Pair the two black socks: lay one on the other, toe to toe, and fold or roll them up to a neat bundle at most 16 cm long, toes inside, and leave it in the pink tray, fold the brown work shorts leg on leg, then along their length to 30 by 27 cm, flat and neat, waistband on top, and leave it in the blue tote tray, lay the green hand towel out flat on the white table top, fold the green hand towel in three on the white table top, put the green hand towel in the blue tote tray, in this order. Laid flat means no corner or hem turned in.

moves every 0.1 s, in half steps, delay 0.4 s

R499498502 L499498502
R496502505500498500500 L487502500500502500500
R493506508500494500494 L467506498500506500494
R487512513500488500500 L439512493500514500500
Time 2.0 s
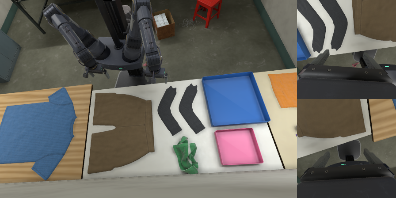C564 R378730401500600500402500520110e336642461 L479725380500600500402500520110e467643454

R482516517500482500496 L415518489500518500496
R479518519500480500500 L403520488500520500500
R481518521500478500496 L399522488498522499496
R481520521498478499500 L399522488498522499500
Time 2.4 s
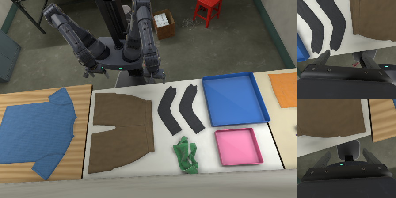C564 R378731402500600500402500517104e336642461 L475726379500600500403500523104e467643454

R481520521498480499497 L401522487500522500497
R481520521500480500500 L399522486500522500500
R481520519500480500496 L401522487499520502496
R481520519500480500500 L401522487499522502500
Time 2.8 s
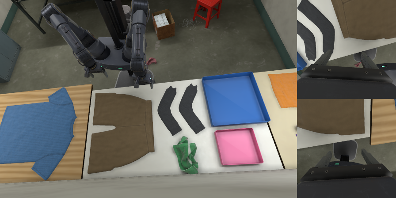C564 R374735405500600500400500503096e333642462 L455731376500600500407500538096e465643449

R481518519500478500496 L399522486500522500496
R481518519500478500500 L401522487500522500500
R481520521500480500496 L399522486499522502496
R481520521500480500500 L401522487499522502500
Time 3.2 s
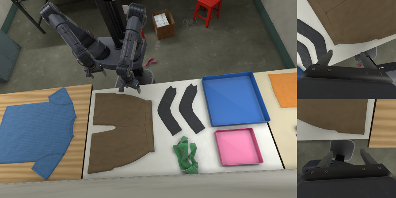C564 R370739409500600500401500488089e330641464 L435736373500600500414500551089e460644441

R481520519500480500496 L399522486500520500496
R481520519500480500500 L401522487498520499500
R483520520500478500496 L399522486498522499496
R483518522500478500500 L402522485499522502500
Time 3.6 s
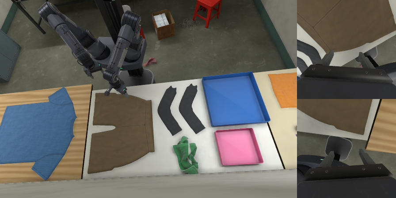C564 R366743413500600500404500473081e327641465 L414741370500600500424500564081e452647431

R481520519500480500497 L401522487499522502497
R481520519500480500500 L401522487499522502500
R483520520500480500496 L403522488500522500496
R483518520500478500500 L404522486500520500500
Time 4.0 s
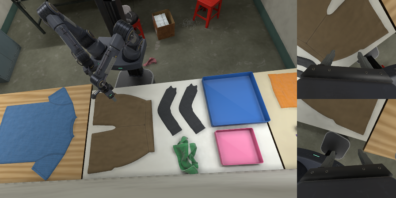C564 R363748417500600500409500459073e325641466 L393746367501600500434500575073e441652421

R483520520500478500496 L402522485498520499496
R481520521500480500500 L400522485497522501500
R481520519500480500496 L401524487499522502496
R483520520500480500500 L403522488499522502500
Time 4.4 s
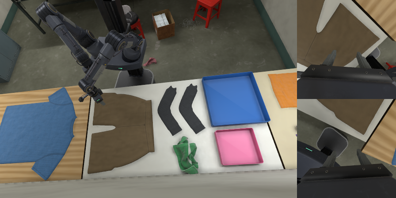C564 R359752420500600500416500446066e323642467 L373751363500600501447500585066e428660413

R485520520500480500500 L403522488500522500500
R486516518499482502500 L415520489498518499500
R487512515499486502500 L434516491497514501500
R493506508500492500500 L462506494499508502500
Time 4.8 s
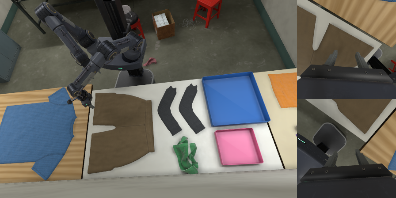C564 R355757424501600500425500434058e321642467 L352756360500600500460500592058e412671407

R499502504500496500497 L484502497499504502497
R502500501500500500497 L500500500499500502497
R504498501500500500497 L504498501499500502497
R503498503500500500497 L502498501500500500497
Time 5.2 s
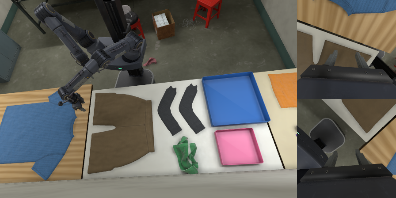C564 R351760427500600500434500425058e320642468 L336760358500600500472500596058e397685406

R501498503500500500497 L502498501
hold
hold
hold
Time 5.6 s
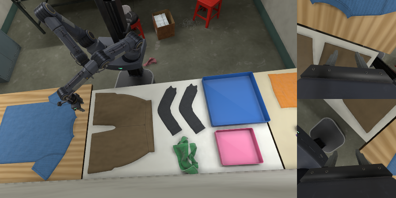C564 R352760427500600500434500425055e320642467 L335760357500600500473500596055e395687406

hold
hold
L503498503
R503498503
L503496503
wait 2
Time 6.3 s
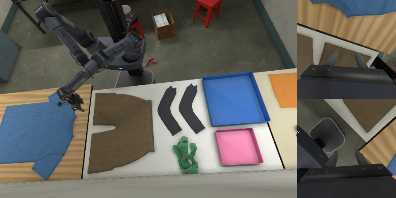C564 R351760427500600500434500425055e320642468 L335760357500600500473500596055e395687406

hold
B500502501
B501508502
B502516504
B503524506
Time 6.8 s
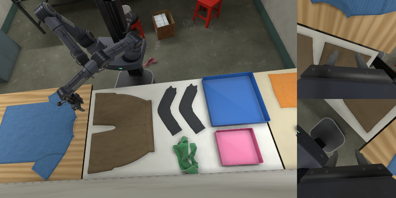C564 R352760427500600500434500425055e320642468 L335760357500600500473500596055e396687406

B504532508
B505540510
B506546511
B507552513
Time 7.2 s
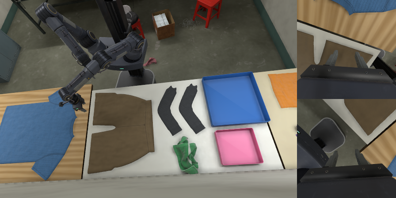C564 R356760426501600500435500424055e323642466 L340760356500600500472500596055e399687405

B507558515
B507564516
B508567517
B508569517
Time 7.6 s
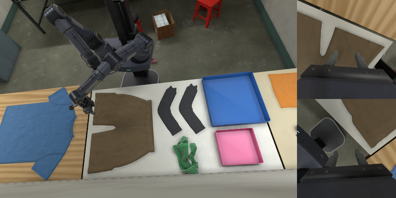C564 R374760419500600500437500422055e339642459 L361760349500600500469500595055e416686400

B509573518
B508573518
B509574519
B508574519
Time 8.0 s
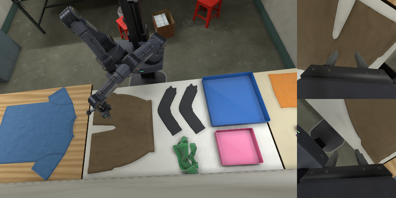C564 R404760410500600500441500419055e365642449 L393760339500600500465500594055e445686393

B508571518
B508571518
B509568517
B508562516
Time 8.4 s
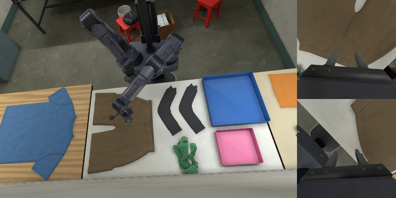C564 R438760401500600500445500416055e397642438 L431760330500600500460500592055e480687387

B507558515
B506551513
B506546512
B505540510
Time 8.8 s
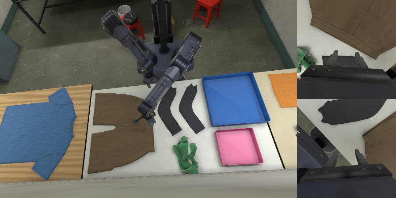C564 R470760395500600500450500414055e427642429 L467760323500600500455500589055e513686382

B504532508
B503523506
B502515504
R497500501 B501508502
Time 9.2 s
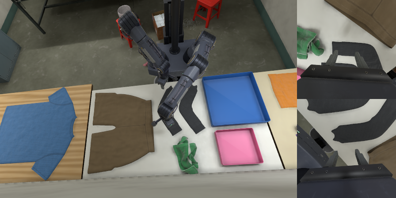C564 R494760391500600500453500412055e451642424 L493760319500600500452500588055e539686380

hold
hold
R497518503 L497518501
R497542503 L496542499
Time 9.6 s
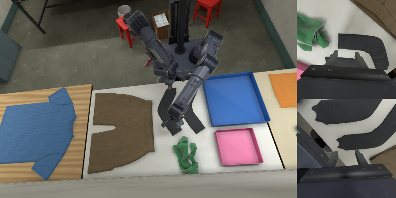C564 R504760390500600500454500411055e463642421 L505760318500600500450500587055e551686379

R495564503 L495566496
R493574502 L492574493
R495574503 L492576498
R497562501 L496564499
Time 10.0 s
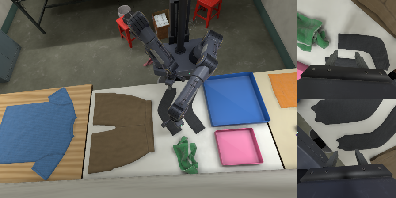C564 R503763390500600500454500411055e464642420 L504762318500600500450500587055e551687379

R499554504 L499554502
R501546504 L501544503
R501536503 L501536503
R502526501 L501526503
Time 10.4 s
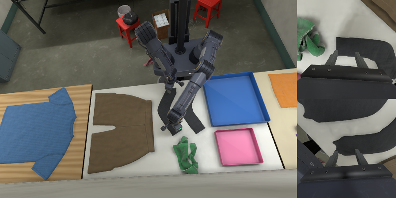C564 R502778390500600501454501411055e473647407 L503778317500600500450500587055e549696377

R502518501 L500518500
R501514503 L501514503
L501506503
R499504502 L501502503
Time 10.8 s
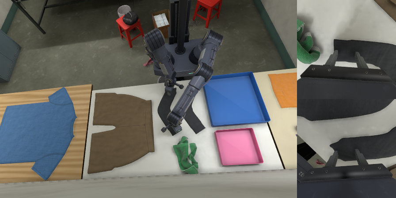C564 R502787390500600500454501411055e483652399 L503787317500600500450500587055e548701375

hold
hold
hold
hold
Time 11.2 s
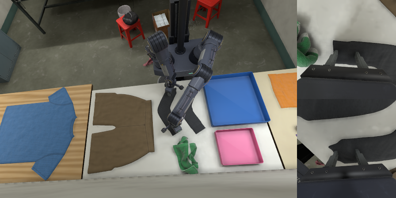C564 R502789390500600500454500411055e487654397 L503789317500600500450500587055e547703375

R502502501 L501502503
R502504501 L501504503
R501506503
L501504503
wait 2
R500506500500500500492 L501504503500500500491
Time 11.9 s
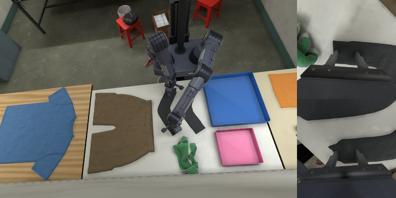C564 R502789390500600500454500411055e487654397 L503789317500600500450500587055e547703375

hold
hold
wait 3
R500506500500500500492 L499504504500500500494
R499504497 L498504508
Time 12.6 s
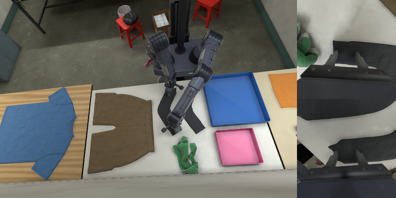C564 R502790390500600500454500411053e488654397 L503789317500600500450500587055e547703375

R497504495500500500493 L497504510500500500492
R496506494 L497504510
R496504494500502500493 L497504510500500500493
R496504494 L497504510
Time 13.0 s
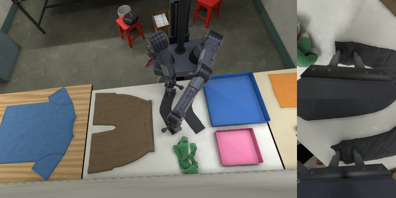C564 R502789390500600500454500411040e488654397 L503789317500600500450500587041e547703375

R496504494502500501493 L497504510500500500493
R496504494 L496504511
R497504495500500500492 L497504510500500500493
R497504495 L497504510
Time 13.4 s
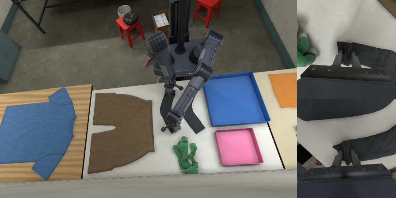C564 R501789388500600500454500411026e486654396 L502789318500600500450500587026e547702375

R497504497500500500496 L497504510502500501495
R496504494 L497504510
R496504494500500500495 L497504510500500500495
R496504494 L496504511
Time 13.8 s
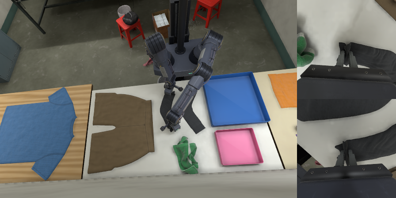C564 R501789387500600500454500411012e484655396 L501789319500600499450501587013e547701376

R496504494 L497504510
L497504510
R499504497
hold
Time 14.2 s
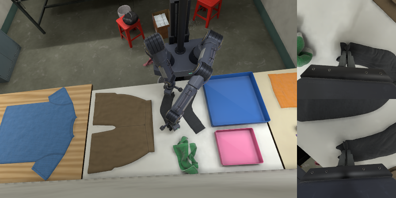C564 R500789386500600500454500411003e482655395 L500789320500600500450500587003e547700376

hold
hold
R500492500 L501490504
R500476500 L503476505
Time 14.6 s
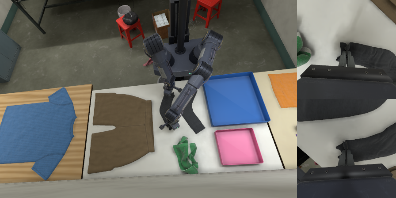C564 R500789385500600500454500411003e481655395 L500789321500600499450501587003e547699376

R504458501 L503458503
R507448504 L507446504
R511446504 L510444503
R514450502 L514448502
R523452501 L523452501
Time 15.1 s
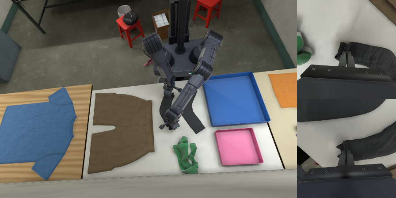C564 R499788384500600500454500411003e479654396 L500788322500600500450500587003e547698377

R531454502 L533454502
R541458503 L543456503
R549464503 L549462503
R553476505 L553474505
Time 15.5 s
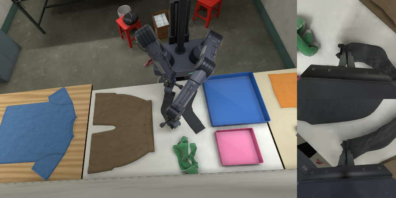C564 R501777385500600500454500411003e471648405 L501777322500600499450500587003e550691378

R554484503 L556484503
R554494503 L554494503
R554498503 L554498503
R558500504 L556498503
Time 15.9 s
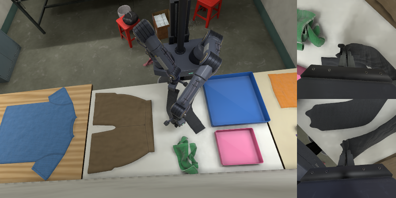C564 R509768385500600500454500411003e471646410 L509768322500600499451500587003e556683380

R556498503 L556498503
R547498503 L547498503
R533500502 L535498503
R518500502 L518500504
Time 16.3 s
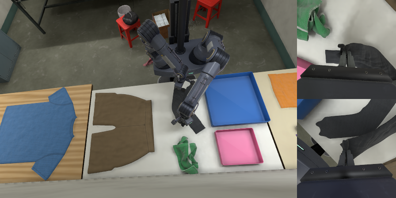C564 R520766385500600500454500411003e477646408 L520766323500600500451500587003e564677381

hold
hold
hold
hold
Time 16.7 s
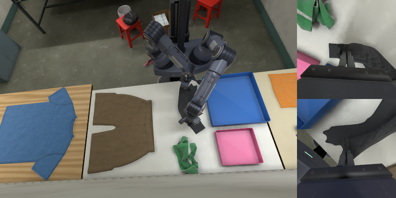C564 R530766386500600500454500411003e484648406 L530766323500600500451500587003e571674382

L499498502
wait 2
R501508503 L501506503
R503518503 L503516503
R506528502 L506528502
R508534501 L508534501
R510536501 L510538501
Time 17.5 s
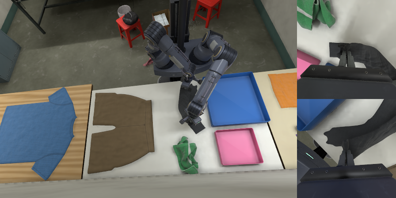C564 R531766385500600500454500411003e484648406 L531766323500600500450500587003e571674382

R510534503 L512536502
R513532504 L514530502
R516530503 L516528503
R518526502 L520526504
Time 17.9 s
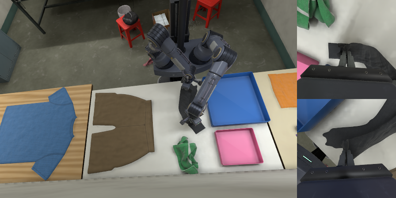C564 R532772385500600500454500411003e488650403 L532772323500600500450500587003e572676380

R520524502 L520526502
R520524502 L518524502
R516524503 L516524503
R514522502 L514522502
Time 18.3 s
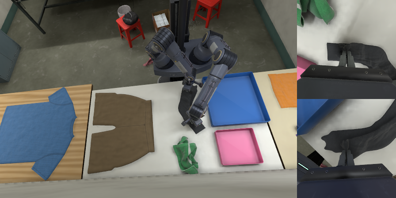C564 R535779386500600500454500411003e495654400 L535779323500600500450500587003e573679379

R512522502 L512520502
R510518501 L510516503
R506512502 L508512502
hold
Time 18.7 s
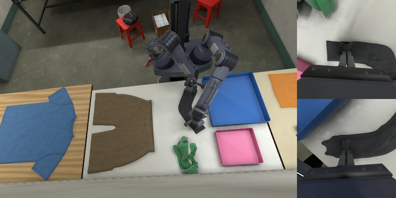C564 R538784386500600500454500411003e501657398 L539784323500600500450500587003e574681377

hold
hold
R499500502
hold
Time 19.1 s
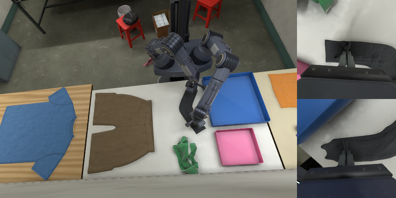C564 R541788386500600500454500411003e506660396 L541788323500600500450500587003e575682376

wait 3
R502498507500500500510 L503500497500500500510
R506498513500500500513 L505500491500500500513
R508500513 L507498490
R506500513500500500518 L507498492500500500521
R505500512 L507498492
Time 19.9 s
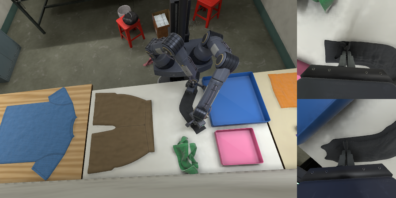C564 R541788386500600500454500411003e506660396 L541788323500600500450500587003e575682376

R505498512500500500508 L507498492500500500514
R505498512 L506498494
R505500510500500500508 L504500495500500500508
R505500510 L502500494
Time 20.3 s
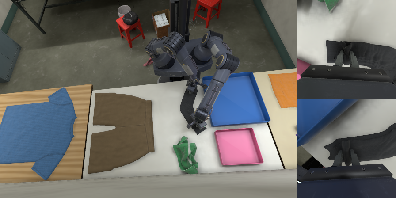C564 R542788388500600500454500411025e507660397 L543788321500600500450500587024e576684376

R504500508500500500509 L504498495500500500508
R502498507 L503498497
R501498504500500500505 L503498499500500500506
L500498500
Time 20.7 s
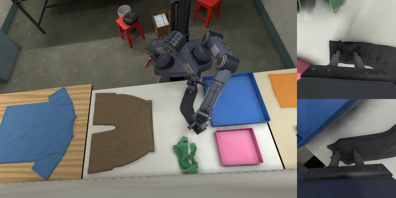C564 R543788390500600500454500411041e509660398 L544788319500600500450500587041e577685375

R499494502 L499492502
R499476502 L499476502
R499456502 L499456502
R499440502 L497438501
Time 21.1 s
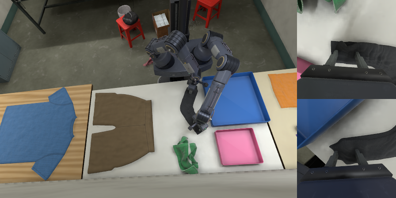C564 R544788391500600500454500411054e509660399 L545788318500600500450500587055e577686375

R499436502 L497434501
R499456502 L499456502
L501484503
hold
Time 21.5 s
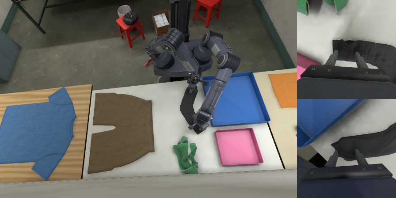C564 R544782391500600500454500411054e506657400 L545782318500600500450500587055e577683376

hold
R499508502 L508482501
R499518502 L516464501
R499530502 L527446500
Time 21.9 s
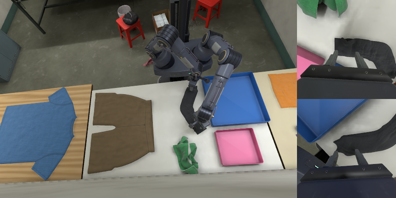C564 R544775391500600500454500411054e500653403 L544775318500600500451500587055e578679379

R499534502500500500497 L535440501
R499534502 L544442500
R499526502 L549452499
R499520502 L555460499
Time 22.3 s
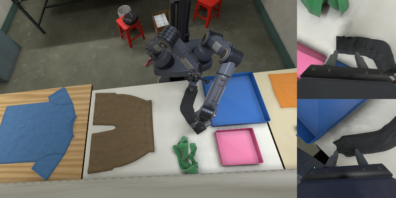C564 R544778391500600500454500411054e501653403 L547770318500600500450500587055e579677380

R499516502 L561468499e538490512
R499514502 L564474497e539494510
R499510502 L564478497e535496509
R499508502 L555484499
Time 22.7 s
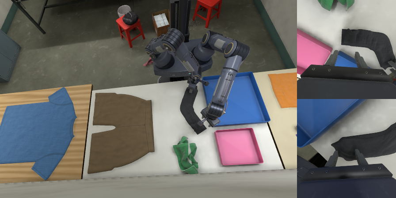C564 R544784391500600501454500411052e506657400 L556759317500600500450500587055e585671384

R499508502 L551488500
R497508501 L542490501
R497508501 L536492499
R497506501 L532494500
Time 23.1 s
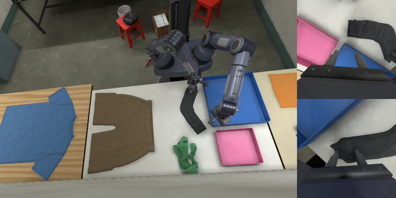C564 R544787391500600500454500411051e508659399 L570754317500600500450500587055e593669386

R499506502 L528496498
L521496500
R497504501 L513496500
R497506501
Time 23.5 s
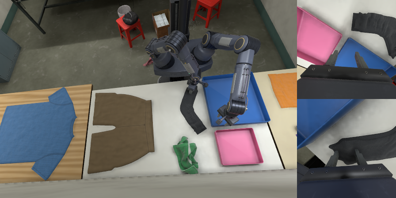C564 R544789391500600500454500411051e510660399 L578753316500600500451500587055e597668388

R499504502500500500500
hold
hold
hold
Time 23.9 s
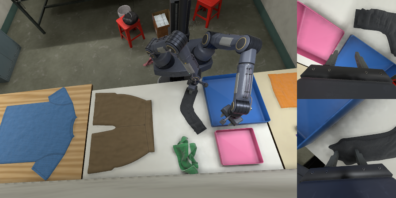C564 R544789391500600500454500411051e510660399 L582752316500600500451500587055e599668389

hold
hold
L497498501
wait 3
R497504501500500500491
hold
R498504499
hold
R497504501501500498503
hold
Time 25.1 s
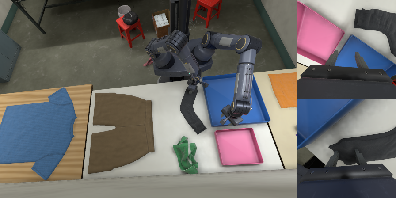C564 R544789391500600500454500411051e511660399 L582752316500600500450500587055e599669388

R497504501500500500495
R496504499
R495504496500500500490
R496504494500500500490
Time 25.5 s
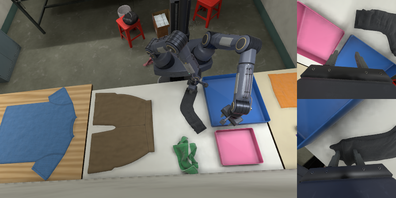C564 R544789391500600500454500411042e510660399 L582752316500600500450500587055e599669388

R496504494500500500490
R495504496502500501490
R493504496501500498490
R494506494501500498490
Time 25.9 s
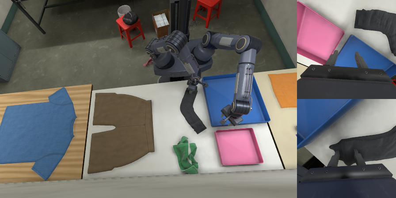C564 R544789390500600500454500411045e510660399 L582752316500600500450500587055e599669388

R495504496500500500490
R495504496500500500490
R495506496500500500491
R493504496
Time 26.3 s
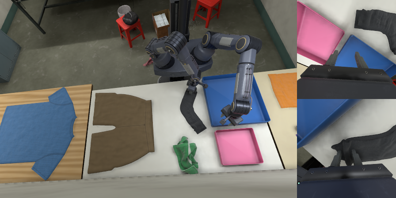C564 R543789389500600500454500411026e509660398 L582752316500600500450500587055e599669388

R493504496
R494506494
R494504494
R495504496
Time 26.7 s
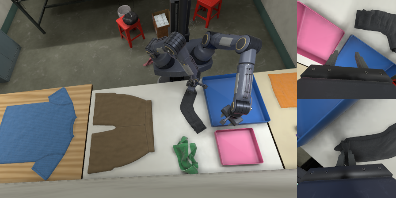C564 R542789388500600500454500411008e508660397 L582752316500600500450500587055e599669388

R495506496
hold
hold
hold
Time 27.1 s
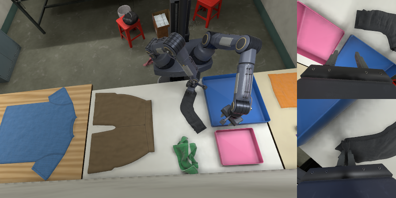C564 R542789387500600500454500411008e507661396 L582752316500600500450500587055e599669388

R498496499504498499500
R497484497511494499500
R495472490516490497500
R494462486521486494500
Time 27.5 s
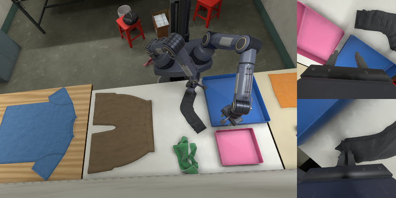C564 R541789386500600500454500411008e507661396 L582752316500600500450500587055e599669388

R494460479523486495500
R494462473523486495500
R491468468521486494500
R489474463521488494500
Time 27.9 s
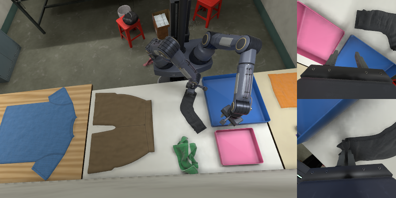C564 R541785384501600508458508409008e500661392 L582752316500600500450500587055e599669388

R489480461521488494500
R490482459518488495500
R490488459518488495500
R488492458518488495500
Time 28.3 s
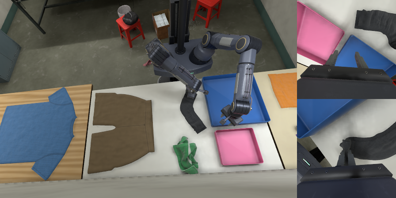C564 R539778378504597524468524408008e487665385 L582752316500600500450500587055e599668389

R489498456520488496500
R489502456520488496500
R491506457520486496500
R490510459520486496500
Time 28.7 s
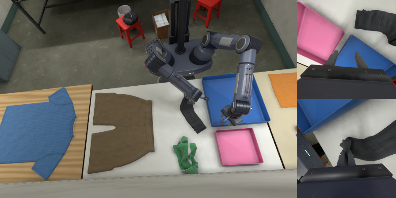C564 R537775369504592538477538410008e481672379 L582752316500600500450500587055e599668389

R491516463521486494500
R490524465521486494500
R493528475521486494500
R495530482523486495500
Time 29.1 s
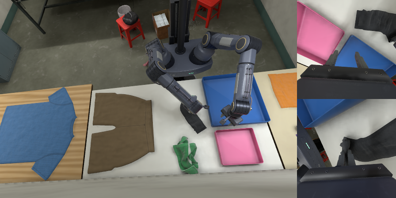C564 R535775360503586552487551415008e481683372 L582752316500600500450500587055e599668389

R497526491518490495500
R497522497513492498500
hold
R499504502
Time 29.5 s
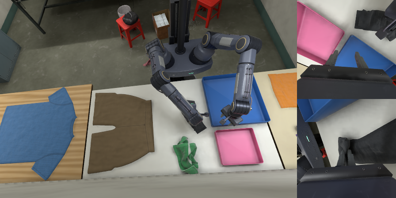C564 R534780353500576565497565424008e486698367 L582752316500600500450500587055e599668389

hold
hold
R500496506500500500497
R498494512500500500510
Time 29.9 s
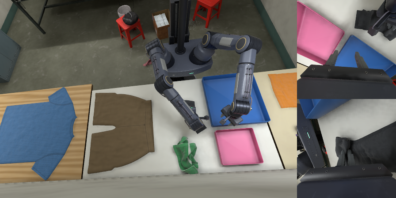C564 R534784352498571571502571430008e490708365 L582752316500600500450500587055e599668389

R498490514
R497490516500500500521
R500490513
R499490510500500500518
R500490506
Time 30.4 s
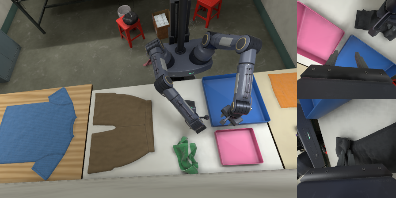C564 R534784353498571571502571429008e490707365 L582752316500600500450500587055e599668389

R499492504501500498506
R500492500
R499494496
R500496485
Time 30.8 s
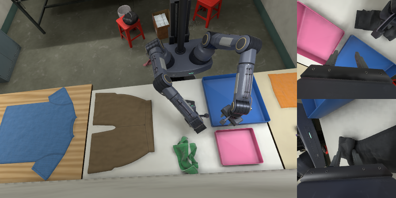C564 R534782355498571571502571429040e488705365 L582752316500600500450500587055e599668389

R500498473
R502498463
R500496460
R497494463
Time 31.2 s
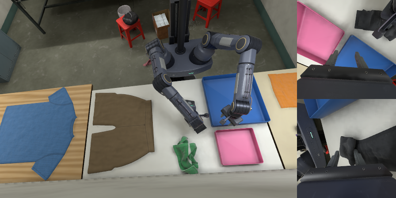C564 R534781355498570571502571430046e488704366 L582752316500600500450500587055e599668389

R494490467
R493486477
R494482487
R493484496e518498502
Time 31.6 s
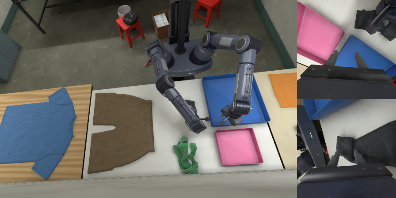C564 R534780347498570571502571430046e493710365 L582752316500600500450500587055e599668389

R492486498e535484509
R493484496e537482514
R497486497498500499500e527492507
R498492499e511500504
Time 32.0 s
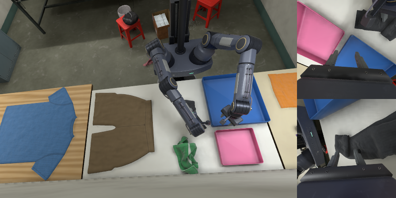C564 R533778342498570571502571430046e497715366 L582752316500600500450500587055e599668389

Re500506500
hold
hold
hold
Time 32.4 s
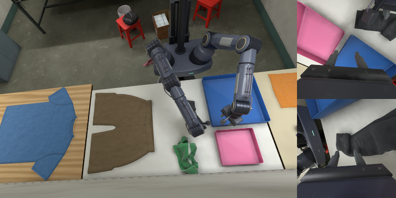C564 R532775340498571571502571429046e502711368 L582752316500600500450500587055e599668389

hold
hold
R497498503
hold
R497498503
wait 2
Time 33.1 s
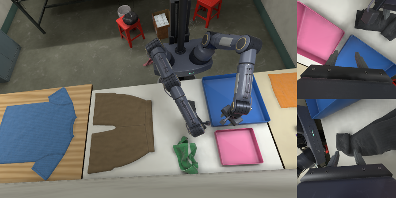C564 R532775340498571571502571429046e502711367 L582752316500600500450500587055e599668389

R491492503494504504500
R482484503487508506500
R470472503480514510500
R461468502477518514500
R455468502474520515500
R453472502474520515500
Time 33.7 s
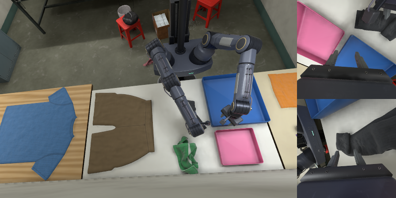C564 R532775340498572570501570428046e502708368 L582753316500600500450500587055e599668389

R453476504475522513500
R451480503475524511500
R448482504476524509500
R448484504477526507500
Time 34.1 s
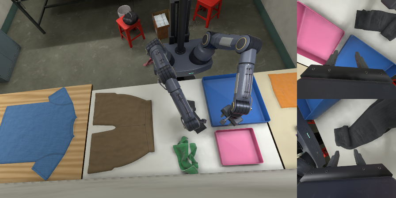C564 R524769340499582558486557419046e495688372 L582752316500600500450500587055e599668389

R446484506477526505500
R446484506479526506500
R442486504477526507500
R442488504477526507500
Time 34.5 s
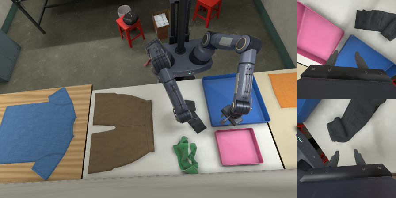C564 R514765341500591543468540414046e488673379 L582752316500600500450500587055e599668389

R439488506477526507500
R439490508477526505500
R437490507477526505500
R434492508479526508500
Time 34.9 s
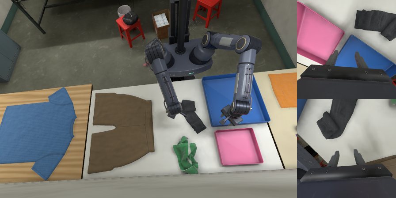C564 R503762341503596527450525417046e481662387 L582752316500600500450500587055e599668389

R446496506481522507500
R460498506486516504500
R478498503
hold
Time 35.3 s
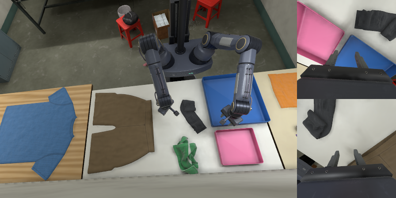C564 R490760342503599510434509425046e474653397 L582752316500600500450500587055e599668389

hold
hold
hold
hold
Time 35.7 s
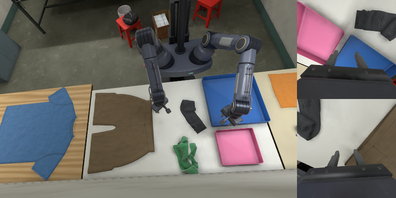C564 R481760343500600500426500433046e472650402 L582752316500600500450500587055e599668389

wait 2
L476506503
L449514502500500500495
L420526501502502501500
L405536501504500501491
L403544500504500501500
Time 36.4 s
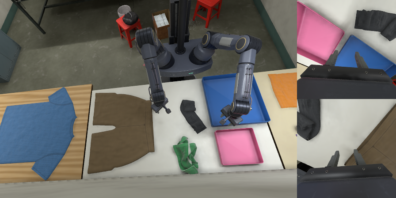C564 R481760343500600500426500433046e472650402 L582752316500600500450500587055e599668389

L415548502504500501489
L434552502501500503500
L445556501501500503500
L457564503
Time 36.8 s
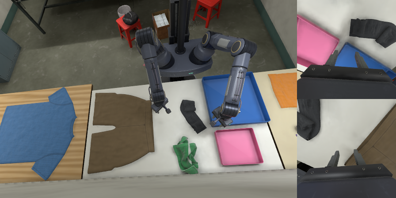C564 R481760343500600500426500433046e472650402 L568758316499600501451498587055e592671385

L464570501
L477570501
L487562502
L495552503
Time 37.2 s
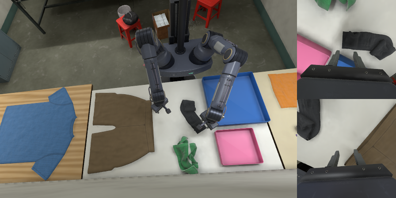C564 R481760343500600500426500433046e472650402 L553769316498600504451496587044e584678379

L499542502
L500526500
L501514503
L501506503
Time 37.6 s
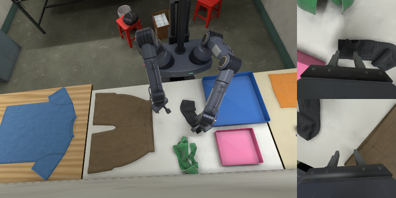C564 R481760343500600500426500433046e472650402 L547783315498600504451496587044e579686375

R502500501
hold
hold
L501504503502500501494
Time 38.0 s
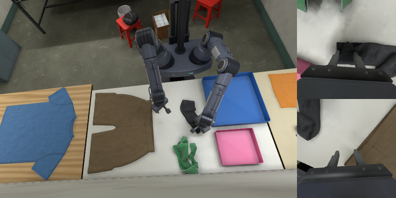C564 R481760343500600500426500433046e472650402 L547789315498600504451496587044e579689373

hold
L501504504
L501504504500500500500
hold
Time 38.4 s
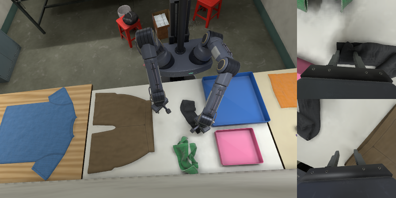C564 R482760343500600500426500433046e472650402 L547789315498600503451496587044e579689373

hold
hold
hold
hold
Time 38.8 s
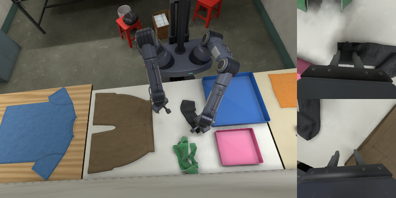C564 R482760343500600500426500433046e472650402 L547789315498600503451496587038e579689373

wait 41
L501504504500500500490
L500504506500500500490
L499504508502500501490
L497504510
L496504511
L496504511500500500490
L497504510500500500490
L497504510500502500490
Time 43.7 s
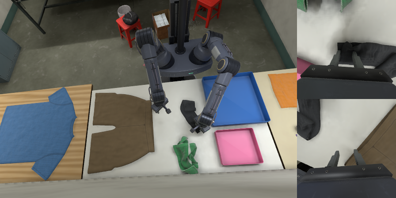C564 R482760343500600500426500433046e472650402 L547789316498600503450496587037e579689373

L496504511
L496504511502500501490
L499504510503500499491
L499504510501500498492
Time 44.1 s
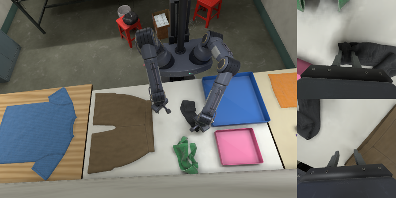C564 R482760343500600500426500433046e472650402 L546789317498600503450496587028e578688374

L497504510500500500495
L497504510500500500495
L499504510
hold
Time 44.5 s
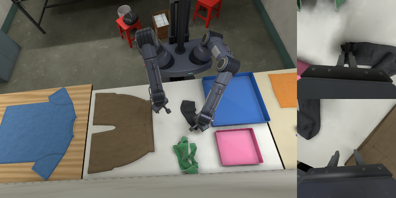C564 R482760343500600500426500433046e472650402 L545789318498600504451496587011e578688374

hold
hold
hold
Le483500501
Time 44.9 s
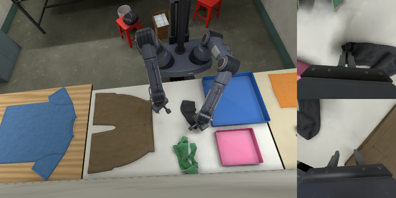C564 R482760343500600500426500433046e472650402 L545789319498600503451496587006e578687374

Le469494505
Le463494505
L501502504e465492505
L500494506496502499500e476484509
L499480510490506497500
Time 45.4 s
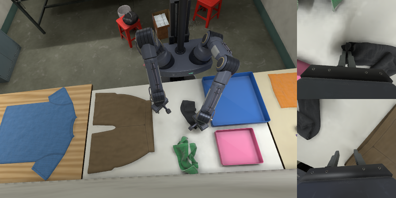C564 R482760343500600500426500433046e472650402 L545789319498600503451496587006e577686374

L498464514485510495500
L496454518480512496500
L496456524478512495500
L495460528481510494500
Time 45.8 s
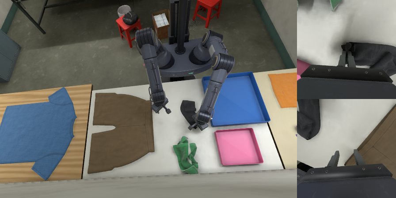C564 R482760343500600500426500433046e472650402 L544788320499600501452498587006e571683376

L491464535481510494500
L490468539481510494500
L488472542481512494500
L488474542483510494500
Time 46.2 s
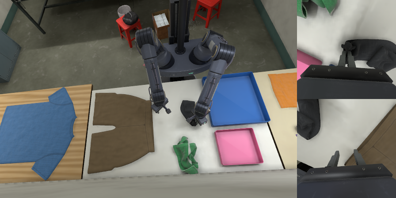C564 R482760343500600500426500433046e472650402 L544780324502599488459512590006e569672383

L490478545483510494500
L490482545483510494500
L489490547483510494500
L487496546483510494500
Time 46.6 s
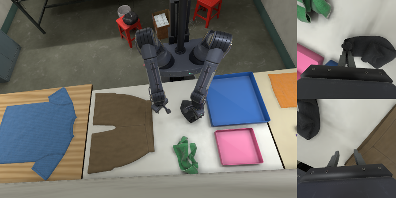C564 R482760343500600500426500433046e472650402 L541774331504596474467526591006e565661393

L487498548481510494500
L489500547481510494500
L488502549480512496500
L489508547480512496500
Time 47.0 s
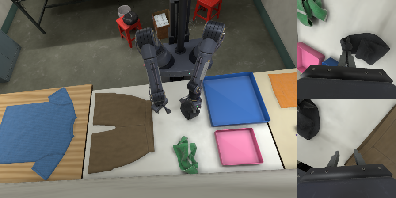C564 R482760343500600500426500433046e472650402 L539771341506592462474538589006e557654404

L490514543479512493500
L490522537477512493500
L492530531475512492500
L495532522477512495500
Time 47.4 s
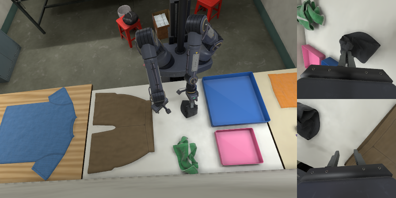C564 R482760343500600500426500433046e472650402 L536771350505586449483551584006e538654419

L500528515480512496500
L502522507486508498500e459576537
L501512503492504498500e483536513
Le496510501
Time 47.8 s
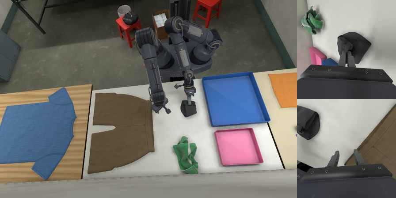C564 R481760343500600500426500433046e472650402 L534777357505576436493565576005e511671441

hold
hold
hold
hold
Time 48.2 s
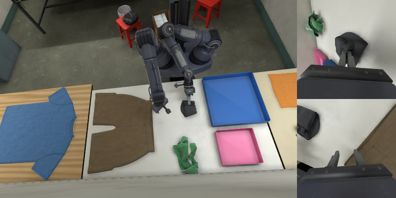C564 R481760343500600500426500433046e472651402 L534780358503570429498571570005e501688450

L503498503
L506500502
L504500501
hold
L501498503
L501498503500500500510
L503498499
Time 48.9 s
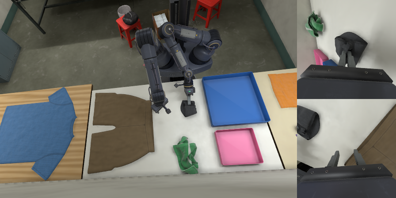C564 R481760343500600500426500433046e472650402 L534781358503571429498571571005e501688450

L502496494500500500512
L502492492
L501490492499500502511
L501490492
L502490494500500500508
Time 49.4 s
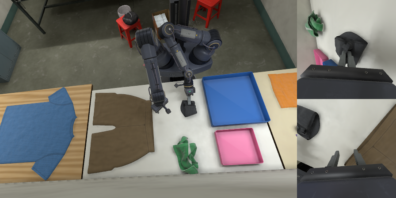C564 R481760343500600500426500433046e472650402 L534781358503571429498571571009e501688450

L503492499
L501494503504500501500
L501496515508500501500
L502498528515500500500
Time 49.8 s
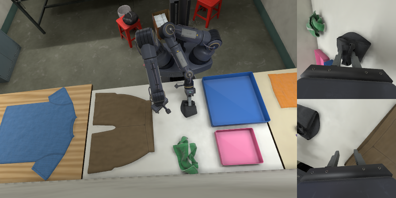C564 R481760343500600500426500433046e472650402 L534779356502571429498571571028e502686448

L499500542517500499500
L500502551519500500500
L501502549521500500500
L502502539520500502511
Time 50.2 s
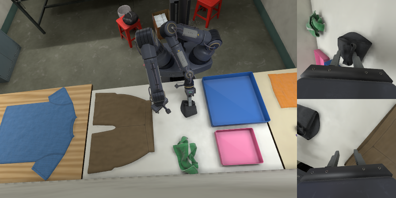C564 R481760343500600500426500433046e472650402 L534778357502573431498569573036e504681446

L502496526520494504500
L501490515518486508522
L499480508518480510500
L500474506518480510515
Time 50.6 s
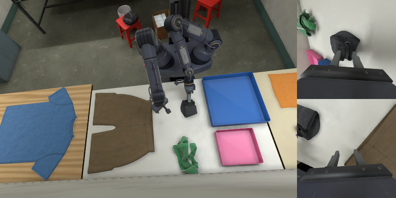C564 R481760343500600500426500433046e472650402 L534778366502581442498558581036e513668443

L500470506519478512500
L503472505519478512507
L501474504517476512500
L501480503514472509507
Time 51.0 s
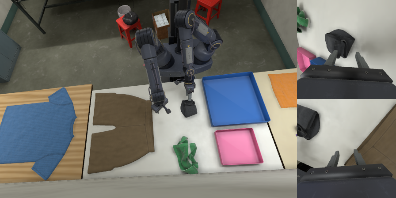C564 R481760343500600500426500433046e472650402 L534777369502588453488547588058e528656434

L501484498512470508500
L501486492510470509506
L502488486510468509500
L501490484510470507507
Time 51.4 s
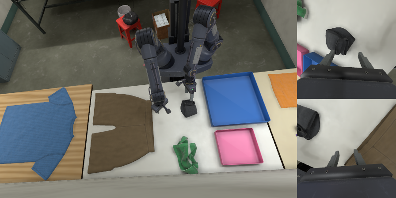C564 R482760343500600500426500433046e472650402 L534771370501594465470533589077e549647424

L500490479510470507500
L501490477510470509503
L501494477508472509500
L502496482506478506500
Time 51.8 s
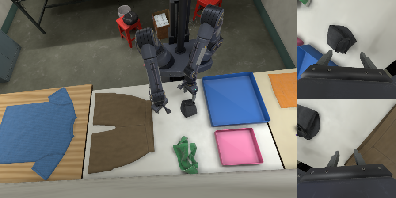C564 R482760343500600500426500433046e472650402 L534768368502596473449524583090e556646420

L501498490505488504500
hold
L501500503500498500500
hold
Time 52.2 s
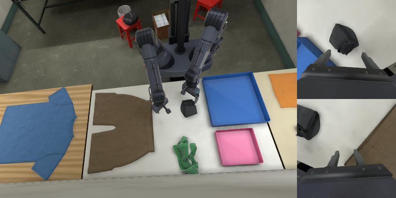C564 R482760343500600500426500433046e472650402 L534766363501598481431515571100e560647415

hold
L500498500500500500495
L500498494499494502500
L500500485497486503484
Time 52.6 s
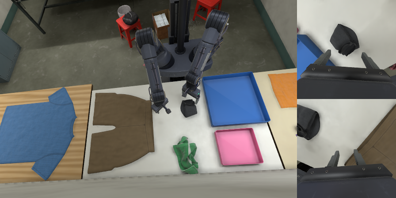C564 R482760343500600500426500433046e472650402 L534766362501599483427512567100e561648414

L504500476496478505500
L503500472496472507487
L501502471496466507500
L500506475496466507489
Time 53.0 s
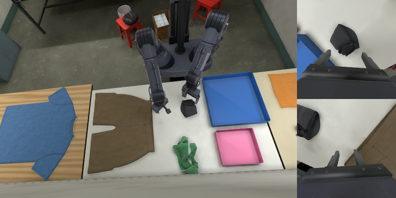C564 R482760343500600500426500433046e472650402 L534766361501599483426512566100e561648413

L500506479496468507500
L502506480495466509489
L501508484496466507500
L502512488496466507489
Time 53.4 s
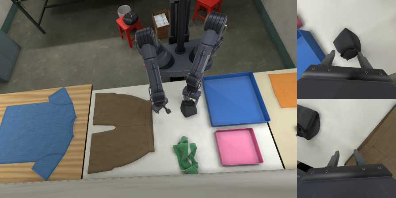C564 R482760343500600500426500433046e472650402 L534767356500598480414510550073e558649412

L501512490496468507500
L502514492495468509490
L501514496496468507500
L500520500496472505500
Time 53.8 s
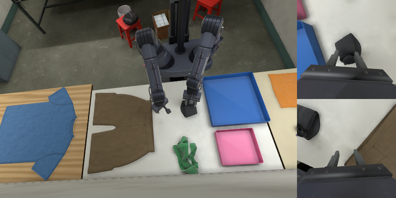C564 R482760343500600500426500433046e472650402 L535769351500597478404507527051e554651411

L499532502499484504500
L502546507
L503542511
L501526517
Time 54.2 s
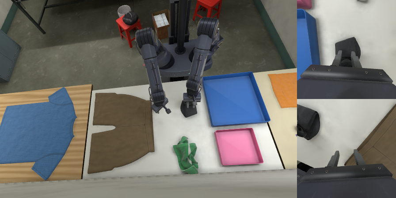C564 R482760343500600500426500433046e472650402 L535772349501597475400502504030e550653410

L500514525
L500508534
L499504535
L500504534
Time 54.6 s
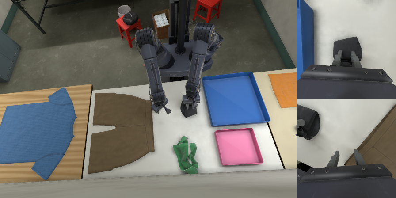C564 R482760343500600500426500433046e472650402 L535780350501597474400500497030e546657407

L500506532
L501506530
L502506528
L500506527
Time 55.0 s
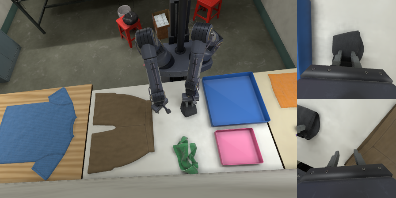C564 R482760343500600500426500433046e472650402 L534782356501597474400500497030e544657408

L501506530
L500504532
L500502534
L498500531500500500510
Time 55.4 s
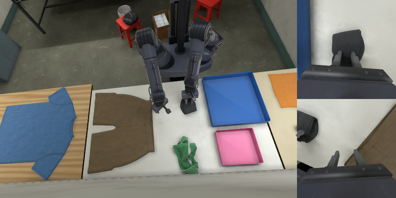C564 R482760343500600500426500433046e472650402 L534784362501597474400500497030e542657411

L500494521
L501484511500500500529
L501466503
L499450497500500500526
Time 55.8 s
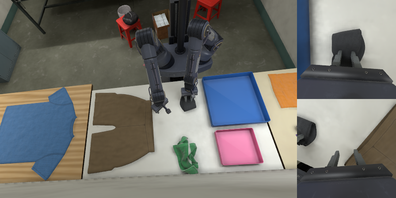C564 R482760343500600500426500433046e472650402 L534785368501597474400500497030e540656414

L499450489
L499458479500500500527
L500468462
L499472451500500500517
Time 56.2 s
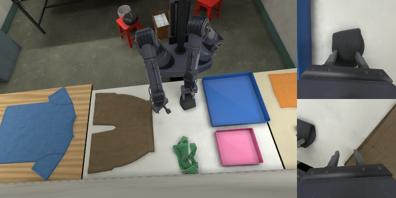C564 R481760343500600500426500433046e472650402 L534781370501597474400500497059e540653418

L498480453
L500486462
L500494479
hold
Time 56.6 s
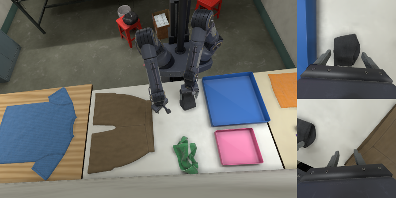C564 R482760343500600500426500433046e472650402 L533772366501597474400500497100e545649421

hold
hold
hold
L502506513496500501500
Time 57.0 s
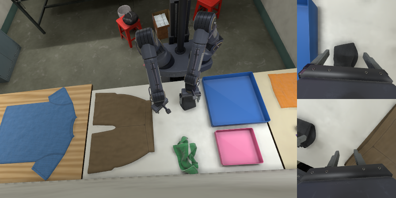C564 R482760343500600500426500433046e472650402 L533770357501597474400500497110e547650417

L505516529494500500500
L506528540490500499500
L507536542489500501500
L505542531491500501500
L503544518494500500500
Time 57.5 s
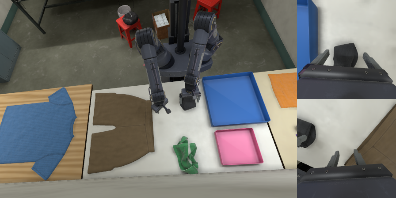C564 R482760343500600500426500433046e472650402 L533770358501596474400500497110e547650418

L501544509
L501540504
L501536503
L501528503
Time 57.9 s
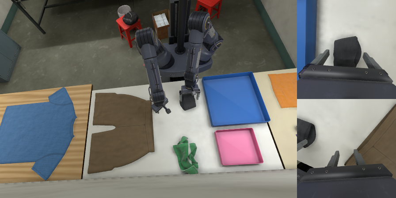C564 R481760343500600500426500433046e472650402 L534777366501594467400500497110e540652420

L501518503
L502510501
hold
hold
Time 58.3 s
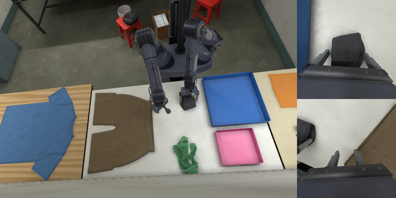C564 R481760343500600500426500433046e472650402 L534786366501594466400500497110e534658416

L501502503
L501502503501500498497
hold
hold
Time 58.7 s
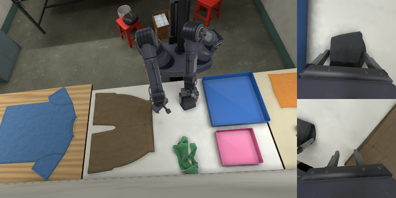C564 R482760343500600500426500433046e472650402 L534789366501594466400500497110e534660414

hold
L503502503499500497497
L504502501
L504502501501500498497
hold
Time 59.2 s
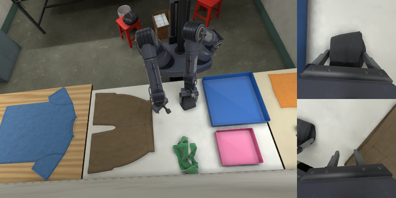C564 R482760343500600500426500433046e472650402 L534789366500594466400499497107e534660414

L503502503501500498497
L503502503
L503502503501500498497
hold
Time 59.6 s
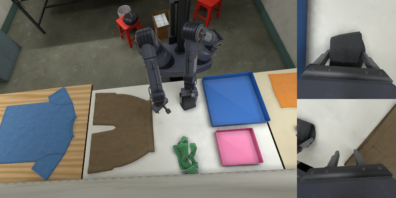C564 R481760343500600500426500433046e472650402 L534789366500594466400499497102e534660414

L503502503501500498497
hold
L503502503501500496497
hold
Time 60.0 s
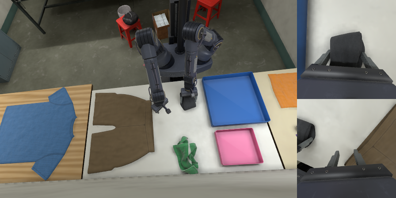C564 R481760343500600500426500433046e472650402 L534789366500594466400499497096e534660414

L504502501501500498497
hold
L505502504501500498497
hold
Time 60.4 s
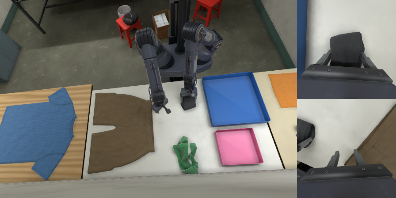C564 R481760343500600500426500433046e472650402 L534789366500594466400499497090e534660414

L503502503501500498497
hold
L503502503501500498497
hold
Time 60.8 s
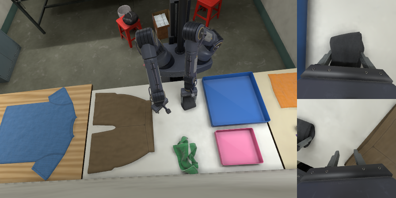C564 R481760343500600500426500433046e472650402 L534789366500594466400499497085e534660414

L503502503499500497497
hold
L504502501501500498497
hold
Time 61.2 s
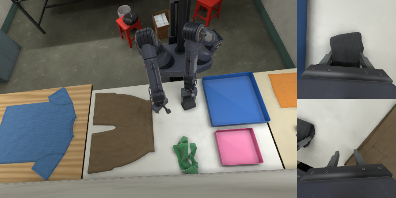C564 R481760343500600500426500433046e472650402 L534789366500594466400499497079e534660414

hold
L503502503
hold
hold
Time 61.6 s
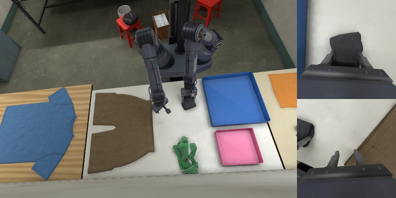C564 R481760343500600500426500433046e472650402 L534789366500594465400499497074e534660414

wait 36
L503502503501500498497
L503502503501500498508
hold
L503502503501500498497
hold
hold
L504502501501500498508
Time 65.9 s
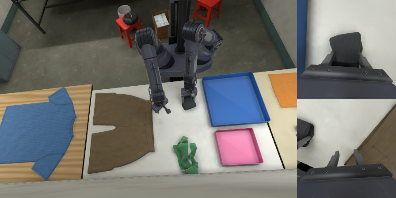C564 R481760343500600500426500433046e472650402 L534789366500594465400499497071e534660414

L504502501501500498497
hold
L503502503
L503502503501500498496
hold
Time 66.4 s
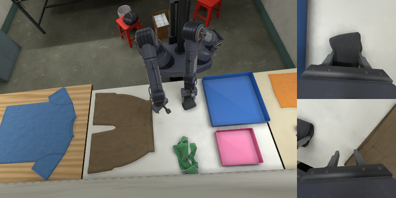C564 R481760343500600500426500433046e472650402 L534789366500594466400499497069e534660414

L503502503501500498497
hold
L503502503501500498497
hold
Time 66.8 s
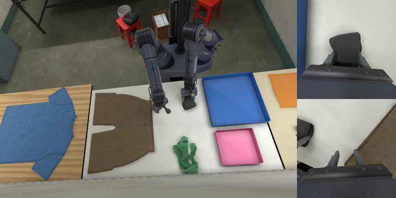C564 R481760343500600500426500433046e472650402 L534789366500594466400499497065e534660414

L504502501501500498497
hold
L503502503501500498497
L503502503
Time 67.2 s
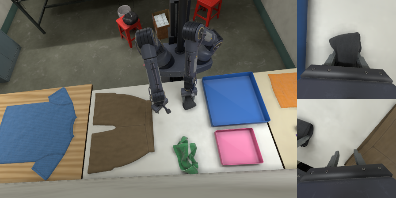C564 R481760343500600500426500433046e472650402 L534789366500594466400499497060e534660414

L505502504501500498497
hold
L503502503501500498497
hold
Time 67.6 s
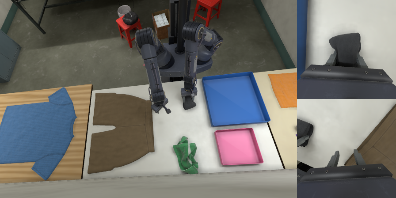C564 R481760343500600500426500433046e472650402 L534789366500594466400499497054e534660414

hold
hold
L504502501501500498497
L504502501501500498496
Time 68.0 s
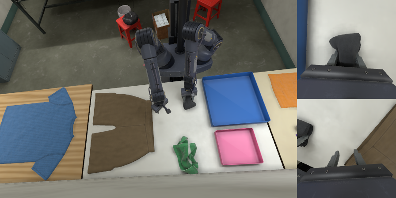C564 R481760343500600500426500433046e472650402 L534789366501594466400499497049e534660414

hold
L503502503500500500497
hold
L503502503501500498497
hold
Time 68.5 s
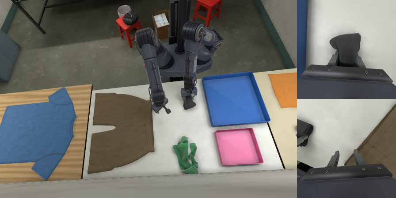C564 R481760343500600500426500433046e472650402 L534789366501594466400500497045e534660414

L503502503501500498497
hold
L503502503501500498497
hold
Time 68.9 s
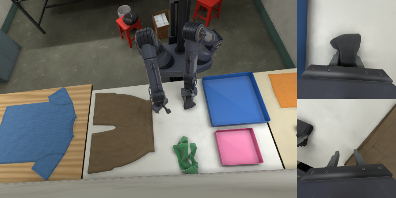C564 R481760343500600500426500433046e472650402 L534789366500594466400499497040e534660414

hold
hold
L504504501500500500497
L504504501500500500508
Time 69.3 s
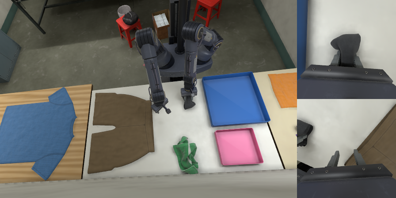C564 R481760343500600500426500433046e472650402 L534788366501594466400500497035e533660414

L505502504501500498497
hold
hold
L504502501500500500508
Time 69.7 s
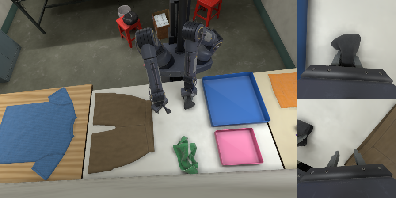C564 R481760343500600500426500433046e472650402 L534789366500594466400499497033e533660414

L504504501500500500497
hold
L503502503
hold
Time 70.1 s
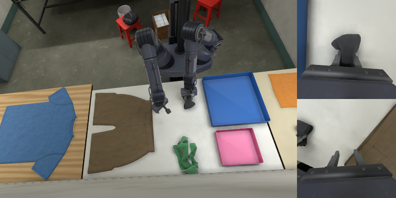C564 R481760343500600500426500433046e472650402 L534788366501594466400500497031e533660414

L503502503501500498497
hold
L503504503501500498497
hold
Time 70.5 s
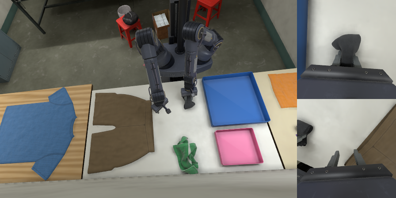C564 R482760343500600500426500433046e472650402 L534788366500594466400499497028e534660414

L503502503501500498497
hold
hold
hold
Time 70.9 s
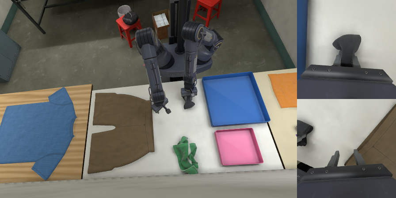C564 R481760343500600500426500433046e472650402 L534789366501594466400500497025e533660414

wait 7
L504490501
L504476501
L504458499
L505446497500500500497
L506442496500500500496
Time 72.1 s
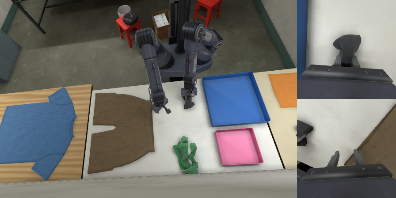C564 R481760343500600500426500433046e472650402 L534788366501594466400500497023e533660414

L509446492500500500508
L513448487
L519448481500500500508
L531452468500500500508
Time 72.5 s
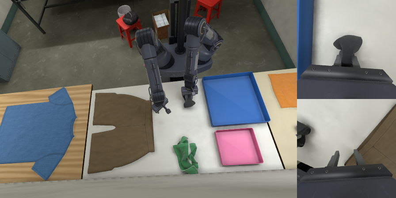C564 R481760343500600500426500433046e472650402 L535781366501594466400500497023e537655419

L544452455
L554456444498500499508
L559464439
L560478437
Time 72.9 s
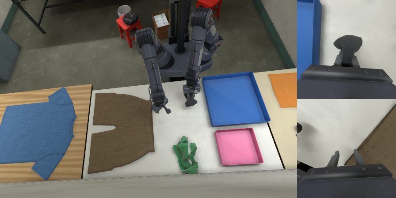C564 R482760343500600500426500433046e472650402 L537770363501594466400500497022e545648424

L556490438
L555496434500500500500
L556498430
L562498425
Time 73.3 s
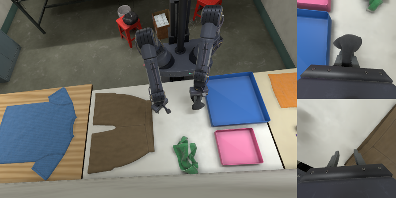C564 R482760343500600500426500433046e472650402 L547761352501594466400500497021e557645421

L562498423
L564498420
L564498420
L564498418
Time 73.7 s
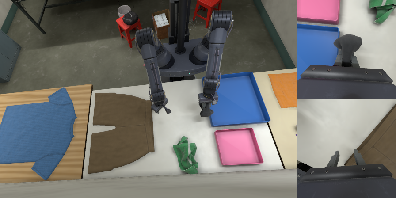C564 R482760343500600500426500433046e472650402 L559760338501594466400500497021e566648411

L564498418
L562498419
L559498422
L553498427
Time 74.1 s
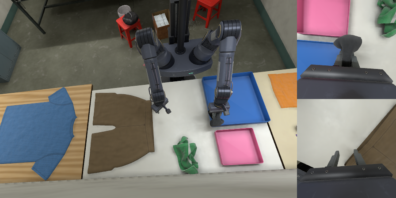C564 R482760343500600500426500433046e472650402 L572760321501594466400500497021e575654401

L549498432
L546500437
L544504443
L539518445
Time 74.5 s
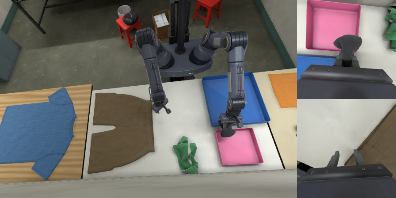C564 R482760343500600500426500433046e472650402 L586760304501594466400500497021e583663390

L535534450
L527546461
L519550475
L508554488
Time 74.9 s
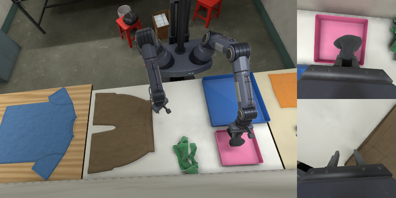C564 R482760343500600500426500433046e472650402 L596761290501594466400500497021e588674382

L503554497
L499558502
L501554503
L501546504
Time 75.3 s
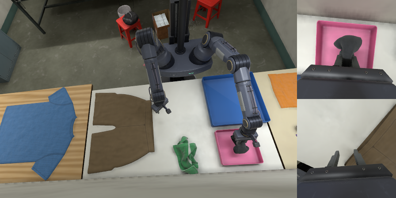C564 R482760343500600500426500433046e472650402 L601770281501594466400500497021e591688375

L499532502
L497522501
L499512502
hold
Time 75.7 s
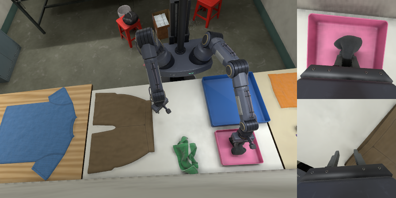C564 R482760343500600500426500433046e472650402 L602782281501594466400500497021e591695372

hold
hold
hold
hold
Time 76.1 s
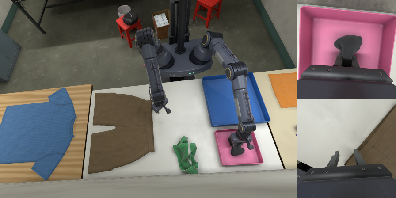C564 R482760343500600500426500433046e472650402 L602787281501594466400500497021e591698371

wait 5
L499500502500500500510
hold
L499500502500500500523
hold
hold
hold
L499500502500500500522
hold
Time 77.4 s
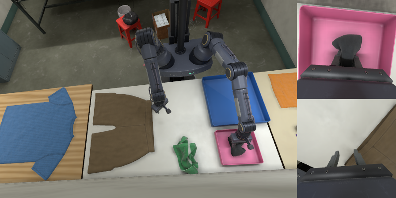C564 R482760343500600500426500433046e472650402 L602787281501594466400500497039e592698371

L499498502
hold
L499498502500500500522
hold
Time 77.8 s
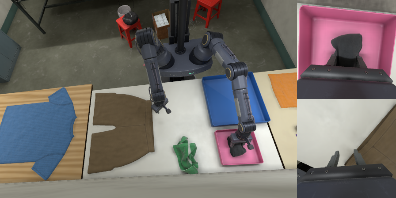C564 R482760343500600500426500433046e472650402 L602787281501594466400500497058e592698371

hold
hold
L499498502498500499518
L499496504
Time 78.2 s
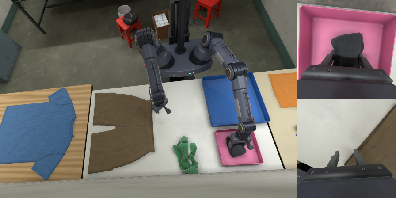C564 R482760343500600500426500433046e472650402 L602787281501594466400500497080e592698371

hold
hold
L502498501501500498503
L501494503
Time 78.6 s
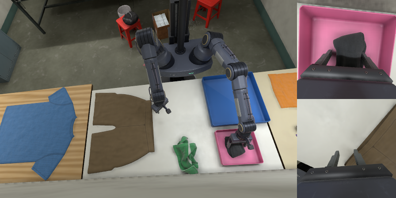C564 R482760343500600500426500433046e472650402 L602787281501594466400500497102e592698371

L499490504500500500500
L500480506
L499472508
L498458512
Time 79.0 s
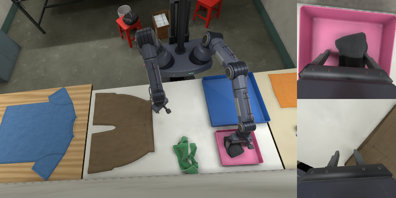C564 R482760343500600500426500433046e472650402 L602787281501594466400500497109e591698371

L498444518
L498434527
L496434532
L486440544
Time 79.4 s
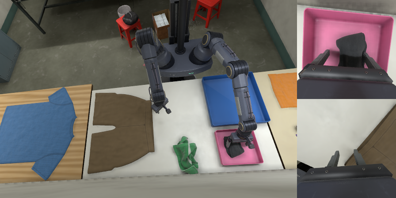C564 R482760343500600500426500433046e472650402 L602784282501594466400500497109e592695372

L480442556
L481458546
hold
hold
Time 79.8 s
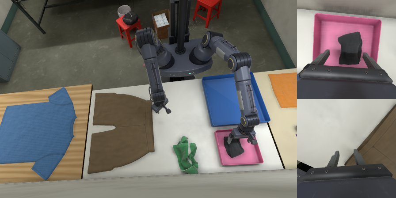C564 R482760343500600500426500433046e472650402 L601772286501594465400500497109e591683377

hold
R499498496500496500503 L497498503503508499500
R499498489500492500508 L494496506503516497494
R499498479500486500500 L491494508504524495500
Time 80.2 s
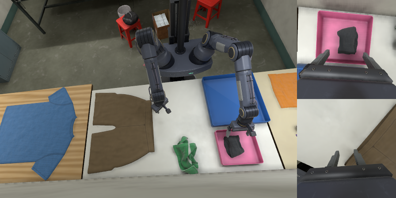C564 R482760343500600500426500433046e472650402 L598763294501594465400500497109e590672384

R498496472500482500505 L491494510506532496489
R498496468498480499500e507514479 L491492510506534496500
R500496468498480499506e507516479 L491494510506534494496
R500496468500480500500 L488492511506536494500
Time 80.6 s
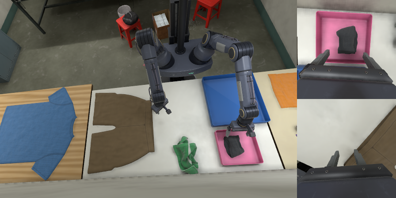C564 R482760341500600500428500431054e472651401 L598764294500594467400501502109e591672384

R498498468499480502505 L490494511506536494495
R500498468500480500500 L490492511506536494500
R500496468500480500505 L490494511506534494495
R498496468500480500500 L488494511506536494500
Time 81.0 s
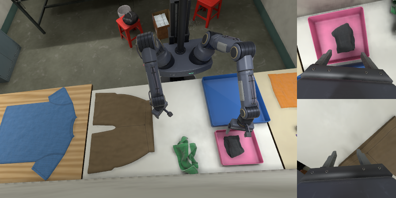C564 R482759335500600500438500422065e472653397 L596763296497596471403504526094e593672384

R498496468498480499506 L490494511506536494495
R500496468498480499500 L490494511508534494500
R500496468500480500505 L492494512508534494495
R498498468500480500500 L491494510506534494500
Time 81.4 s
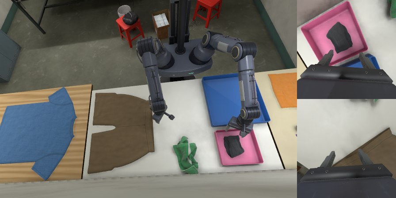C564 R481759328500600500450500413075e472657393 L594761298494597477414507550084e595673384

R498496468500480500505 L492494512506536494495
R500496468500480500500 L490492511506536494500
R500496468498480499506 L490494511506534494496
R500498468498480499500 L490494511506534494500
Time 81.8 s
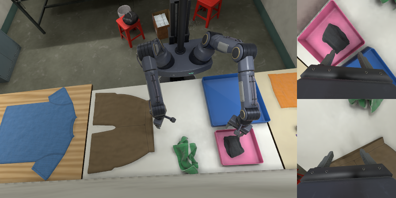C564 R481759321500600500463500407086e472661389 L592760300494598483429507570074e595674383

R497498470499480502505 L491492510506536496495
R500496468499480502500 L493492510506536496500
R500496468500480500505 L494494511506534494495
R500496468500480500500 L492494512506534494500
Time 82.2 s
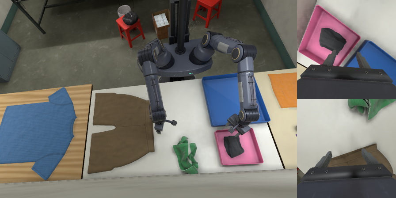C564 R481758313500600500477500403097e471666384 L590760302495599490450506586065e595675382

R499498470498480499503 L490494511506534494500
R500496475498484499500 L493494510506530496500
R499496483500488500500 L496496507506520496500
R499498491 L497496503503510499500
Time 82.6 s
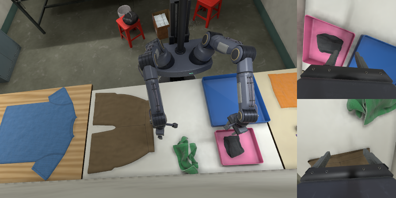C564 R481758306500600500492500400107e472671380 L588758303497600495474504596055e594676382

L497498503500504500497
hold
hold
hold
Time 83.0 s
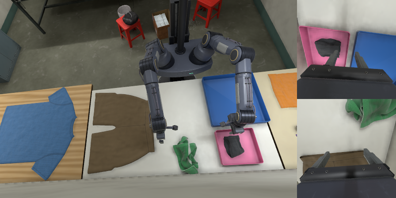C564 R481757301500600500504500400110e472677376 L587758305500600500494500600055e593677381

hold
hold
hold
hold
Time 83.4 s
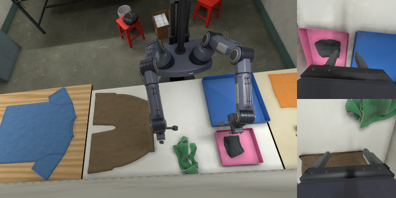C564 R481757300500600500504500400110e472677376 L586757305500600500496500600055e593677381

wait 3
B500499500
B499493500
B497485500
R497500503 B495476500
B493468499
B492459499
B491453499
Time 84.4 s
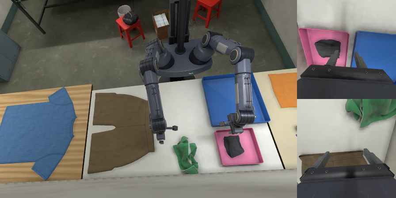C564 R480757300499600500504500400110e471677376 L586758305500600500496500600052e592677381

B490448500
B488442499
B487438499
B486432499
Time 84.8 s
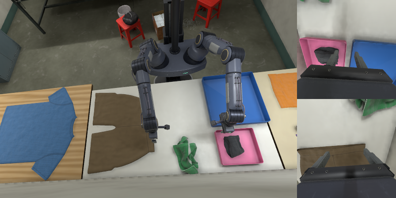C564 R467757303499600500504500400110e458677378 L573758307500600500496500600052e579677383

B486430499
B486429499
B486428499
B486427499
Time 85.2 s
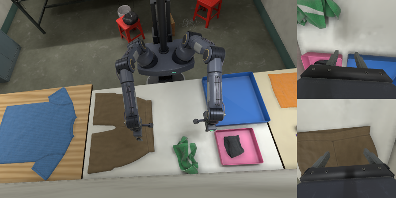C564 R443757307499600500504500400110e434677382 L549758311500600500497500600052e555677387

B486428498
B486431498
B487434499
B487437499
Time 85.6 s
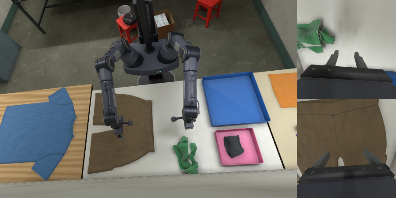C564 R413757312500600500504500400110e404677387 L518758316500600500497500600052e525677391

B488443499
B490450499
B491454500
B493463499
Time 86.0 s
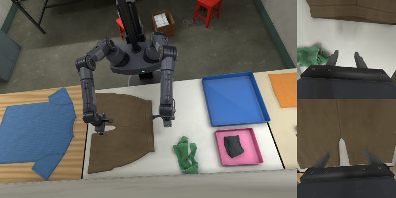C564 R383757317500600500503500400110e374677392 L488758320500600500497500600052e495677396

B494470499
B496477500
L501498503 B497485500
hold
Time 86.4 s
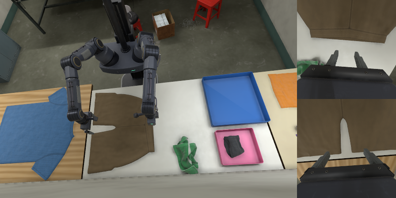C564 R360757321500600500503500400110e352677396 L465757324500600500497500600052e473677400

hold
hold
hold
hold
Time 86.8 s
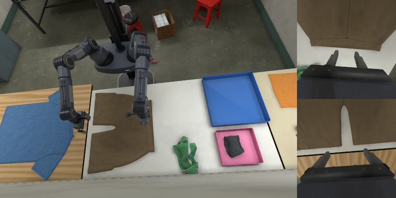C564 R349758322500600500503500400110e342677398 L455757325500600500497500600052e463677401

R497520501 L499520502
R498544499 L499544502
R497570497 L499570502
R495580496 L500582500
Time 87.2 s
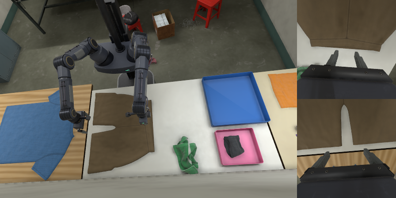C564 R350757322500600500503500400110e342677398 L455757326500600500498500600052e463677401

R496582499 L500582500500498500500
R498576499 L499574502
R500566500 L499564502
R497558501 L501558503
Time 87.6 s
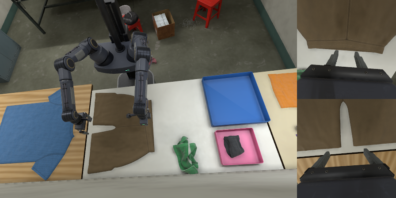C564 R349766322500600500503500400110e342681396 L455766325500600500498500600052e463680399

R499544502 L499544502
R501532503 L499534502
R501516503 L499518502
R499508502 L501508503
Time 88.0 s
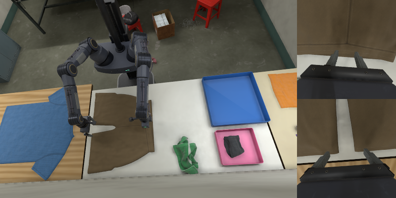C564 R348782321500600500503500400110e342689392 L455782325500600500497500600052e463688396

hold
hold
hold
R499504502500500500490 L499506502500500500493
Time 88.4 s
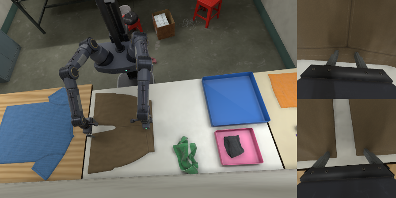C564 R348789321500600500503500400110e342693390 L455789325500600500497500600052e462692394

R499504502500500500490
R499504502500500500490 L501504503500500500493
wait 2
R499504504501500498496
hold
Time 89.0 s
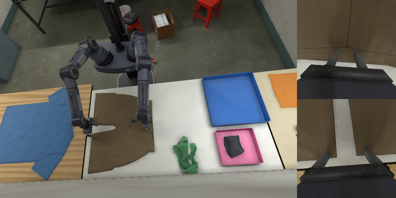C564 R348789321500600500503500400110e342694390 L455789325500600500497500600052e462693394

R499504504500500500500
hold
R499504504500500500490 L499504504501500498494
hold
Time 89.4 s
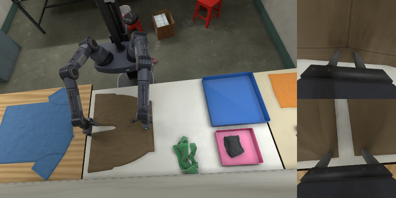C564 R348789321500600500503500400097e342694390 L455789325500600500497500600045e463693394

R499504502500500500497 L501506504500500500500
hold
hold
hold
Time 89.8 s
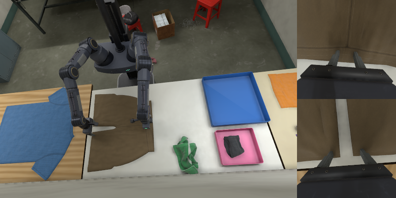C564 R348789321500600500503500400087e341694390 L455789325500600500497500600045e462693394

R499504504500500500490 L499504504500500500494
hold
R499504502500500500497
hold
hold
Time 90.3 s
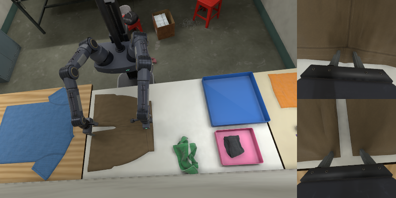C564 R348789321500600500503500400084e341694390 L455789325500600500497500600039e462693394

hold
R499504504500500500490 L501506503500500500493
hold
R499504504500500500497
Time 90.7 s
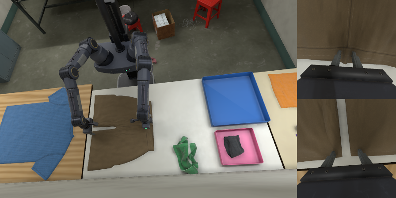C564 R349789321500600500503500400072e342694390 L455789325500600499497501600034e462692394

L499504504502500501504
hold
L501506504500500500500
hold
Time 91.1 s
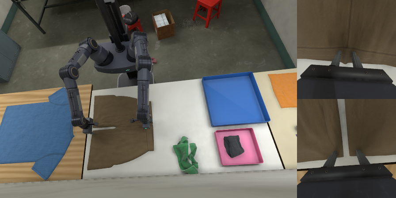C564 R349789321500600500503500400060e341693390 L455789325500600499497501600028e462692394

R499504502500500500490 L501504504500500500494
hold
R499504504500500500497
hold
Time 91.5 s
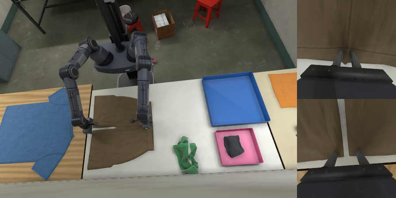C564 R349789321500600500503500400059e341693390 L455789325500600499497501600028e462693394

hold
hold
R499504502500500500490 L499506502500500500493
hold
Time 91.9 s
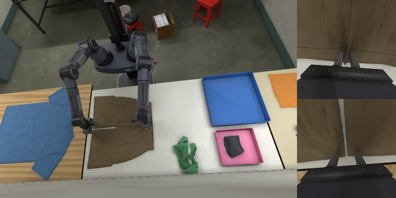C564 R349789321500600500503500400047e341693390 L455789325500600499497501600022e463692394

R497506503500500500497
hold
R499504504502500501490 L501504504503500499495
hold
R499504502500500500497 L501506504500500500500
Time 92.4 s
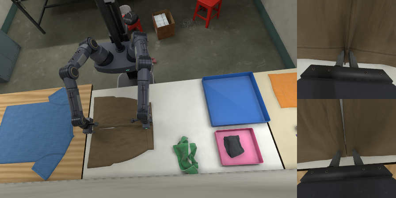C564 R349789321500600499503499400038e341693390 L455789325500600499497501600016e463692394

hold
R497504503500500500490 L501504504500500500496
hold
R497504503500500500497
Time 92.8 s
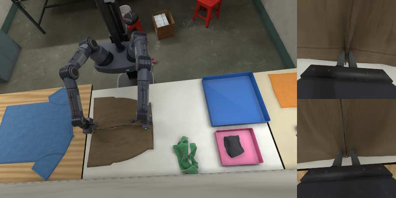C564 R349789321500600500503500400025e342694390 L455789325500600500497500600011e462693394

hold
R499504504500500500494
R499504504500500500494
hold
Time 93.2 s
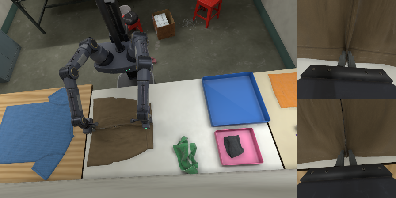C564 R349789321500600500503500400014e341694390 L455789325500600499497501600007e462692394

hold
hold
hold
hold
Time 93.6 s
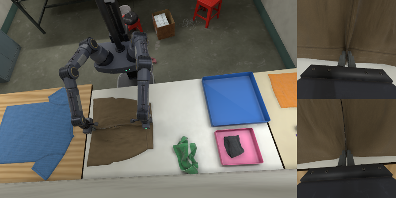C564 R349789321500600499503499400004e341693390 L455789325500600499497501600007e462692394

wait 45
R499498504 L501498504
R499488504 L501488503
R499474504 L499474502
R499458502 L499458502
R499450502 L499450502
R499446502 L501446498
R499444502497500501500 L501444498498500499500
R500438500496500501500 L501438498496500501500
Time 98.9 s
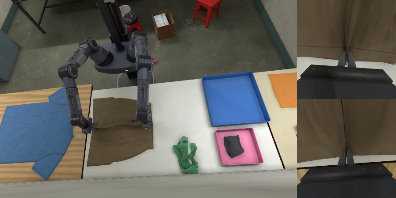C564 R348786321500600500503500400004e341692391 L455786325500600500497500600007e463691394

R499430497494500500500 L501432498494500500500
R499426497494500500500 L501426496492500499500
R499422496494500500500 L499422496492500499500
R499422496492500499500 L501420496494500500500
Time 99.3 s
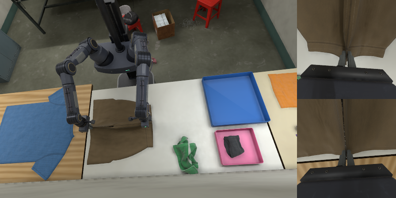C564 R349775321500600498503498400004e341686394 L455775324500600499497501600007e463686397

R500420494492500499500 L500420494494500500500
R500424494494500500500 L500424494492500499500
R501426490492500499500 L501426492490500499500
R500430487489500501500 L502430488490500499500
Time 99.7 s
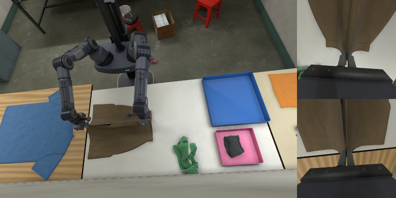C564 R348760320500600494503494400004e340678398 L455760323500600493497507600007e463678401

R500428481489500501500 L500428481490500499500
R499430477489500501500 L501430477490500499500
R500434473489500501500 L502432473490500499500
R501436471487500500500 L501436471487500500500
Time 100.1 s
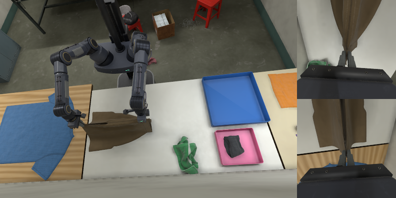C564 R349744318501599488503488401004e340672402 L455744321500599487497513599007e463671405

R502440469487500500500 L500440468487500500500
R500446468487500500500 L502446469487500500500
R501452465487500500500 L501452465485500500500
R500456460485500500500 L502456461484500499500
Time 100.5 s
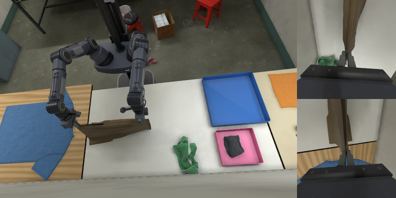C564 R349730312501598480503480402004e341670403 L455730316501598480497520598007e462670406

R500466466487500500500 L501466465488500498500
R499478477490500499500 L502476475492500499500
R499488489 L499488489
L502494501496500499500
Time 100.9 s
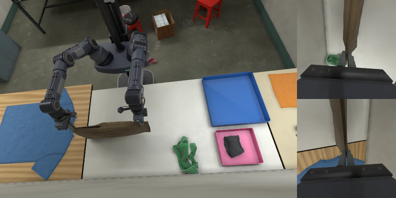C564 R349719305501596471503471404004e343674400 L455719308501596471497529596007e459672404

hold
L501498504
hold
hold
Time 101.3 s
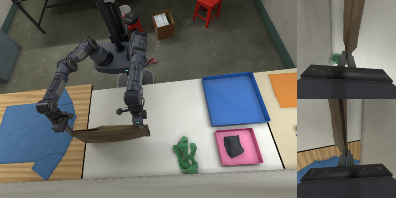C564 R349715299502594466503466406004e346681396 L455715303501594466497534594007e456678400

R498500506
R498500508
hold
hold
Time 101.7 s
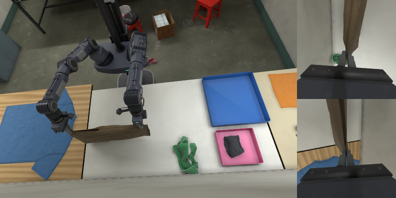C564 R349715300502594466503466406004e346681395 L455715303501594466497534594007e457677400

R501498504
hold
hold
hold
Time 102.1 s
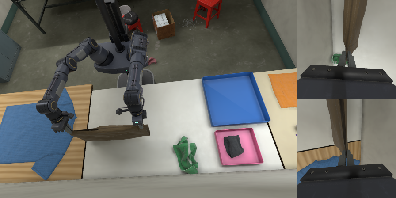C564 R349716300502594466503466406004e345680396 L455715303501594466497534594007e457677400

hold
hold
hold
hold
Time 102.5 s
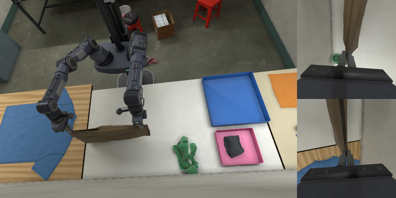C564 R349716300502594466503466406004e345680396 L455715303501594466497534594007e457677400

hold
R503508509497500501500 L506508508
R508518515496500501500 L508518513498500499500
R511528525494500500500 L513530525494500500500
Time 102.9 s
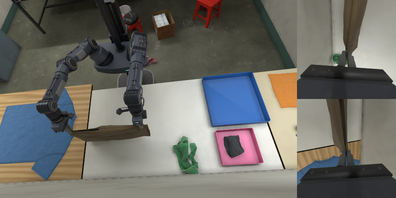C564 R349716300502594466503466406004e345680396 L455715303501594466497534594007e457677400

R511536531494500500500 L513536531492500499500
R509540538494500500500 L511540539494500500500
R505540544494500500500 L505540544494500500500
R499538548494500500500 L502538547494500500500
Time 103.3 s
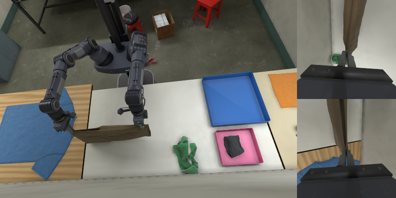C564 R350718301501593465503465407004e344675400 L456718304501594465497535594007e458675402

R498538552494500500500e493462540 L499536550494500500500
R497538554494500500500 L497538554494500500500
R497538554494500500500 L497536556494500500500
R495538553494500500500 L495538553494500500500
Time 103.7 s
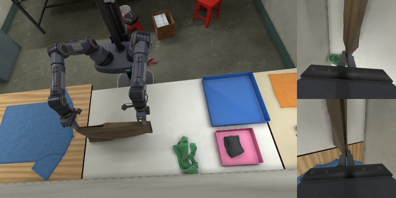C564 R352727309501592460503460408004e340663409 L458727312501592460497540592007e465664412

R495538553494500500500 L496538551494500498500
R497538549494500500500 L497538549494500498500
R497540549494502500500 L499538550494500500500
R499540550494500500500 L499540550492500499500
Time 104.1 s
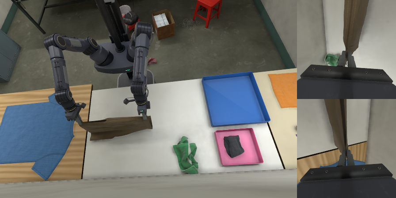C564 R351735319501590456503456410004e338656417 L458735323501590456497544590007e468656421

R499540550494500500500 L500540551492500499500
R497540547492500499500 L499540548492500499500
R500540546492500499500 L500540546494500500500
R499542548494500500500 L499542548494500500500
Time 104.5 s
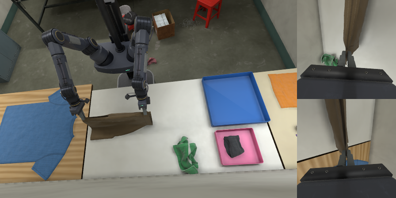C564 R350744329501588452503452412004e337652423 L457744332501588452497548588007e468652427

R497540547494500500500 L499540548494500500500
R498538546494500500500 L498538546492500499500
R497540547492500499500 L498542546492500499500
R498540546494500500500 L498540546494498498500
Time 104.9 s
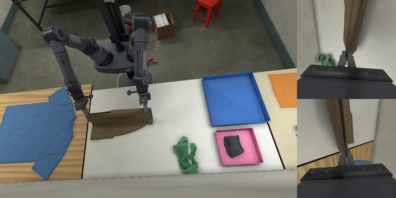C564 R350753339502585447503447415004e339649426 L457753342501585447498553585007e466650430

R498540546494500500500 L500540546494498498500
R499540544493500502500 L499540544494500500500e436516477
R498542546493502502500 L500542544494500500500
R500542544494502500500 L500542544494500500500
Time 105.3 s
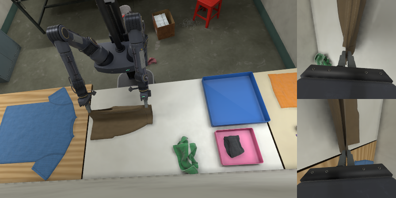C564 R350761348502582443502443418004e345648427 L456761351501582443498557582007e456648430

R499540544494500500500 L499538544494500498500
R499538542 L499538542494500498500
R497538541494500500500 L500538540494500500500
R498534537494500500500e522534465 L500534538494500500500
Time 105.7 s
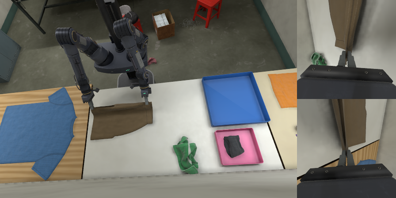C564 R350770357502579439502439421004e357651423 L456770360502579439497561579007e441651425

R497530535494500500500e517534468 L499530535494500500500
R498524531e516532471 L500524532
R498524531498500499500e517532474 L501524530498500499500
R500520527498500499500e514530477 L500520527498500499500
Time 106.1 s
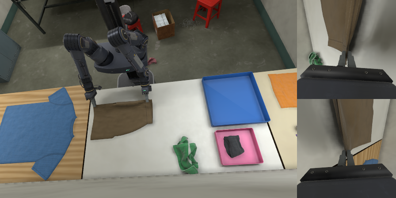C564 R349779366502577436502436423004e366657417 L456778369502577436498564577007e431659418

R500518525e512528481 L498518527
R500512519497500501500e507522483 L500512519
R500508515e504516489 L500508515498500499500
R499504508e502510494 L499504508
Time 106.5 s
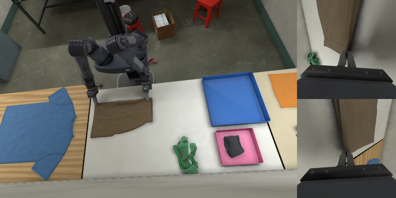C564 R349784372502575434502434425004e369664411 L456784375502575434498566575007e426666412

Re501504498 L499500504
hold
hold
hold
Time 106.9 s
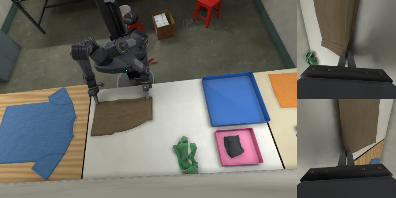C564 R349787375502574433503433426004e371669408 L456786378502574433498567574007e424671409

hold
R500498500
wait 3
R501498496500500500504 L501496498499500502505
R501494492500500500515 L501494492499500502513
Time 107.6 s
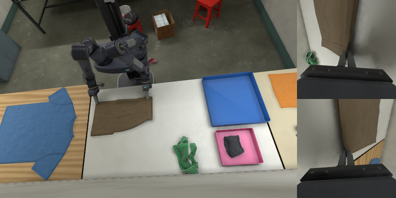C564 R349787375502574433503433426004e371669407 L455787378502574433498567574007e424671409

R501490492 L501492490
R500490494500500500526 L500490494500500500520
R499490496501500498500 L499490497503500499500
R499492502503500499500 L499492504504500499500
R500496519511500499500 L500494519510500501500
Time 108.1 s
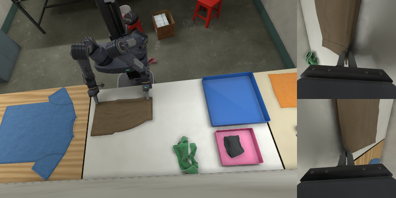C564 R349786374502574433503433426011e371668408 L456786377502574433497567574017e425671409

R502498534518500502500 L502498534518500502500
R500496540523502501500 L500498540523498501500
R499492535524504497500 L497492535524494504500
R499478523525512493500 L497478522525488506500
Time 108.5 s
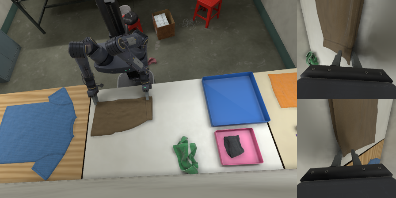C564 R349785373502576435502435424030e369666410 L455784377502576435498565576031e425668411

R500462515528518492503 L500462515526484510500
R501452511526522490500 L499454510525480512500
R502452507522524490507 L498452508522476511507
R508458496516528488500 L489456501517470512500
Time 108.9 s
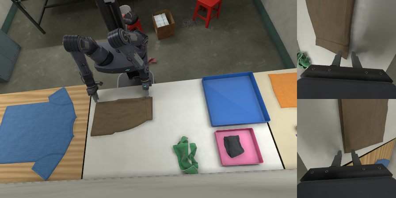C564 R349784380502585448500448415030e365658416 L455783384502585448494552585031e431660417

R516464488512530489506 L481464494511468510512
R524468478510534489500 L472468489509468511500
R532470472510534489505 L463470486509468511508
R540474467510534489500 L459474485509466511500
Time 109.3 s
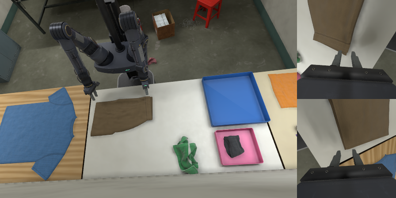C564 R349774382501593463482464409037e350647429 L455774385501593463477536590031e449647432

R541478465509532490500 L457478484509466511503
R540482460507534490500 L459482489507466511500
R540484460506534489503 L463486492505466510500
R541488457503534490500 L465488493503466509500
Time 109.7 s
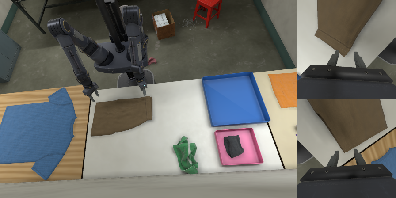C564 R355768377501595470458473413048e348644434 L448768382502595470453528584048e454644438

R545488451501534492500 L465488493501464509500
R547490446501536492500 L467488491501464509500
R548488444501534492500 L465490493501466509503
R549490438502534492500 L465490493501466509500
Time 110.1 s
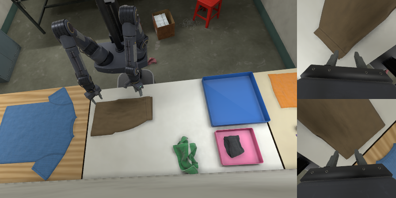C564 R363764368501597475437481425051e354646432 L440764380501597475432519571051e449643439

R551490432503536490503 L464492495501466509500
R554492429501536490500 L463492497501466509500
R556492425501534492504 L463492497501464509500
R559492420501534492500 L461492496501464509500
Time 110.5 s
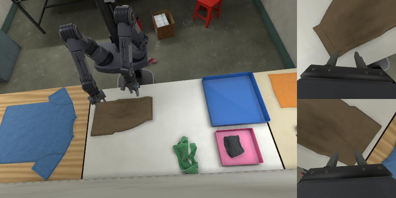C564 R373762357500597476419486443051e363650427 L433762378501597476415514551051e443643439

R563494415501536492500 L461494498501464509500
R564496411501536492500 L460496500501466509500
R566496412501534492500 L462496500501466509500
R556496425501528492500 L469498498500472506500
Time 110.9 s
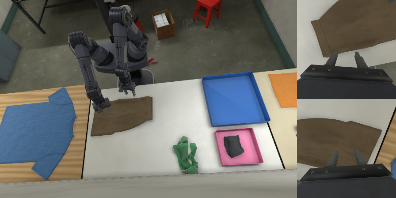C564 R385761341500598478406492466055e373658420 L425761376501597478404508528054e436644440

R543496445500520494500 L477498501501480504500
R520496471 L489498503499490502500
R507496490
R502496501498500499500
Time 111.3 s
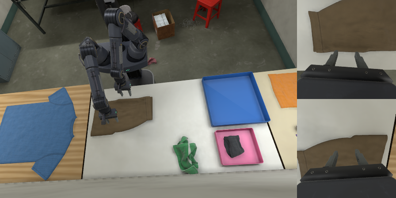C564 R398760323500598480400498490055e382673409 L418760376501598479400501503054e429645441

hold
hold
hold
hold
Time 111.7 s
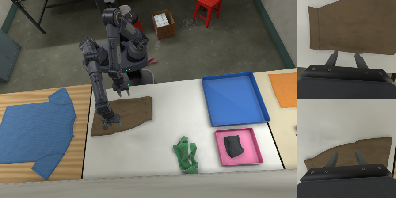C564 R402760318500598480400500496055e383682403 L415760376501598479400500497054e426646441

Le509500492
Le528500486
Le542498482
Le545500479
Le545500479
Le545502479
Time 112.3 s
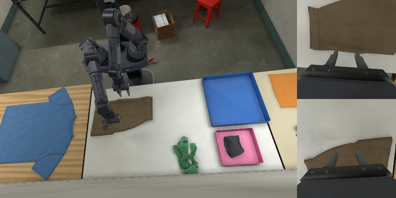C564 R402760318500598479400500497055e384682404 L415760376501598479400500497054e427646441

R501506504 L495506503e531508476
R508522509 L483524501502500501500
R514544515503500499500 L470544501
R520564521 L460564500504500501500
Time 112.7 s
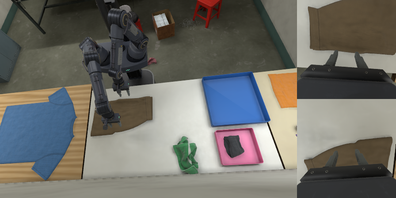C564 R402760318500598479400500497055e384682404 L415760376501598479400500497054e436645438

R519572521504500499500 L460572502
R516570516 L470572501504500501500
R510566509502500501500 L480566502
R504558508 L491558501
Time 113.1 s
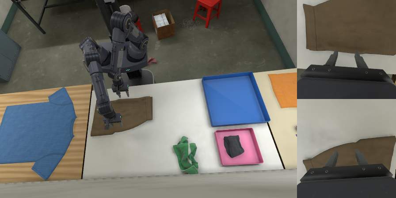C564 R404765319501598480400500496055e385683404 L412765376501598480400500497054e437648432

R501548504e510534489 L497546501500500500500
R499536502e509528492 L501536503
R499524502 L501524503
R497512501 L499514502
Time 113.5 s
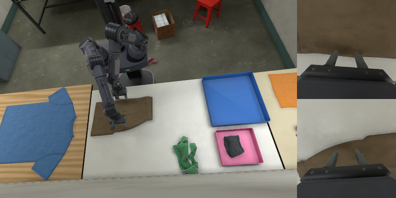C564 R407780322501598482400500497055e388690402 L406780375500598483400500497054e427656423

R499508502 L499506502
R499504502
hold
hold
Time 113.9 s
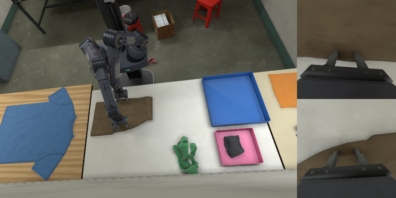C564 R407788322501598482400500496055e389694401 L406788375500598483400500497054e423661419

R497504501500502500490 L499504502500500500490
R497504501500502500490 L499506502500500500490
R499504502500500500490 L499504502500500500490
R499504502502500501490 L501504503500500500490
hold
R499504504500500500500
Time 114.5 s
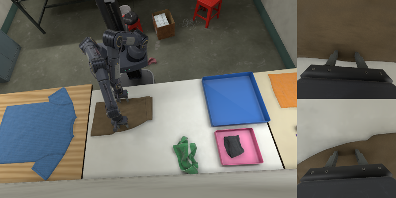C564 R407789322501598482400500497055e389695400 L406788375500598482400500497054e423661418

R499504504500500500495
R499504504500500500490
hold
R497504501500500500509
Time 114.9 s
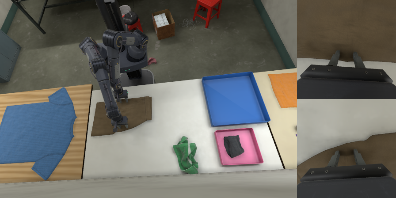C564 R407789322501599483400500497045e389696400 L406788375500598482400500497040e423662418

R497504501500500500493 L499504504500500500490
hold
hold
R499504504500500500490
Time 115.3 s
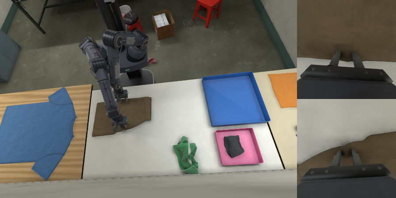C564 R407789322501598482400500497033e389695400 L406788375500598482400500497040e423662418

hold
L499504502500500500497
hold
hold
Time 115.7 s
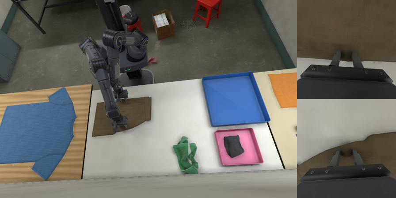C564 R407789322501598482400500497032e389695400 L406788375501598482400500497031e422662418

R497504501502500501490 L501504504502500501490
R497504501502500501490 L501504504502500501490
R499504504500500500490 L501504503500500500492
hold
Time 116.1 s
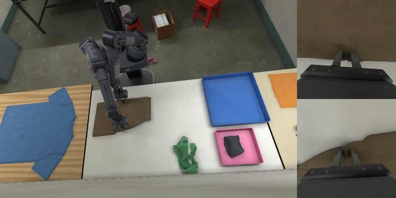C564 R407789322501598482400501497028e389695400 L406788375501598482400500497028e422662419

L499506504
R497504501500500500493
hold
hold
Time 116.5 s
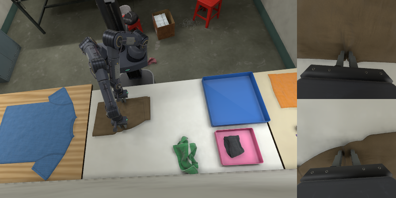C564 R407789322501598482400501497021e389695400 L406788375501598482400500496014e423661418

hold
R499504502499500502493
R499504502499500502493 L499506504500500500493
R497504501500500500494 L499506504500500500493
R497504503500502500494 L499506504502502501493
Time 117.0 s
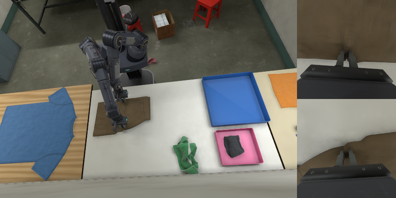C564 R407788322501598482400501496014e389695400 L406788375501598482400500496014e422661418

R497504503500502500494
hold
L501506504500500500495
L501506504500500500495
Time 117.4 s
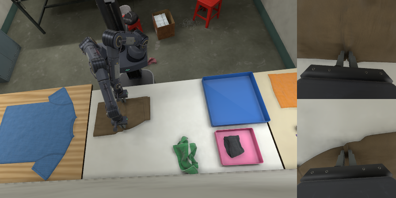C564 R407788322501598482400500496012e389695400 L406788375501598482400500496014e422661419

L501506504500500500495
hold
hold
hold
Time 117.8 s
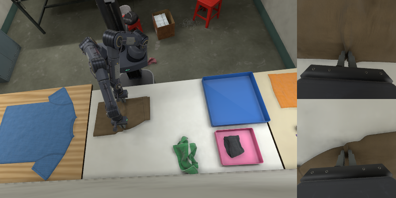C564 R407788322501598482400500497011e389695400 L406788375501598482400500497010e423661418

hold
R497496501 L499498504
R497486501 L499490504
R499472502 L501476504
R499458502 L501462504
R499448502500502500500 L499450504500502500500
R497442501500504500500 L499444502500504500500
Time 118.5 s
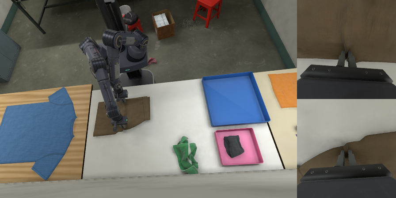C564 R407788322501598482400500497011e389695401 L406788375501598482400500497009e423661419

R495438503500508500500 L504438501500508500500
R491432501500512500500 L510432503500512500500
R486432504500514500500 L514432502500514500500
R482428503500516500500 L516430501500516500500
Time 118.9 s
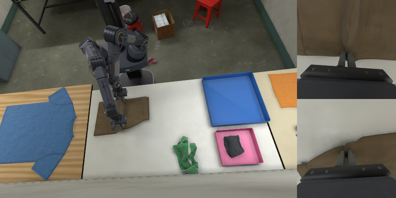C564 R407781322501598482400500498010e388690402 L406781375500598482400500497007e426657423

R482428503500518500500 L517428499501518498500
R483430501500518500500 L517430499501518498500
R480430502500520500500 L516430495500520500500
R477430501500522500500 L517432493500522500500
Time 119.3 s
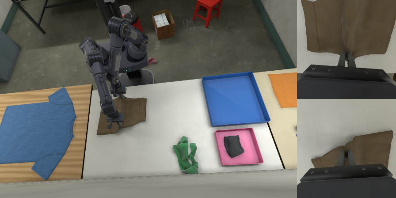C564 R405768323499598483400500505010e387684405 L407768375499598482400500505007e435650429

R477432501500522500500 L517432493500522500500
R477434501500522500500 L518434491500522500500
R476434503500524500500 L520436490501524498500
R476436503500524500500 L519438487501524498500
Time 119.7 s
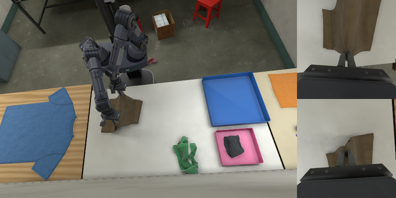C564 R402753323497598483402500518010e385678407 L411753375497598482402500518007e446645435

R474438502499526497500e493494502 L518438485499526497500
R474438502497528497500 L519438481499526497500
R475442505499526497500 L519442479499528496500
R473446504499526497500 L520446477499528496500
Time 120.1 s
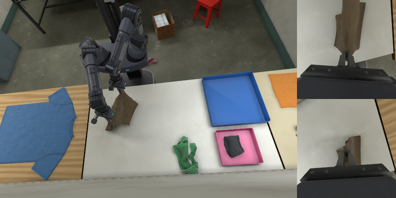C564 R397740322495599484406501534010e383674408 L415740372494598483406500534006e454643440

R474456502497528497500 L517456474497528495500
R477462501497528497500 L517464472497526497500
R479468501497526497500 L516470469495526496500
R479472500495526496500 L517472468496526494500
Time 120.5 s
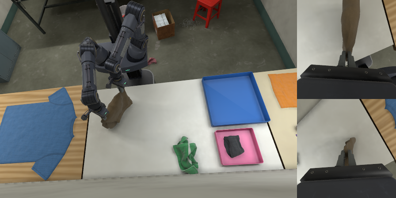C564 R392727323493598484414503551010e381672409 L419727368493598484414502551006e459643443

R480474502495528496500 L514474464496528494500
R480476502495528496500 L514476464495528496500
R480480502495528496500 L514480463495528496500
R482482503495528496500 L512482462495528496500
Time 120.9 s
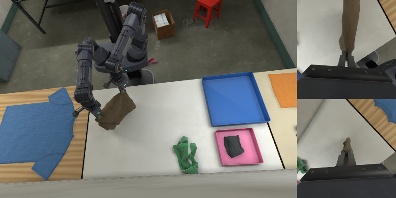C564 R387719322493598483426506567010e378670409 L423719362492598483426505567006e461643441

R484484505495526496500 L512484462495526496500
R486484506495526496500 L510484463495526496500
R485486508494526498500 L510486463493526496500
R487490506494528498500 L508490463492528498500
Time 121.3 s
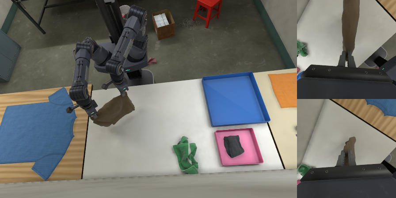C564 R383715322492598482441510580010e377668410 L426715354492598482441510580006e461645437

R487490506494528498500 L507492460494528498500
R489492507494528498500 L505492459494528498500
R491494508494526498500 L504494461492526498500
R491494510494526500500 L503494463492526498500
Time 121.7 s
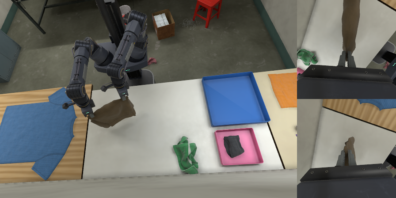C564 R380712323491597480457515589010e377666412 L428712346491597480457514589006e461648431

R493494510492526499500 L502494461492526498500
R494496511492526499500 L502494463492526499500
R493498510494522498500 L501496471494522500500
R495496509496516499500 L500498479496516499500
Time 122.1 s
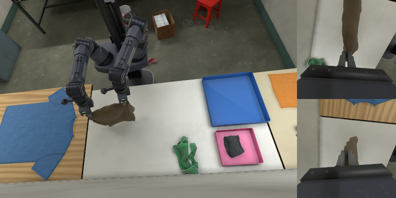C564 R378711324488597478476519595010e378664414 L430711337487597478476519595006e461652425

hold
L499498497
hold
hold
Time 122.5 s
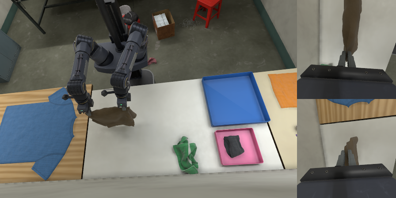C564 R377710325484596476493524597010e380663418 L430710329484596476493523597006e461656419

L499498504
hold
hold
hold
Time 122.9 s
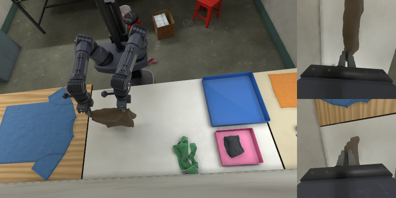C564 R377710326484596476497524597010e380662418 L430710327483596476497524597006e460658418

hold
hold
hold
hold
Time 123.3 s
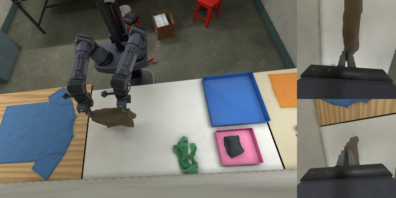C564 R377710326484596476497524597010e380662418 L430710327484596476497524597006e460657418

hold
hold
hold
hold
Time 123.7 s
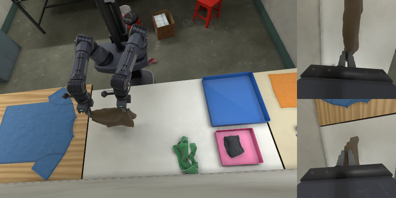C564 R377710326484596476497524597010e380662418 L430710327484596476497524597006e460657418

hold
hold
B500501500
B500505500
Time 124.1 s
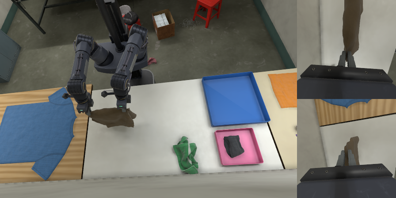C564 R377710326484596476497524597010e380662418 L430710327484596476497524597006e460657418

B500510500
B500516500
R503498503 B500522500
B500528500
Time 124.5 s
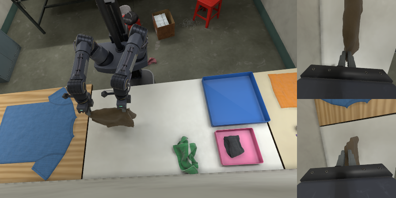C564 R377710326484596476497524597010e380662418 L430710327484596476497524597006e460657418

B500534500
B500539500
B500544500
B499547500
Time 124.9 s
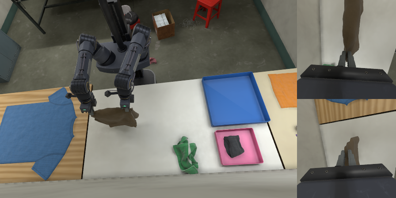C564 R383710326484596476497524597010e386662418 L436710328484596476497524597006e466657418

B499552500
B500557500
B500562500
B500565501
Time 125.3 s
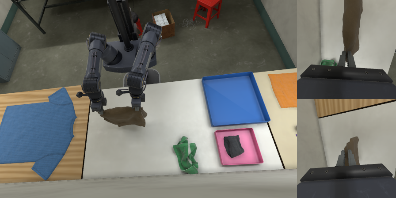C564 R399710326484596476497524597010e402662419 L452710328484596476497524597006e482657418

B499568500
B500571500
B500572500
B500575501
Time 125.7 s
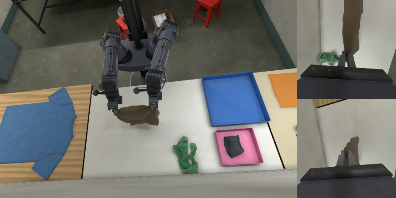C564 R422710327484596475497524597010e425662419 L475710329484596476497524597006e505657419

B499577500
B499577500
B500577500
B500577501
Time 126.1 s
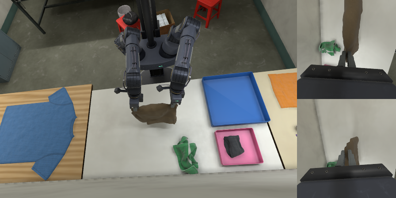C564 R451710328484596475497524597010e454662420 L504710330484596476497524597006e534657420

B500577500
B499576500
B499576500
B499575500
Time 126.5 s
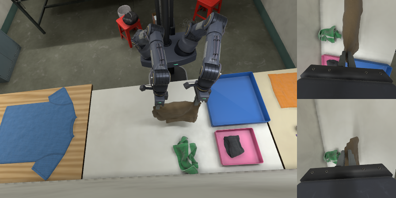C564 R483710329484596475496524597010e486662421 L537710331484596476496524597006e567657421

B500573500
B500570500
B500566501
B500563501
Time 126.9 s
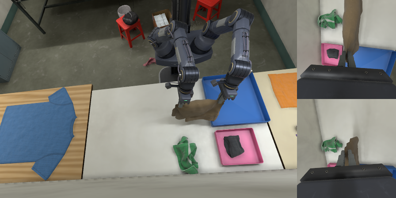C564 R515710330484596476496524597010e518662422 L568710332484596476496524597006e598657422

B500558500
B500555500
B499550500
B499546500
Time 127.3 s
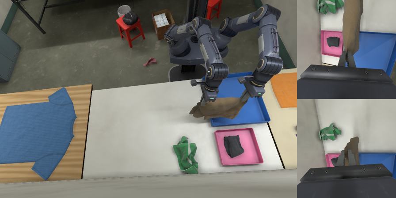C564 R545710330484596476496524597010e548662423 L598710332484596476496524597006e628658423

B500541500
B500536500
B500530500
B500525500
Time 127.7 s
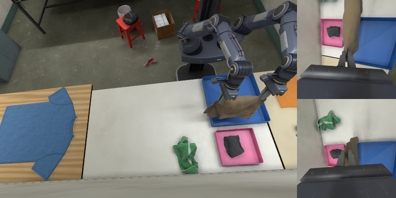C564 R568710331484596476496524597010e571662424 L621710333484596476496524597006e651657424

B500519500
B500514500
B500508500
hold
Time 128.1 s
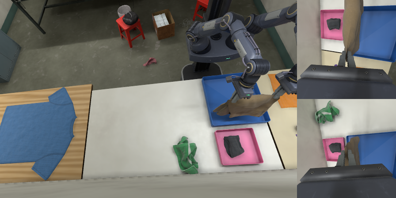C564 R584710332484596476496524597010e586662424 L637710334483596476496524597006e666658424

hold
hold
hold
hold
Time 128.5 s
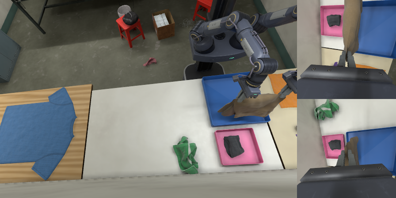C564 R590710332484596475496524597010e592662424 L643710334483596476496524597006e673657424

hold
hold
hold
hold
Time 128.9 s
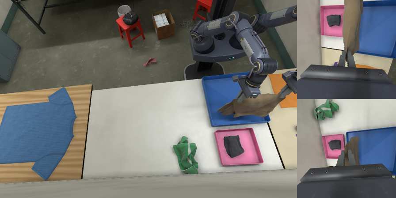C564 R590710332484596475496524597010e592662424 L643710334484596476496524597006e673657424

hold
hold
hold
hold
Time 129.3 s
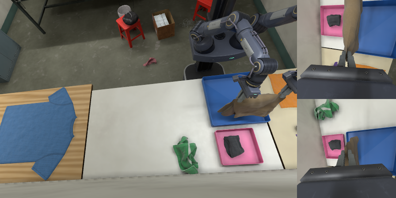C564 R590710332484596475496524597010e592662424 L643710334484596476496524597006e673657424

hold
hold
hold
R499510504 L499510504498500499500
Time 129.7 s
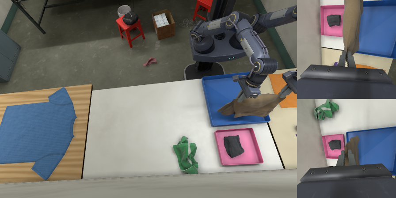C564 R590710332484596475496524597010e592662424 L643710334484596476496524597006e673657424

R498524506497500501500 L497524503
R498540506494502500500 L499540504494502500500
R499546504492502499500 L499546502492502499500
R499548497492500499500 L499546497492502499500
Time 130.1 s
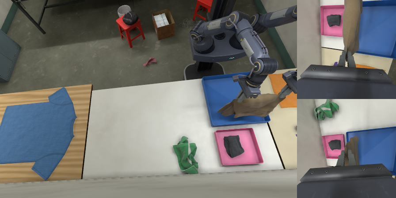C564 R590710332484596475496524597010e592662424 L643710334484596476496524597006e673657424

R499544489491500501500 L499544489492500499500
R500536481490500499500 L500536481490500499500
R500526475490500499500 L500526473490500499500
R499516470492500499500 L500516468490500499500
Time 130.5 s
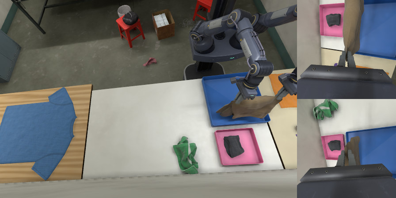C564 R590718332484595472497527596010e595661427 L643718334483595472497527596006e674657426

R500512468492500499500 L500512468492500499500
R499510485494500500500 L500510487494500500500
R499510508494500500500 L499508510494500500500
R499508535 L498508533
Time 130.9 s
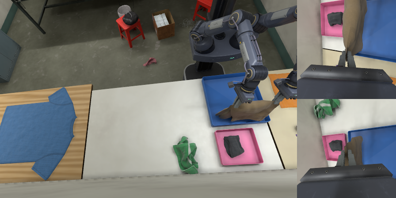C564 R590726328484593466497534594010e597663426 L643726330484593467497533594006e675658424

R497510547 L497510547
R497512549498500499500 L499512550498500499500
R497514547 L499512548
R497514549497500501500 L497514547498500499500
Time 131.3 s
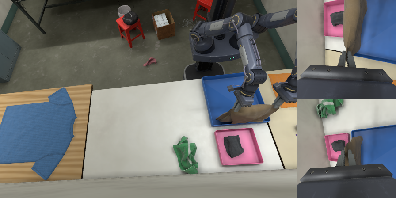C564 R590729324484591462497538593009e597664425 L643729326484591462497538593006e675659423

R497516549497502501500 L497516549
R497518549 L497518549496500501500
R498520546498500499500 L498520546
R499524544 L499524544498502499500
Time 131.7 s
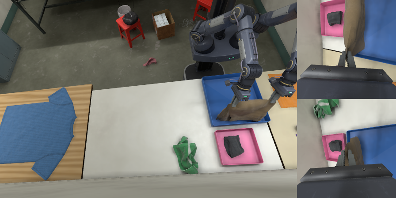C564 R590732334484591461497539592009e599659433 L643732336484591461497539592006e677654430

R498526539498500499500 L500526540498502499500
R498524533498500499500 L498524533498500499500
R498518525 L498518525
R498510512498500499500 L498510514
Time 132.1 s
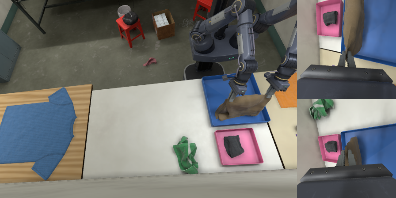C564 R589736344484590459497541591009e600655441 L642736345484590459497541591006e679650436

hold
R499498502
hold
hold
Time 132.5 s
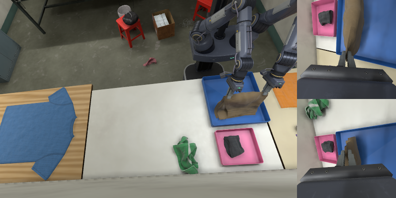C564 R589741350484589458497542591009e601654445 L642741352484589458497542591006e679649439

hold
hold
hold
hold
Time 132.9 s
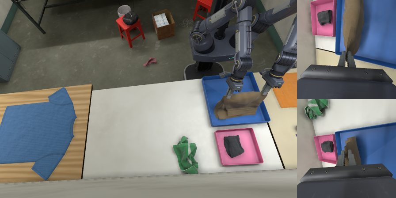C564 R589742351484589458497542591009e601654446 L642742352484589458497542591006e679649439

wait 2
L497498501
hold
Le487496500
hold
R499500504 L499500504498500499500e480494504
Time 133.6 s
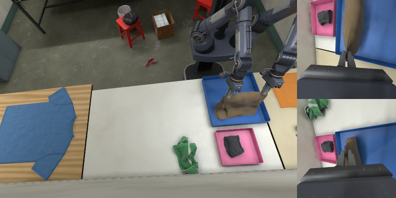C564 R589742351484589458497542591009e601653446 L642742352484589458497542591006e679649439

R498508512 L500508513
R498518525 L496516524
R498528537497500501500 L499528535498500499500
R499536544 L499536544
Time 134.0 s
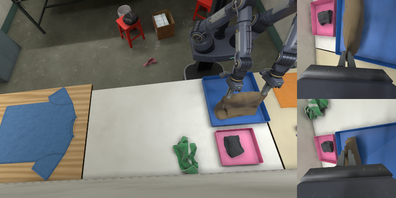C564 R589742351484589458497542591009e601653446 L642742352484589458497542591006e677648439

R497540547498500499500 L497540547498500499500
R497540547498500499500 L497540547498500499500
R497542547 L497540547498500499500
R497542547498500499500 L499540548498500499500
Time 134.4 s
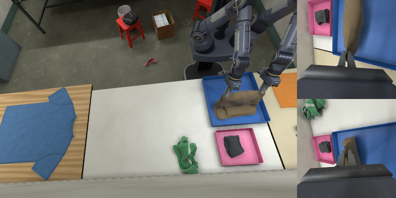C564 R589746356484589457497543590009e602653448 L642747358484589457497543590006e675647440

R498540546498502499500 L498540546496500499500
R498542546498500499500 L498542546
R498542546497500501500 L498540546
R498542546498500499500 L498542546498500499500
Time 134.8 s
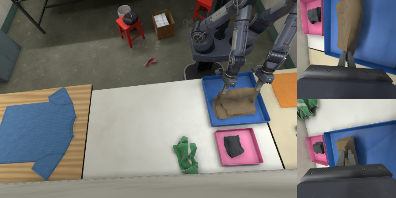C564 R589755365484588456497544590009e604653451 L641755367484588456497544590006e673646442

R498542546496500499500 L498544546
R496542545 L498542546496500501500
R496542545 L499542544
R499540542498500499500 L499540542
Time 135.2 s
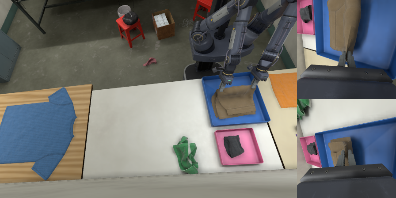C564 R588764375484587454497546589009e606654452 L641764376484588455497545589006e665645441

R498538539 L498538539498502499500e456522473
R499534535497500501500 L499534535e458524474
R498530531497500501500 L498530531496500499500e459524476
R500526527498500499500 L500526527e465524478
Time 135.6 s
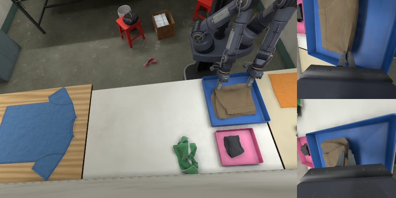C564 R588773383484587453497547588009e608656452 L641773385484587453497547588006e653647438

R498524525 L498522525498500499500
R500520521498500499500 L500520521
R499514516 L499514516498500499500
R498508512 L498510512
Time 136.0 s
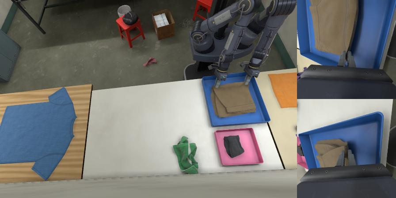C564 R588781390484586451497549587009e612659450 L640780392484586451497549587006e644652433

R498504506
L499502504
hold
hold
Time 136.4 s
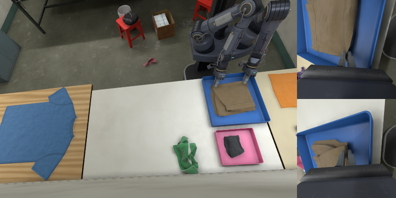C564 R588784394484585450497550587009e613662447 L640784395484585450497550586006e638657429

hold
R501498498500500500505 L499500497500500500505
R500498494500500500510 L499500496500500500513
R501496492 L501498492
R500494494500500500518 L499494491502500501518
R499490497502500501500 L499490496504500501500
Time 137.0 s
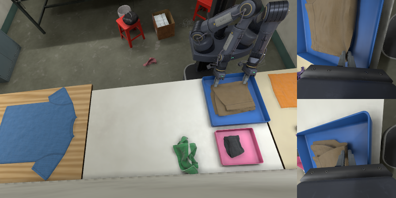C564 R588785394484585450497550587009e613662447 L640785396484585450497550586007e637657429

R499490504506500500500 L499490504508500501500
R500488515517500499500 L500488515516500501500
R499484523525500500500 L497484522525500500500
R501478523527500500500 L498478525529500501500
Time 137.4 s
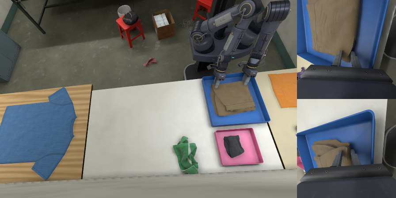C564 R588784392484586451497550587027e613662446 L640784394484585451497550587028e639657429

R500472519527500500500 L500472519529500501500
R499460510527500502500 L501460509527500500500
R499450502527500502503 L499450502525500500503
R499446497523496501500 L501444498521496500500
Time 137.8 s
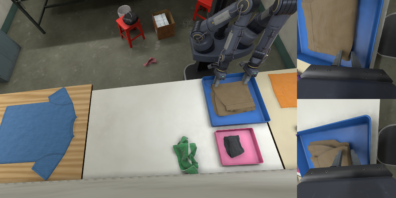C564 R588781395484591462497538593027e609658448 L640781397484591463497537593028e648652432

R496450494516488501507 L499448496516488501506
R490452491510480501500 L492452491512480502500
R487456487506474502505 L489456488506474502507
R480460485502470501500 L486460485502470501500
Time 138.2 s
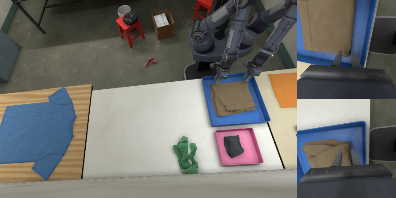C564 R588773397483597480496519598027e605653453 L640773398483597480496520598028e671647439

R475462481502470501504 L485462482502470501504
R471464480502470501500 L481464479502470501500
R469468478502470501500 L481468479502470501500
R471474480502474501500 L483474482502474501500
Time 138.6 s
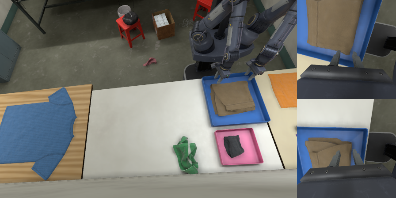C564 R586763394485598485481512597039e598648455 L639763396485598484481513597039e677645445

R477484486502484501500 L485484487502482501500
R487490494500492500500 L492490493
R496496499500496500503 L498496499500498500503
hold
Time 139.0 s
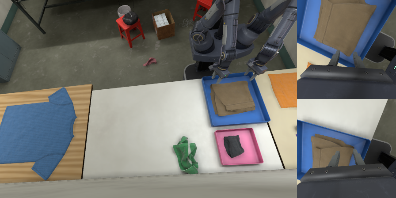C564 R580756390488598483460511591043e587643455 L636756392488598483460511591043e673643448

L499500502
hold
hold
hold
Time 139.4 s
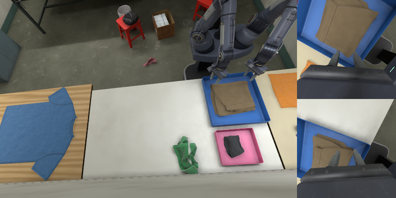C564 R578755388489598483455510589043e582642454 L634754390489598483455510589043e672643448

hold
B500498500
B501493500
B501485500
B502477500
B503468500
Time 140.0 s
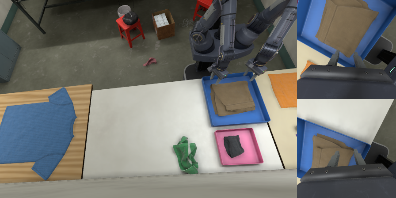C564 R578755388489598483455510589046e582642454 L634755390489598483455510589046e672643448

B504461500
B504455501
B504449501
B505443500
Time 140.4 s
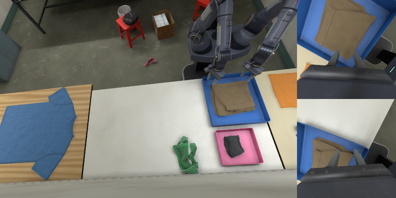C564 R571755387489598483455510589046e577642454 L627755389488598483455510589046e666643447

B505438500
B506434500
B506430500
B506427500
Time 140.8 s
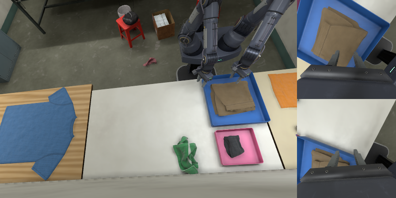C564 R551755385489598483455510589046e559642451 L608755387489598483455510589046e648643445

B506426501
B507427501
B507425501
B506427500
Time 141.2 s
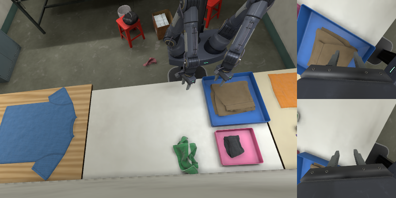C564 R524755382489598483455510589046e532642448 L580755384489598483455510589046e621643442

B506430500
B506434500
B506438500
B505442500
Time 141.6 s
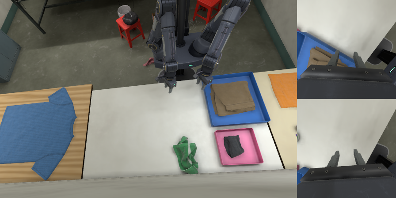C564 R493755378489598483455510589046e501642444 L549755380489598483455510589046e590643439

B505446501
B504452501
B503460500
B503467500
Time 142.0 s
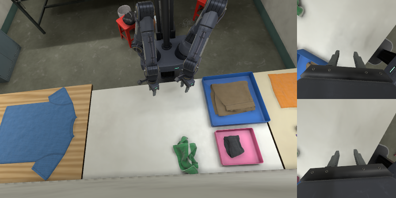C564 R465755375490598483455510589046e473642441 L522755377489598483455510589046e562643435

B502476500
B502483500
B501491500
hold
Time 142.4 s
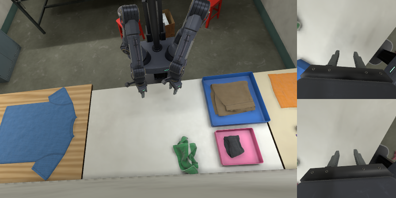C564 R446755373490598483455510588046e452642439 L503755375489598483455510589046e542643433

hold
hold
hold
hold
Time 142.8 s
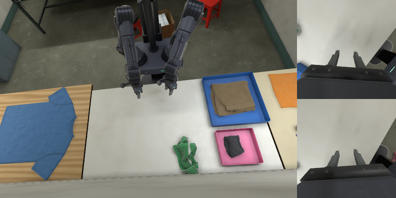C564 R440755372490598483454510588046e445642438 L497755374489598483455510589046e534643432

R510498495497506497500 L505498504
R523498488494512492500 L515496505501498498500
R536500478490520486500 L525494508
R545500470487526483497 L530494510501498496500
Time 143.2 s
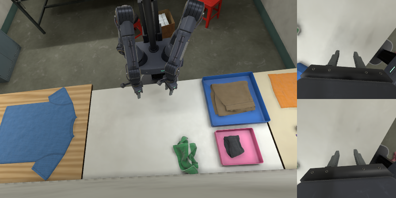C564 R441755372489598483454510588046e445642438 L497755374489598483455510589046e534643432

R549498465487528481500 L535492509501498496500
R547498465487528481500 L535492507501496496500
R546500460485530481500 L537492510
R546500460485530481500 L535494509501496498500
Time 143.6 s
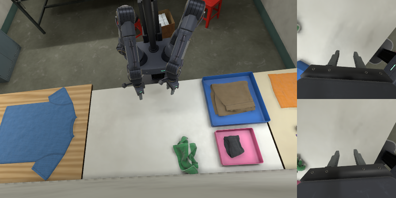C564 R446755368494598479465518592046e446643437 L501754375490598483454510588046e536643433

R545500460485530481500 L537494508501496496500
R545500460485528481500 L536492505
R541500458485528481500 L535492507501498496500
R541498457485528481500 L536492505501496496500
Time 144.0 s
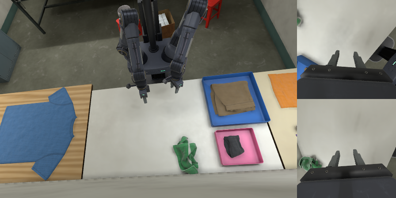C564 R456755360502595470488530595043e450645435 L508753376492598484452511587046e539642437

R539500456485528481500 L536492505
R539500456485528482497 L536492505501498496500
R538500453485530481500 L538492506501496496500
R538500455487528481500 L537492503501496496500
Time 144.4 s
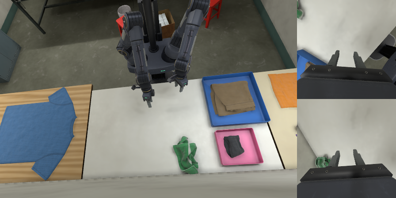C564 R465755351507591460513539591043e455648432 L516751377495599485451511586046e542642440

R534500454487528481500 L537492502501498496500
R534502454485528482500 L537494502501498496500
R534502454485526482500 L537494502499496496500
R534502452484522484500 L539492502499494497500
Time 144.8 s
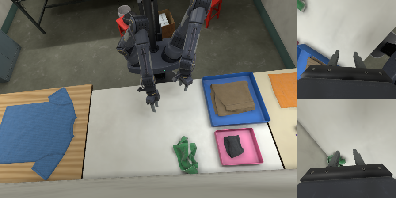C564 R474756341510586449537544582043e462652430 L524750378497599485449511585046e545642443

R531504449484512491500 L539492502500494500500
R531508449485504495500 L537492502500492500500
R530514447485502495500 L538492500498492499500
R528518446484500497497 L538492500497492501500
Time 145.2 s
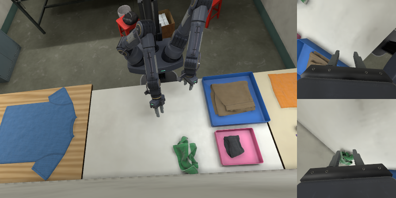C564 R482756331509579439558546568040e470659427 L532749378500599486447512584046e546642446

R528522446484500497500 L538492500497492501500
R527524443484500497500 L539492498497492501500
R525530441484500497500 L540492498498492499500
R523530440484500497500 L540492498498492499500
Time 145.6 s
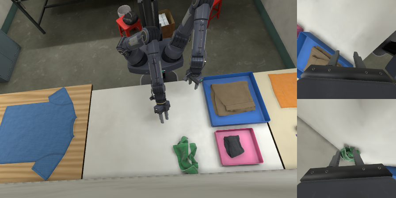C564 R488759320510571431562550560040e476667423 L541748378501599485443513581046e548642448

R526532439485500495500 L541492496497492501500
R523532440485500495500 L539492496497492501500
R518526451488500498500 L532494498500494500500
R511518466490500499500 L523494499500494500500
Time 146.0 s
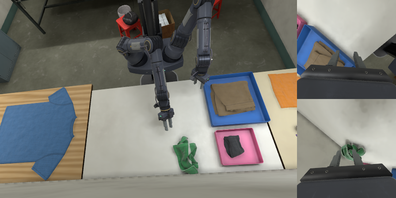C564 R494765308511563423563555554037e479677415 L549746377501599484438513577046e550642450

R507506483 L512496502
R499500496
hold
hold
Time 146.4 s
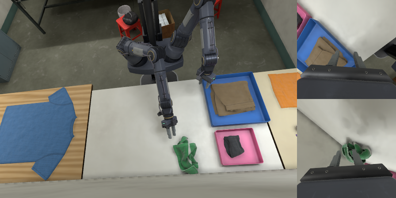C564 R499771296511556418564559549037e482690407 L557745376501599483434513574046e551642451

hold
hold
hold
R496496501
hold
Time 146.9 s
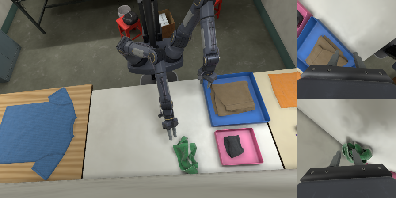C564 R499772295512554417565559548037e482694406 L558745376501599483433513573046e551642451

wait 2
R499504491500502500497
R500510479500502500496
R504516468
R505518459
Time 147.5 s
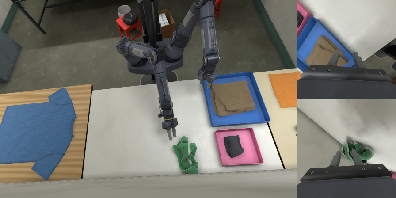C564 R499772294512554417565559548037e482693406 L558745376501599483433513573046e551642451

R505518459
R505516466
R502514469
R502512473498498499497
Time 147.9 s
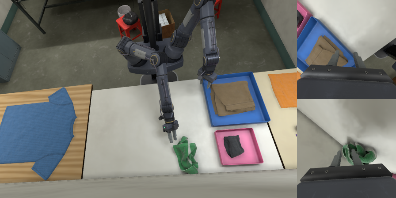C564 R500774289511555417565559547033e485700405 L558745376501599483433513573046e551642451

R500510481
R500506487
hold
hold
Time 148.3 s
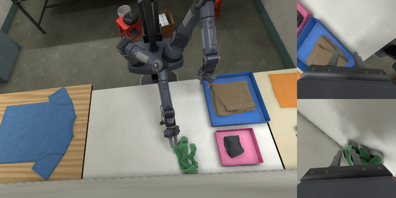C564 R501778281511555417565559548033e485714403 L558745376501599483433513573046e551642451

hold
hold
hold
R497498501500500500470
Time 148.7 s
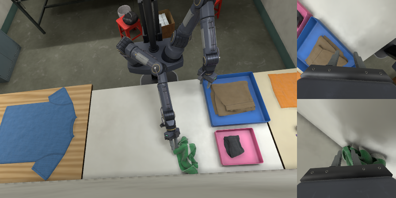C564 R501780279512554417565560548030e483720400 L558745376501599483433513573046e551642451

hold
hold
hold
hold
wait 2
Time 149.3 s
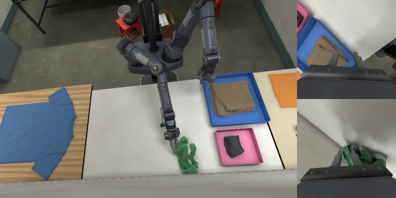C564 R501780279512554417565560548030e483720400 L558745376501599483433513573046e551642451

hold
hold
hold
R498494508
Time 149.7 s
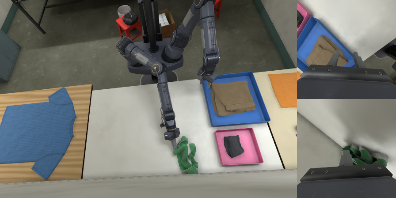C564 R501780279512554417565560548000e483720400 L558745376501599483433513573046e551642451

R498490514500500500510
R496484518500500500508
R495484522501500498519
R493484521
R493486521500500500536
R492486518
R491488514500500500534
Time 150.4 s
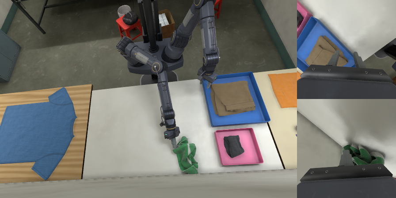C564 R501778281512554417564560548000e484716402 L558745376501599483433513573046e551642451

R493492510
R495494509
hold
hold
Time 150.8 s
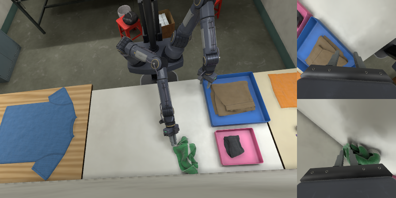C564 R500776285512554417565559548024e484708403 L558745376501599483433513573046e551642451

hold
R497504501
R497508501500500500497
R499512502
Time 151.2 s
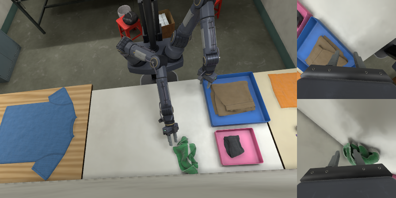C564 R500774286512554417565559548044e484704403 L558745376501599483433513573046e551642451

R499514502
R501516498500500500496
R500516494500500500496
R500512485
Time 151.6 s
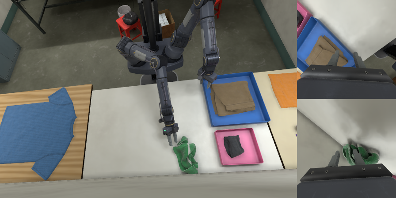C564 R500776286512555417565559548044e484705403 L558745376501599483433513573046e551642451

R500510481
R500508479
R502508482498500499497
R499508483
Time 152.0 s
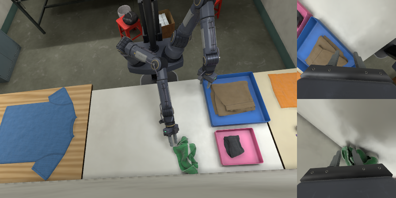C564 R500779285512555417565559548037e484709403 L558745376501599483433513573046e551642451

R499508485500500500500
R497504489
R498504493
hold
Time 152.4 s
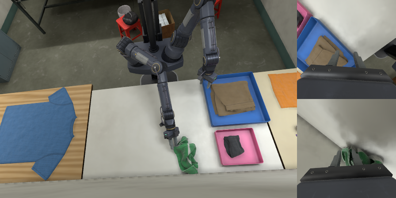C564 R501782280512554417565559548034e484718401 L558745376501599483433513573046e551642451

hold
hold
R497498501500500500483
hold
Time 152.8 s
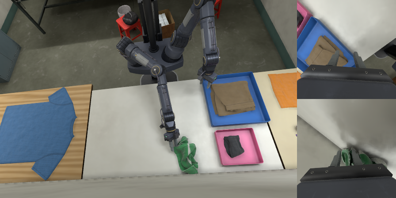C564 R501783278511555417565559548034e482723399 L558745376501599483433513573046e551642451

hold
hold
R499496504
hold
hold
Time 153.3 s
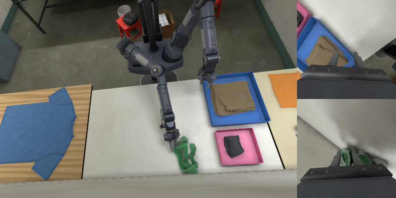C564 R501783278511555417565559548034e482724399 L558745376501599483433513573046e551642451

R497498501
R497498501498500499483
hold
hold
hold
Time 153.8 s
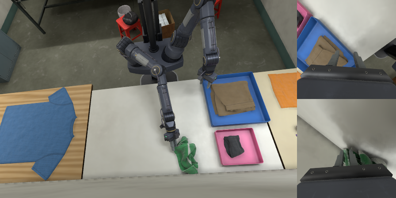C564 R501783278511555417565559548017e482723399 L558745376501599483433513573046e551642451

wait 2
R497488503
R494476506
R493460510
R491450514
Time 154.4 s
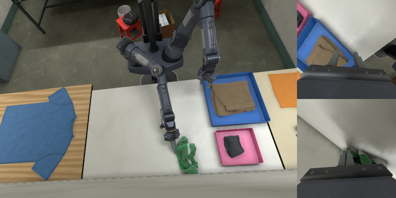C564 R501783278512554417565560548003e482724399 L558745376501599483433513573046e551642451

R490442518
R489440520502500501500
R489436522503498505500
R486434523501494509500
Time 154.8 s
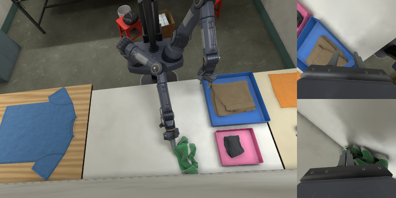C564 R500778279512554417565560548003e483718400 L558745376501599483433513573046e551642451

R483426526502492513500
R483422528501492517500
R480422529501492517500
R479420531503490518500
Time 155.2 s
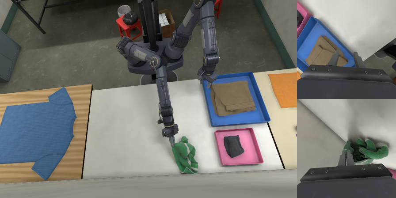C564 R498766283511555417563561549003e483705403 L558745376501599483433513573046e551642451

R479416531503490518500
R479412533503490518500
R478414535501490517500
R478414537501490517500
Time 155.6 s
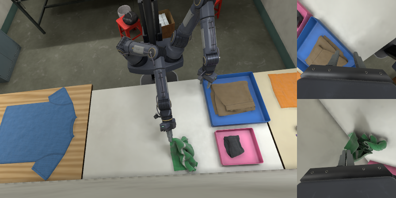C564 R495750288510557418552567553003e483690408 L558745376501599483433513573046e551642451

R479418538501490517500
R479416538503492518500
R479418538503492516500
R479418539501492515500
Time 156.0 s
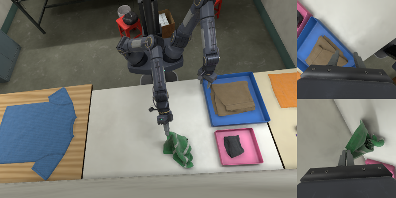C564 R491732295509559420540572557003e481677416 L558745376501599483433513573046e551642451

R478416543501490515500
R480416544501492515500
R480416544501492515500
R480418544501492515500
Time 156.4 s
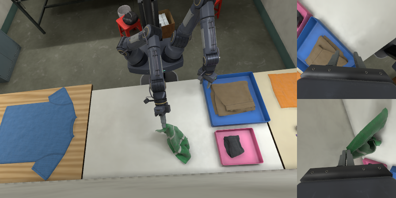C564 R487715302507561421527575561003e478667425 L558745376501599483433513573046e551642451

R479418546501490515500
R479418546501490515500
R481422544501492515500
R484422543501492515500
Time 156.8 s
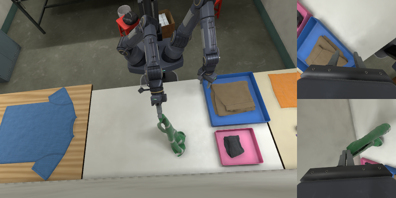C564 R483698311505563422515577563003e474659434 L558745376501599483433513573046e551642451

R485426541501494511500
R485430539
R486432537
R488432538
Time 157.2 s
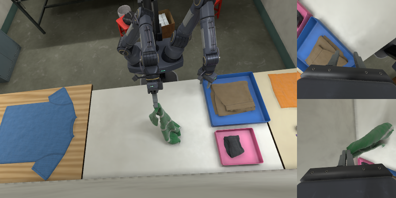C564 R479682320503564423502577564003e469653442 L558745376501599483433513573046e551642451

R488436538
R488436538e491492516
R488436536
R491440535
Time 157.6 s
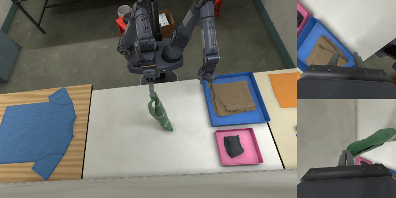C564 R477667328503564423498577564003e465649448 L558745376501599483433513573046e551642451

R491452529
R493466523
R496482511
R498492506
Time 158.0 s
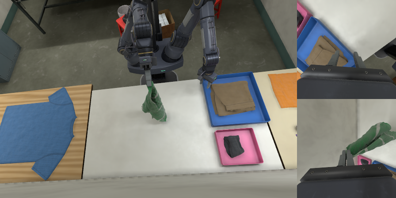C564 R475654335503564423499577564003e462647452 L558745376501599483433513573046e551642451

hold
hold
hold
R497498503
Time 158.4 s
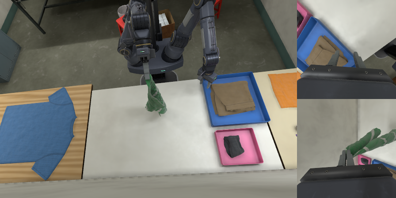C564 R474648339503564423499577564003e460645453 L558745376501599483433513573046e551642450

hold
hold
hold
hold
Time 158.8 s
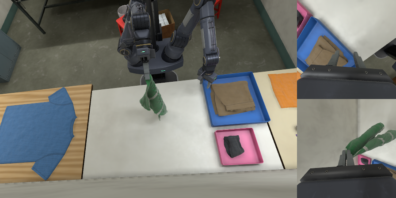C564 R474649339503564423499577564003e460645453 L558745376501599483433513573046e551642450

hold
hold
hold
hold
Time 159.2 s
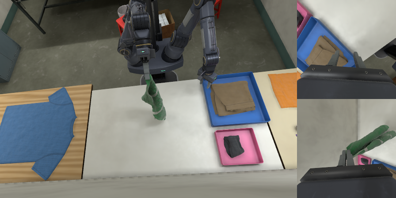C564 R474648339503564423499577564003e460645453 L558745376501599483433513573046e551642451

hold
hold
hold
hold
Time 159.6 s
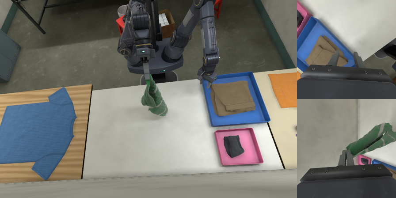C564 R474648339503564423499577564003e460645453 L558745376501599483433513573046e551642451

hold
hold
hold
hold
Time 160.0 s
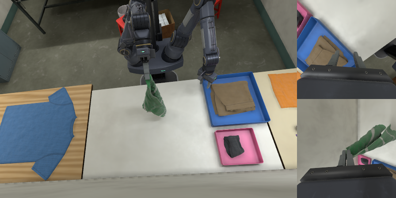C564 R474648339503564423499577564003e460645453 L558745376501599483433513573046e551642451

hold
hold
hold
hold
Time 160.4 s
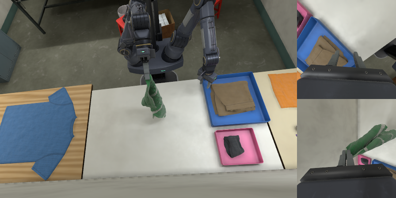C564 R474648339503564423499577564003e460645453 L558745376501599483433513573046e551642451

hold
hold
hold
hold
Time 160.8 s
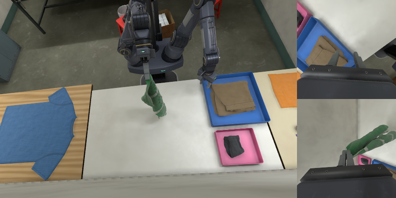C564 R474648339503564423499577564003e460645453 L558745376501599483433513573046e551642451

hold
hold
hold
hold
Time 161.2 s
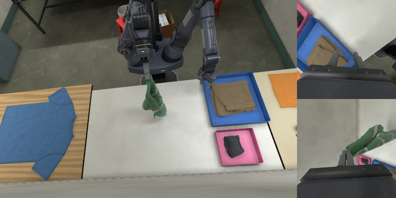C564 R474648339503564423499577564003e460645453 L558745376501599483433513573046e551642451

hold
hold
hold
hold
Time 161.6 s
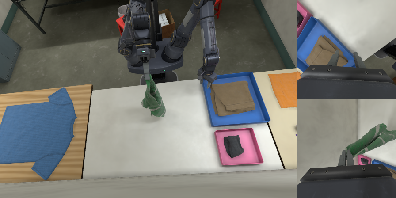C564 R474648339503564423499577564003e460645453 L558745376501599483433513573046e551642451

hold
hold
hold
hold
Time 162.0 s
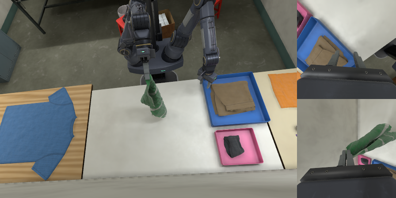C564 R474648339503564423499577564003e460645453 L558745376501599483433513573046e551642451

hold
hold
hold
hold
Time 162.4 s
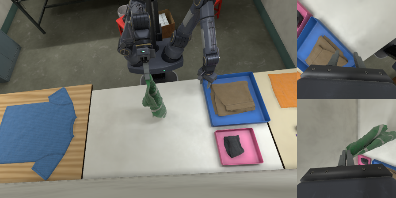C564 R474648339503564423499577564003e460645453 L558745376501599483433513573046e551642451

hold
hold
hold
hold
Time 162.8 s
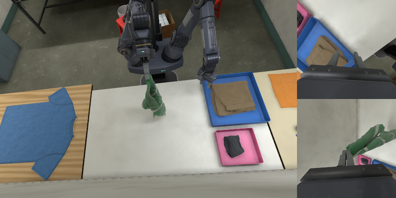C564 R474648339503564423499577564003e460645453 L558745376501599483433513573046e551642451

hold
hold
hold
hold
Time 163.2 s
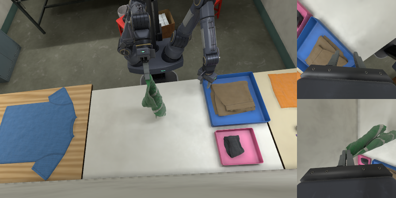C564 R474648339503564423499577564003e460645453 L558745376501599483433513573046e551642451

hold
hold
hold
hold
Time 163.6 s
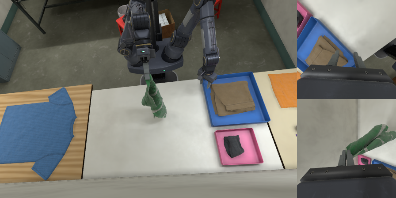C564 R474648339503564423499577564003e460645453 L558745376501599483433513573046e551642451

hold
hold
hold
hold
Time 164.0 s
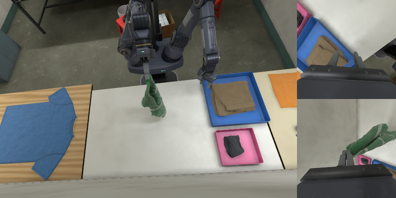C564 R474648339503564423499577564003e460645453 L558745376501599483433513573046e551642451

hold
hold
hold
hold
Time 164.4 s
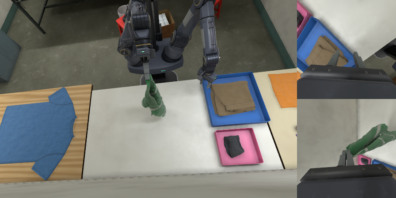C564 R474648339503564423499577564003e460645453 L558745376501599483433513573046e551642451

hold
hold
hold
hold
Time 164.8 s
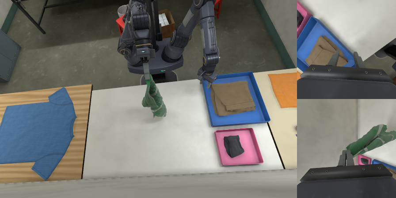C564 R474648339503564423499577564003e460645453 L558745376501599483433513573046e551642451

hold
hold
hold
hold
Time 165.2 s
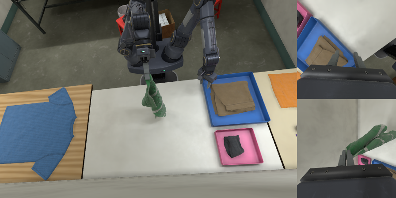C564 R474648339503564423499577564003e460645453 L558745376501599483433513573046e551642451

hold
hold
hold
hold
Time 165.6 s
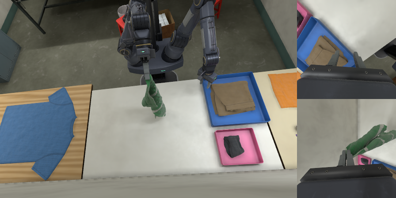C564 R474648339503564423499577564003e460645453 L558745376501599483433513573046e551642451

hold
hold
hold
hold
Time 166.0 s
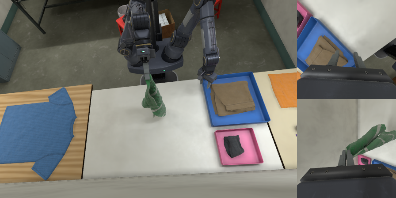C564 R474648339503564423499577564003e460645453 L558745376501599483433513573046e551642451

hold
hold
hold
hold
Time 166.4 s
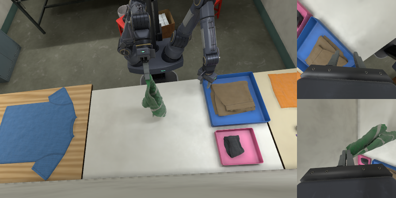C564 R474648339503564423499577564003e460645453 L558745376501599483433513573046e551642451

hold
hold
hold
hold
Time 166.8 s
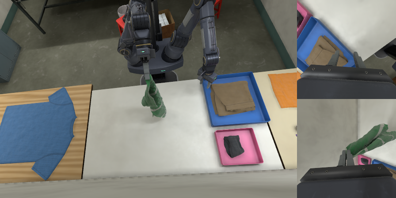C564 R474648339503564423499577564003e460645453 L558745376501599483433513573046e551642451

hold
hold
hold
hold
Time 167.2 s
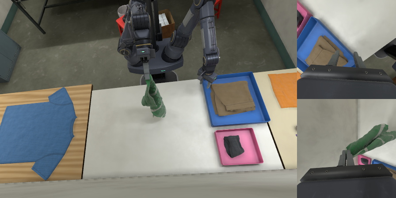C564 R474648339503564423499577564003e460645453 L558745376501599483433513573046e551642451

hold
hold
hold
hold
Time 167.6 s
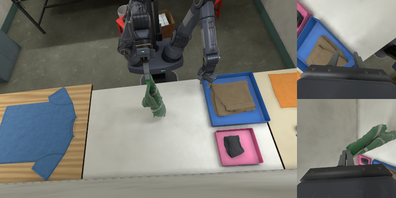C564 R474648339503564423499577564003e460645453 L558745376501599483433513573046e551642451

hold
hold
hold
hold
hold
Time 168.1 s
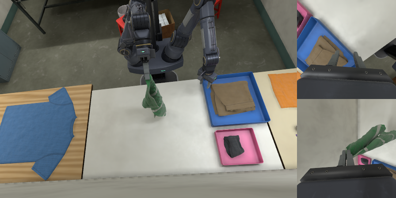C564 R474648339503564423499577564003e460645453 L558745376501599483433513573046e551642451

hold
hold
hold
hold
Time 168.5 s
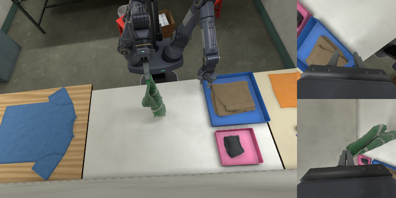C564 R474648339503564423499577564003e460645453 L558745376501599483433513573046e551642451

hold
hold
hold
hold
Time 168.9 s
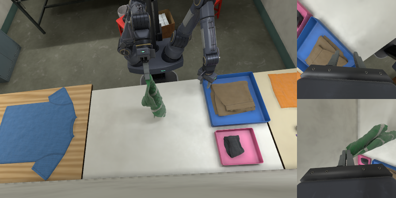C564 R474648339503564423499577564003e460645453 L558745376501599483433513573046e551642451

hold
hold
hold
L494494494498504508500
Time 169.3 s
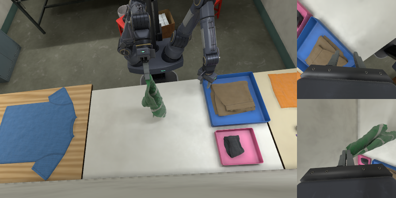C564 R474648339503564423499577564003e460645453 L558745376501599483433513573046e551642451

L488488484493506515500
L484482472491510522500
L480478464489512528500
L476476458488514532500
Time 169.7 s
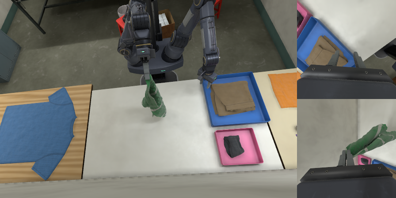C564 R474648339503564423499577564003e460645453 L558745376500598483433513573046e551642451

L474474458488516532500
L472472457487516534500
L471470459487514534500
L471470461488514532500
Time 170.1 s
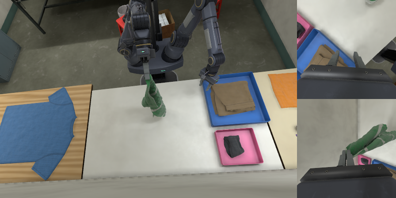C564 R474648339503564423499577564003e460645453 L555741370482596477437507578046e552643449

R496498505 L469468460488514532500
L467468460487514534500
L467466460487514534500
L466466462487514534500
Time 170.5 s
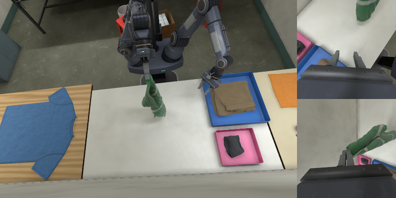C564 R474648339503564423499577564003e460645453 L550736361457586472445500584046e555645443

L464464461487514534500
L459464464488514532500
L453462464488516532500
L444460465487514534500e507528458
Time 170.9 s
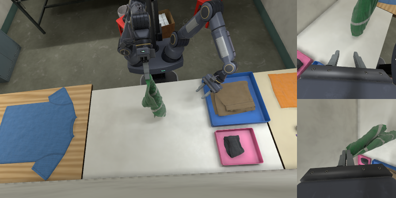C564 R474648339503564423499577564003e460645453 L543729352436571471455496589046e558649435

L439462468487514534500
L433460468487514534500
L430458469488514532500
L428458470488514532500
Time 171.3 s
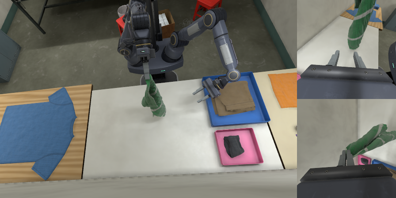C564 R474648339503564423499577564003e460645453 L535722344418551473466495594046e562655427

L427458472488514532500
L438466478490512526500
L452474485492508518500
L475486494495504509500
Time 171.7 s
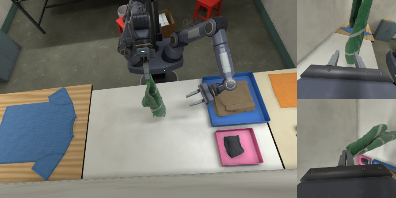C564 R474648339503564423499577564003e460645453 L521714336406528479477497597046e563661419

L490492499499500504500
hold
L499500504500500500500
hold
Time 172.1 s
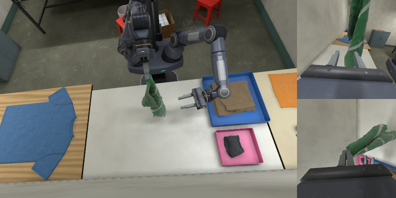C564 R474648339503564423499577564003e460645453 L510708332402511485485500599046e563667412

hold
hold
L485494495501504498500
L470492490501510498494
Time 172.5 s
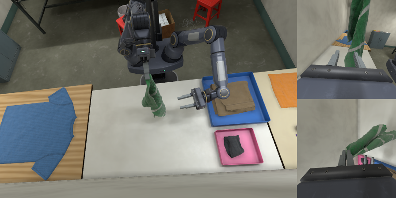C564 R474648339503564423499577564003e460645453 L510708332402510485485500599046e563667411

L451490484499516496500
L443490482499520496490
L440490483500522494500
L445494489500522494496
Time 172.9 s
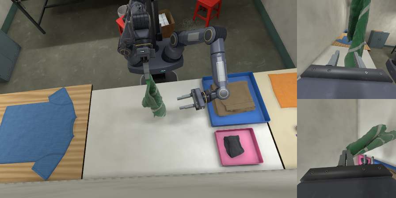C564 R474648339503564423498577564003e460645453 L508707331401511487487500599046e562667410

L447494495500522494500
L451498501499520496500
L455500504499512497500
L458502507
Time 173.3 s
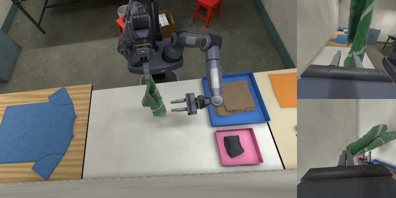C564 R474648339503564423499577564003e460645453 L497706327401514501501500600033e557672402

L460502508
L462504507500500500500
L467506506e482496496
L468506507
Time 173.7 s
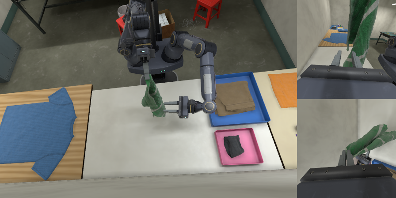C564 R474648339503564423499577564003e460645454 L487706327402517513513500599033e550677396

L470502509
L472502508
L479502506
L484502505
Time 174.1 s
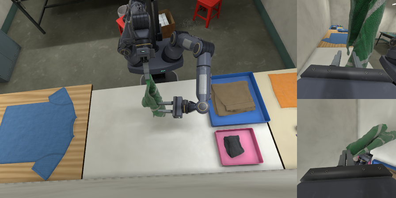C564 R474648339503564423499577564003e460645454 L480707328402517513513500599033e547676395

hold
hold
L499498502
hold
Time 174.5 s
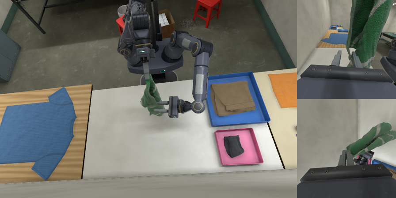C564 R474648339503564423499577564003e460645454 L475708329402517513513500599033e545675395

hold
hold
L497498501500500500484
hold
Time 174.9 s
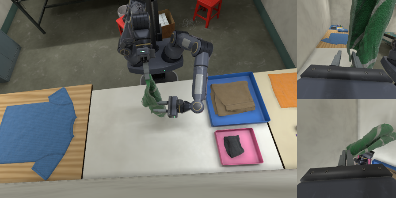C564 R474648339503564423499577564003e460645454 L475708329402517513513500599033e545675395

hold
L499498504
L499498504500500500484
hold
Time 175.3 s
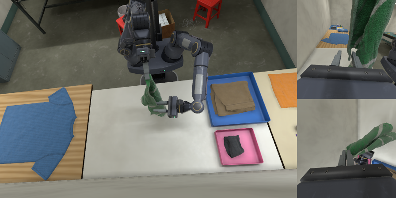C564 R474648339503564423499577564003e460645454 L475708328402517513513500599033e545675395

hold
hold
hold
hold
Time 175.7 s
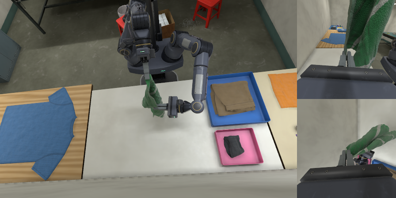C564 R474648339503564423499577564003e460645454 L475708329402517513513500599003e545675395

hold
hold
hold
hold
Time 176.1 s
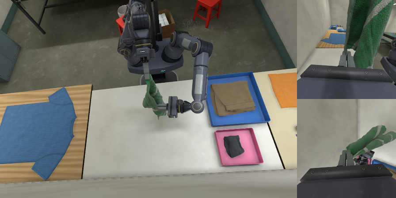C564 R474648339503564423499577564003e460645454 L475708329402517513513500599003e545675395

hold
hold
hold
hold
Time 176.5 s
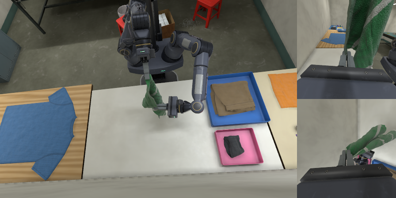C564 R474648339503564423499577564003e460645454 L475708329402517513513500599003e545675395

R496500499498494506500 L506500500497498495500
R493500496497490510500 L515500499492494491500
R488500492498484514500 L522498497489492488500
R487500489496480518500 L529498495488488486500
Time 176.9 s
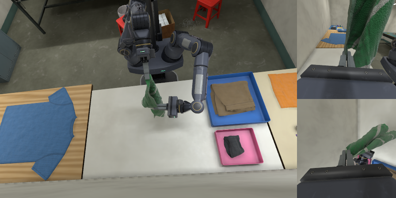C564 R474648339503564423499577564003e460645454 L475708329402517513513500599003e545675395

R485502487494476519500 L532498493487488483500
R485502487494476519500 L532496493485488481500
R485502487496476520500 L530492493485488481500
R485502489496478520500 L528492492485486482500
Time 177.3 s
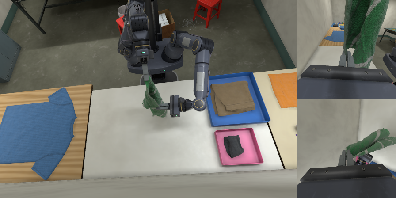C564 R472649337504563423487577562003e458645453 L478708328403524508509504600003e546672397

R483502486494476519500 L530490491485486482500
R483502486494476519500 L530490493487486483500
R485502487494478519500 L525488493487488483500
R485502487494478519500 L528488492485488481500
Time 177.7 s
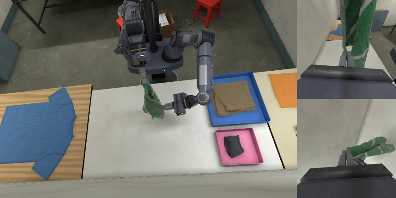C564 R470650334509562422466576556003e454643452 L485707326407536496501514599003e547666403

R485502487492478518500 L528484492485488481500
R485502489492478518500 L528482492485486482500
R485502489492478518500 L525478493487486483500
R485500487491478520500 L526476492487488483500
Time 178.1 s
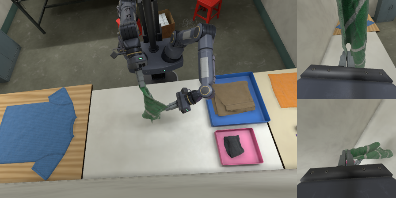C564 R467651330513560421448572546003e448641451 L491705324413546484494524597003e548660409

R485502487493478521500 L524474491485488482500
R486502485494478519500 L524472491485486482500
R483502486492478518500 L521470494485486482500
R485500489492478518500 L519470493485488481500
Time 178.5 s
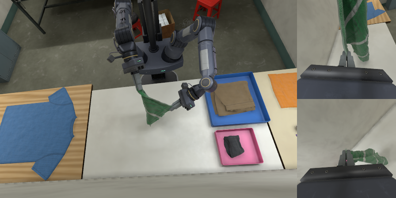C564 R464651327518557420432566532003e443640449 L497702322422555471489534593003e547655416

R485502489491478520500 L517470493485488481500
R485502487489478520500 L517468493485486482500
R486502485489478520500 L515466492487486483500
R485502487489478520500 L515464492487486483500
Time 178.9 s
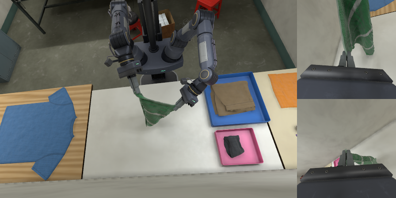C564 R461652324522556420419556517003e438639446 L502696320432560458486545588003e546651422

R483502486489478520500 L513464492485488482500
R485502487488478517500 L513462492485486482500
R485500487490478518500 L511462491485486481500
R485502487489478520500 L509460490485486481500
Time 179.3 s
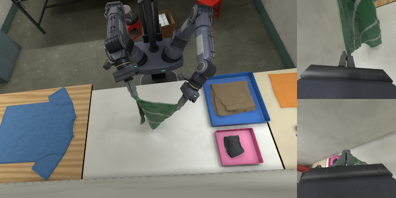C564 R459653320527554421411545500003e432639443 L506690318445564446484556582003e544647427

R485502487489480520500 L507462492485488482500e474490515
R487502487488480519500 L504460493485488482500e472490514
R485502487488480519500 L502458492485488482500
R485502487488480519500 L502458492485486482500
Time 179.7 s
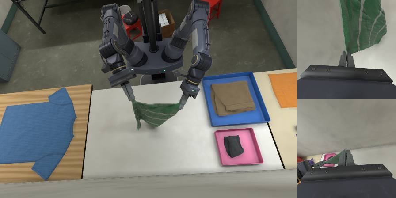C564 R456653317532552421407532483003e427639440 L509682315459564435485566574003e541644432

R485502487486480518500 L501458492485486481500
R485502487486480517500 L497458491487486481500
R485502487486480517500 L495456490485486482500
R486502485488478519500 L495454490485486482500
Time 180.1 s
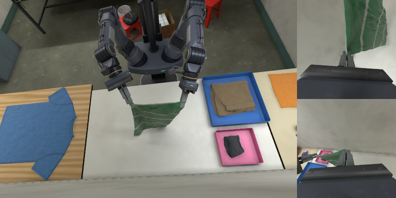C564 R453654314537551422407516467003e424640437 L510674313473561425488575565003e536642435

R487502487488478519500 L494454492485488482500
R487502487486480518500 L492456493487488483500
R489502490489484515500 L493462496488490486500
R492500493493490510500 L493472496491492489500
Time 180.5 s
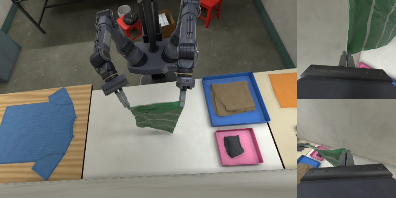C564 R450655310542548423412501453003e420641433 L509665311489555417492582556003e530641436

R496500499496494505500 L499484497494496494500
R499500502
hold
R501498503499500502500 L501498504
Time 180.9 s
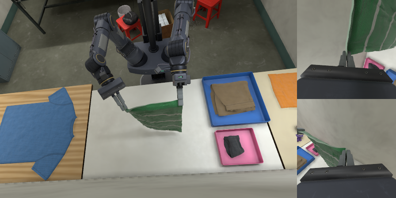C564 R447656307546547425419487442003e417643429 L507657309501548413498587548003e523641437

hold
hold
hold
R501498503
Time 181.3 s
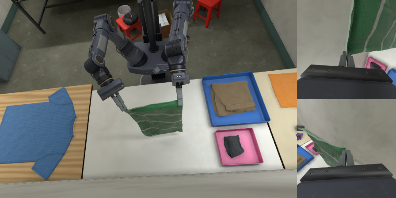C564 R447656307547547425421485441003e417643428 L507656309503547412499588547003e521641437

R503498503
hold
hold
L501498503
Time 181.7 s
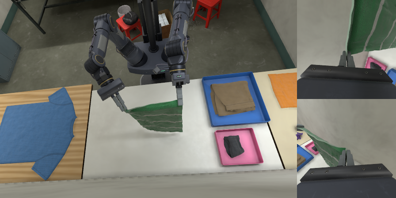C564 R447656307546547425421485441003e417643428 L507656309503547412499588547003e521641437

hold
hold
hold
hold
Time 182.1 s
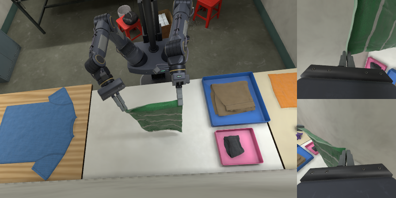C564 R448656307546547425421485441003e417643428 L507656309503547412499588547003e521641437

hold
hold
hold
hold
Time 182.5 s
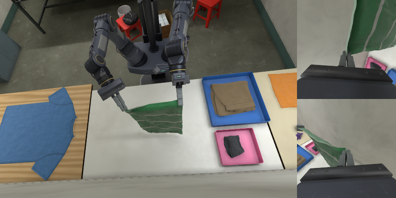C564 R448656307546547425421485441003e417643428 L507656309503547412499588547003e521641437

hold
hold
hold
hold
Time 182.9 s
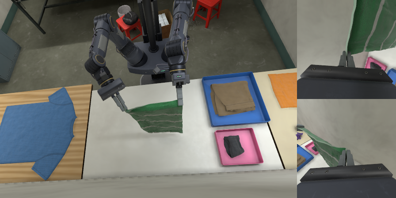C564 R448656307546547425421485441003e417643428 L507656309503547412499588547003e521641437

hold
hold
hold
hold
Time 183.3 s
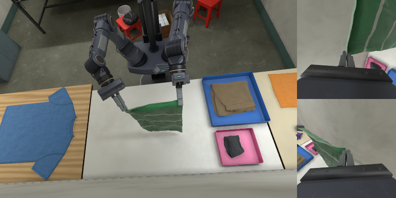C564 R448656307546547425421485441003e417643428 L507656309503547412499588547003e521641437

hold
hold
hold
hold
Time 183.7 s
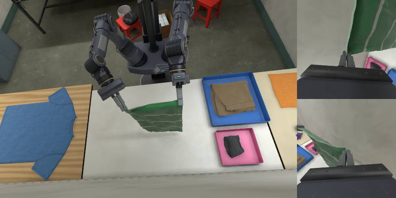C564 R448656307546547425421485441003e417643428 L507656309503547412499588547003e521641437

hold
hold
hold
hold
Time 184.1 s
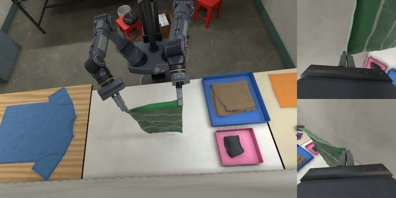C564 R448656307546547425421485441003e417643428 L507656309503547412499588547003e521641437

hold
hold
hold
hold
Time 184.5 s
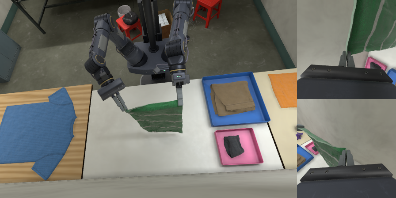C564 R448656307546547425421485441003e417643428 L507656309503547412499588547003e521641437

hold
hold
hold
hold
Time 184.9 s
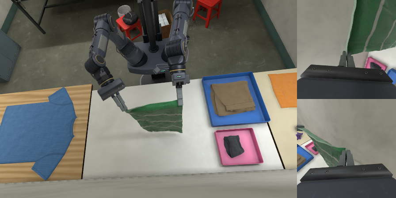C564 R448656307546547425421485441003e417643428 L507656309503547412499588547003e521641437

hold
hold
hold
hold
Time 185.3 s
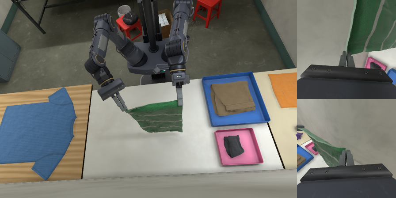C564 R448656307546547425421485441003e417643428 L507656309503547412499588547003e521641437

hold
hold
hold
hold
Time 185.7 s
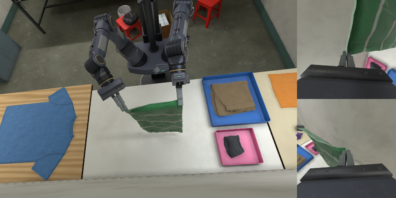C564 R448656307546547425421485441003e417643428 L507656309503547412499588547003e521641437

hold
R502500488496500499500 L502500488496500501500
R501500471493502496500 L503500472492500499500
R502504448489504494500 L504502449487500500500
R501504437485506493500e517520453 L504504436484500499500
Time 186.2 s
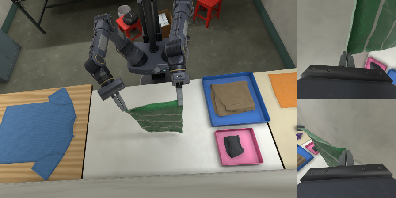C564 R448656307546547425421485441003e417643428 L507656309503547412499588547003e521641437

R503504434483508493500 L504506434482500498500
R502504435483508493500 L503504438481500500500
R501506439484506491500 L503504440481500500500
R501506444484506491500 L504506442481500500500
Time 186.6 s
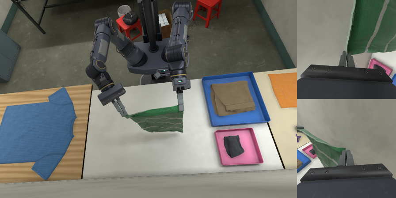C564 R448657299546541422419484444003e418645423 L508657301503542409499591542003e520642432

R503506446483506493500 L503508446482500498500
R504508449483506493500 L504508449482500498500
R501510450485506493500 L502510448484500499500
R502512448485506493500 L502512448485500501500
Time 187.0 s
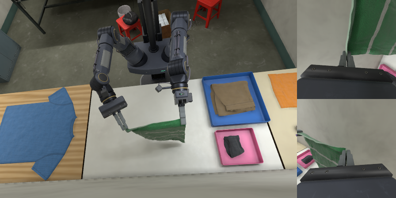C564 R448659285545530416415484449003e420650414 L508659287503530405499595530003e516647422

R502514448487506496500 L502514448485500500500
R501514450487504496500 L503514451485500500500
R502514454487504494500 L502514454485500500500
R501516458487504494500 L503516459485500500500
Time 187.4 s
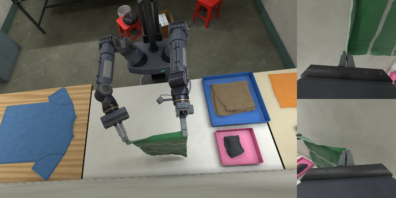C564 R449661273542518411412483455003e420657405 L509661275503519402500598519003e514654413

R500518466487506494500 L502518467485500500500
R501520477489506496500 L501518477487500500500
R500520494492502499500 L500518494
R499522510496500505500 L499522508
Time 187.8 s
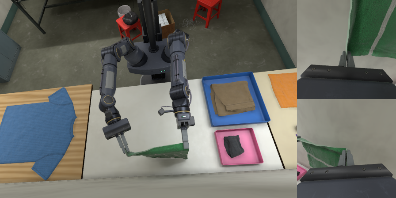C564 R449664262540509409411483459003e421666395 L509665264503509400500600509003e512663403

R497522528501498509500 L499524529504500501500
R498526546505498512500 L498526546508500501500
R499530556506496513500 L499526554511500499500
R500532559508494515500e471462537 L501532557513500500500
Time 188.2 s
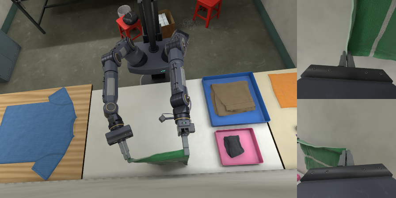C564 R449669258538502408409482462003e419673390 L510669260503503400500600503003e509670397

R499536554506490521500e476470534 L501536555515502500500
R502540553502488526500e476476530 L500540552515502500500
R500544552502486528500e472482527 L499544550515504500500
R497546554502486528500 L500546552515504499500
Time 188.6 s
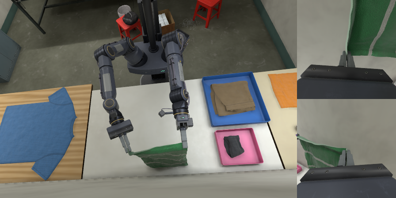C564 R449675266540508409412476460003e411666396 L509675268503508400500600508003e505663404

R497548556502486528500 L501548555515504500500
R499550556502486528500 L501550555515504500500
R497550554503486528500 L501550555515506500500
R497550554502486526500 L501550555515506499500
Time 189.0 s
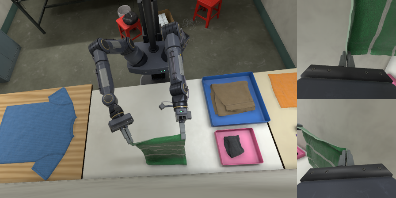C564 R449683277545517413421462452003e405660403 L509684279501518402500598518003e505656413

R497550556498484525500 L501550555513506498500
R495550555497482522500 L499548554511506499500
R497550556495482522500 L501550555511506499500
R498546552493484521500 L502546553511504499500
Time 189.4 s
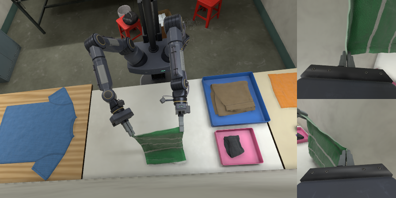C564 R448694288549528418436448444003e400657409 L509695290497528404501596528003e508650419

R497530535496490513500 L503530537507504498500
R498510514
hold
R500498500499500502500 L504498499
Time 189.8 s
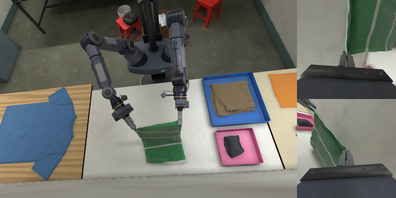C564 R448705299554534423452438438003e393657413 L508705301493536407503593536003e511647424

hold
hold
hold
hold
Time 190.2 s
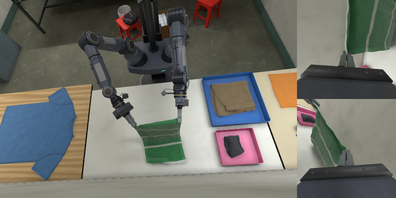C564 R448707302556535425456435437003e389658415 L508708304492538408504593538003e513646426

hold
hold
hold
hold
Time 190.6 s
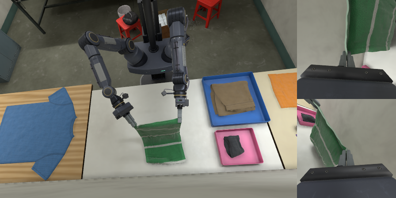C564 R448707302556535425457435438003e390657415 L508708304492538408504593537003e513646426

hold
hold
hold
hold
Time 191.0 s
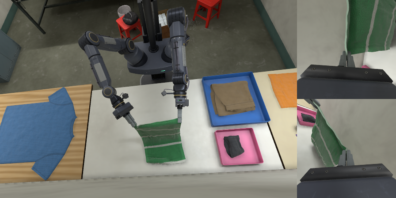C564 R448707302556535425457435438003e390657415 L508708304492538408504593537003e513646426

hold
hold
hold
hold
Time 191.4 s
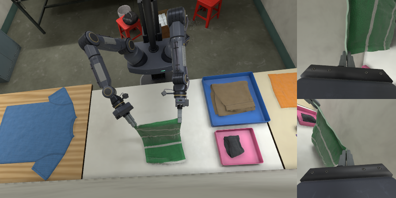C564 R448707302556535425457435438003e390657415 L508708304492538408504593537003e513646426

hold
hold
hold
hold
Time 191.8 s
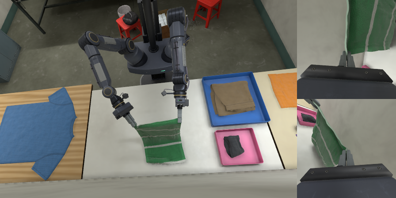C564 R448707302556535425457435438003e390657415 L508708304492538408504593537003e513646426

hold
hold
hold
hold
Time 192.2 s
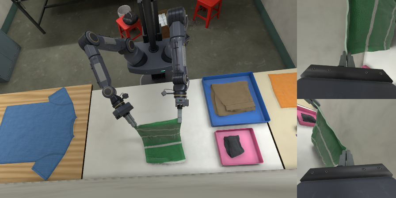C564 R448707302556535425457435438003e390657415 L508708304492538408504593537003e513646426

R498508514499498504500e501498503 L503508516502500501500
R497520528497494510500 L503518530504502499500
R496532545495488515500 L502530547506504500500
R496542558496484520500 L501542557509506499500
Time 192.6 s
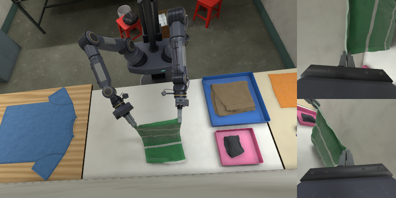C564 R448707302556535425457435438003e390657415 L508708304492538408504593537003e513646426

R497548562495482522500 L501548563511506497500
R496550564495482522500e463512517 L502548566513506498500
R496550564493482521500e455520517 L501548563511506497500e522492516
R495550561493482521500e457522516 L501550563511506497500e522494511
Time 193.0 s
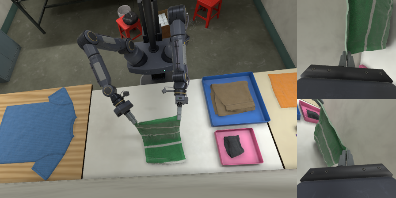C564 R448712309558538428466431437003e388657417 L508713310490540409505591540003e513645428

R497550560495482522500e462520515 L501552561511506497500e516496509
R497550560495482522500e466518514 L501548561511508499500e512496508
R496550559493482523500e469518513 L501550561513508500500e511498506
R496550559493482523500e471518512 L501550561513506498500e511498504
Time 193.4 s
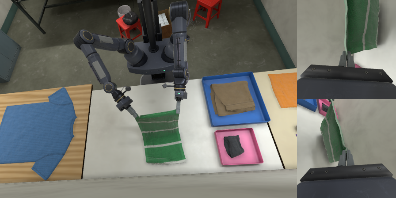C564 R447722321561543434485424437003e380659421 L508723323487548413508588547003e516643432

R496550558496484520500e474518510 L502550559511506497500e509500499
R496550558496484518500 L502552558511508497500
R496550558495484515500 L502552558511508497500
R496552558495484515500 L502552559509508497500
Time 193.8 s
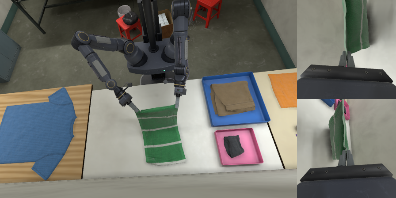C564 R447733333562550440505421439003e372664424 L507733335482554418511584553003e519642434

R496554558495484515500 L501556561510508495500
R496554558496484513500e474530502 L502556559512508495500
R499554556496484513500e477528501 L501554557512510495500
R497552554496484513500e484522499 L501554557509510497500
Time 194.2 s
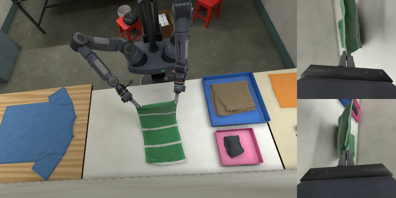C564 R446743345563555445521420444003e367668426 L507744346479560423516580558003e520642434

R497552554497484516500e490516497 L503554556509508497500
R496550551497484516500 L502552553512508495500
R497550549495484515500 L500550551512510495500
R498548546496484513500 L501548549509510497500
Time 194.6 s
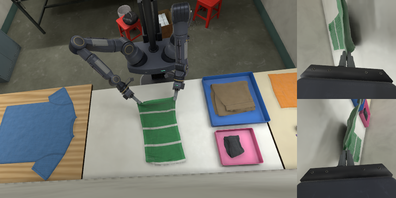C564 R446755356564559451535421450003e361673427 L506755358476566429522575563003e518643430

R497544541498486512500 L500546544509508497500
R498542539499488510500 L502542540509508497500
R497540535498492508500 L503540537508506496500
R498538531498494506500 L502538534508506496500
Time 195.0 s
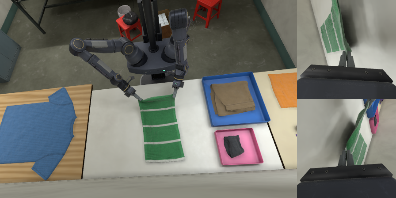C564 R445765367563564457548424457003e359677426 L506765368474572435527570566003e515647424

R497536528500496506500e504510482 L501538530508506496500
R500532527501496504500e506510481 L502534528506506496500
R500530527499494504500e503510484 L503532528505504497500
R498528527499494504500e505510485 L503528530505504497500
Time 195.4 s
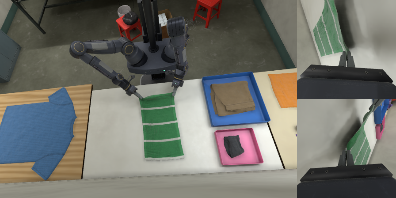C564 R445774374563567461555426462003e358680424 L506774376472576441532565568003e512652416

R498524525501496504500e507504483 L502524528508506496500
R498520525e509502486 L502520528508506496500
R498518527501500503500e508502488 L502518528506504496500
R498514525501500503500e507502490 L502516526506504496500
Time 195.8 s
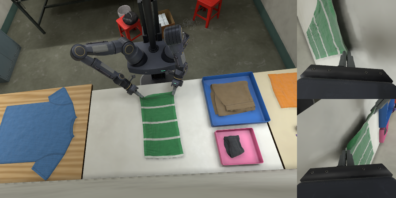C564 R445781380563569463559427465003e359683420 L506781381472578445536562570003e508658409

R498510518e507500490 L501512521505504497500
R500506515501500503500e504500493 L503508516505504497500
R499504508e503500497 L503504509
Re503498497
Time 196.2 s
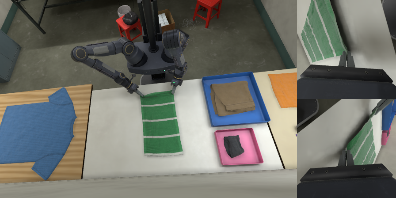C564 R445785385562570464560428465003e359684418 L506785386472581449539558571003e506661406

R498500499499502502500
R498498499
hold
hold
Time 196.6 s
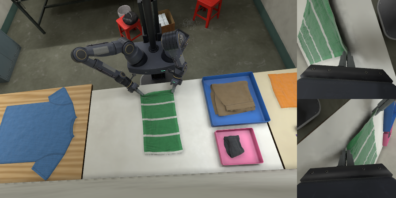C564 R445786387562570465561429465003e360684417 L506786389472583452542556572003e504663405

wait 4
R503498499500500500510 L500498500500500500510
R506496496500500500515 L499496497500500500515
R506494496 L497494495
R505492497499500502519 L498494493500500500519
R499492504501500504500 L504496499503502497500
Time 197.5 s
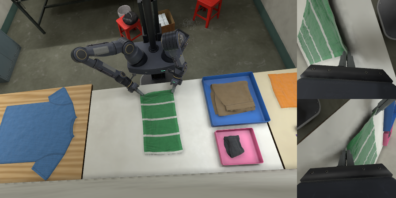C564 R445786387561571465561429465003e361684416 L506786389472583452542556572003e504663405

R491494508503500505500 L511496506508506494500
R476498515504500508500 L525498512511508493500
R466500521506502508500 L535498515513506492500
R471498518508506509500 L531498514515504492500
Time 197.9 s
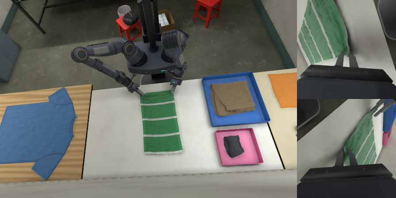C564 R446785386561571465561429465022e362683416 L505786387472583452541556572022e505661406

R484494510510510509505 L518494510513498494505
R496486501511518510500 L508486502510490495500
R499476497515526511509 L501474498509484497509
R502464494515530511500 L497464495509482497500
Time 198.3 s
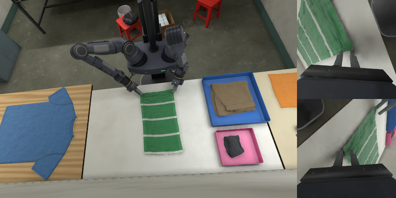C564 R441785389558574466564433462022e362678419 L510785389474588459547548574022e511657409

R505458491516532509512 L496460494509482497504
R507456492516532509500 L494458492509480497500
R507460490516530509504 L497460489509480499504
R508466488512526508500 L500466487509482499500
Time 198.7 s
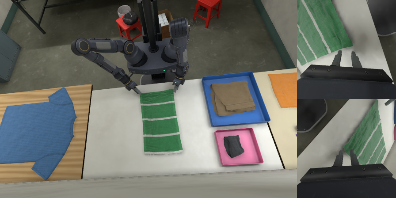C564 R439782389548581467563441449022e372667418 L512782390480592465544540580031e516651416

R508472488512524508500 L500474485509484499500
R506476487512522508504 L498478487507486498503
R506476481510522507500 L497478482507486498500
R507478479510522507504 L496476480507486498504
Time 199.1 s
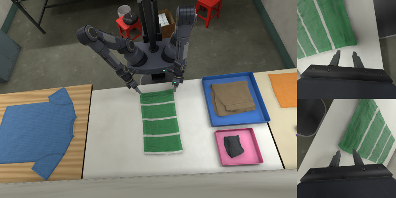C564 R440774387535588467553452430038e391652423 L511774388486594469534534588039e526644428

R507476473512526508500 L496474473508484496500
R505474464514528509504 L498474468508482496504
R506472456516530509500e601498512 L496472461509482497500
R508472450515530511503e600506503 L496472455509482499504
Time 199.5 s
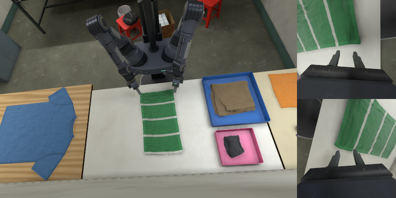C564 R441769384525592469542461418042e408644429 L510769384490596473524528593042e535643431

R509472446513530511500e592514494 L495472450509480499500
R508474444514530509500e581520482 L494474448509480497500
R505478451512524508500 L494480454507484498500
R504484461510518507500 L497484463505488497500
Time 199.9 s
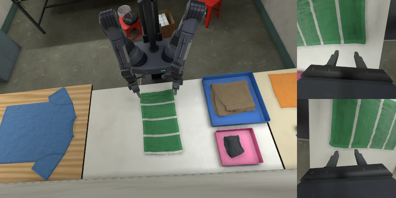C564 R442764376514596475526472408050e427641432 L510764377496598478513522597050e536644431

R503490478505512504500 L498488480
R501496492502506501503 L498494493500498500503
hold
L499500502500500500500
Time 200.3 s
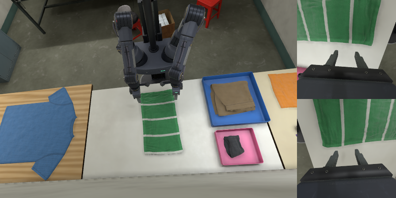C564 R444758365503599484508483402053e444645430 L509759367500599485500515599054e535646426

hold
L499498502
hold
hold
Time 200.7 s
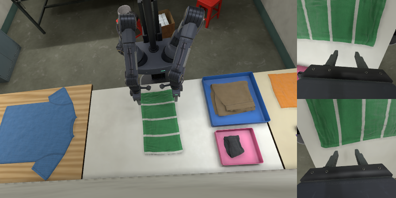C564 R445757362500599486503486401056e447647428 L509757364500599486497514599057e534646424

hold
hold
hold
hold
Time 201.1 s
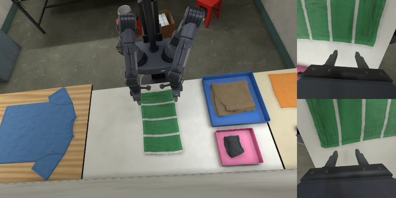C564 R445757362500599486503486401056e447646428 L509757364501599486497514599057e534647424

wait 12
R501518492502500501500 L494520492502500501497
R504542480506500500496 L490542480506500500500
R507566466511500499500 L486566470511500499500
R507580465513500500494 L483578467513500500494
R507578473513500500500e520562425 L485578476515500500500
R506572483513500500500e518560437 L490572486512500502500
R504566493509500499500e513550447 L494566494508500501500
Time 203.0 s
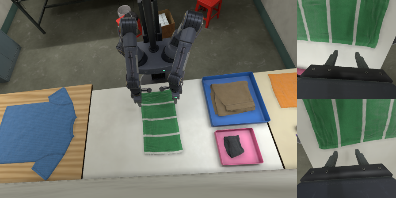C564 R445763359500599489503489401056e449649424 L507763361501599489497511599054e532649420

R501560498504500499500e505540458 L499560497
R499546502 L499546502
R499534502 L499534502
R499520502 L499520502
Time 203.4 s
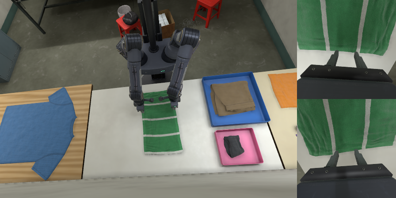C564 R447779353500600499503499400050e453661408 L505780356500600499497501600050e528660404

R500510500 L500510500
R499504502
hold
hold
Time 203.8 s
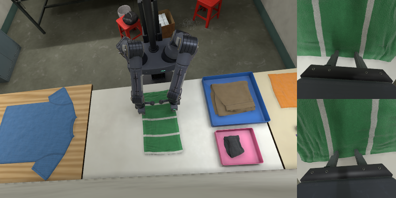C564 R447789353500600500503500400050e453668401 L505789356500600500497500600050e526667398

R499504502500500500490 L499504502500500500490
R499504502500500500490 L499504502500500500490
R499502502500500500490 L501504503500500500490
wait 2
R499504504500500500490 L499504502500500500490
R499504504500500500490 L499504504500500500490
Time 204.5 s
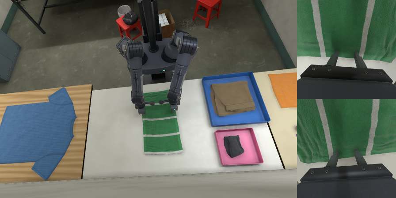C564 R447789353500600500503500400050e453668401 L505789356500600500497500600050e526667397

R499502504500500500490
L501504504500500500503
hold
hold
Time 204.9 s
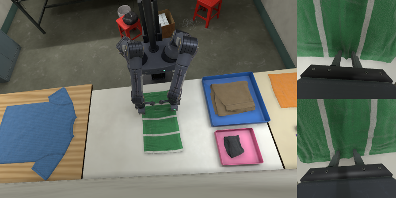C564 R447789353500600500503500400041e453668401 L505789356500600500497500600031e526667397

hold
R499504502500500500490 L499504504501500498490
R499504502500500500490 L499504504501500498490
R499504504502500501490 L501504504502500501490
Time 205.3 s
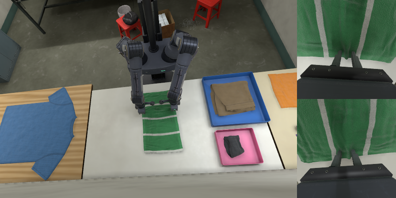C564 R447789353500600500503500400031e453668401 L505789356500600499496501600031e526667398

hold
L501504503500500500490
R499504504500500500493 L501504503501500498490
L501504503501500498490
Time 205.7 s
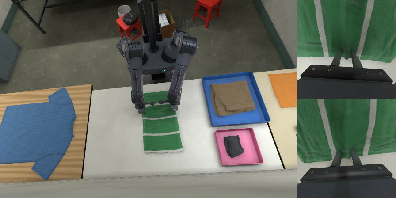C564 R447789353500600500503500400031e453668401 L504789356500600500496500600026e525667398

hold
R499504504500500500504
R499504504500500500490
R499504504500500500492 L499504504500500500493
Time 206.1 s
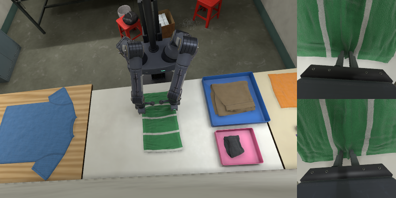C564 R447789353500600500503500400022e453668401 L505789356500600500496500600015e526667397

R499504504502500501492 L499504504500500500493
hold
R499504504500500500493
hold
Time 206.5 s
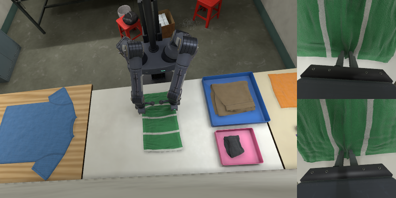C564 R447789353500600500503500400016e453668401 L505789356500600500496500600009e526667397

hold
hold
hold
hold
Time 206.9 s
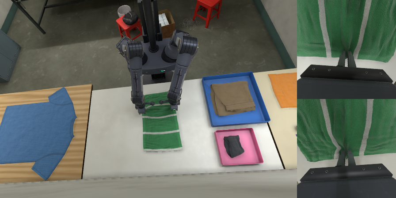C564 R447789353500600500503500400008e453668401 L505789356500600500496500600007e526667397

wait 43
R499494504 L499496502
R499484502497500501500 L499486502498502499500
R499472497496500501500 L501472498496502501500
R500460494494500500500 L499460496494500500495
R499454491494500500500 L501454492494498500500
R499454489494500500500 L499454489494500500500
R501452484492500499500e501480523 L499452483490500499500
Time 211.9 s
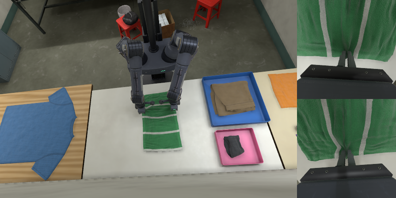C564 R447787353500600499503499400007e453667402 L505788356500600499497501600007e526667398

R502450475487500500500e502480526 L500448475485500500500
R500448468485500500500e499482523 L502446469484500499500
R500444460484500499500 L502444461484500499500
R501446456484500499500 L500448456484500499500
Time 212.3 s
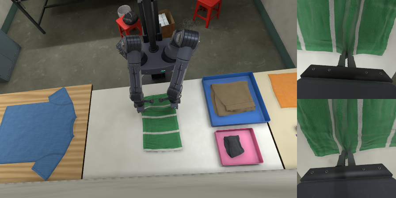C564 R447778350500600494504494400007e452662406 L505779353500600494497506600004e527662403

R501450452483500501500 L501450452484500499500
R501456452483500501500 L501454450484500499500
R501460450484500499500 L501460450483500501500
R501466452484500499500 L501468452483500501500
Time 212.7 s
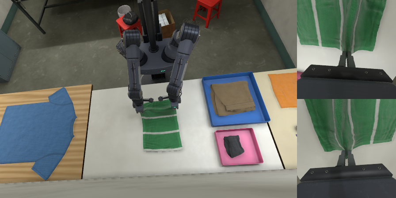C564 R447767343501599484504484401007e451658411 L505768346501599484497516599004e528657408

R500472454485500500500 L500472454484500499500
R501474452485500500500 L501474452484500499500
R500476449484500499500e506510487 L501476450484500499500
R500478449484500499500e506512487 L502478448484500499500
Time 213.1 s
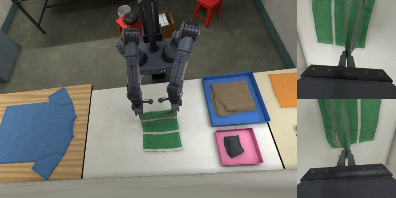C564 R448759333501596473503473404007e450656413 L505759336501596473497527596004e528655410

R502480448484500499500 L502480448484500499500
R502484448485500500500 L502484448484500499500
R502486448485500500500 L500486448485500501500
R501492458487500500500 L501490458487500500500
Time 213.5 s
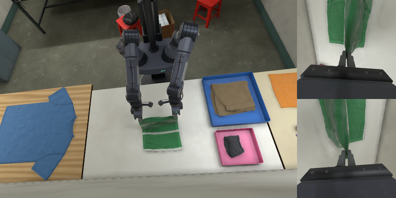C564 R448753322501593462503462407007e450657411 L506754325502593462497538593004e527656409

R502496469489500501500 L502494469490500499500
R499496485 L499496485
hold
L499498502
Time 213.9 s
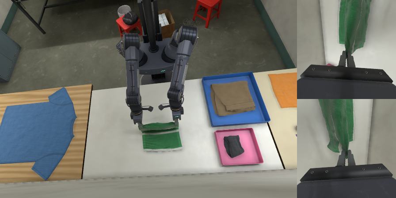C564 R448751311502588453503453412007e450660408 L506751314501588453497547588004e525658406

hold
hold
hold
hold
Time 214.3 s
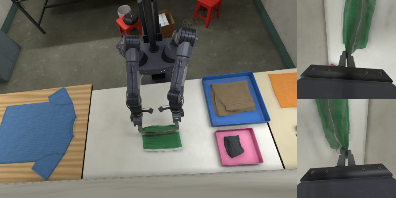C564 R448750308501587450503450413007e450662406 L506750310502587450497550587004e524660405

hold
hold
hold
hold
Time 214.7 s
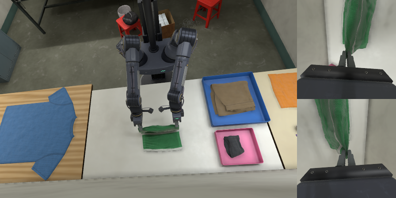C564 R448750308501587450503450413007e450662406 L506751310502587450497550587004e524660405

hold
R499496508496500499500 L499494508496500501500
R501492517494500498500 L498492518494500500500
R499488529492500499500 L499488529492500499500
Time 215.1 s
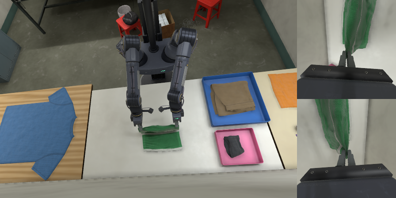C564 R448750308501587450503450413007e450662406 L506751311502587450497550587004e524660405

R498488537489500501500 L499488535490500499500
R498490539489500501500 L500490540489500501500
R499494542490500499500 L499494542489500501500
R499498542492500499500 L499498542492500499500
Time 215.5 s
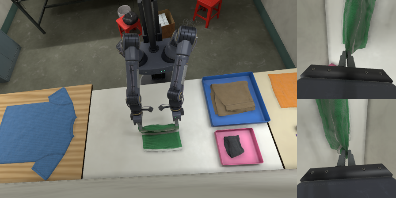C564 R448749310502585448503448415007e450660408 L506750313502585448497552585004e524658407

R498502546492500499500 L498502546492500499500
R498506546494500500500 L498506546492500499500
R498508546494500500500 L498508546492500499500
R499510544494500500500 L499510544494500498500
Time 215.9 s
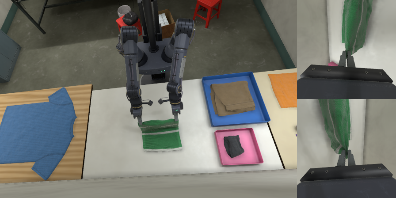C564 R448748318502581442503442419007e448654414 L506748320502581442497558581004e521652414

R499512544 L499512544494500498500
R499516542496502501500 L499518542
R498520539 L498518539
R500518534498500499500 L498518533497500501500
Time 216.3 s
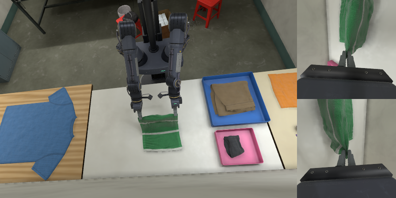C564 R448750327502578438503438422007e446650420 L506750330502578438497562578004e514649420

R499512523 L499512523
R498506512 L500506513
R500502506
hold
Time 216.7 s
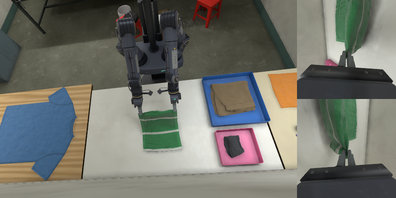C564 R447753335501577436502436423007e446648423 L505754338502577436498564577004e504648425

hold
hold
hold
hold
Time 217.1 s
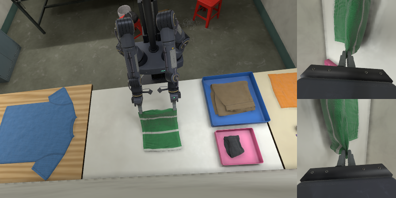C564 R447755337502577436502436423007e444648423 L505755340502577436498564577004e500649426

L498498499
hold
hold
hold
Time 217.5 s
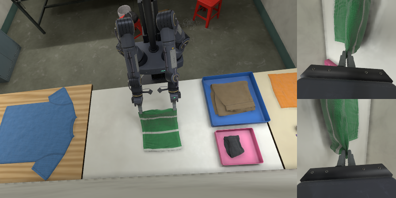C564 R447755337502577436502436423007e444648423 L505755340502577436498564577004e500649426

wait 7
Le505500497
hold
L501498503
R499500508 L501500509e500498500
R500502515 L501502517e497498503
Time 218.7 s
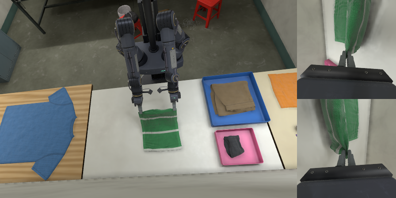C564 R447755337502577436502436423007e444648423 L505755340502577436498564577004e500649426

R500506525 L498506525e491498508
R500510534 L498510531e486500510
R498514537 L499514535e482502511
R498516537 L500516538e480502508
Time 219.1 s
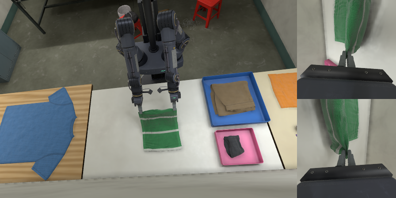C564 R447755337502577436502436423007e444648423 L505755340502577436498564577004e501648426

R498520539 L500520540e479506506
R498524539e489502490 L498526539e476508503
R500532540e488506484 L498532539e472514497
R500536540 L500534540e469516492
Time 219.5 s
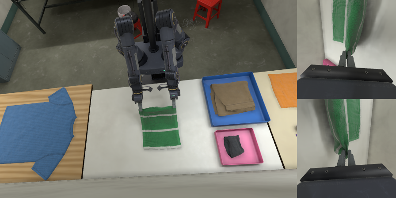C564 R447757343502577436502436423007e443647425 L505757346502577436498564577004e498648428

R500538540 L500536540e468520490
R498538539 L500538540e466524487
R498538539 L498540537498500499500e465528485
R500540538498500499500 L498540537e462532481
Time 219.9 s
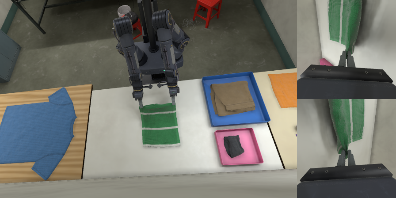C564 R447763351502577436502436423007e441647423 L504763354502577436498564577004e493650429

R499542535 L500542538
R500542534 L499542535
R500540534 L500540534498500499500
R500538534497500501500 L498536531
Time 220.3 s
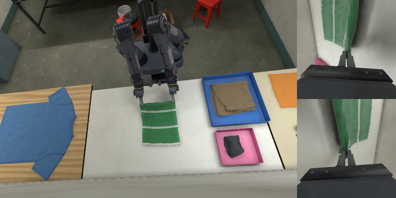C564 R447771359502577436502436423007e442650418 L504771361502576436498564576004e486655427

R499532529 L499532529497500501500
R498526527 L500526525e485530481
R500518521 L501520521e496518480
R501510515 L500512515e503508484
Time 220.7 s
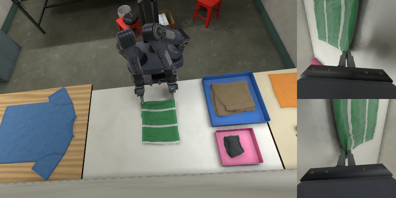C564 R446780366502576435502435424007e445657409 L504780368502576435498565576004e478663422

R501506509 L499506508e503504490
Le502500494
hold
R499498502
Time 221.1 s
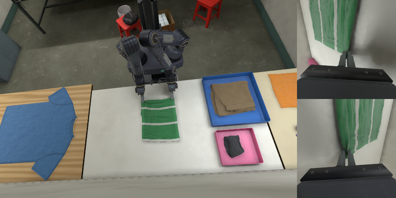C564 R446785371502575434502434425007e449663404 L504786374502576434497566575004e474669419

L499498502500500500510
R501496498 L501496498500500500504
R500496494500500500511 L500494494498500499514
R501494492 L501494492
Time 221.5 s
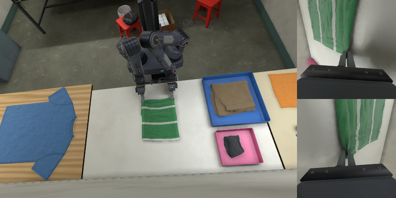C564 R446786372502575434502434425007e450664403 L504787374502576435497565576004e475669417

R500492494500500500519 L500492494500500500522
R501492498503500499500 L501492498504500499500
R500492506506500500500 L501494504506500500500
R500496521513500500500 L500496521513500500500
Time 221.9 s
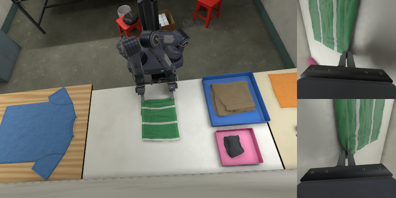C564 R446786371502576435502435424007e450664403 L504786374502575434497566575004e475669418

R499496535521500500500 L500498538521500500500
R498496537525500502500 L500496540525500502500
R500492534527500502509 L500492534527500502509
R500476519529500501500 L499474516527500500500
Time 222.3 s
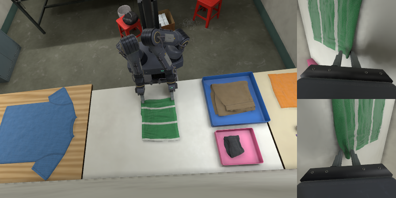C564 R446785371502578437502437422026e448662405 L504785373502578437498563578026e477666419

R501454504529500501516 L499456504529500501516
R502448494529500501500 L499450496529500501500
R503456490527500500520 L501456490527500500507
R500464479525500500500 L503464478525500500500
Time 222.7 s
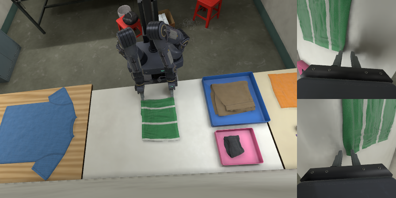C564 R446784378501588452503452412026e445655411 L504784381501588452497548588026e486658421

R497474470521500500505 L506474468521500500505
R495478456518500502500 L508478454519500500500
R494482446516500501505e515518473 L507480446516500501505
R492484432516500501500e514526458 L509482432516500501500
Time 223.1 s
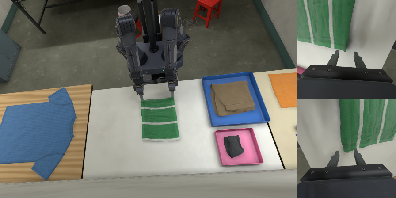C564 R446774376501596470503470405046e445647425 L504774379501595470497530595047e505647427

R491486424519500500505e509534446 L511486421519500500505
R490488413519500500500 L514490412519500500500
R490490406516500501503 L514490406516500501500e503548434
R492494420513500500500 L512494418513500500500
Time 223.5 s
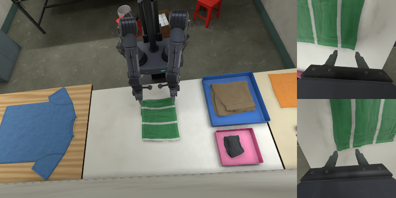C564 R445770366500599484503484401056e448649424 L505770368500599484497516599057e515647423

R495496437511500499500 L509496434510500501500
R496498465 L503498463
L502496488500500500503
R499498502
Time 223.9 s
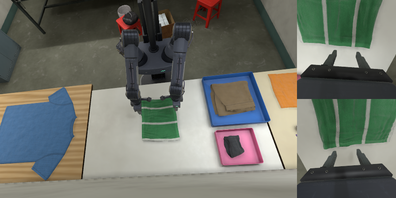C564 R444767347500600496503496400064e449657411 L508768349500600497497503600062e519655411

hold
hold
hold
hold
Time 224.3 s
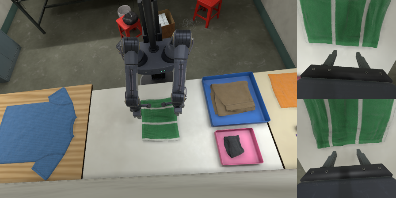C564 R443767341500600500503500400064e449663404 L509767342500600500497500600062e519661404

R509512499 L494512494
R516526495502500501503 L486528485502500501500
R524544491504500501500 L478544478504500499503
R525552489504500499500 L476552477504500499500
R521554494504500499500e520546471 L482554486504500501500
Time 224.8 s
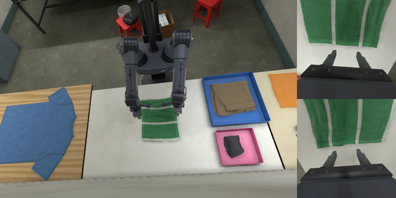C564 R443767341500600500503500400064e448662404 L509767342500600500497500600065e518660404

R511550499 L490550493504500501500
R506544502502500501500 L497544497
R500540500 L498540499
R500532500 L499532502
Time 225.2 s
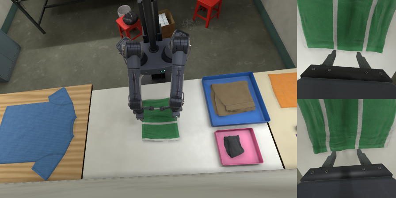C564 R447776339500600502504502400067e451669400 L505776338500600503497497600068e515668398

R499522502 L499522502
R499514502 L501514503
R499508502 L499508502
hold
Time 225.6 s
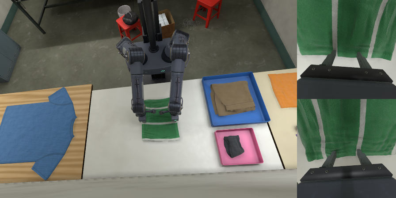C564 R449785338500600504503504400067e453676395 L504786337500600505497495600068e514675393

hold
R499504502500500500490 L501504503500500500490
R499504502500500500490 L501504503500500500490
R499504502500500500490 L501504503500500500490
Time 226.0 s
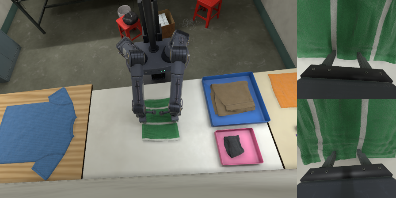C564 R449789338500600504504504400067e453677394 L504789337500600504497496600068e514677392

R499504504500500500490 L499504502500500500490
R499504504500500500490 L499504502500500500490
R499504504500500500490 L499504502500500500495
R499504502
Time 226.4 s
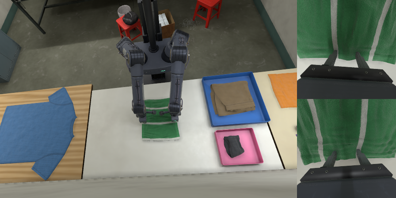C564 R449789338500600504504504400058e453678394 L504789337500600504497496600058e514677392

hold
R499504502500502500490 L501504503500498500490
R499504502500502500490 L501504503500498500490
R499504502500500500490 L501504503500500500490
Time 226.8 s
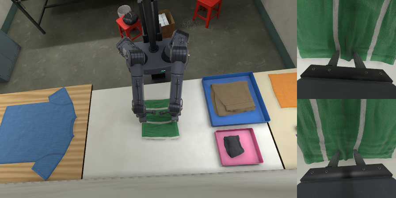C564 R449789338500600504504504400044e453677394 L504789337500600504497496600045e514677391

R499504502498500499490 L501504503498500499490
R499504502498500499496 L501504503498500499490
hold
L501504503500500500490
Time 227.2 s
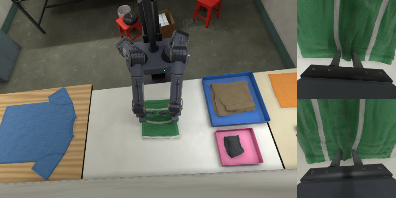C564 R449789338500600505503505400028e453678394 L504789337500600504496496600035e514677391

hold
L500506500500500500497
hold
R499504502500500500490 L501504503500500500490
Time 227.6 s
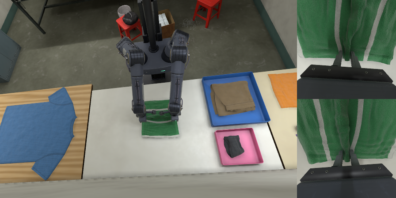C564 R449789338500600504503504400022e453677394 L504789337500600504497496600024e514677392

R499504502500500500490 L501504503498500499490
R499504502500500500490 L501506503498500499493
L501506503500500500493
L501506503501500498495
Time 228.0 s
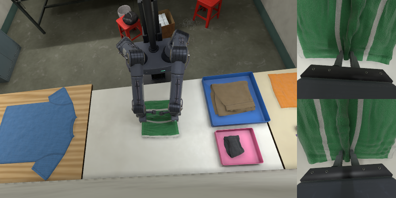C564 R449789338500600504503504400022e453677394 L504789337500600504497496600015e514677391

R499504502500500500493 L501506503501500498495
R499504502500500500493
R497506501498500499494
R497506501498500499494
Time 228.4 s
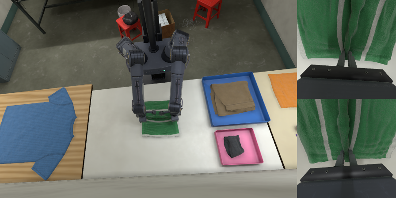C564 R449789338500600504503504400014e453677394 L504789337499600504497496600007e514677392

R499506502500500500495
R499506502499500502495
R499506502499500502495
hold
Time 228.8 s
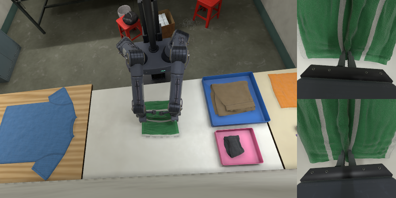C564 R449789338500600504503504400010e453677394 L504789337500600504497496600007e514677391

R499504502498500499510 L501506504498500499508
R499504504496500499508 L501504504496500501500
R498504506494500500515 L501504509492500499515
R499504508494500500500 L501504511492500499500
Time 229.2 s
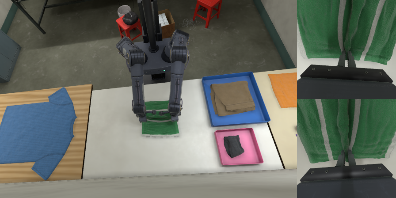C564 R449789338499600504503504400009e453677394 L504789337500600504497496600007e514677391

R498504512496500501517 L500502515494500500508
R498504514 L500504515
R498504514500500500508 L500504513498500499508
R500504513 L500504513
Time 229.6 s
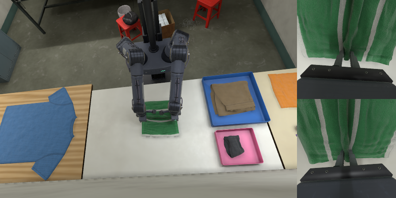C564 R449789338500600501503501400017e453676395 L504789337500600500497500600022e514675392

R500504513500500500507 L500504513500500500508
R500504515 L501506515
R500504515500500500508 L501506515500500500508
R500504515 L500504515
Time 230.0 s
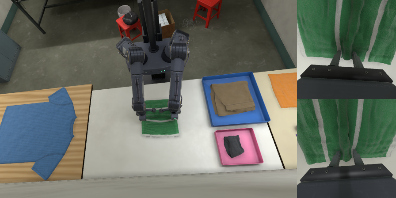C564 R449789340500600500503500400039e453675396 L504788339500600497497503600037e514673394

R500504513500500500507 L500506513501500498508
R500504513 L500506513
R500504513500500500508 L500506513500500500508
R500502515 L501504515
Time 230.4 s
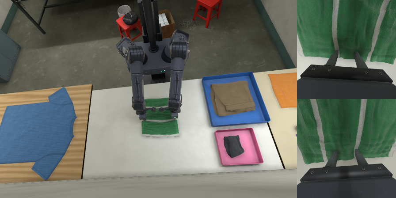C564 R449789342500600500503500400053e453674397 L504788341500600497497503600052e514672395

R500502513 L502504513
R498504512 L500504513
R499504508
hold
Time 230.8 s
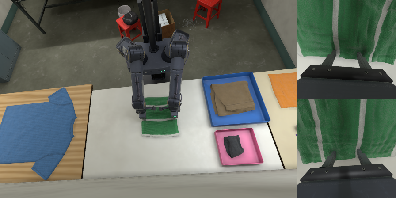C564 R449789344500600500503500400068e453673397 L504788343500600498497502600067e514671395

hold
R499494504e505498504 L501496504
R500482506e506492508 L500484506501500498500
R499466508e501480517 L501468509503500499500
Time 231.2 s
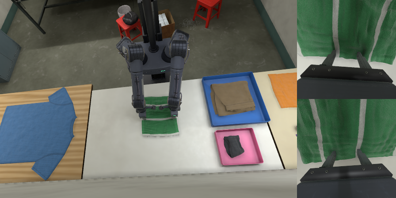C564 R449789345500600500503500400068e453672398 L504788344500600498497502600068e514670396

R499452516e498468527 L500454515
R498448539e495454541 L500446538502500501500
R499452563498500499497e496448551 L499452563500500500497
R497468575 L498468577e499452550
R498488577498500499500 L496488578498500499500e495462542
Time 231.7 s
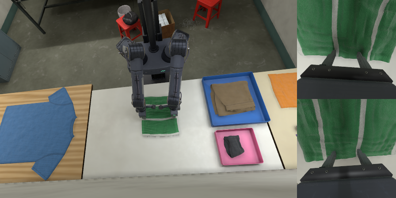C564 R449785346500600500503500400068e454670400 L504785345500600499497501600068e514668397

R498500579497500501494 L496498578498500499497e496468539
R498500579496500501492 L498500579496500501495e498470539
R498498571 L498500571
R499498554 L499500554
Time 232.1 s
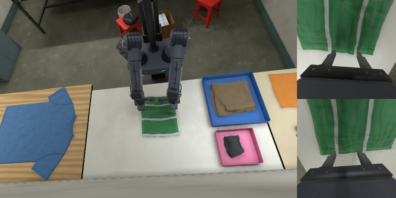C564 R448776357500600499503499400068e453659410 L504776356500600499497501600065e515659407

R500500527500500500500 L498500527
hold
R499500502
hold
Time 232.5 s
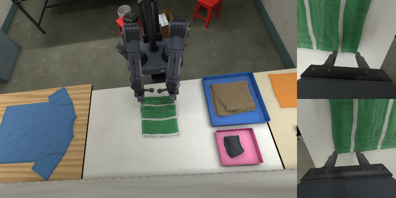C564 R448776372500600497503497400060e452653419 L503776371500600497497503600060e514652415

R499502504 L501500504
R500510506 L498508506498500499500
R499520510498500499497 L495518509498500499497
R499530516496500501500 L492530512496500499500
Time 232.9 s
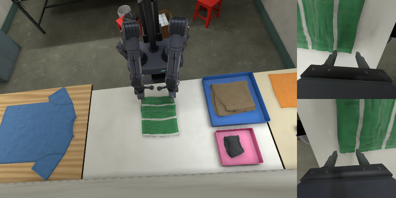C564 R448776376500600497503497400060e451652421 L503776374500600497497503600060e514651416

R498536518496500501500 L491536514496500501500
R500534515496500501500 L494536511496500501500
R500528506496500499500 L496530505
R501524504 L497524503498500499500
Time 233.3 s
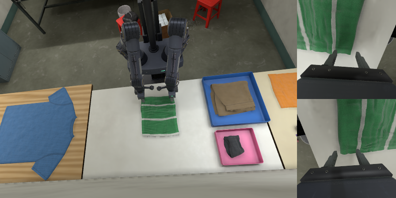C564 R447779377500600496503496400060e451652419 L502779375500600496497504600060e513652416

R499522502 L499520502
R499516502 L499516502
R500512500 L499512502
R499508502 L499508502
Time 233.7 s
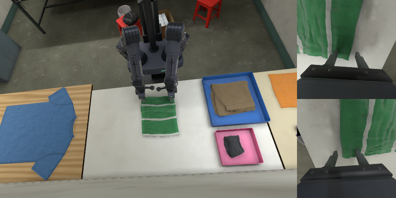C564 R447786379500600493503493400057e451655415 L501786377500600493497507600057e510655412

hold
R499504502
hold
hold
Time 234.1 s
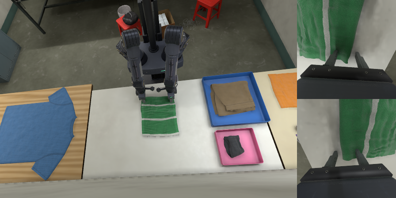C564 R447789379500600493503493400057e450657411 L501789377500600493497507600057e508658409

R499504502502500501492 L499504502502500501492
L501504504
R501504504
hold
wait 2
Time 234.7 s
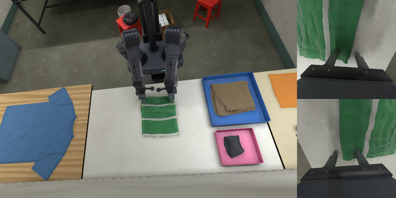C564 R447789379500600492503492400057e450657411 L501789377500600493497507600057e508658409

hold
hold
R500504506503500499493 L500504506502500501493
R499504510 L501504511
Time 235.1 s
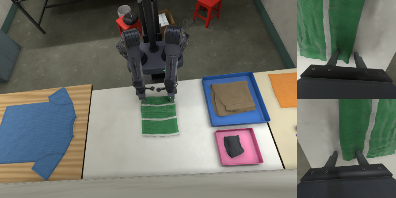C564 R447789379500600492503492400057e451657411 L501789377500600492497508600049e508658409

R498504512502500501490 L500504513503500499486
R498504512504500501490 L500504513
R500504515504500501492 L500504513503500499479
R500504515 L502504513
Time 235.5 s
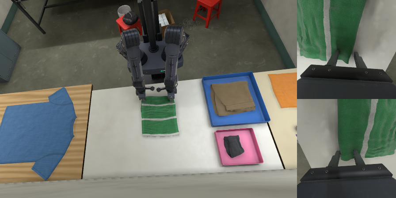C564 R448789379500600492503492400043e450657411 L501789377500600492497508600049e508658409

R500504515503500499490 L501504515504500501490
R498504512 L501504515504500501490
R498504512502500501490 L500506515503500499492
R498504512 L500504513503500499500
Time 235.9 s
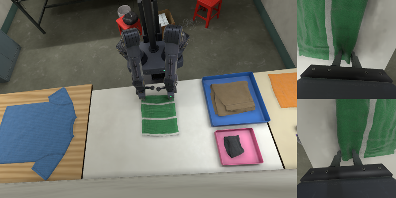C564 R448789381500600492503492400033e450657412 L501789378501600492497508600029e507657410

R500506515502500501492 L500504513502500501493
R500504515 L500506513502500501493
R500506515504500499495 L500506513
R498506512504500501495 L501504515
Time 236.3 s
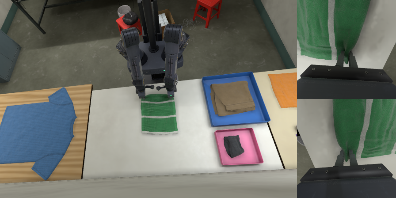C564 R447789382500600492503492400016e450656412 L501789380501600492497508600014e508657411

R498506512502500501495 L501504515
R498506514
R498506512 L499504508
hold
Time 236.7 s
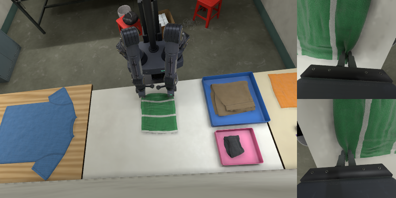C564 R447789384501600492503492400009e449656413 L501789381500600492497508600009e507656411

L500504506
hold
hold
R498502506504500501500 L500500506504500499500
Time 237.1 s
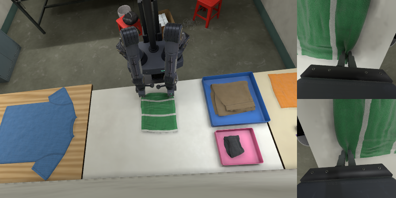C564 R447789385501600492503492400008e449655413 L501789383500600492497508600009e507656412

R498496506 L502494507
R499486504506500502500 L502486507506500500500
R499476504506500500500e512490521 L503474505506500500500
R499466502506500500500e510486526 L501466504506500500500
R499462502506500500500e505484529 L501462504506500500500
R498458499508500501500 L501458504508500501500
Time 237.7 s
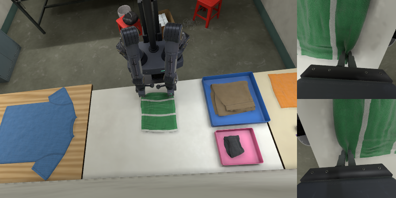C564 R447788385500600493503493400008e449655414 L501788383500600494497506600009e508656412

R498454499508500501500 L499454502508500501500
R500452500508500501500 L499452502508500501500
R500454500508500501500 L501452503508500501500
R499454497508500501500 L501454503508502501500e514486523
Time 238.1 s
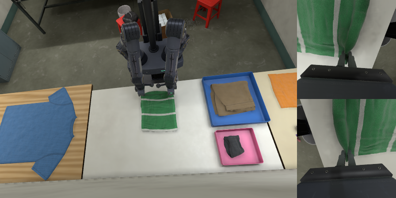C564 R447782385500600498503498400008e451652419 L501782384500600498496502600009e511652416

R497456495508500501500 L500456500508502501500
R498458493508500501500 L499458496511500499500
R499458489510500501500 L501458492511498499500
R500458485513500500500e500500500 L502458488511500499500
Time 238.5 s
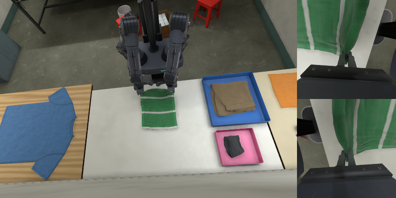C564 R447772385500600504503504400008e450648426 L501772384500600504496496600009e516648422

R499460483511500499500 L501460484510500501500
R500468485508500501500 L500468485510500501500
R499478489506500500500 L501478490506500500500
R499488496 L499488496504500499500
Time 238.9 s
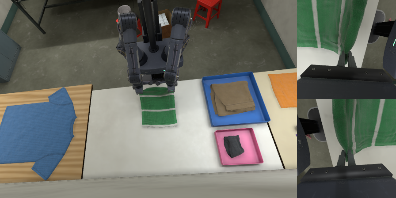C564 R447763383499599510503510401008e448646429 L501763383500599510497490599009e519646425

hold
L499498502
hold
R499498502502500501500
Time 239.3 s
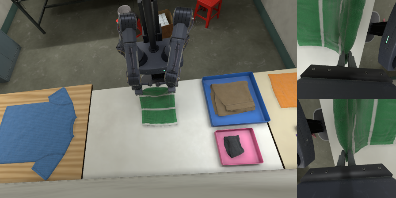C564 R447757380499599517503517401008e448646429 L502757380499599517497483599009e520646425

hold
L499500502
L499502502
hold
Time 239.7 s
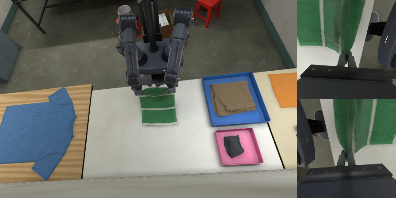C564 R447756380500599517503517401008e447646429 L502756380499598517497483598009e520646425

hold
hold
hold
hold
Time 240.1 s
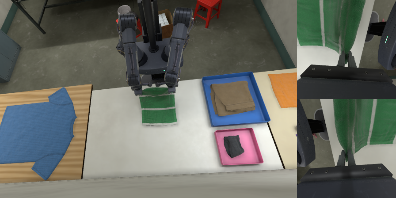C564 R447756379499598518503518402008e448647428 L502756379500598517497483598009e520646425

hold
hold
hold
hold
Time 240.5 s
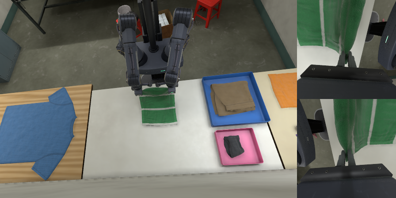C564 R447756379499598518503518402008e448647428 L502756379500598517497483598009e520646424

hold
hold
hold
hold
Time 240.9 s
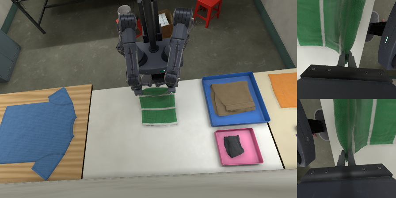C564 R447756379499598518503518402008e448647428 L502756379500598517497483598009e520646425

hold
hold
B503500500
B514500500
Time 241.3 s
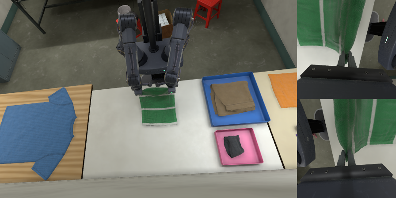C564 R447756379499598518503518402008e448647428 L502756379500598517497483598009e520646424

B528500500
B535500500
B531500500
B517500500
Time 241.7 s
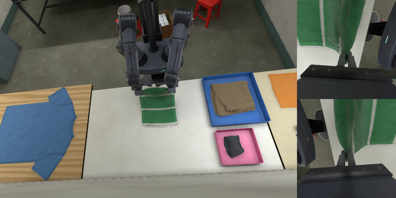C564 R447756379499598517503517402008e448647428 L502756379500598517497483598009e520646424

R501496511
hold
hold
hold
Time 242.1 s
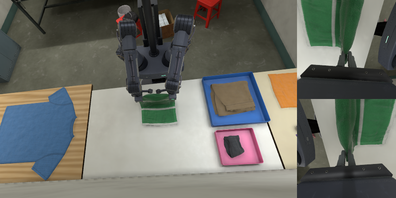C564 R447757366499598518503518402008e448647415 L502757366500598518497482598009e520646412

hold
hold
hold
hold
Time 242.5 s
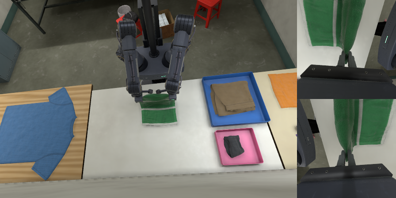C564 R447756367499598517503517402008e448646415 L502756366500599517497483598009e521646411

hold
hold
R501502492504500499500 L501502492504500499500
R502506482508500501500 L500506481508500501500
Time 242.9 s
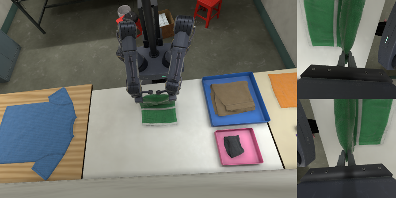C564 R447756366499598518503518402008e448647414 L502756366500598517497483598009e520646411

R502512467513500500500 L502512469515500500500
R502516461516500501500 L502516463516500501500
R502520461519500500500 L503518459516500501500
R502522463519500500500 L502518461516500501500
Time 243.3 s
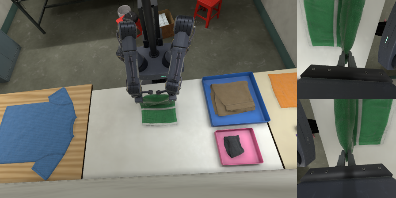C564 R447756365499598518503518402008e448647414 L502757365500598518497482598009e520646410

R502524463516500501500 L502522463516500501500
R501524465515500500500 L502524467516500501500
R500526466515502500500e509554446 L502526467515500500500
R502528469515502500500e506558447 L502528467515500500500
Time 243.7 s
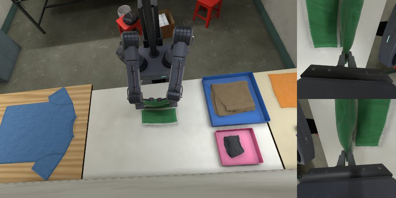C564 R448760357499596529503529404008e451654402 L503760357499596529497471596009e518653399

R501530471515500500500e504560449 L502530469515500500500
R501530471515500499500 L501530471515500500500
R500528473513500500500 L500528475513500500500
R499528477511500499500 L501530477513500500500
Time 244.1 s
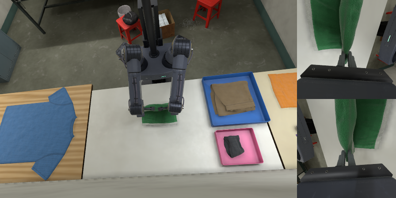C564 R448765350499592540503540408008e452665390 L503765350498592540497460592009e516663388

R500528479511500499500 L500530479510500501500
R500530479511500499500 L500530479510500501500
R502530482510500501500 L500528481508500501500
R499528485508500501500 L500526485509500499500
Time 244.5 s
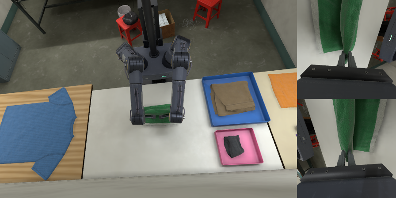C564 R448772343498587549503549413007e452677380 L503771343498587549497451587009e515676378

R500526487506500500500 L500524487506500500500
R500522487504500499500 L500524487504500499500
R501522490 L501522490
R500520494 L501520492502500501500
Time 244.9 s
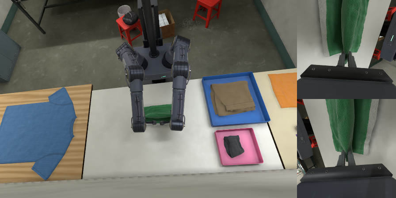C564 R449778338498583556503556417007e451688373 L503778338498583555498445583009e514687372

R499514496 L499514496
R499510497 L501510498
R498508499
hold
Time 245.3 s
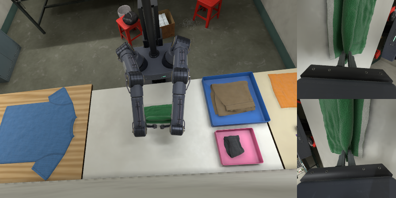C564 R449783335498581559503559419007e449696369 L504783335498581558497442581009e514696369

hold
hold
R499498504500500500510 L499498504500500500504
R498496506500500500513 L498496506500500500512
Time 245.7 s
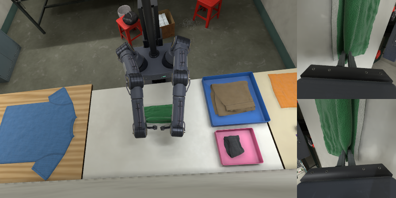C564 R449786334498581559503559419007e449699368 L504786334498581559498441581009e514700368

R499494508 L499494508
R499494508500500500522 L499494508498500499514
R499492508 L499492508
R499492508497500501508 L499492508498500499508
R501492504494500500500 L501492504494500500500
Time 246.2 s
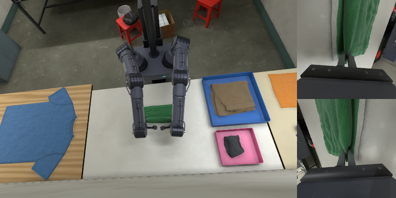C564 R449785334498581559503559419007e449698368 L504785334498581559498441581015e514699368

R501496503489500501507e513482511 L500496500490500499506
R499498496484500499500 L499498496484500499500
R500500494479500500506 L500500494479500500507
R499500491477500499500 L500500494477500499500e493462517
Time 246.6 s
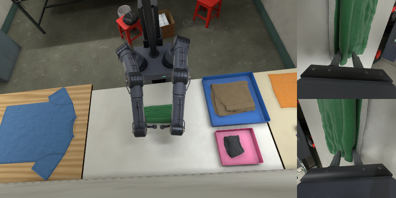C564 R448784336498581558503558419036e449696369 L504784336498581558497442581037e514696369

R501500492477500501506 L501500492477500499506
R500500494477500499500 L501500492477500499500
R501502496477500499505 L500502494477500501505
R499502496475500498500 L501502498477500501500
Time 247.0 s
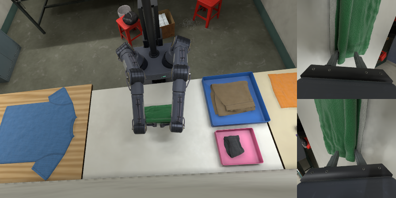C564 R449784335499587549503549413049e451690372 L504784335498587549497451587050e514690371

R501504496477500501505 L501504498477500499505
R501506498477500501500 L501504498477500499500
R500506500477500499500 L501506498477500499500
R497504501482500498500e510484516 L500504500482500498500
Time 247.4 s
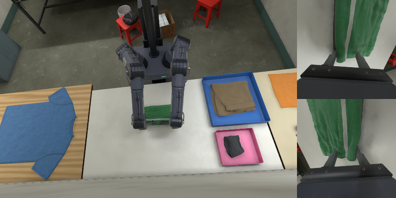C564 R449785333499594534503534406060e453683376 L504785333499594534497466594061e513682375

R499502502487500500500 L499504502485500500500
L499502502
R502500501497500501503 L499500502498500499503
hold
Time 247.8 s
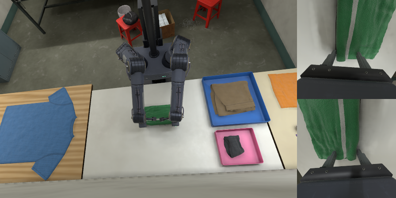C564 R449786332499598518503518402065e454676381 L504786332499598518497482598066e513675379

R499500502 L499498502500500500500
hold
L499498502500500500497
R499498502501500498497
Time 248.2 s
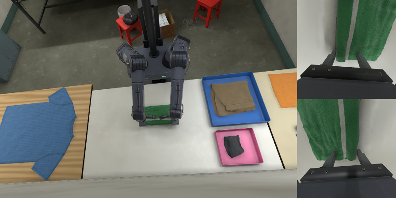C564 R449787332499599512503512401065e456675383 L504787332500599512497488599066e513673380

hold
L499498502500500500509
R499498502498500499509
hold
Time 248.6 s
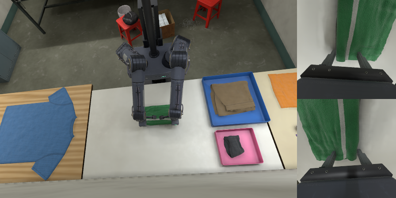C564 R449787332499599512503512401068e456675383 L504787332500599512497488599069e513673380

hold
R499492502497500501500 L502490501496500501500
R499484504494500500490 L502482501494500500491
R499472504490500499500 L502476501490500499500
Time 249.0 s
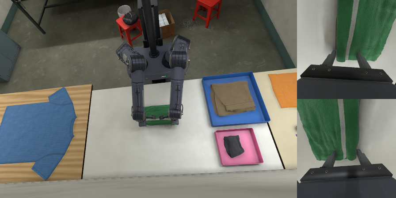C564 R449787332500599512503512401065e455675383 L504787332500599512497488599066e513673380

R497464501487500500480 L502474501487500500479
R498462499487500500500 L502476501487500500500
R500466500489500501488 L502482501490500499475
R498486499 L500498500492500499500
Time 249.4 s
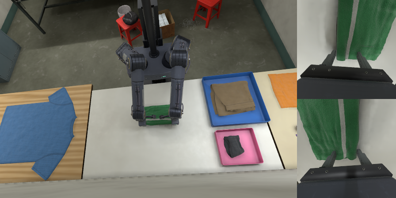C564 R449785332500600510503510401067e455673384 L504785332499599510497490599068e513671382

R498506499496500501500 L500510500
R500520500 L500516500
R501522503 L500514500
R499524502 L499512502
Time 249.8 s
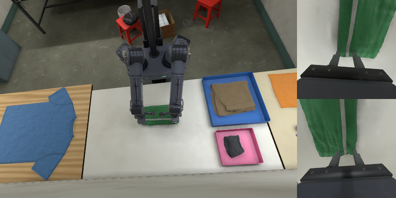C564 R448778332500600501503501400036e455666389 L504781332500600502497498600036e513666386

R499522502500500500497 L499510502500500500497
R499522502 L499510502
R499518502 L499510502e489510494
R499514502 L499512502e489510494
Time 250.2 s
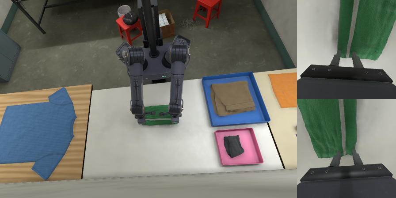C564 R448781332500600500503500400036e455668388 L504783331500600500497500600036e513667385

R499514502 L499512502e494510494
R501512503 L499510502e500508494
R501510503 L499508502
hold
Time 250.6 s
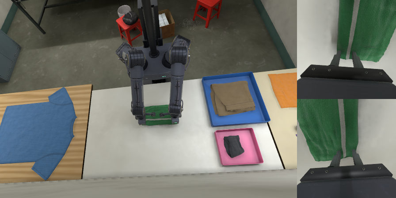C564 R448786332500600500503500400033e455670386 L504786331500600500497500600036e512669384

hold
hold
R499504502501500498506 L499504502500500500506
R501504504
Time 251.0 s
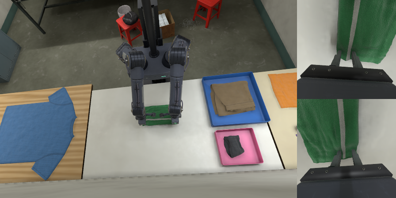C564 R448788332500600499503499400033e455671385 L504788331500600500497500600033e512670383

hold
L501504504
hold
hold
R501504504502498501506 L501502504500500500506
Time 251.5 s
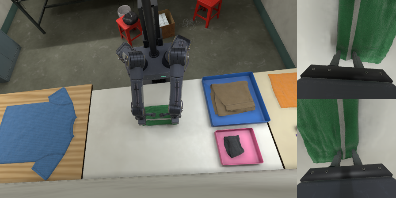C564 R448788332500600499503499400033e454671385 L504788331500600500497500600039e512670383

R499504508 L500502506
R499504510500500500506 L499504508500500500505
R501504511 L499504510
R501504509 L501504511
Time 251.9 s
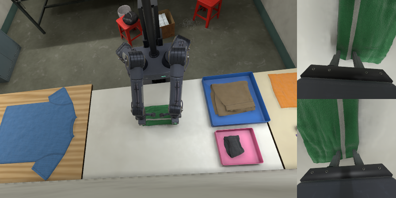C564 R448788332500600499503499400043e454671385 L504788331500600500497500600043e512670383

R501504511 L501504511
hold
hold
R500504506502500501500
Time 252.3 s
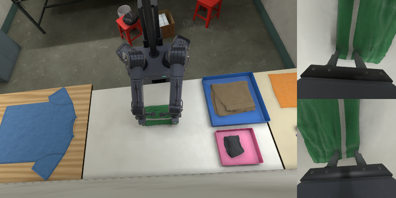C564 R448788333500600499503499400048e454671386 L504788332500600499497501600048e512669383

hold
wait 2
R501498504 L500498506
R501492504 L500490506
R501480504 L500478506
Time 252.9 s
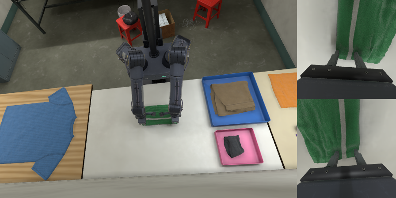C564 R448788333500600499503499400048e455670386 L504788333500600499497501600048e512669384

R500466506e503484516 L499466504
R499452510e503476524 L499454508
R499444516e500468532 L499446516
R500440525 L498440527
R501442536500500500506 L497440537500500500507
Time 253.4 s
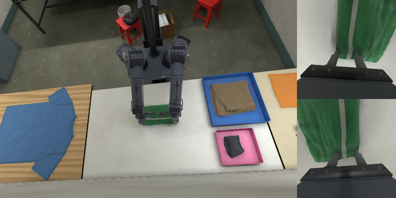C564 R448786334500600500503500400049e455669387 L504786333500600500497500600049e512668385

R500450546497500501500 L498448546498500499500
R500460552494500500513 L497460554496500499514
R501468561492500499500 L496468564492500499500
R499474567492500499506e494460563 L496474570492500499503
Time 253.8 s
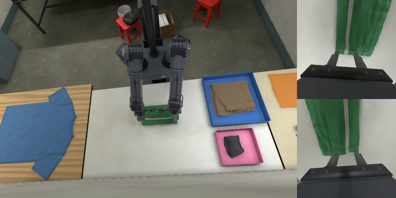C564 R448775337500600500503500400049e454662394 L504775336500600500497500600049e513661391

R501482563 L496482566494500500500
R499490548496500501500 L497490549496500499500
R500496527 L497496528
R498498512500500500500
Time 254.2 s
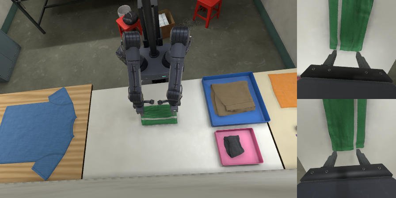C564 R448766347500600496503496400062e452653406 L503766347500600496497504600063e515651403

hold
hold
R501500503
hold
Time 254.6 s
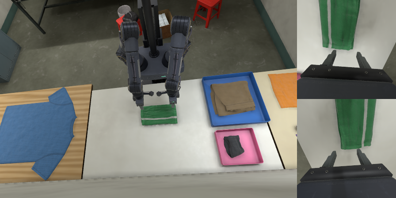C564 R448764357500600492503492400066e451648415 L503764357500600493497507600066e516646411

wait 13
R499516502498500499497 L499516504497500501500
R499534504498500499495 L500536506497500501495
R499554504497500501500 L499556508498500499500
R499564504496500501500 L497564510496500499492e470526463
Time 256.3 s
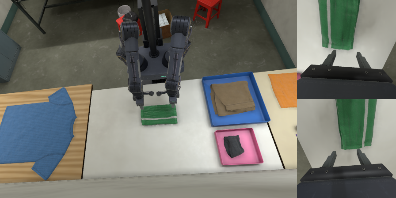C564 R448764357500600493503493400066e451648414 L503764357500600493497507600066e516646411

R498566506494500500496 L499564510494500500500e470528463
R499556504494500498495 L499554508494500500500
R499544502496500499500 L500544506
R499536502 L499536502497500501500
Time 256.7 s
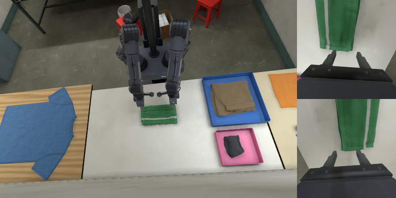C564 R448770357500600492503492400061e452650410 L503770358500600492497508600064e514648407

R499528502498500499500 L500528500
R499522502 L499524502498500499500
R499518502 L497518501
R499514502 L499514502
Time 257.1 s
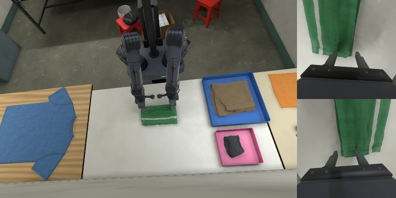C564 R448783358500599489503488401056e452655401 L502783359501599489497511599058e509654400

R500508500
R499506502 L499504502
R499504502
hold
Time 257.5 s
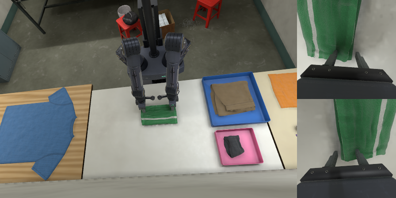C564 R448788358501599488503488401056e451658397 L502788359501599488497512599058e507657396

hold
R499504502502500501493 L501502503502500501491
hold
R499504502500500500500
hold
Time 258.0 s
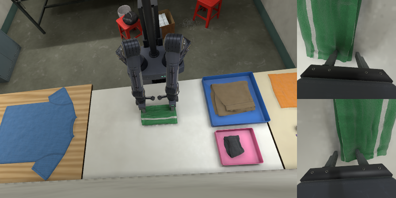C564 R448789358501599487503487401056e451659396 L502789359501599487497513599058e507658395

R500504506
R500504506502500501497
hold
hold
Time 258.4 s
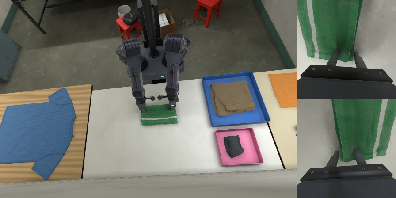C564 R448789357500599487503487401050e451659396 L502789359500599487497513599049e508658395

R500502506503500499493 L501504504503500499490
L500502506503500499490
R498504506504500501492 L500502506502500501490
R498502506 L500502506
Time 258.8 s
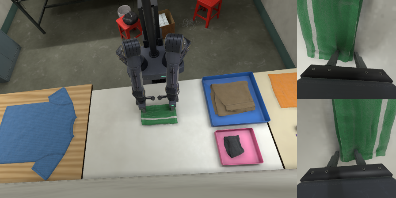C564 R448789357500599486503486401047e451659396 L502789359500599487497513599049e508658395

R499502508502500501492 L502502507502500501490
L501502509503500499490
R499504508503500499492 L501502509503500499490
L499502508503500499490
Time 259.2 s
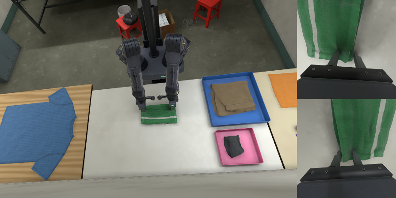C564 R448789358500599487503487401033e451658396 L502789359500599487496513599040e507658396

R499504508502500501492 L500502506502500501490
L502502507502500501490
R498504508502500501492 L502504507502500501491
L500504506
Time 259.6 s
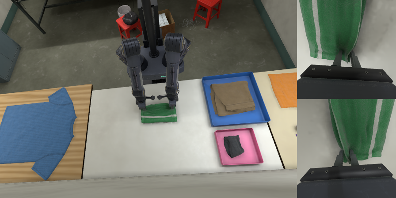C564 R448788358501599487503487401020e451658396 L502788360500599487497513599022e507657396

R499504508503500499494 L500504506503500499493
R499504508502500501494 L501504509503500499493
R499504508502500501494 L501506509502500501495
L501504509502500501495
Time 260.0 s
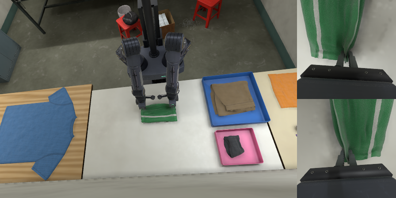C564 R448788359500599486503486401013e451658397 L502788360500599487497513599014e508657396

L499504508503500499495
R498504506 L500506506
hold
hold
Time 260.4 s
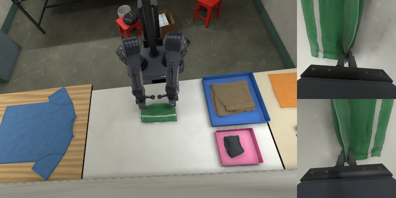C564 R448788359500599487503487401012e451658397 L502788360500599487496513599011e508657397

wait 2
R498498506 L501500504
R498490506e508498509 L501492504
R499480504 L501482504
R500470500 L501472504
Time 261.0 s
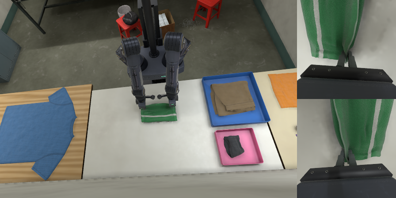C564 R448788359500599487503487401012e451658397 L502788361501599487497513599010e507657397

R501462498 L499464502
R501458498 L501458498497500501500
R499456496 L502454494
R501450492498500499500 L502450492498500499500
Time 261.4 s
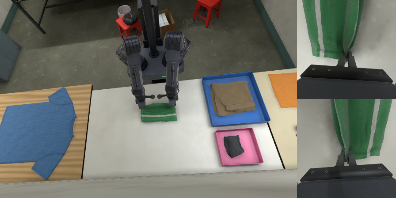C564 R448786360500599487503487401011e452657399 L502786361501599488497512599009e508656398

R499448489 L501448490498500499500
R498446487497500501500 L499446489
R499444485497500501500e501484536 L500444485496500499500e510480535
R499444483e502486534 L501444484e508482534
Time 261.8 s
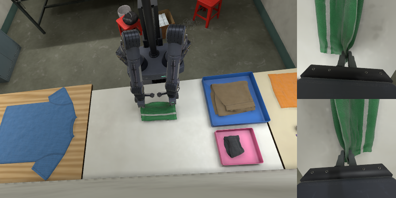C564 R448778359500599487503487401011e452652406 L502778360500599487497513599009e511651404

R500442479496500499500e497488528 L502442480496500499500e512486529
R502444475 L502444475496500501500e514488523
R501444471496500501500 L501444471
R499450470496500501500 L500450468496500501500
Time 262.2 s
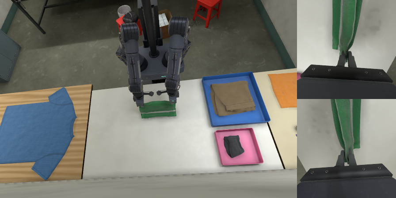C564 R448767356500599486503486401011e451648414 L503767358500599486497514599009e514646412

R500454466494500500500 L501452465
R500458462494500500500 L500458462494500500500
R501462456494500500500 L501462456494500500500
R501462452494500500500 L501462452492500499500
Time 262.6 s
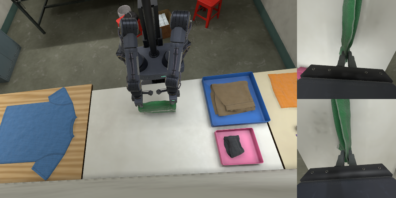C564 R448755351501599484503484401011e450645419 L503755353500599484497516599009e517643417

R502468448494500500500 L500466448494500500500
R501470446494500500500e508512475 L500470448492500499500
R500478454e509514478 L502480454
R500484466496500499500 L500484466
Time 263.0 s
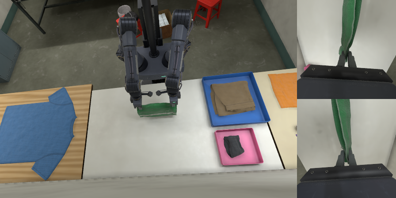C564 R448746342501598480503480402011e449645419 L503746344500598480497520598009e518643418

R501492484 L499490483498500499500
L499496496
hold
R499498502
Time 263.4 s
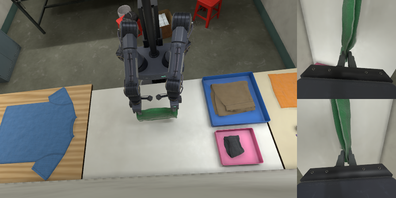C564 R449740331500597477503477403011e450647415 L503740333501597477497523597009e518644414

hold
hold
hold
hold
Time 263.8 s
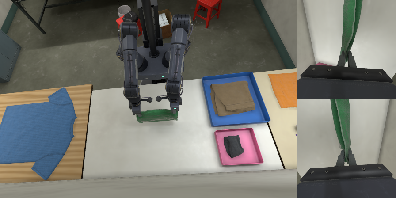C564 R449740329501597476503476403011e450648414 L503739331501597476497524597009e517645413

hold
hold
hold
hold
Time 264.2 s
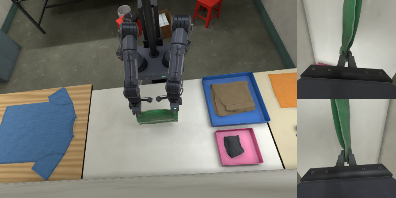C564 R449740329501597476503476403011e450648414 L503740331501597476497524597009e517645413

hold
hold
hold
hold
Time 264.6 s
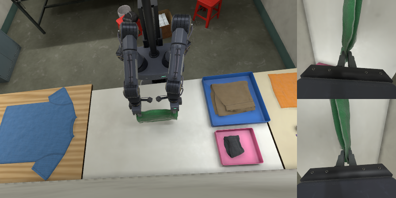C564 R449740329501597476503476403011e450648414 L503740331501597476497524597009e517645413

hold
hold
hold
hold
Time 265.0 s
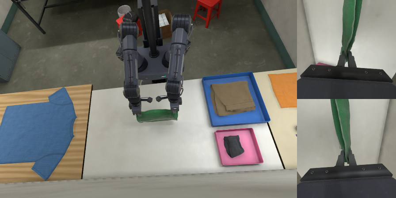C564 R449740329501597476503476403011e450648414 L503740331501597476497524597009e517645413

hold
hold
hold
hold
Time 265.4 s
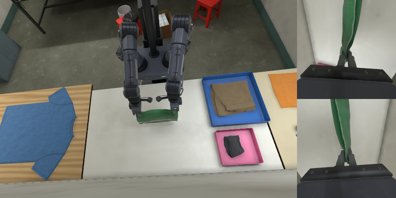C564 R449740329501597476503476403011e450648414 L503740331501597476497524597009e517645413

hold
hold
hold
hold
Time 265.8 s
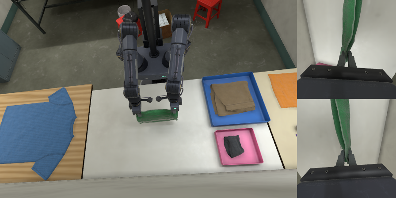C564 R449740329501597476503476403011e450648414 L503740331501597476497524597009e517645413

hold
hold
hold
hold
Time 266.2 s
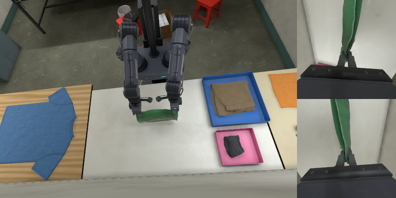C564 R449740329501597476503476403011e450648414 L503740331501597476497524597009e517645413

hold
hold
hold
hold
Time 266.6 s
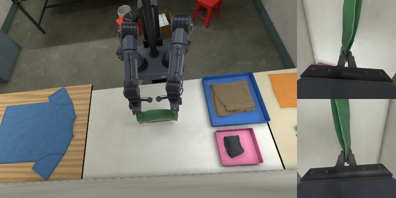C564 R449740329501597476503476403011e450648414 L503740331501597476497524597009e517645413

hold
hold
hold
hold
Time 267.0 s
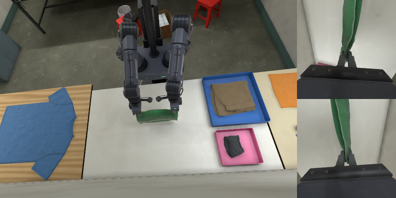C564 R449740329501597476503476403011e450648414 L503740331501597476497524597009e517645413

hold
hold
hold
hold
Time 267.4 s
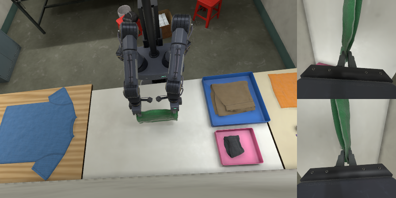C564 R449740329501597476503476403011e450648414 L503740331501597476497524597009e517645413

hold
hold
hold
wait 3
R501488498497500501500 L501488496496500501500
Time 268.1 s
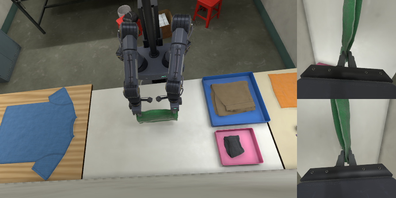C564 R449740329501597476503476403011e450648414 L503740331501597476497524597009e517645413

R500478494496500501500 L501478492494500500500
R501474490494500500500 L501474490494500500500
R499478491 L501476492
R500484494 L500484494
R498492499498500499500 L501492498498500499500
L499498502
hold
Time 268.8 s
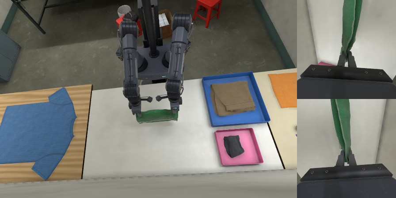C564 R449736328501596474503474404011e450647415 L504736329501596473497527596009e518645414

hold
hold
hold
B500502500
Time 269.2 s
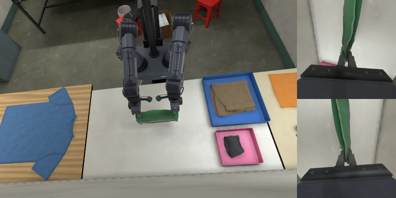C564 R449735327501596473503473404011e449647415 L504734328501596473497527596009e518645414

B499507500
B498515500
B497523500
B496531500
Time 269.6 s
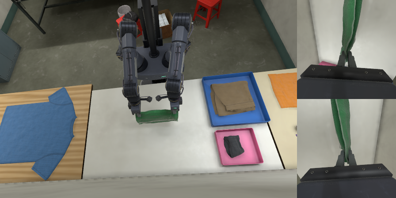C564 R449735327501596472503472404011e449647415 L504734328501596473497527596009e518644414

B495537500
B494545500
B494551500
B493557501
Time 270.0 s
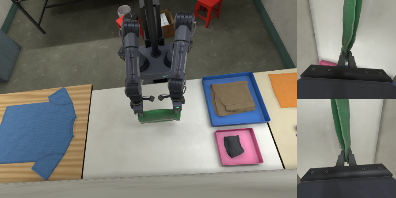C564 R454735328501596473502472404011e454647416 L508734329501596473497527596009e523644415

B492562501
B492565500
R499498502 B492570500
B491573500
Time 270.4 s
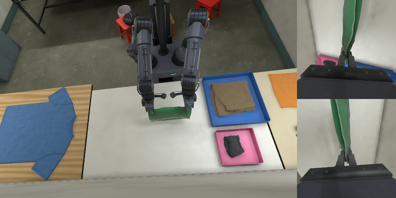C564 R471735330501596472503472404011e472647419 L526734332501596473497527596009e541644418

B491574501
B491574500
B491573500
B491572500
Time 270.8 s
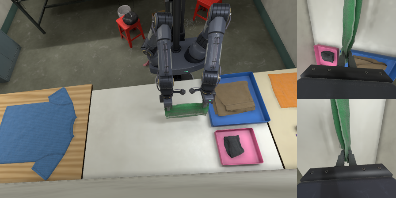C564 R498735335501596472503472404011e499647423 L553734336501596473497527596009e568644422

B491570501
B491568501
B491566500
B493559500
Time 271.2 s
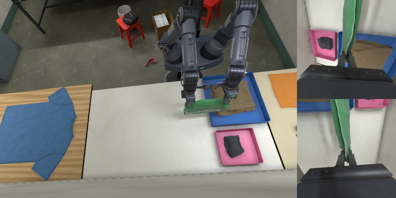C564 R530735339501596473503472404011e530647428 L585735341501596473497527596009e599644427

B493555500
B494549501
B495542500
B496536500
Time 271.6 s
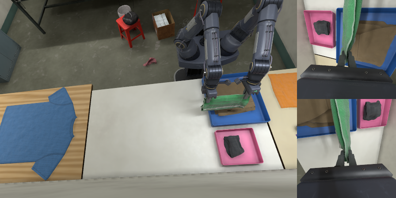C564 R559734344501596472503472404011e558647432 L614734346501596473497527596009e627644432

B496529500
B497521500
B498512500
hold
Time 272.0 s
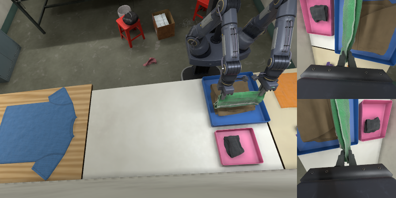C564 R580734347501596472503472404011e579647436 L635734349501596473497527596009e648644435

hold
hold
hold
hold
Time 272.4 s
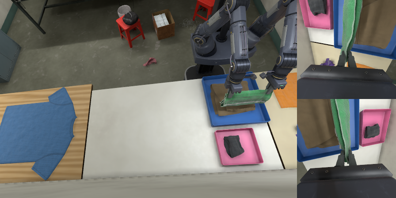C564 R589734349501596472503472404011e589647437 L644734351501596473497527596009e658644437

hold
hold
R497508501496500501500 L497508501496500501500
R496520501492500499500 L496520501490500499500
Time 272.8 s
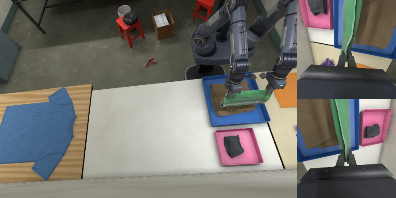C564 R589735349501596473503472404011e589647437 L644735351501596473497527596009e658644437

R493530502485500500500 L494530500485500500500
R492538499481500500500 L492536499481500500500
R493538502481500500500 L494538500481500500500
R494536504484500499500 L495538503484500499500
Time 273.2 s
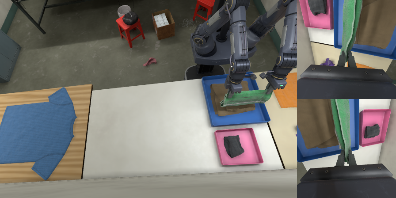C564 R589735349501596472503472404011e589647437 L644735351501596472497528596009e658644437

R497532510485500500495 L498534508485500500500
R499530516485500500495 L499530516485500500500
R501528521487500500495 L501526521487500500500
R500524525490500499500 L500522525490500499500
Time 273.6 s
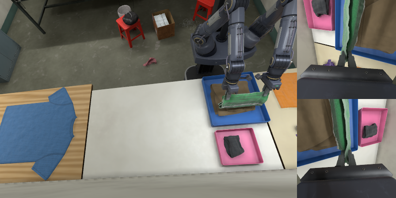C564 R588743349501592461503461408010e588647438 L642743351501592461497539592009e655645437

R500518527494500500500 L500520527
R498516531 L498518531496500499500
R500514534 L500514534
R498514537 L500514538
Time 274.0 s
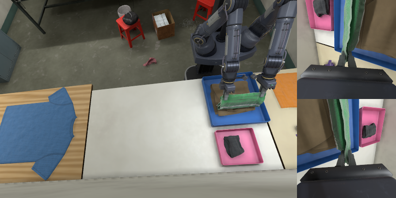C564 R587750351502588452503452412010e587646438 L642750353501588452497548588009e651645438

R498516537 L500516538
R499520535 L499518535
R499522535 L499522535
R498522537 L499524535
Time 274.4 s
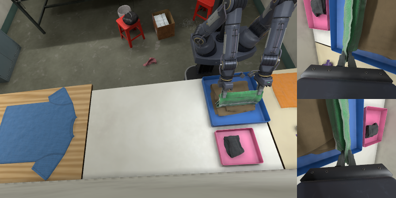C564 R587754357502587450503450413009e586645440 L642754359502586450498550586008e647644441

R499522535 L499524535
R500524534 L499524535
R498526533 L500524534
R498528533 L500526532
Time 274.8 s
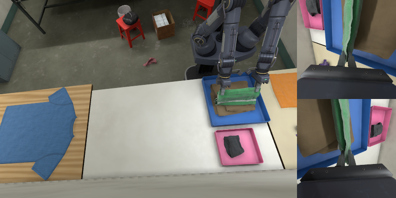C564 R587758364501587450503450413009e586644441 L642758366502587450497550586008e644644443

R498526531 L498528531
R499526529 L499528529
R499528529 L499528529
R499530529e488510471 L500528527
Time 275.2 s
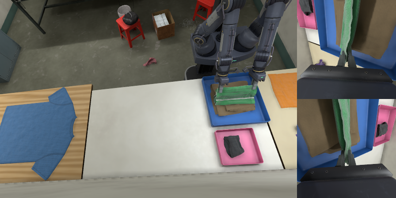C564 R587763371501587450503450413009e585644440 L641763373502586450497550586008e640645443

R500530527e489512469 L500530527
R498528525e493514468 L500528527
R501526523e501514471 L501526523
R500524521e503514472 L500524521
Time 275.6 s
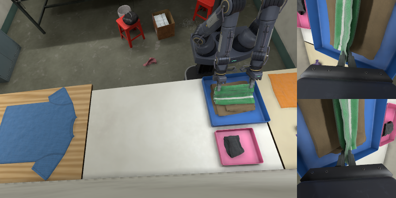C564 R586769377501587450502450413009e584646436 L641769379502586450497550586008e634648442

R500520519 L500522519
R501518517 L501518517
R500514515 L502514513
R499508508 L499508508
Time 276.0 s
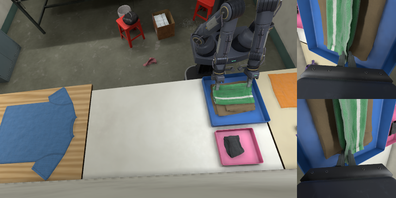C564 R586775382501587450502450413009e583648430 L641775384502586450497550586008e628652440

L500504506
hold
hold
hold
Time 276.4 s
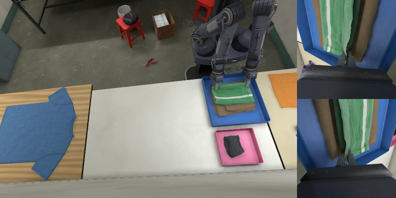C564 R586780386502587450503450413009e584651426 L641779387502586450497550586008e624655437

hold
hold
L502498501
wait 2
L501498503
hold
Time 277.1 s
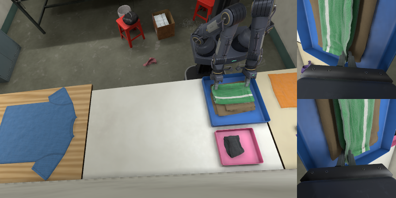C564 R586780386502587450503450413009e584652425 L641780388502587450497550586008e624655437

R499500504 L501498503500500500500
R499500508502500501500 L500498506502500501500
R500498513504500499500 L500498513506500500500
R500498515506500500500 L501500515506500500500
R500498515506500500500 L500500513506500500500
R499498508504500501500 L501500511
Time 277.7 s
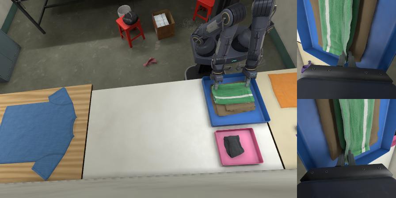C564 R586780386502587450502450413009e584652425 L641780388502587450497550587008e624655437

R501498504
L501498503
hold
hold
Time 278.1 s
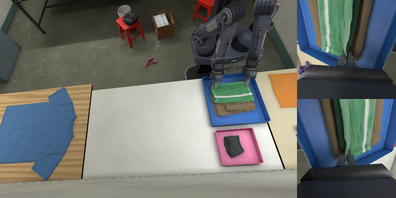C564 R586780388502589454502454411009e583651426 L641780390502589454497546589008e627654437

hold
R500498500500500500510 L500498500500500500505
R499498497500500500513 L501496498500500500514
R499496496502500501500 L501496498
R501494498503500499522 L501496498502500501522
R500494500504500499500 L501496498506500500500
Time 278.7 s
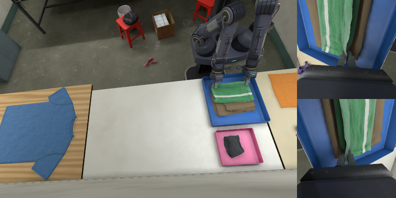C564 R586780389501589454503454411009e584650427 L641780390502589454497546589008e627653438

R501496503508498501516 L499494502510500501510
R501498509516498501500 L499498508515500500500
R501498515521500500505 L500500515521500500505
R500500519523500501500 L500500519523500501500
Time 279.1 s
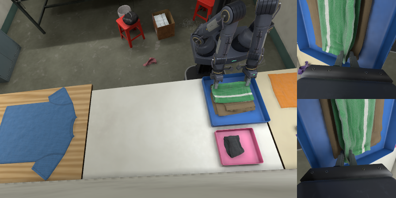C564 R586779388502589455502455411020e583650428 L641779390502589455497545589027e628653437

R500500521523500501504 L500500521523500501504
R500500521525500502500 L500500521525500500500
R498500518523500501500 L500500519523500499500
R500500515519500500500 L500498515518500502500
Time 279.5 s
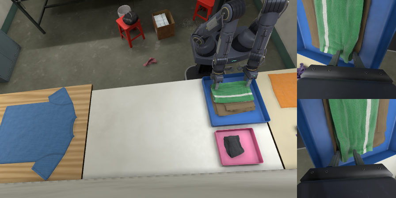C564 R586779389502594465503465406041e584649430 L641779391501594465497535594042e637650436

R498500514515500500500 L498500512514500502500
R499500508508500501500 L499500508508500501500
R501500504502500501503 L501498504503500499503
R499498502500500500500 L499498502
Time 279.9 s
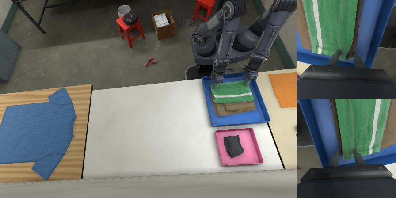C564 R586779393501598481503481402045e586648432 L641779395501598481497519598046e647648432

R499498502
hold
hold
hold
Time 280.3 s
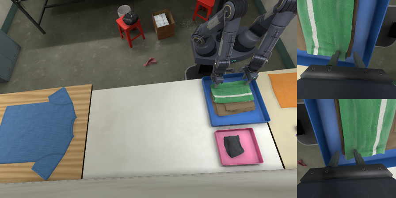C564 R586780395500599488503488401045e586649431 L641779396501599488497512599046e651648431

hold
hold
hold
R502500501
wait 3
R499490502 L499490502502500501500
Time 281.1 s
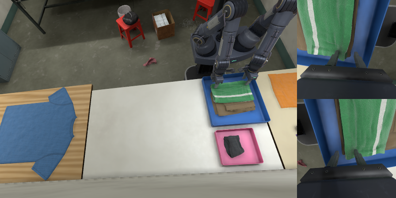C564 R586779395500599488503488401048e586649431 L641779396501599488497512599049e651648431

R499480502502500501500 L499480502
R499464502504500499500 L499466502504500501500e517484526
R500452500504500499508 L501452503504500499509e524478537
R497440501504500499500 L501440503504500499500e536476545
R494434504504500501521e492476558 L507434504504500499522e543476550
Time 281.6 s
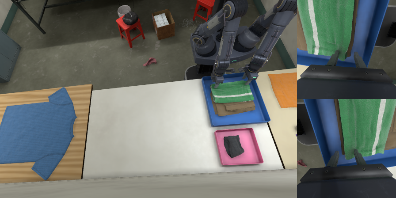C564 R586778394501599488503488401048e586648432 L641778396501599488497512599049e651648431

R485424508506500502500e481474565 L517424507504500499500
R475418511506500500527e464474566 L525416512504500499532
R468418515506502500500 L531418516506500500500
R463418516506500500509 L534420517506500500516
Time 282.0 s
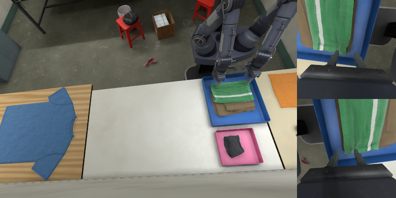C564 R586768395501600491503491400048e585644440 L641768396501600491497509600049e657644439

R455420517506500502500 L542420520506500500500
R450424519506500502505e432490554 L548422522506500500505
R455436517506500502500e442494544 L544436520506500500500
R464452514e452498531 L533454515
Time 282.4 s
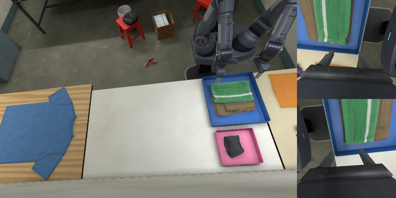C564 R580751397501600495503495400087e577639454 L647751399500600495497505600087e669639452

R479476508502500501500 L518476510503500499500
R492492504
hold
hold
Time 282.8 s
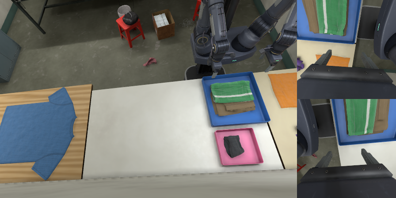C564 R571737400500600499503499400095e563637465 L656737403500600499497501600095e683639464

hold
hold
L497500501
hold
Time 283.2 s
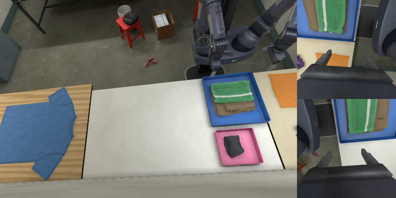C564 R570735400500600500503500400095e560637467 L657735403500600500497500600095e686640467

hold
hold
hold
hold
hold
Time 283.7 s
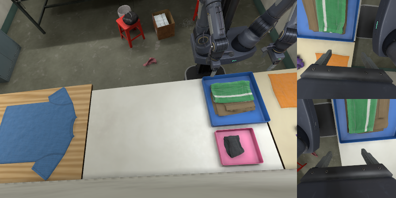C564 R570735400500600500503500400095e560637467 L657735403500600500497500600095e685640466

hold
hold
hold
hold
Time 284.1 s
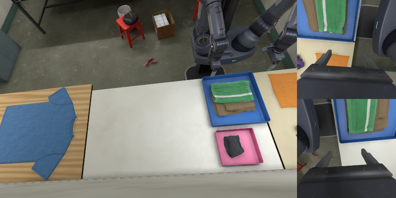C564 R570735400500600500503500400095e560637467 L657735403500600500497500600095e685640466

hold
hold
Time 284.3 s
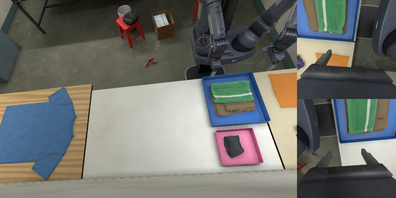C564 R570735400500600500503500400095e560637467 L657735403500600500497500600095e685640466

hold
hold
hold
hold
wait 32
done
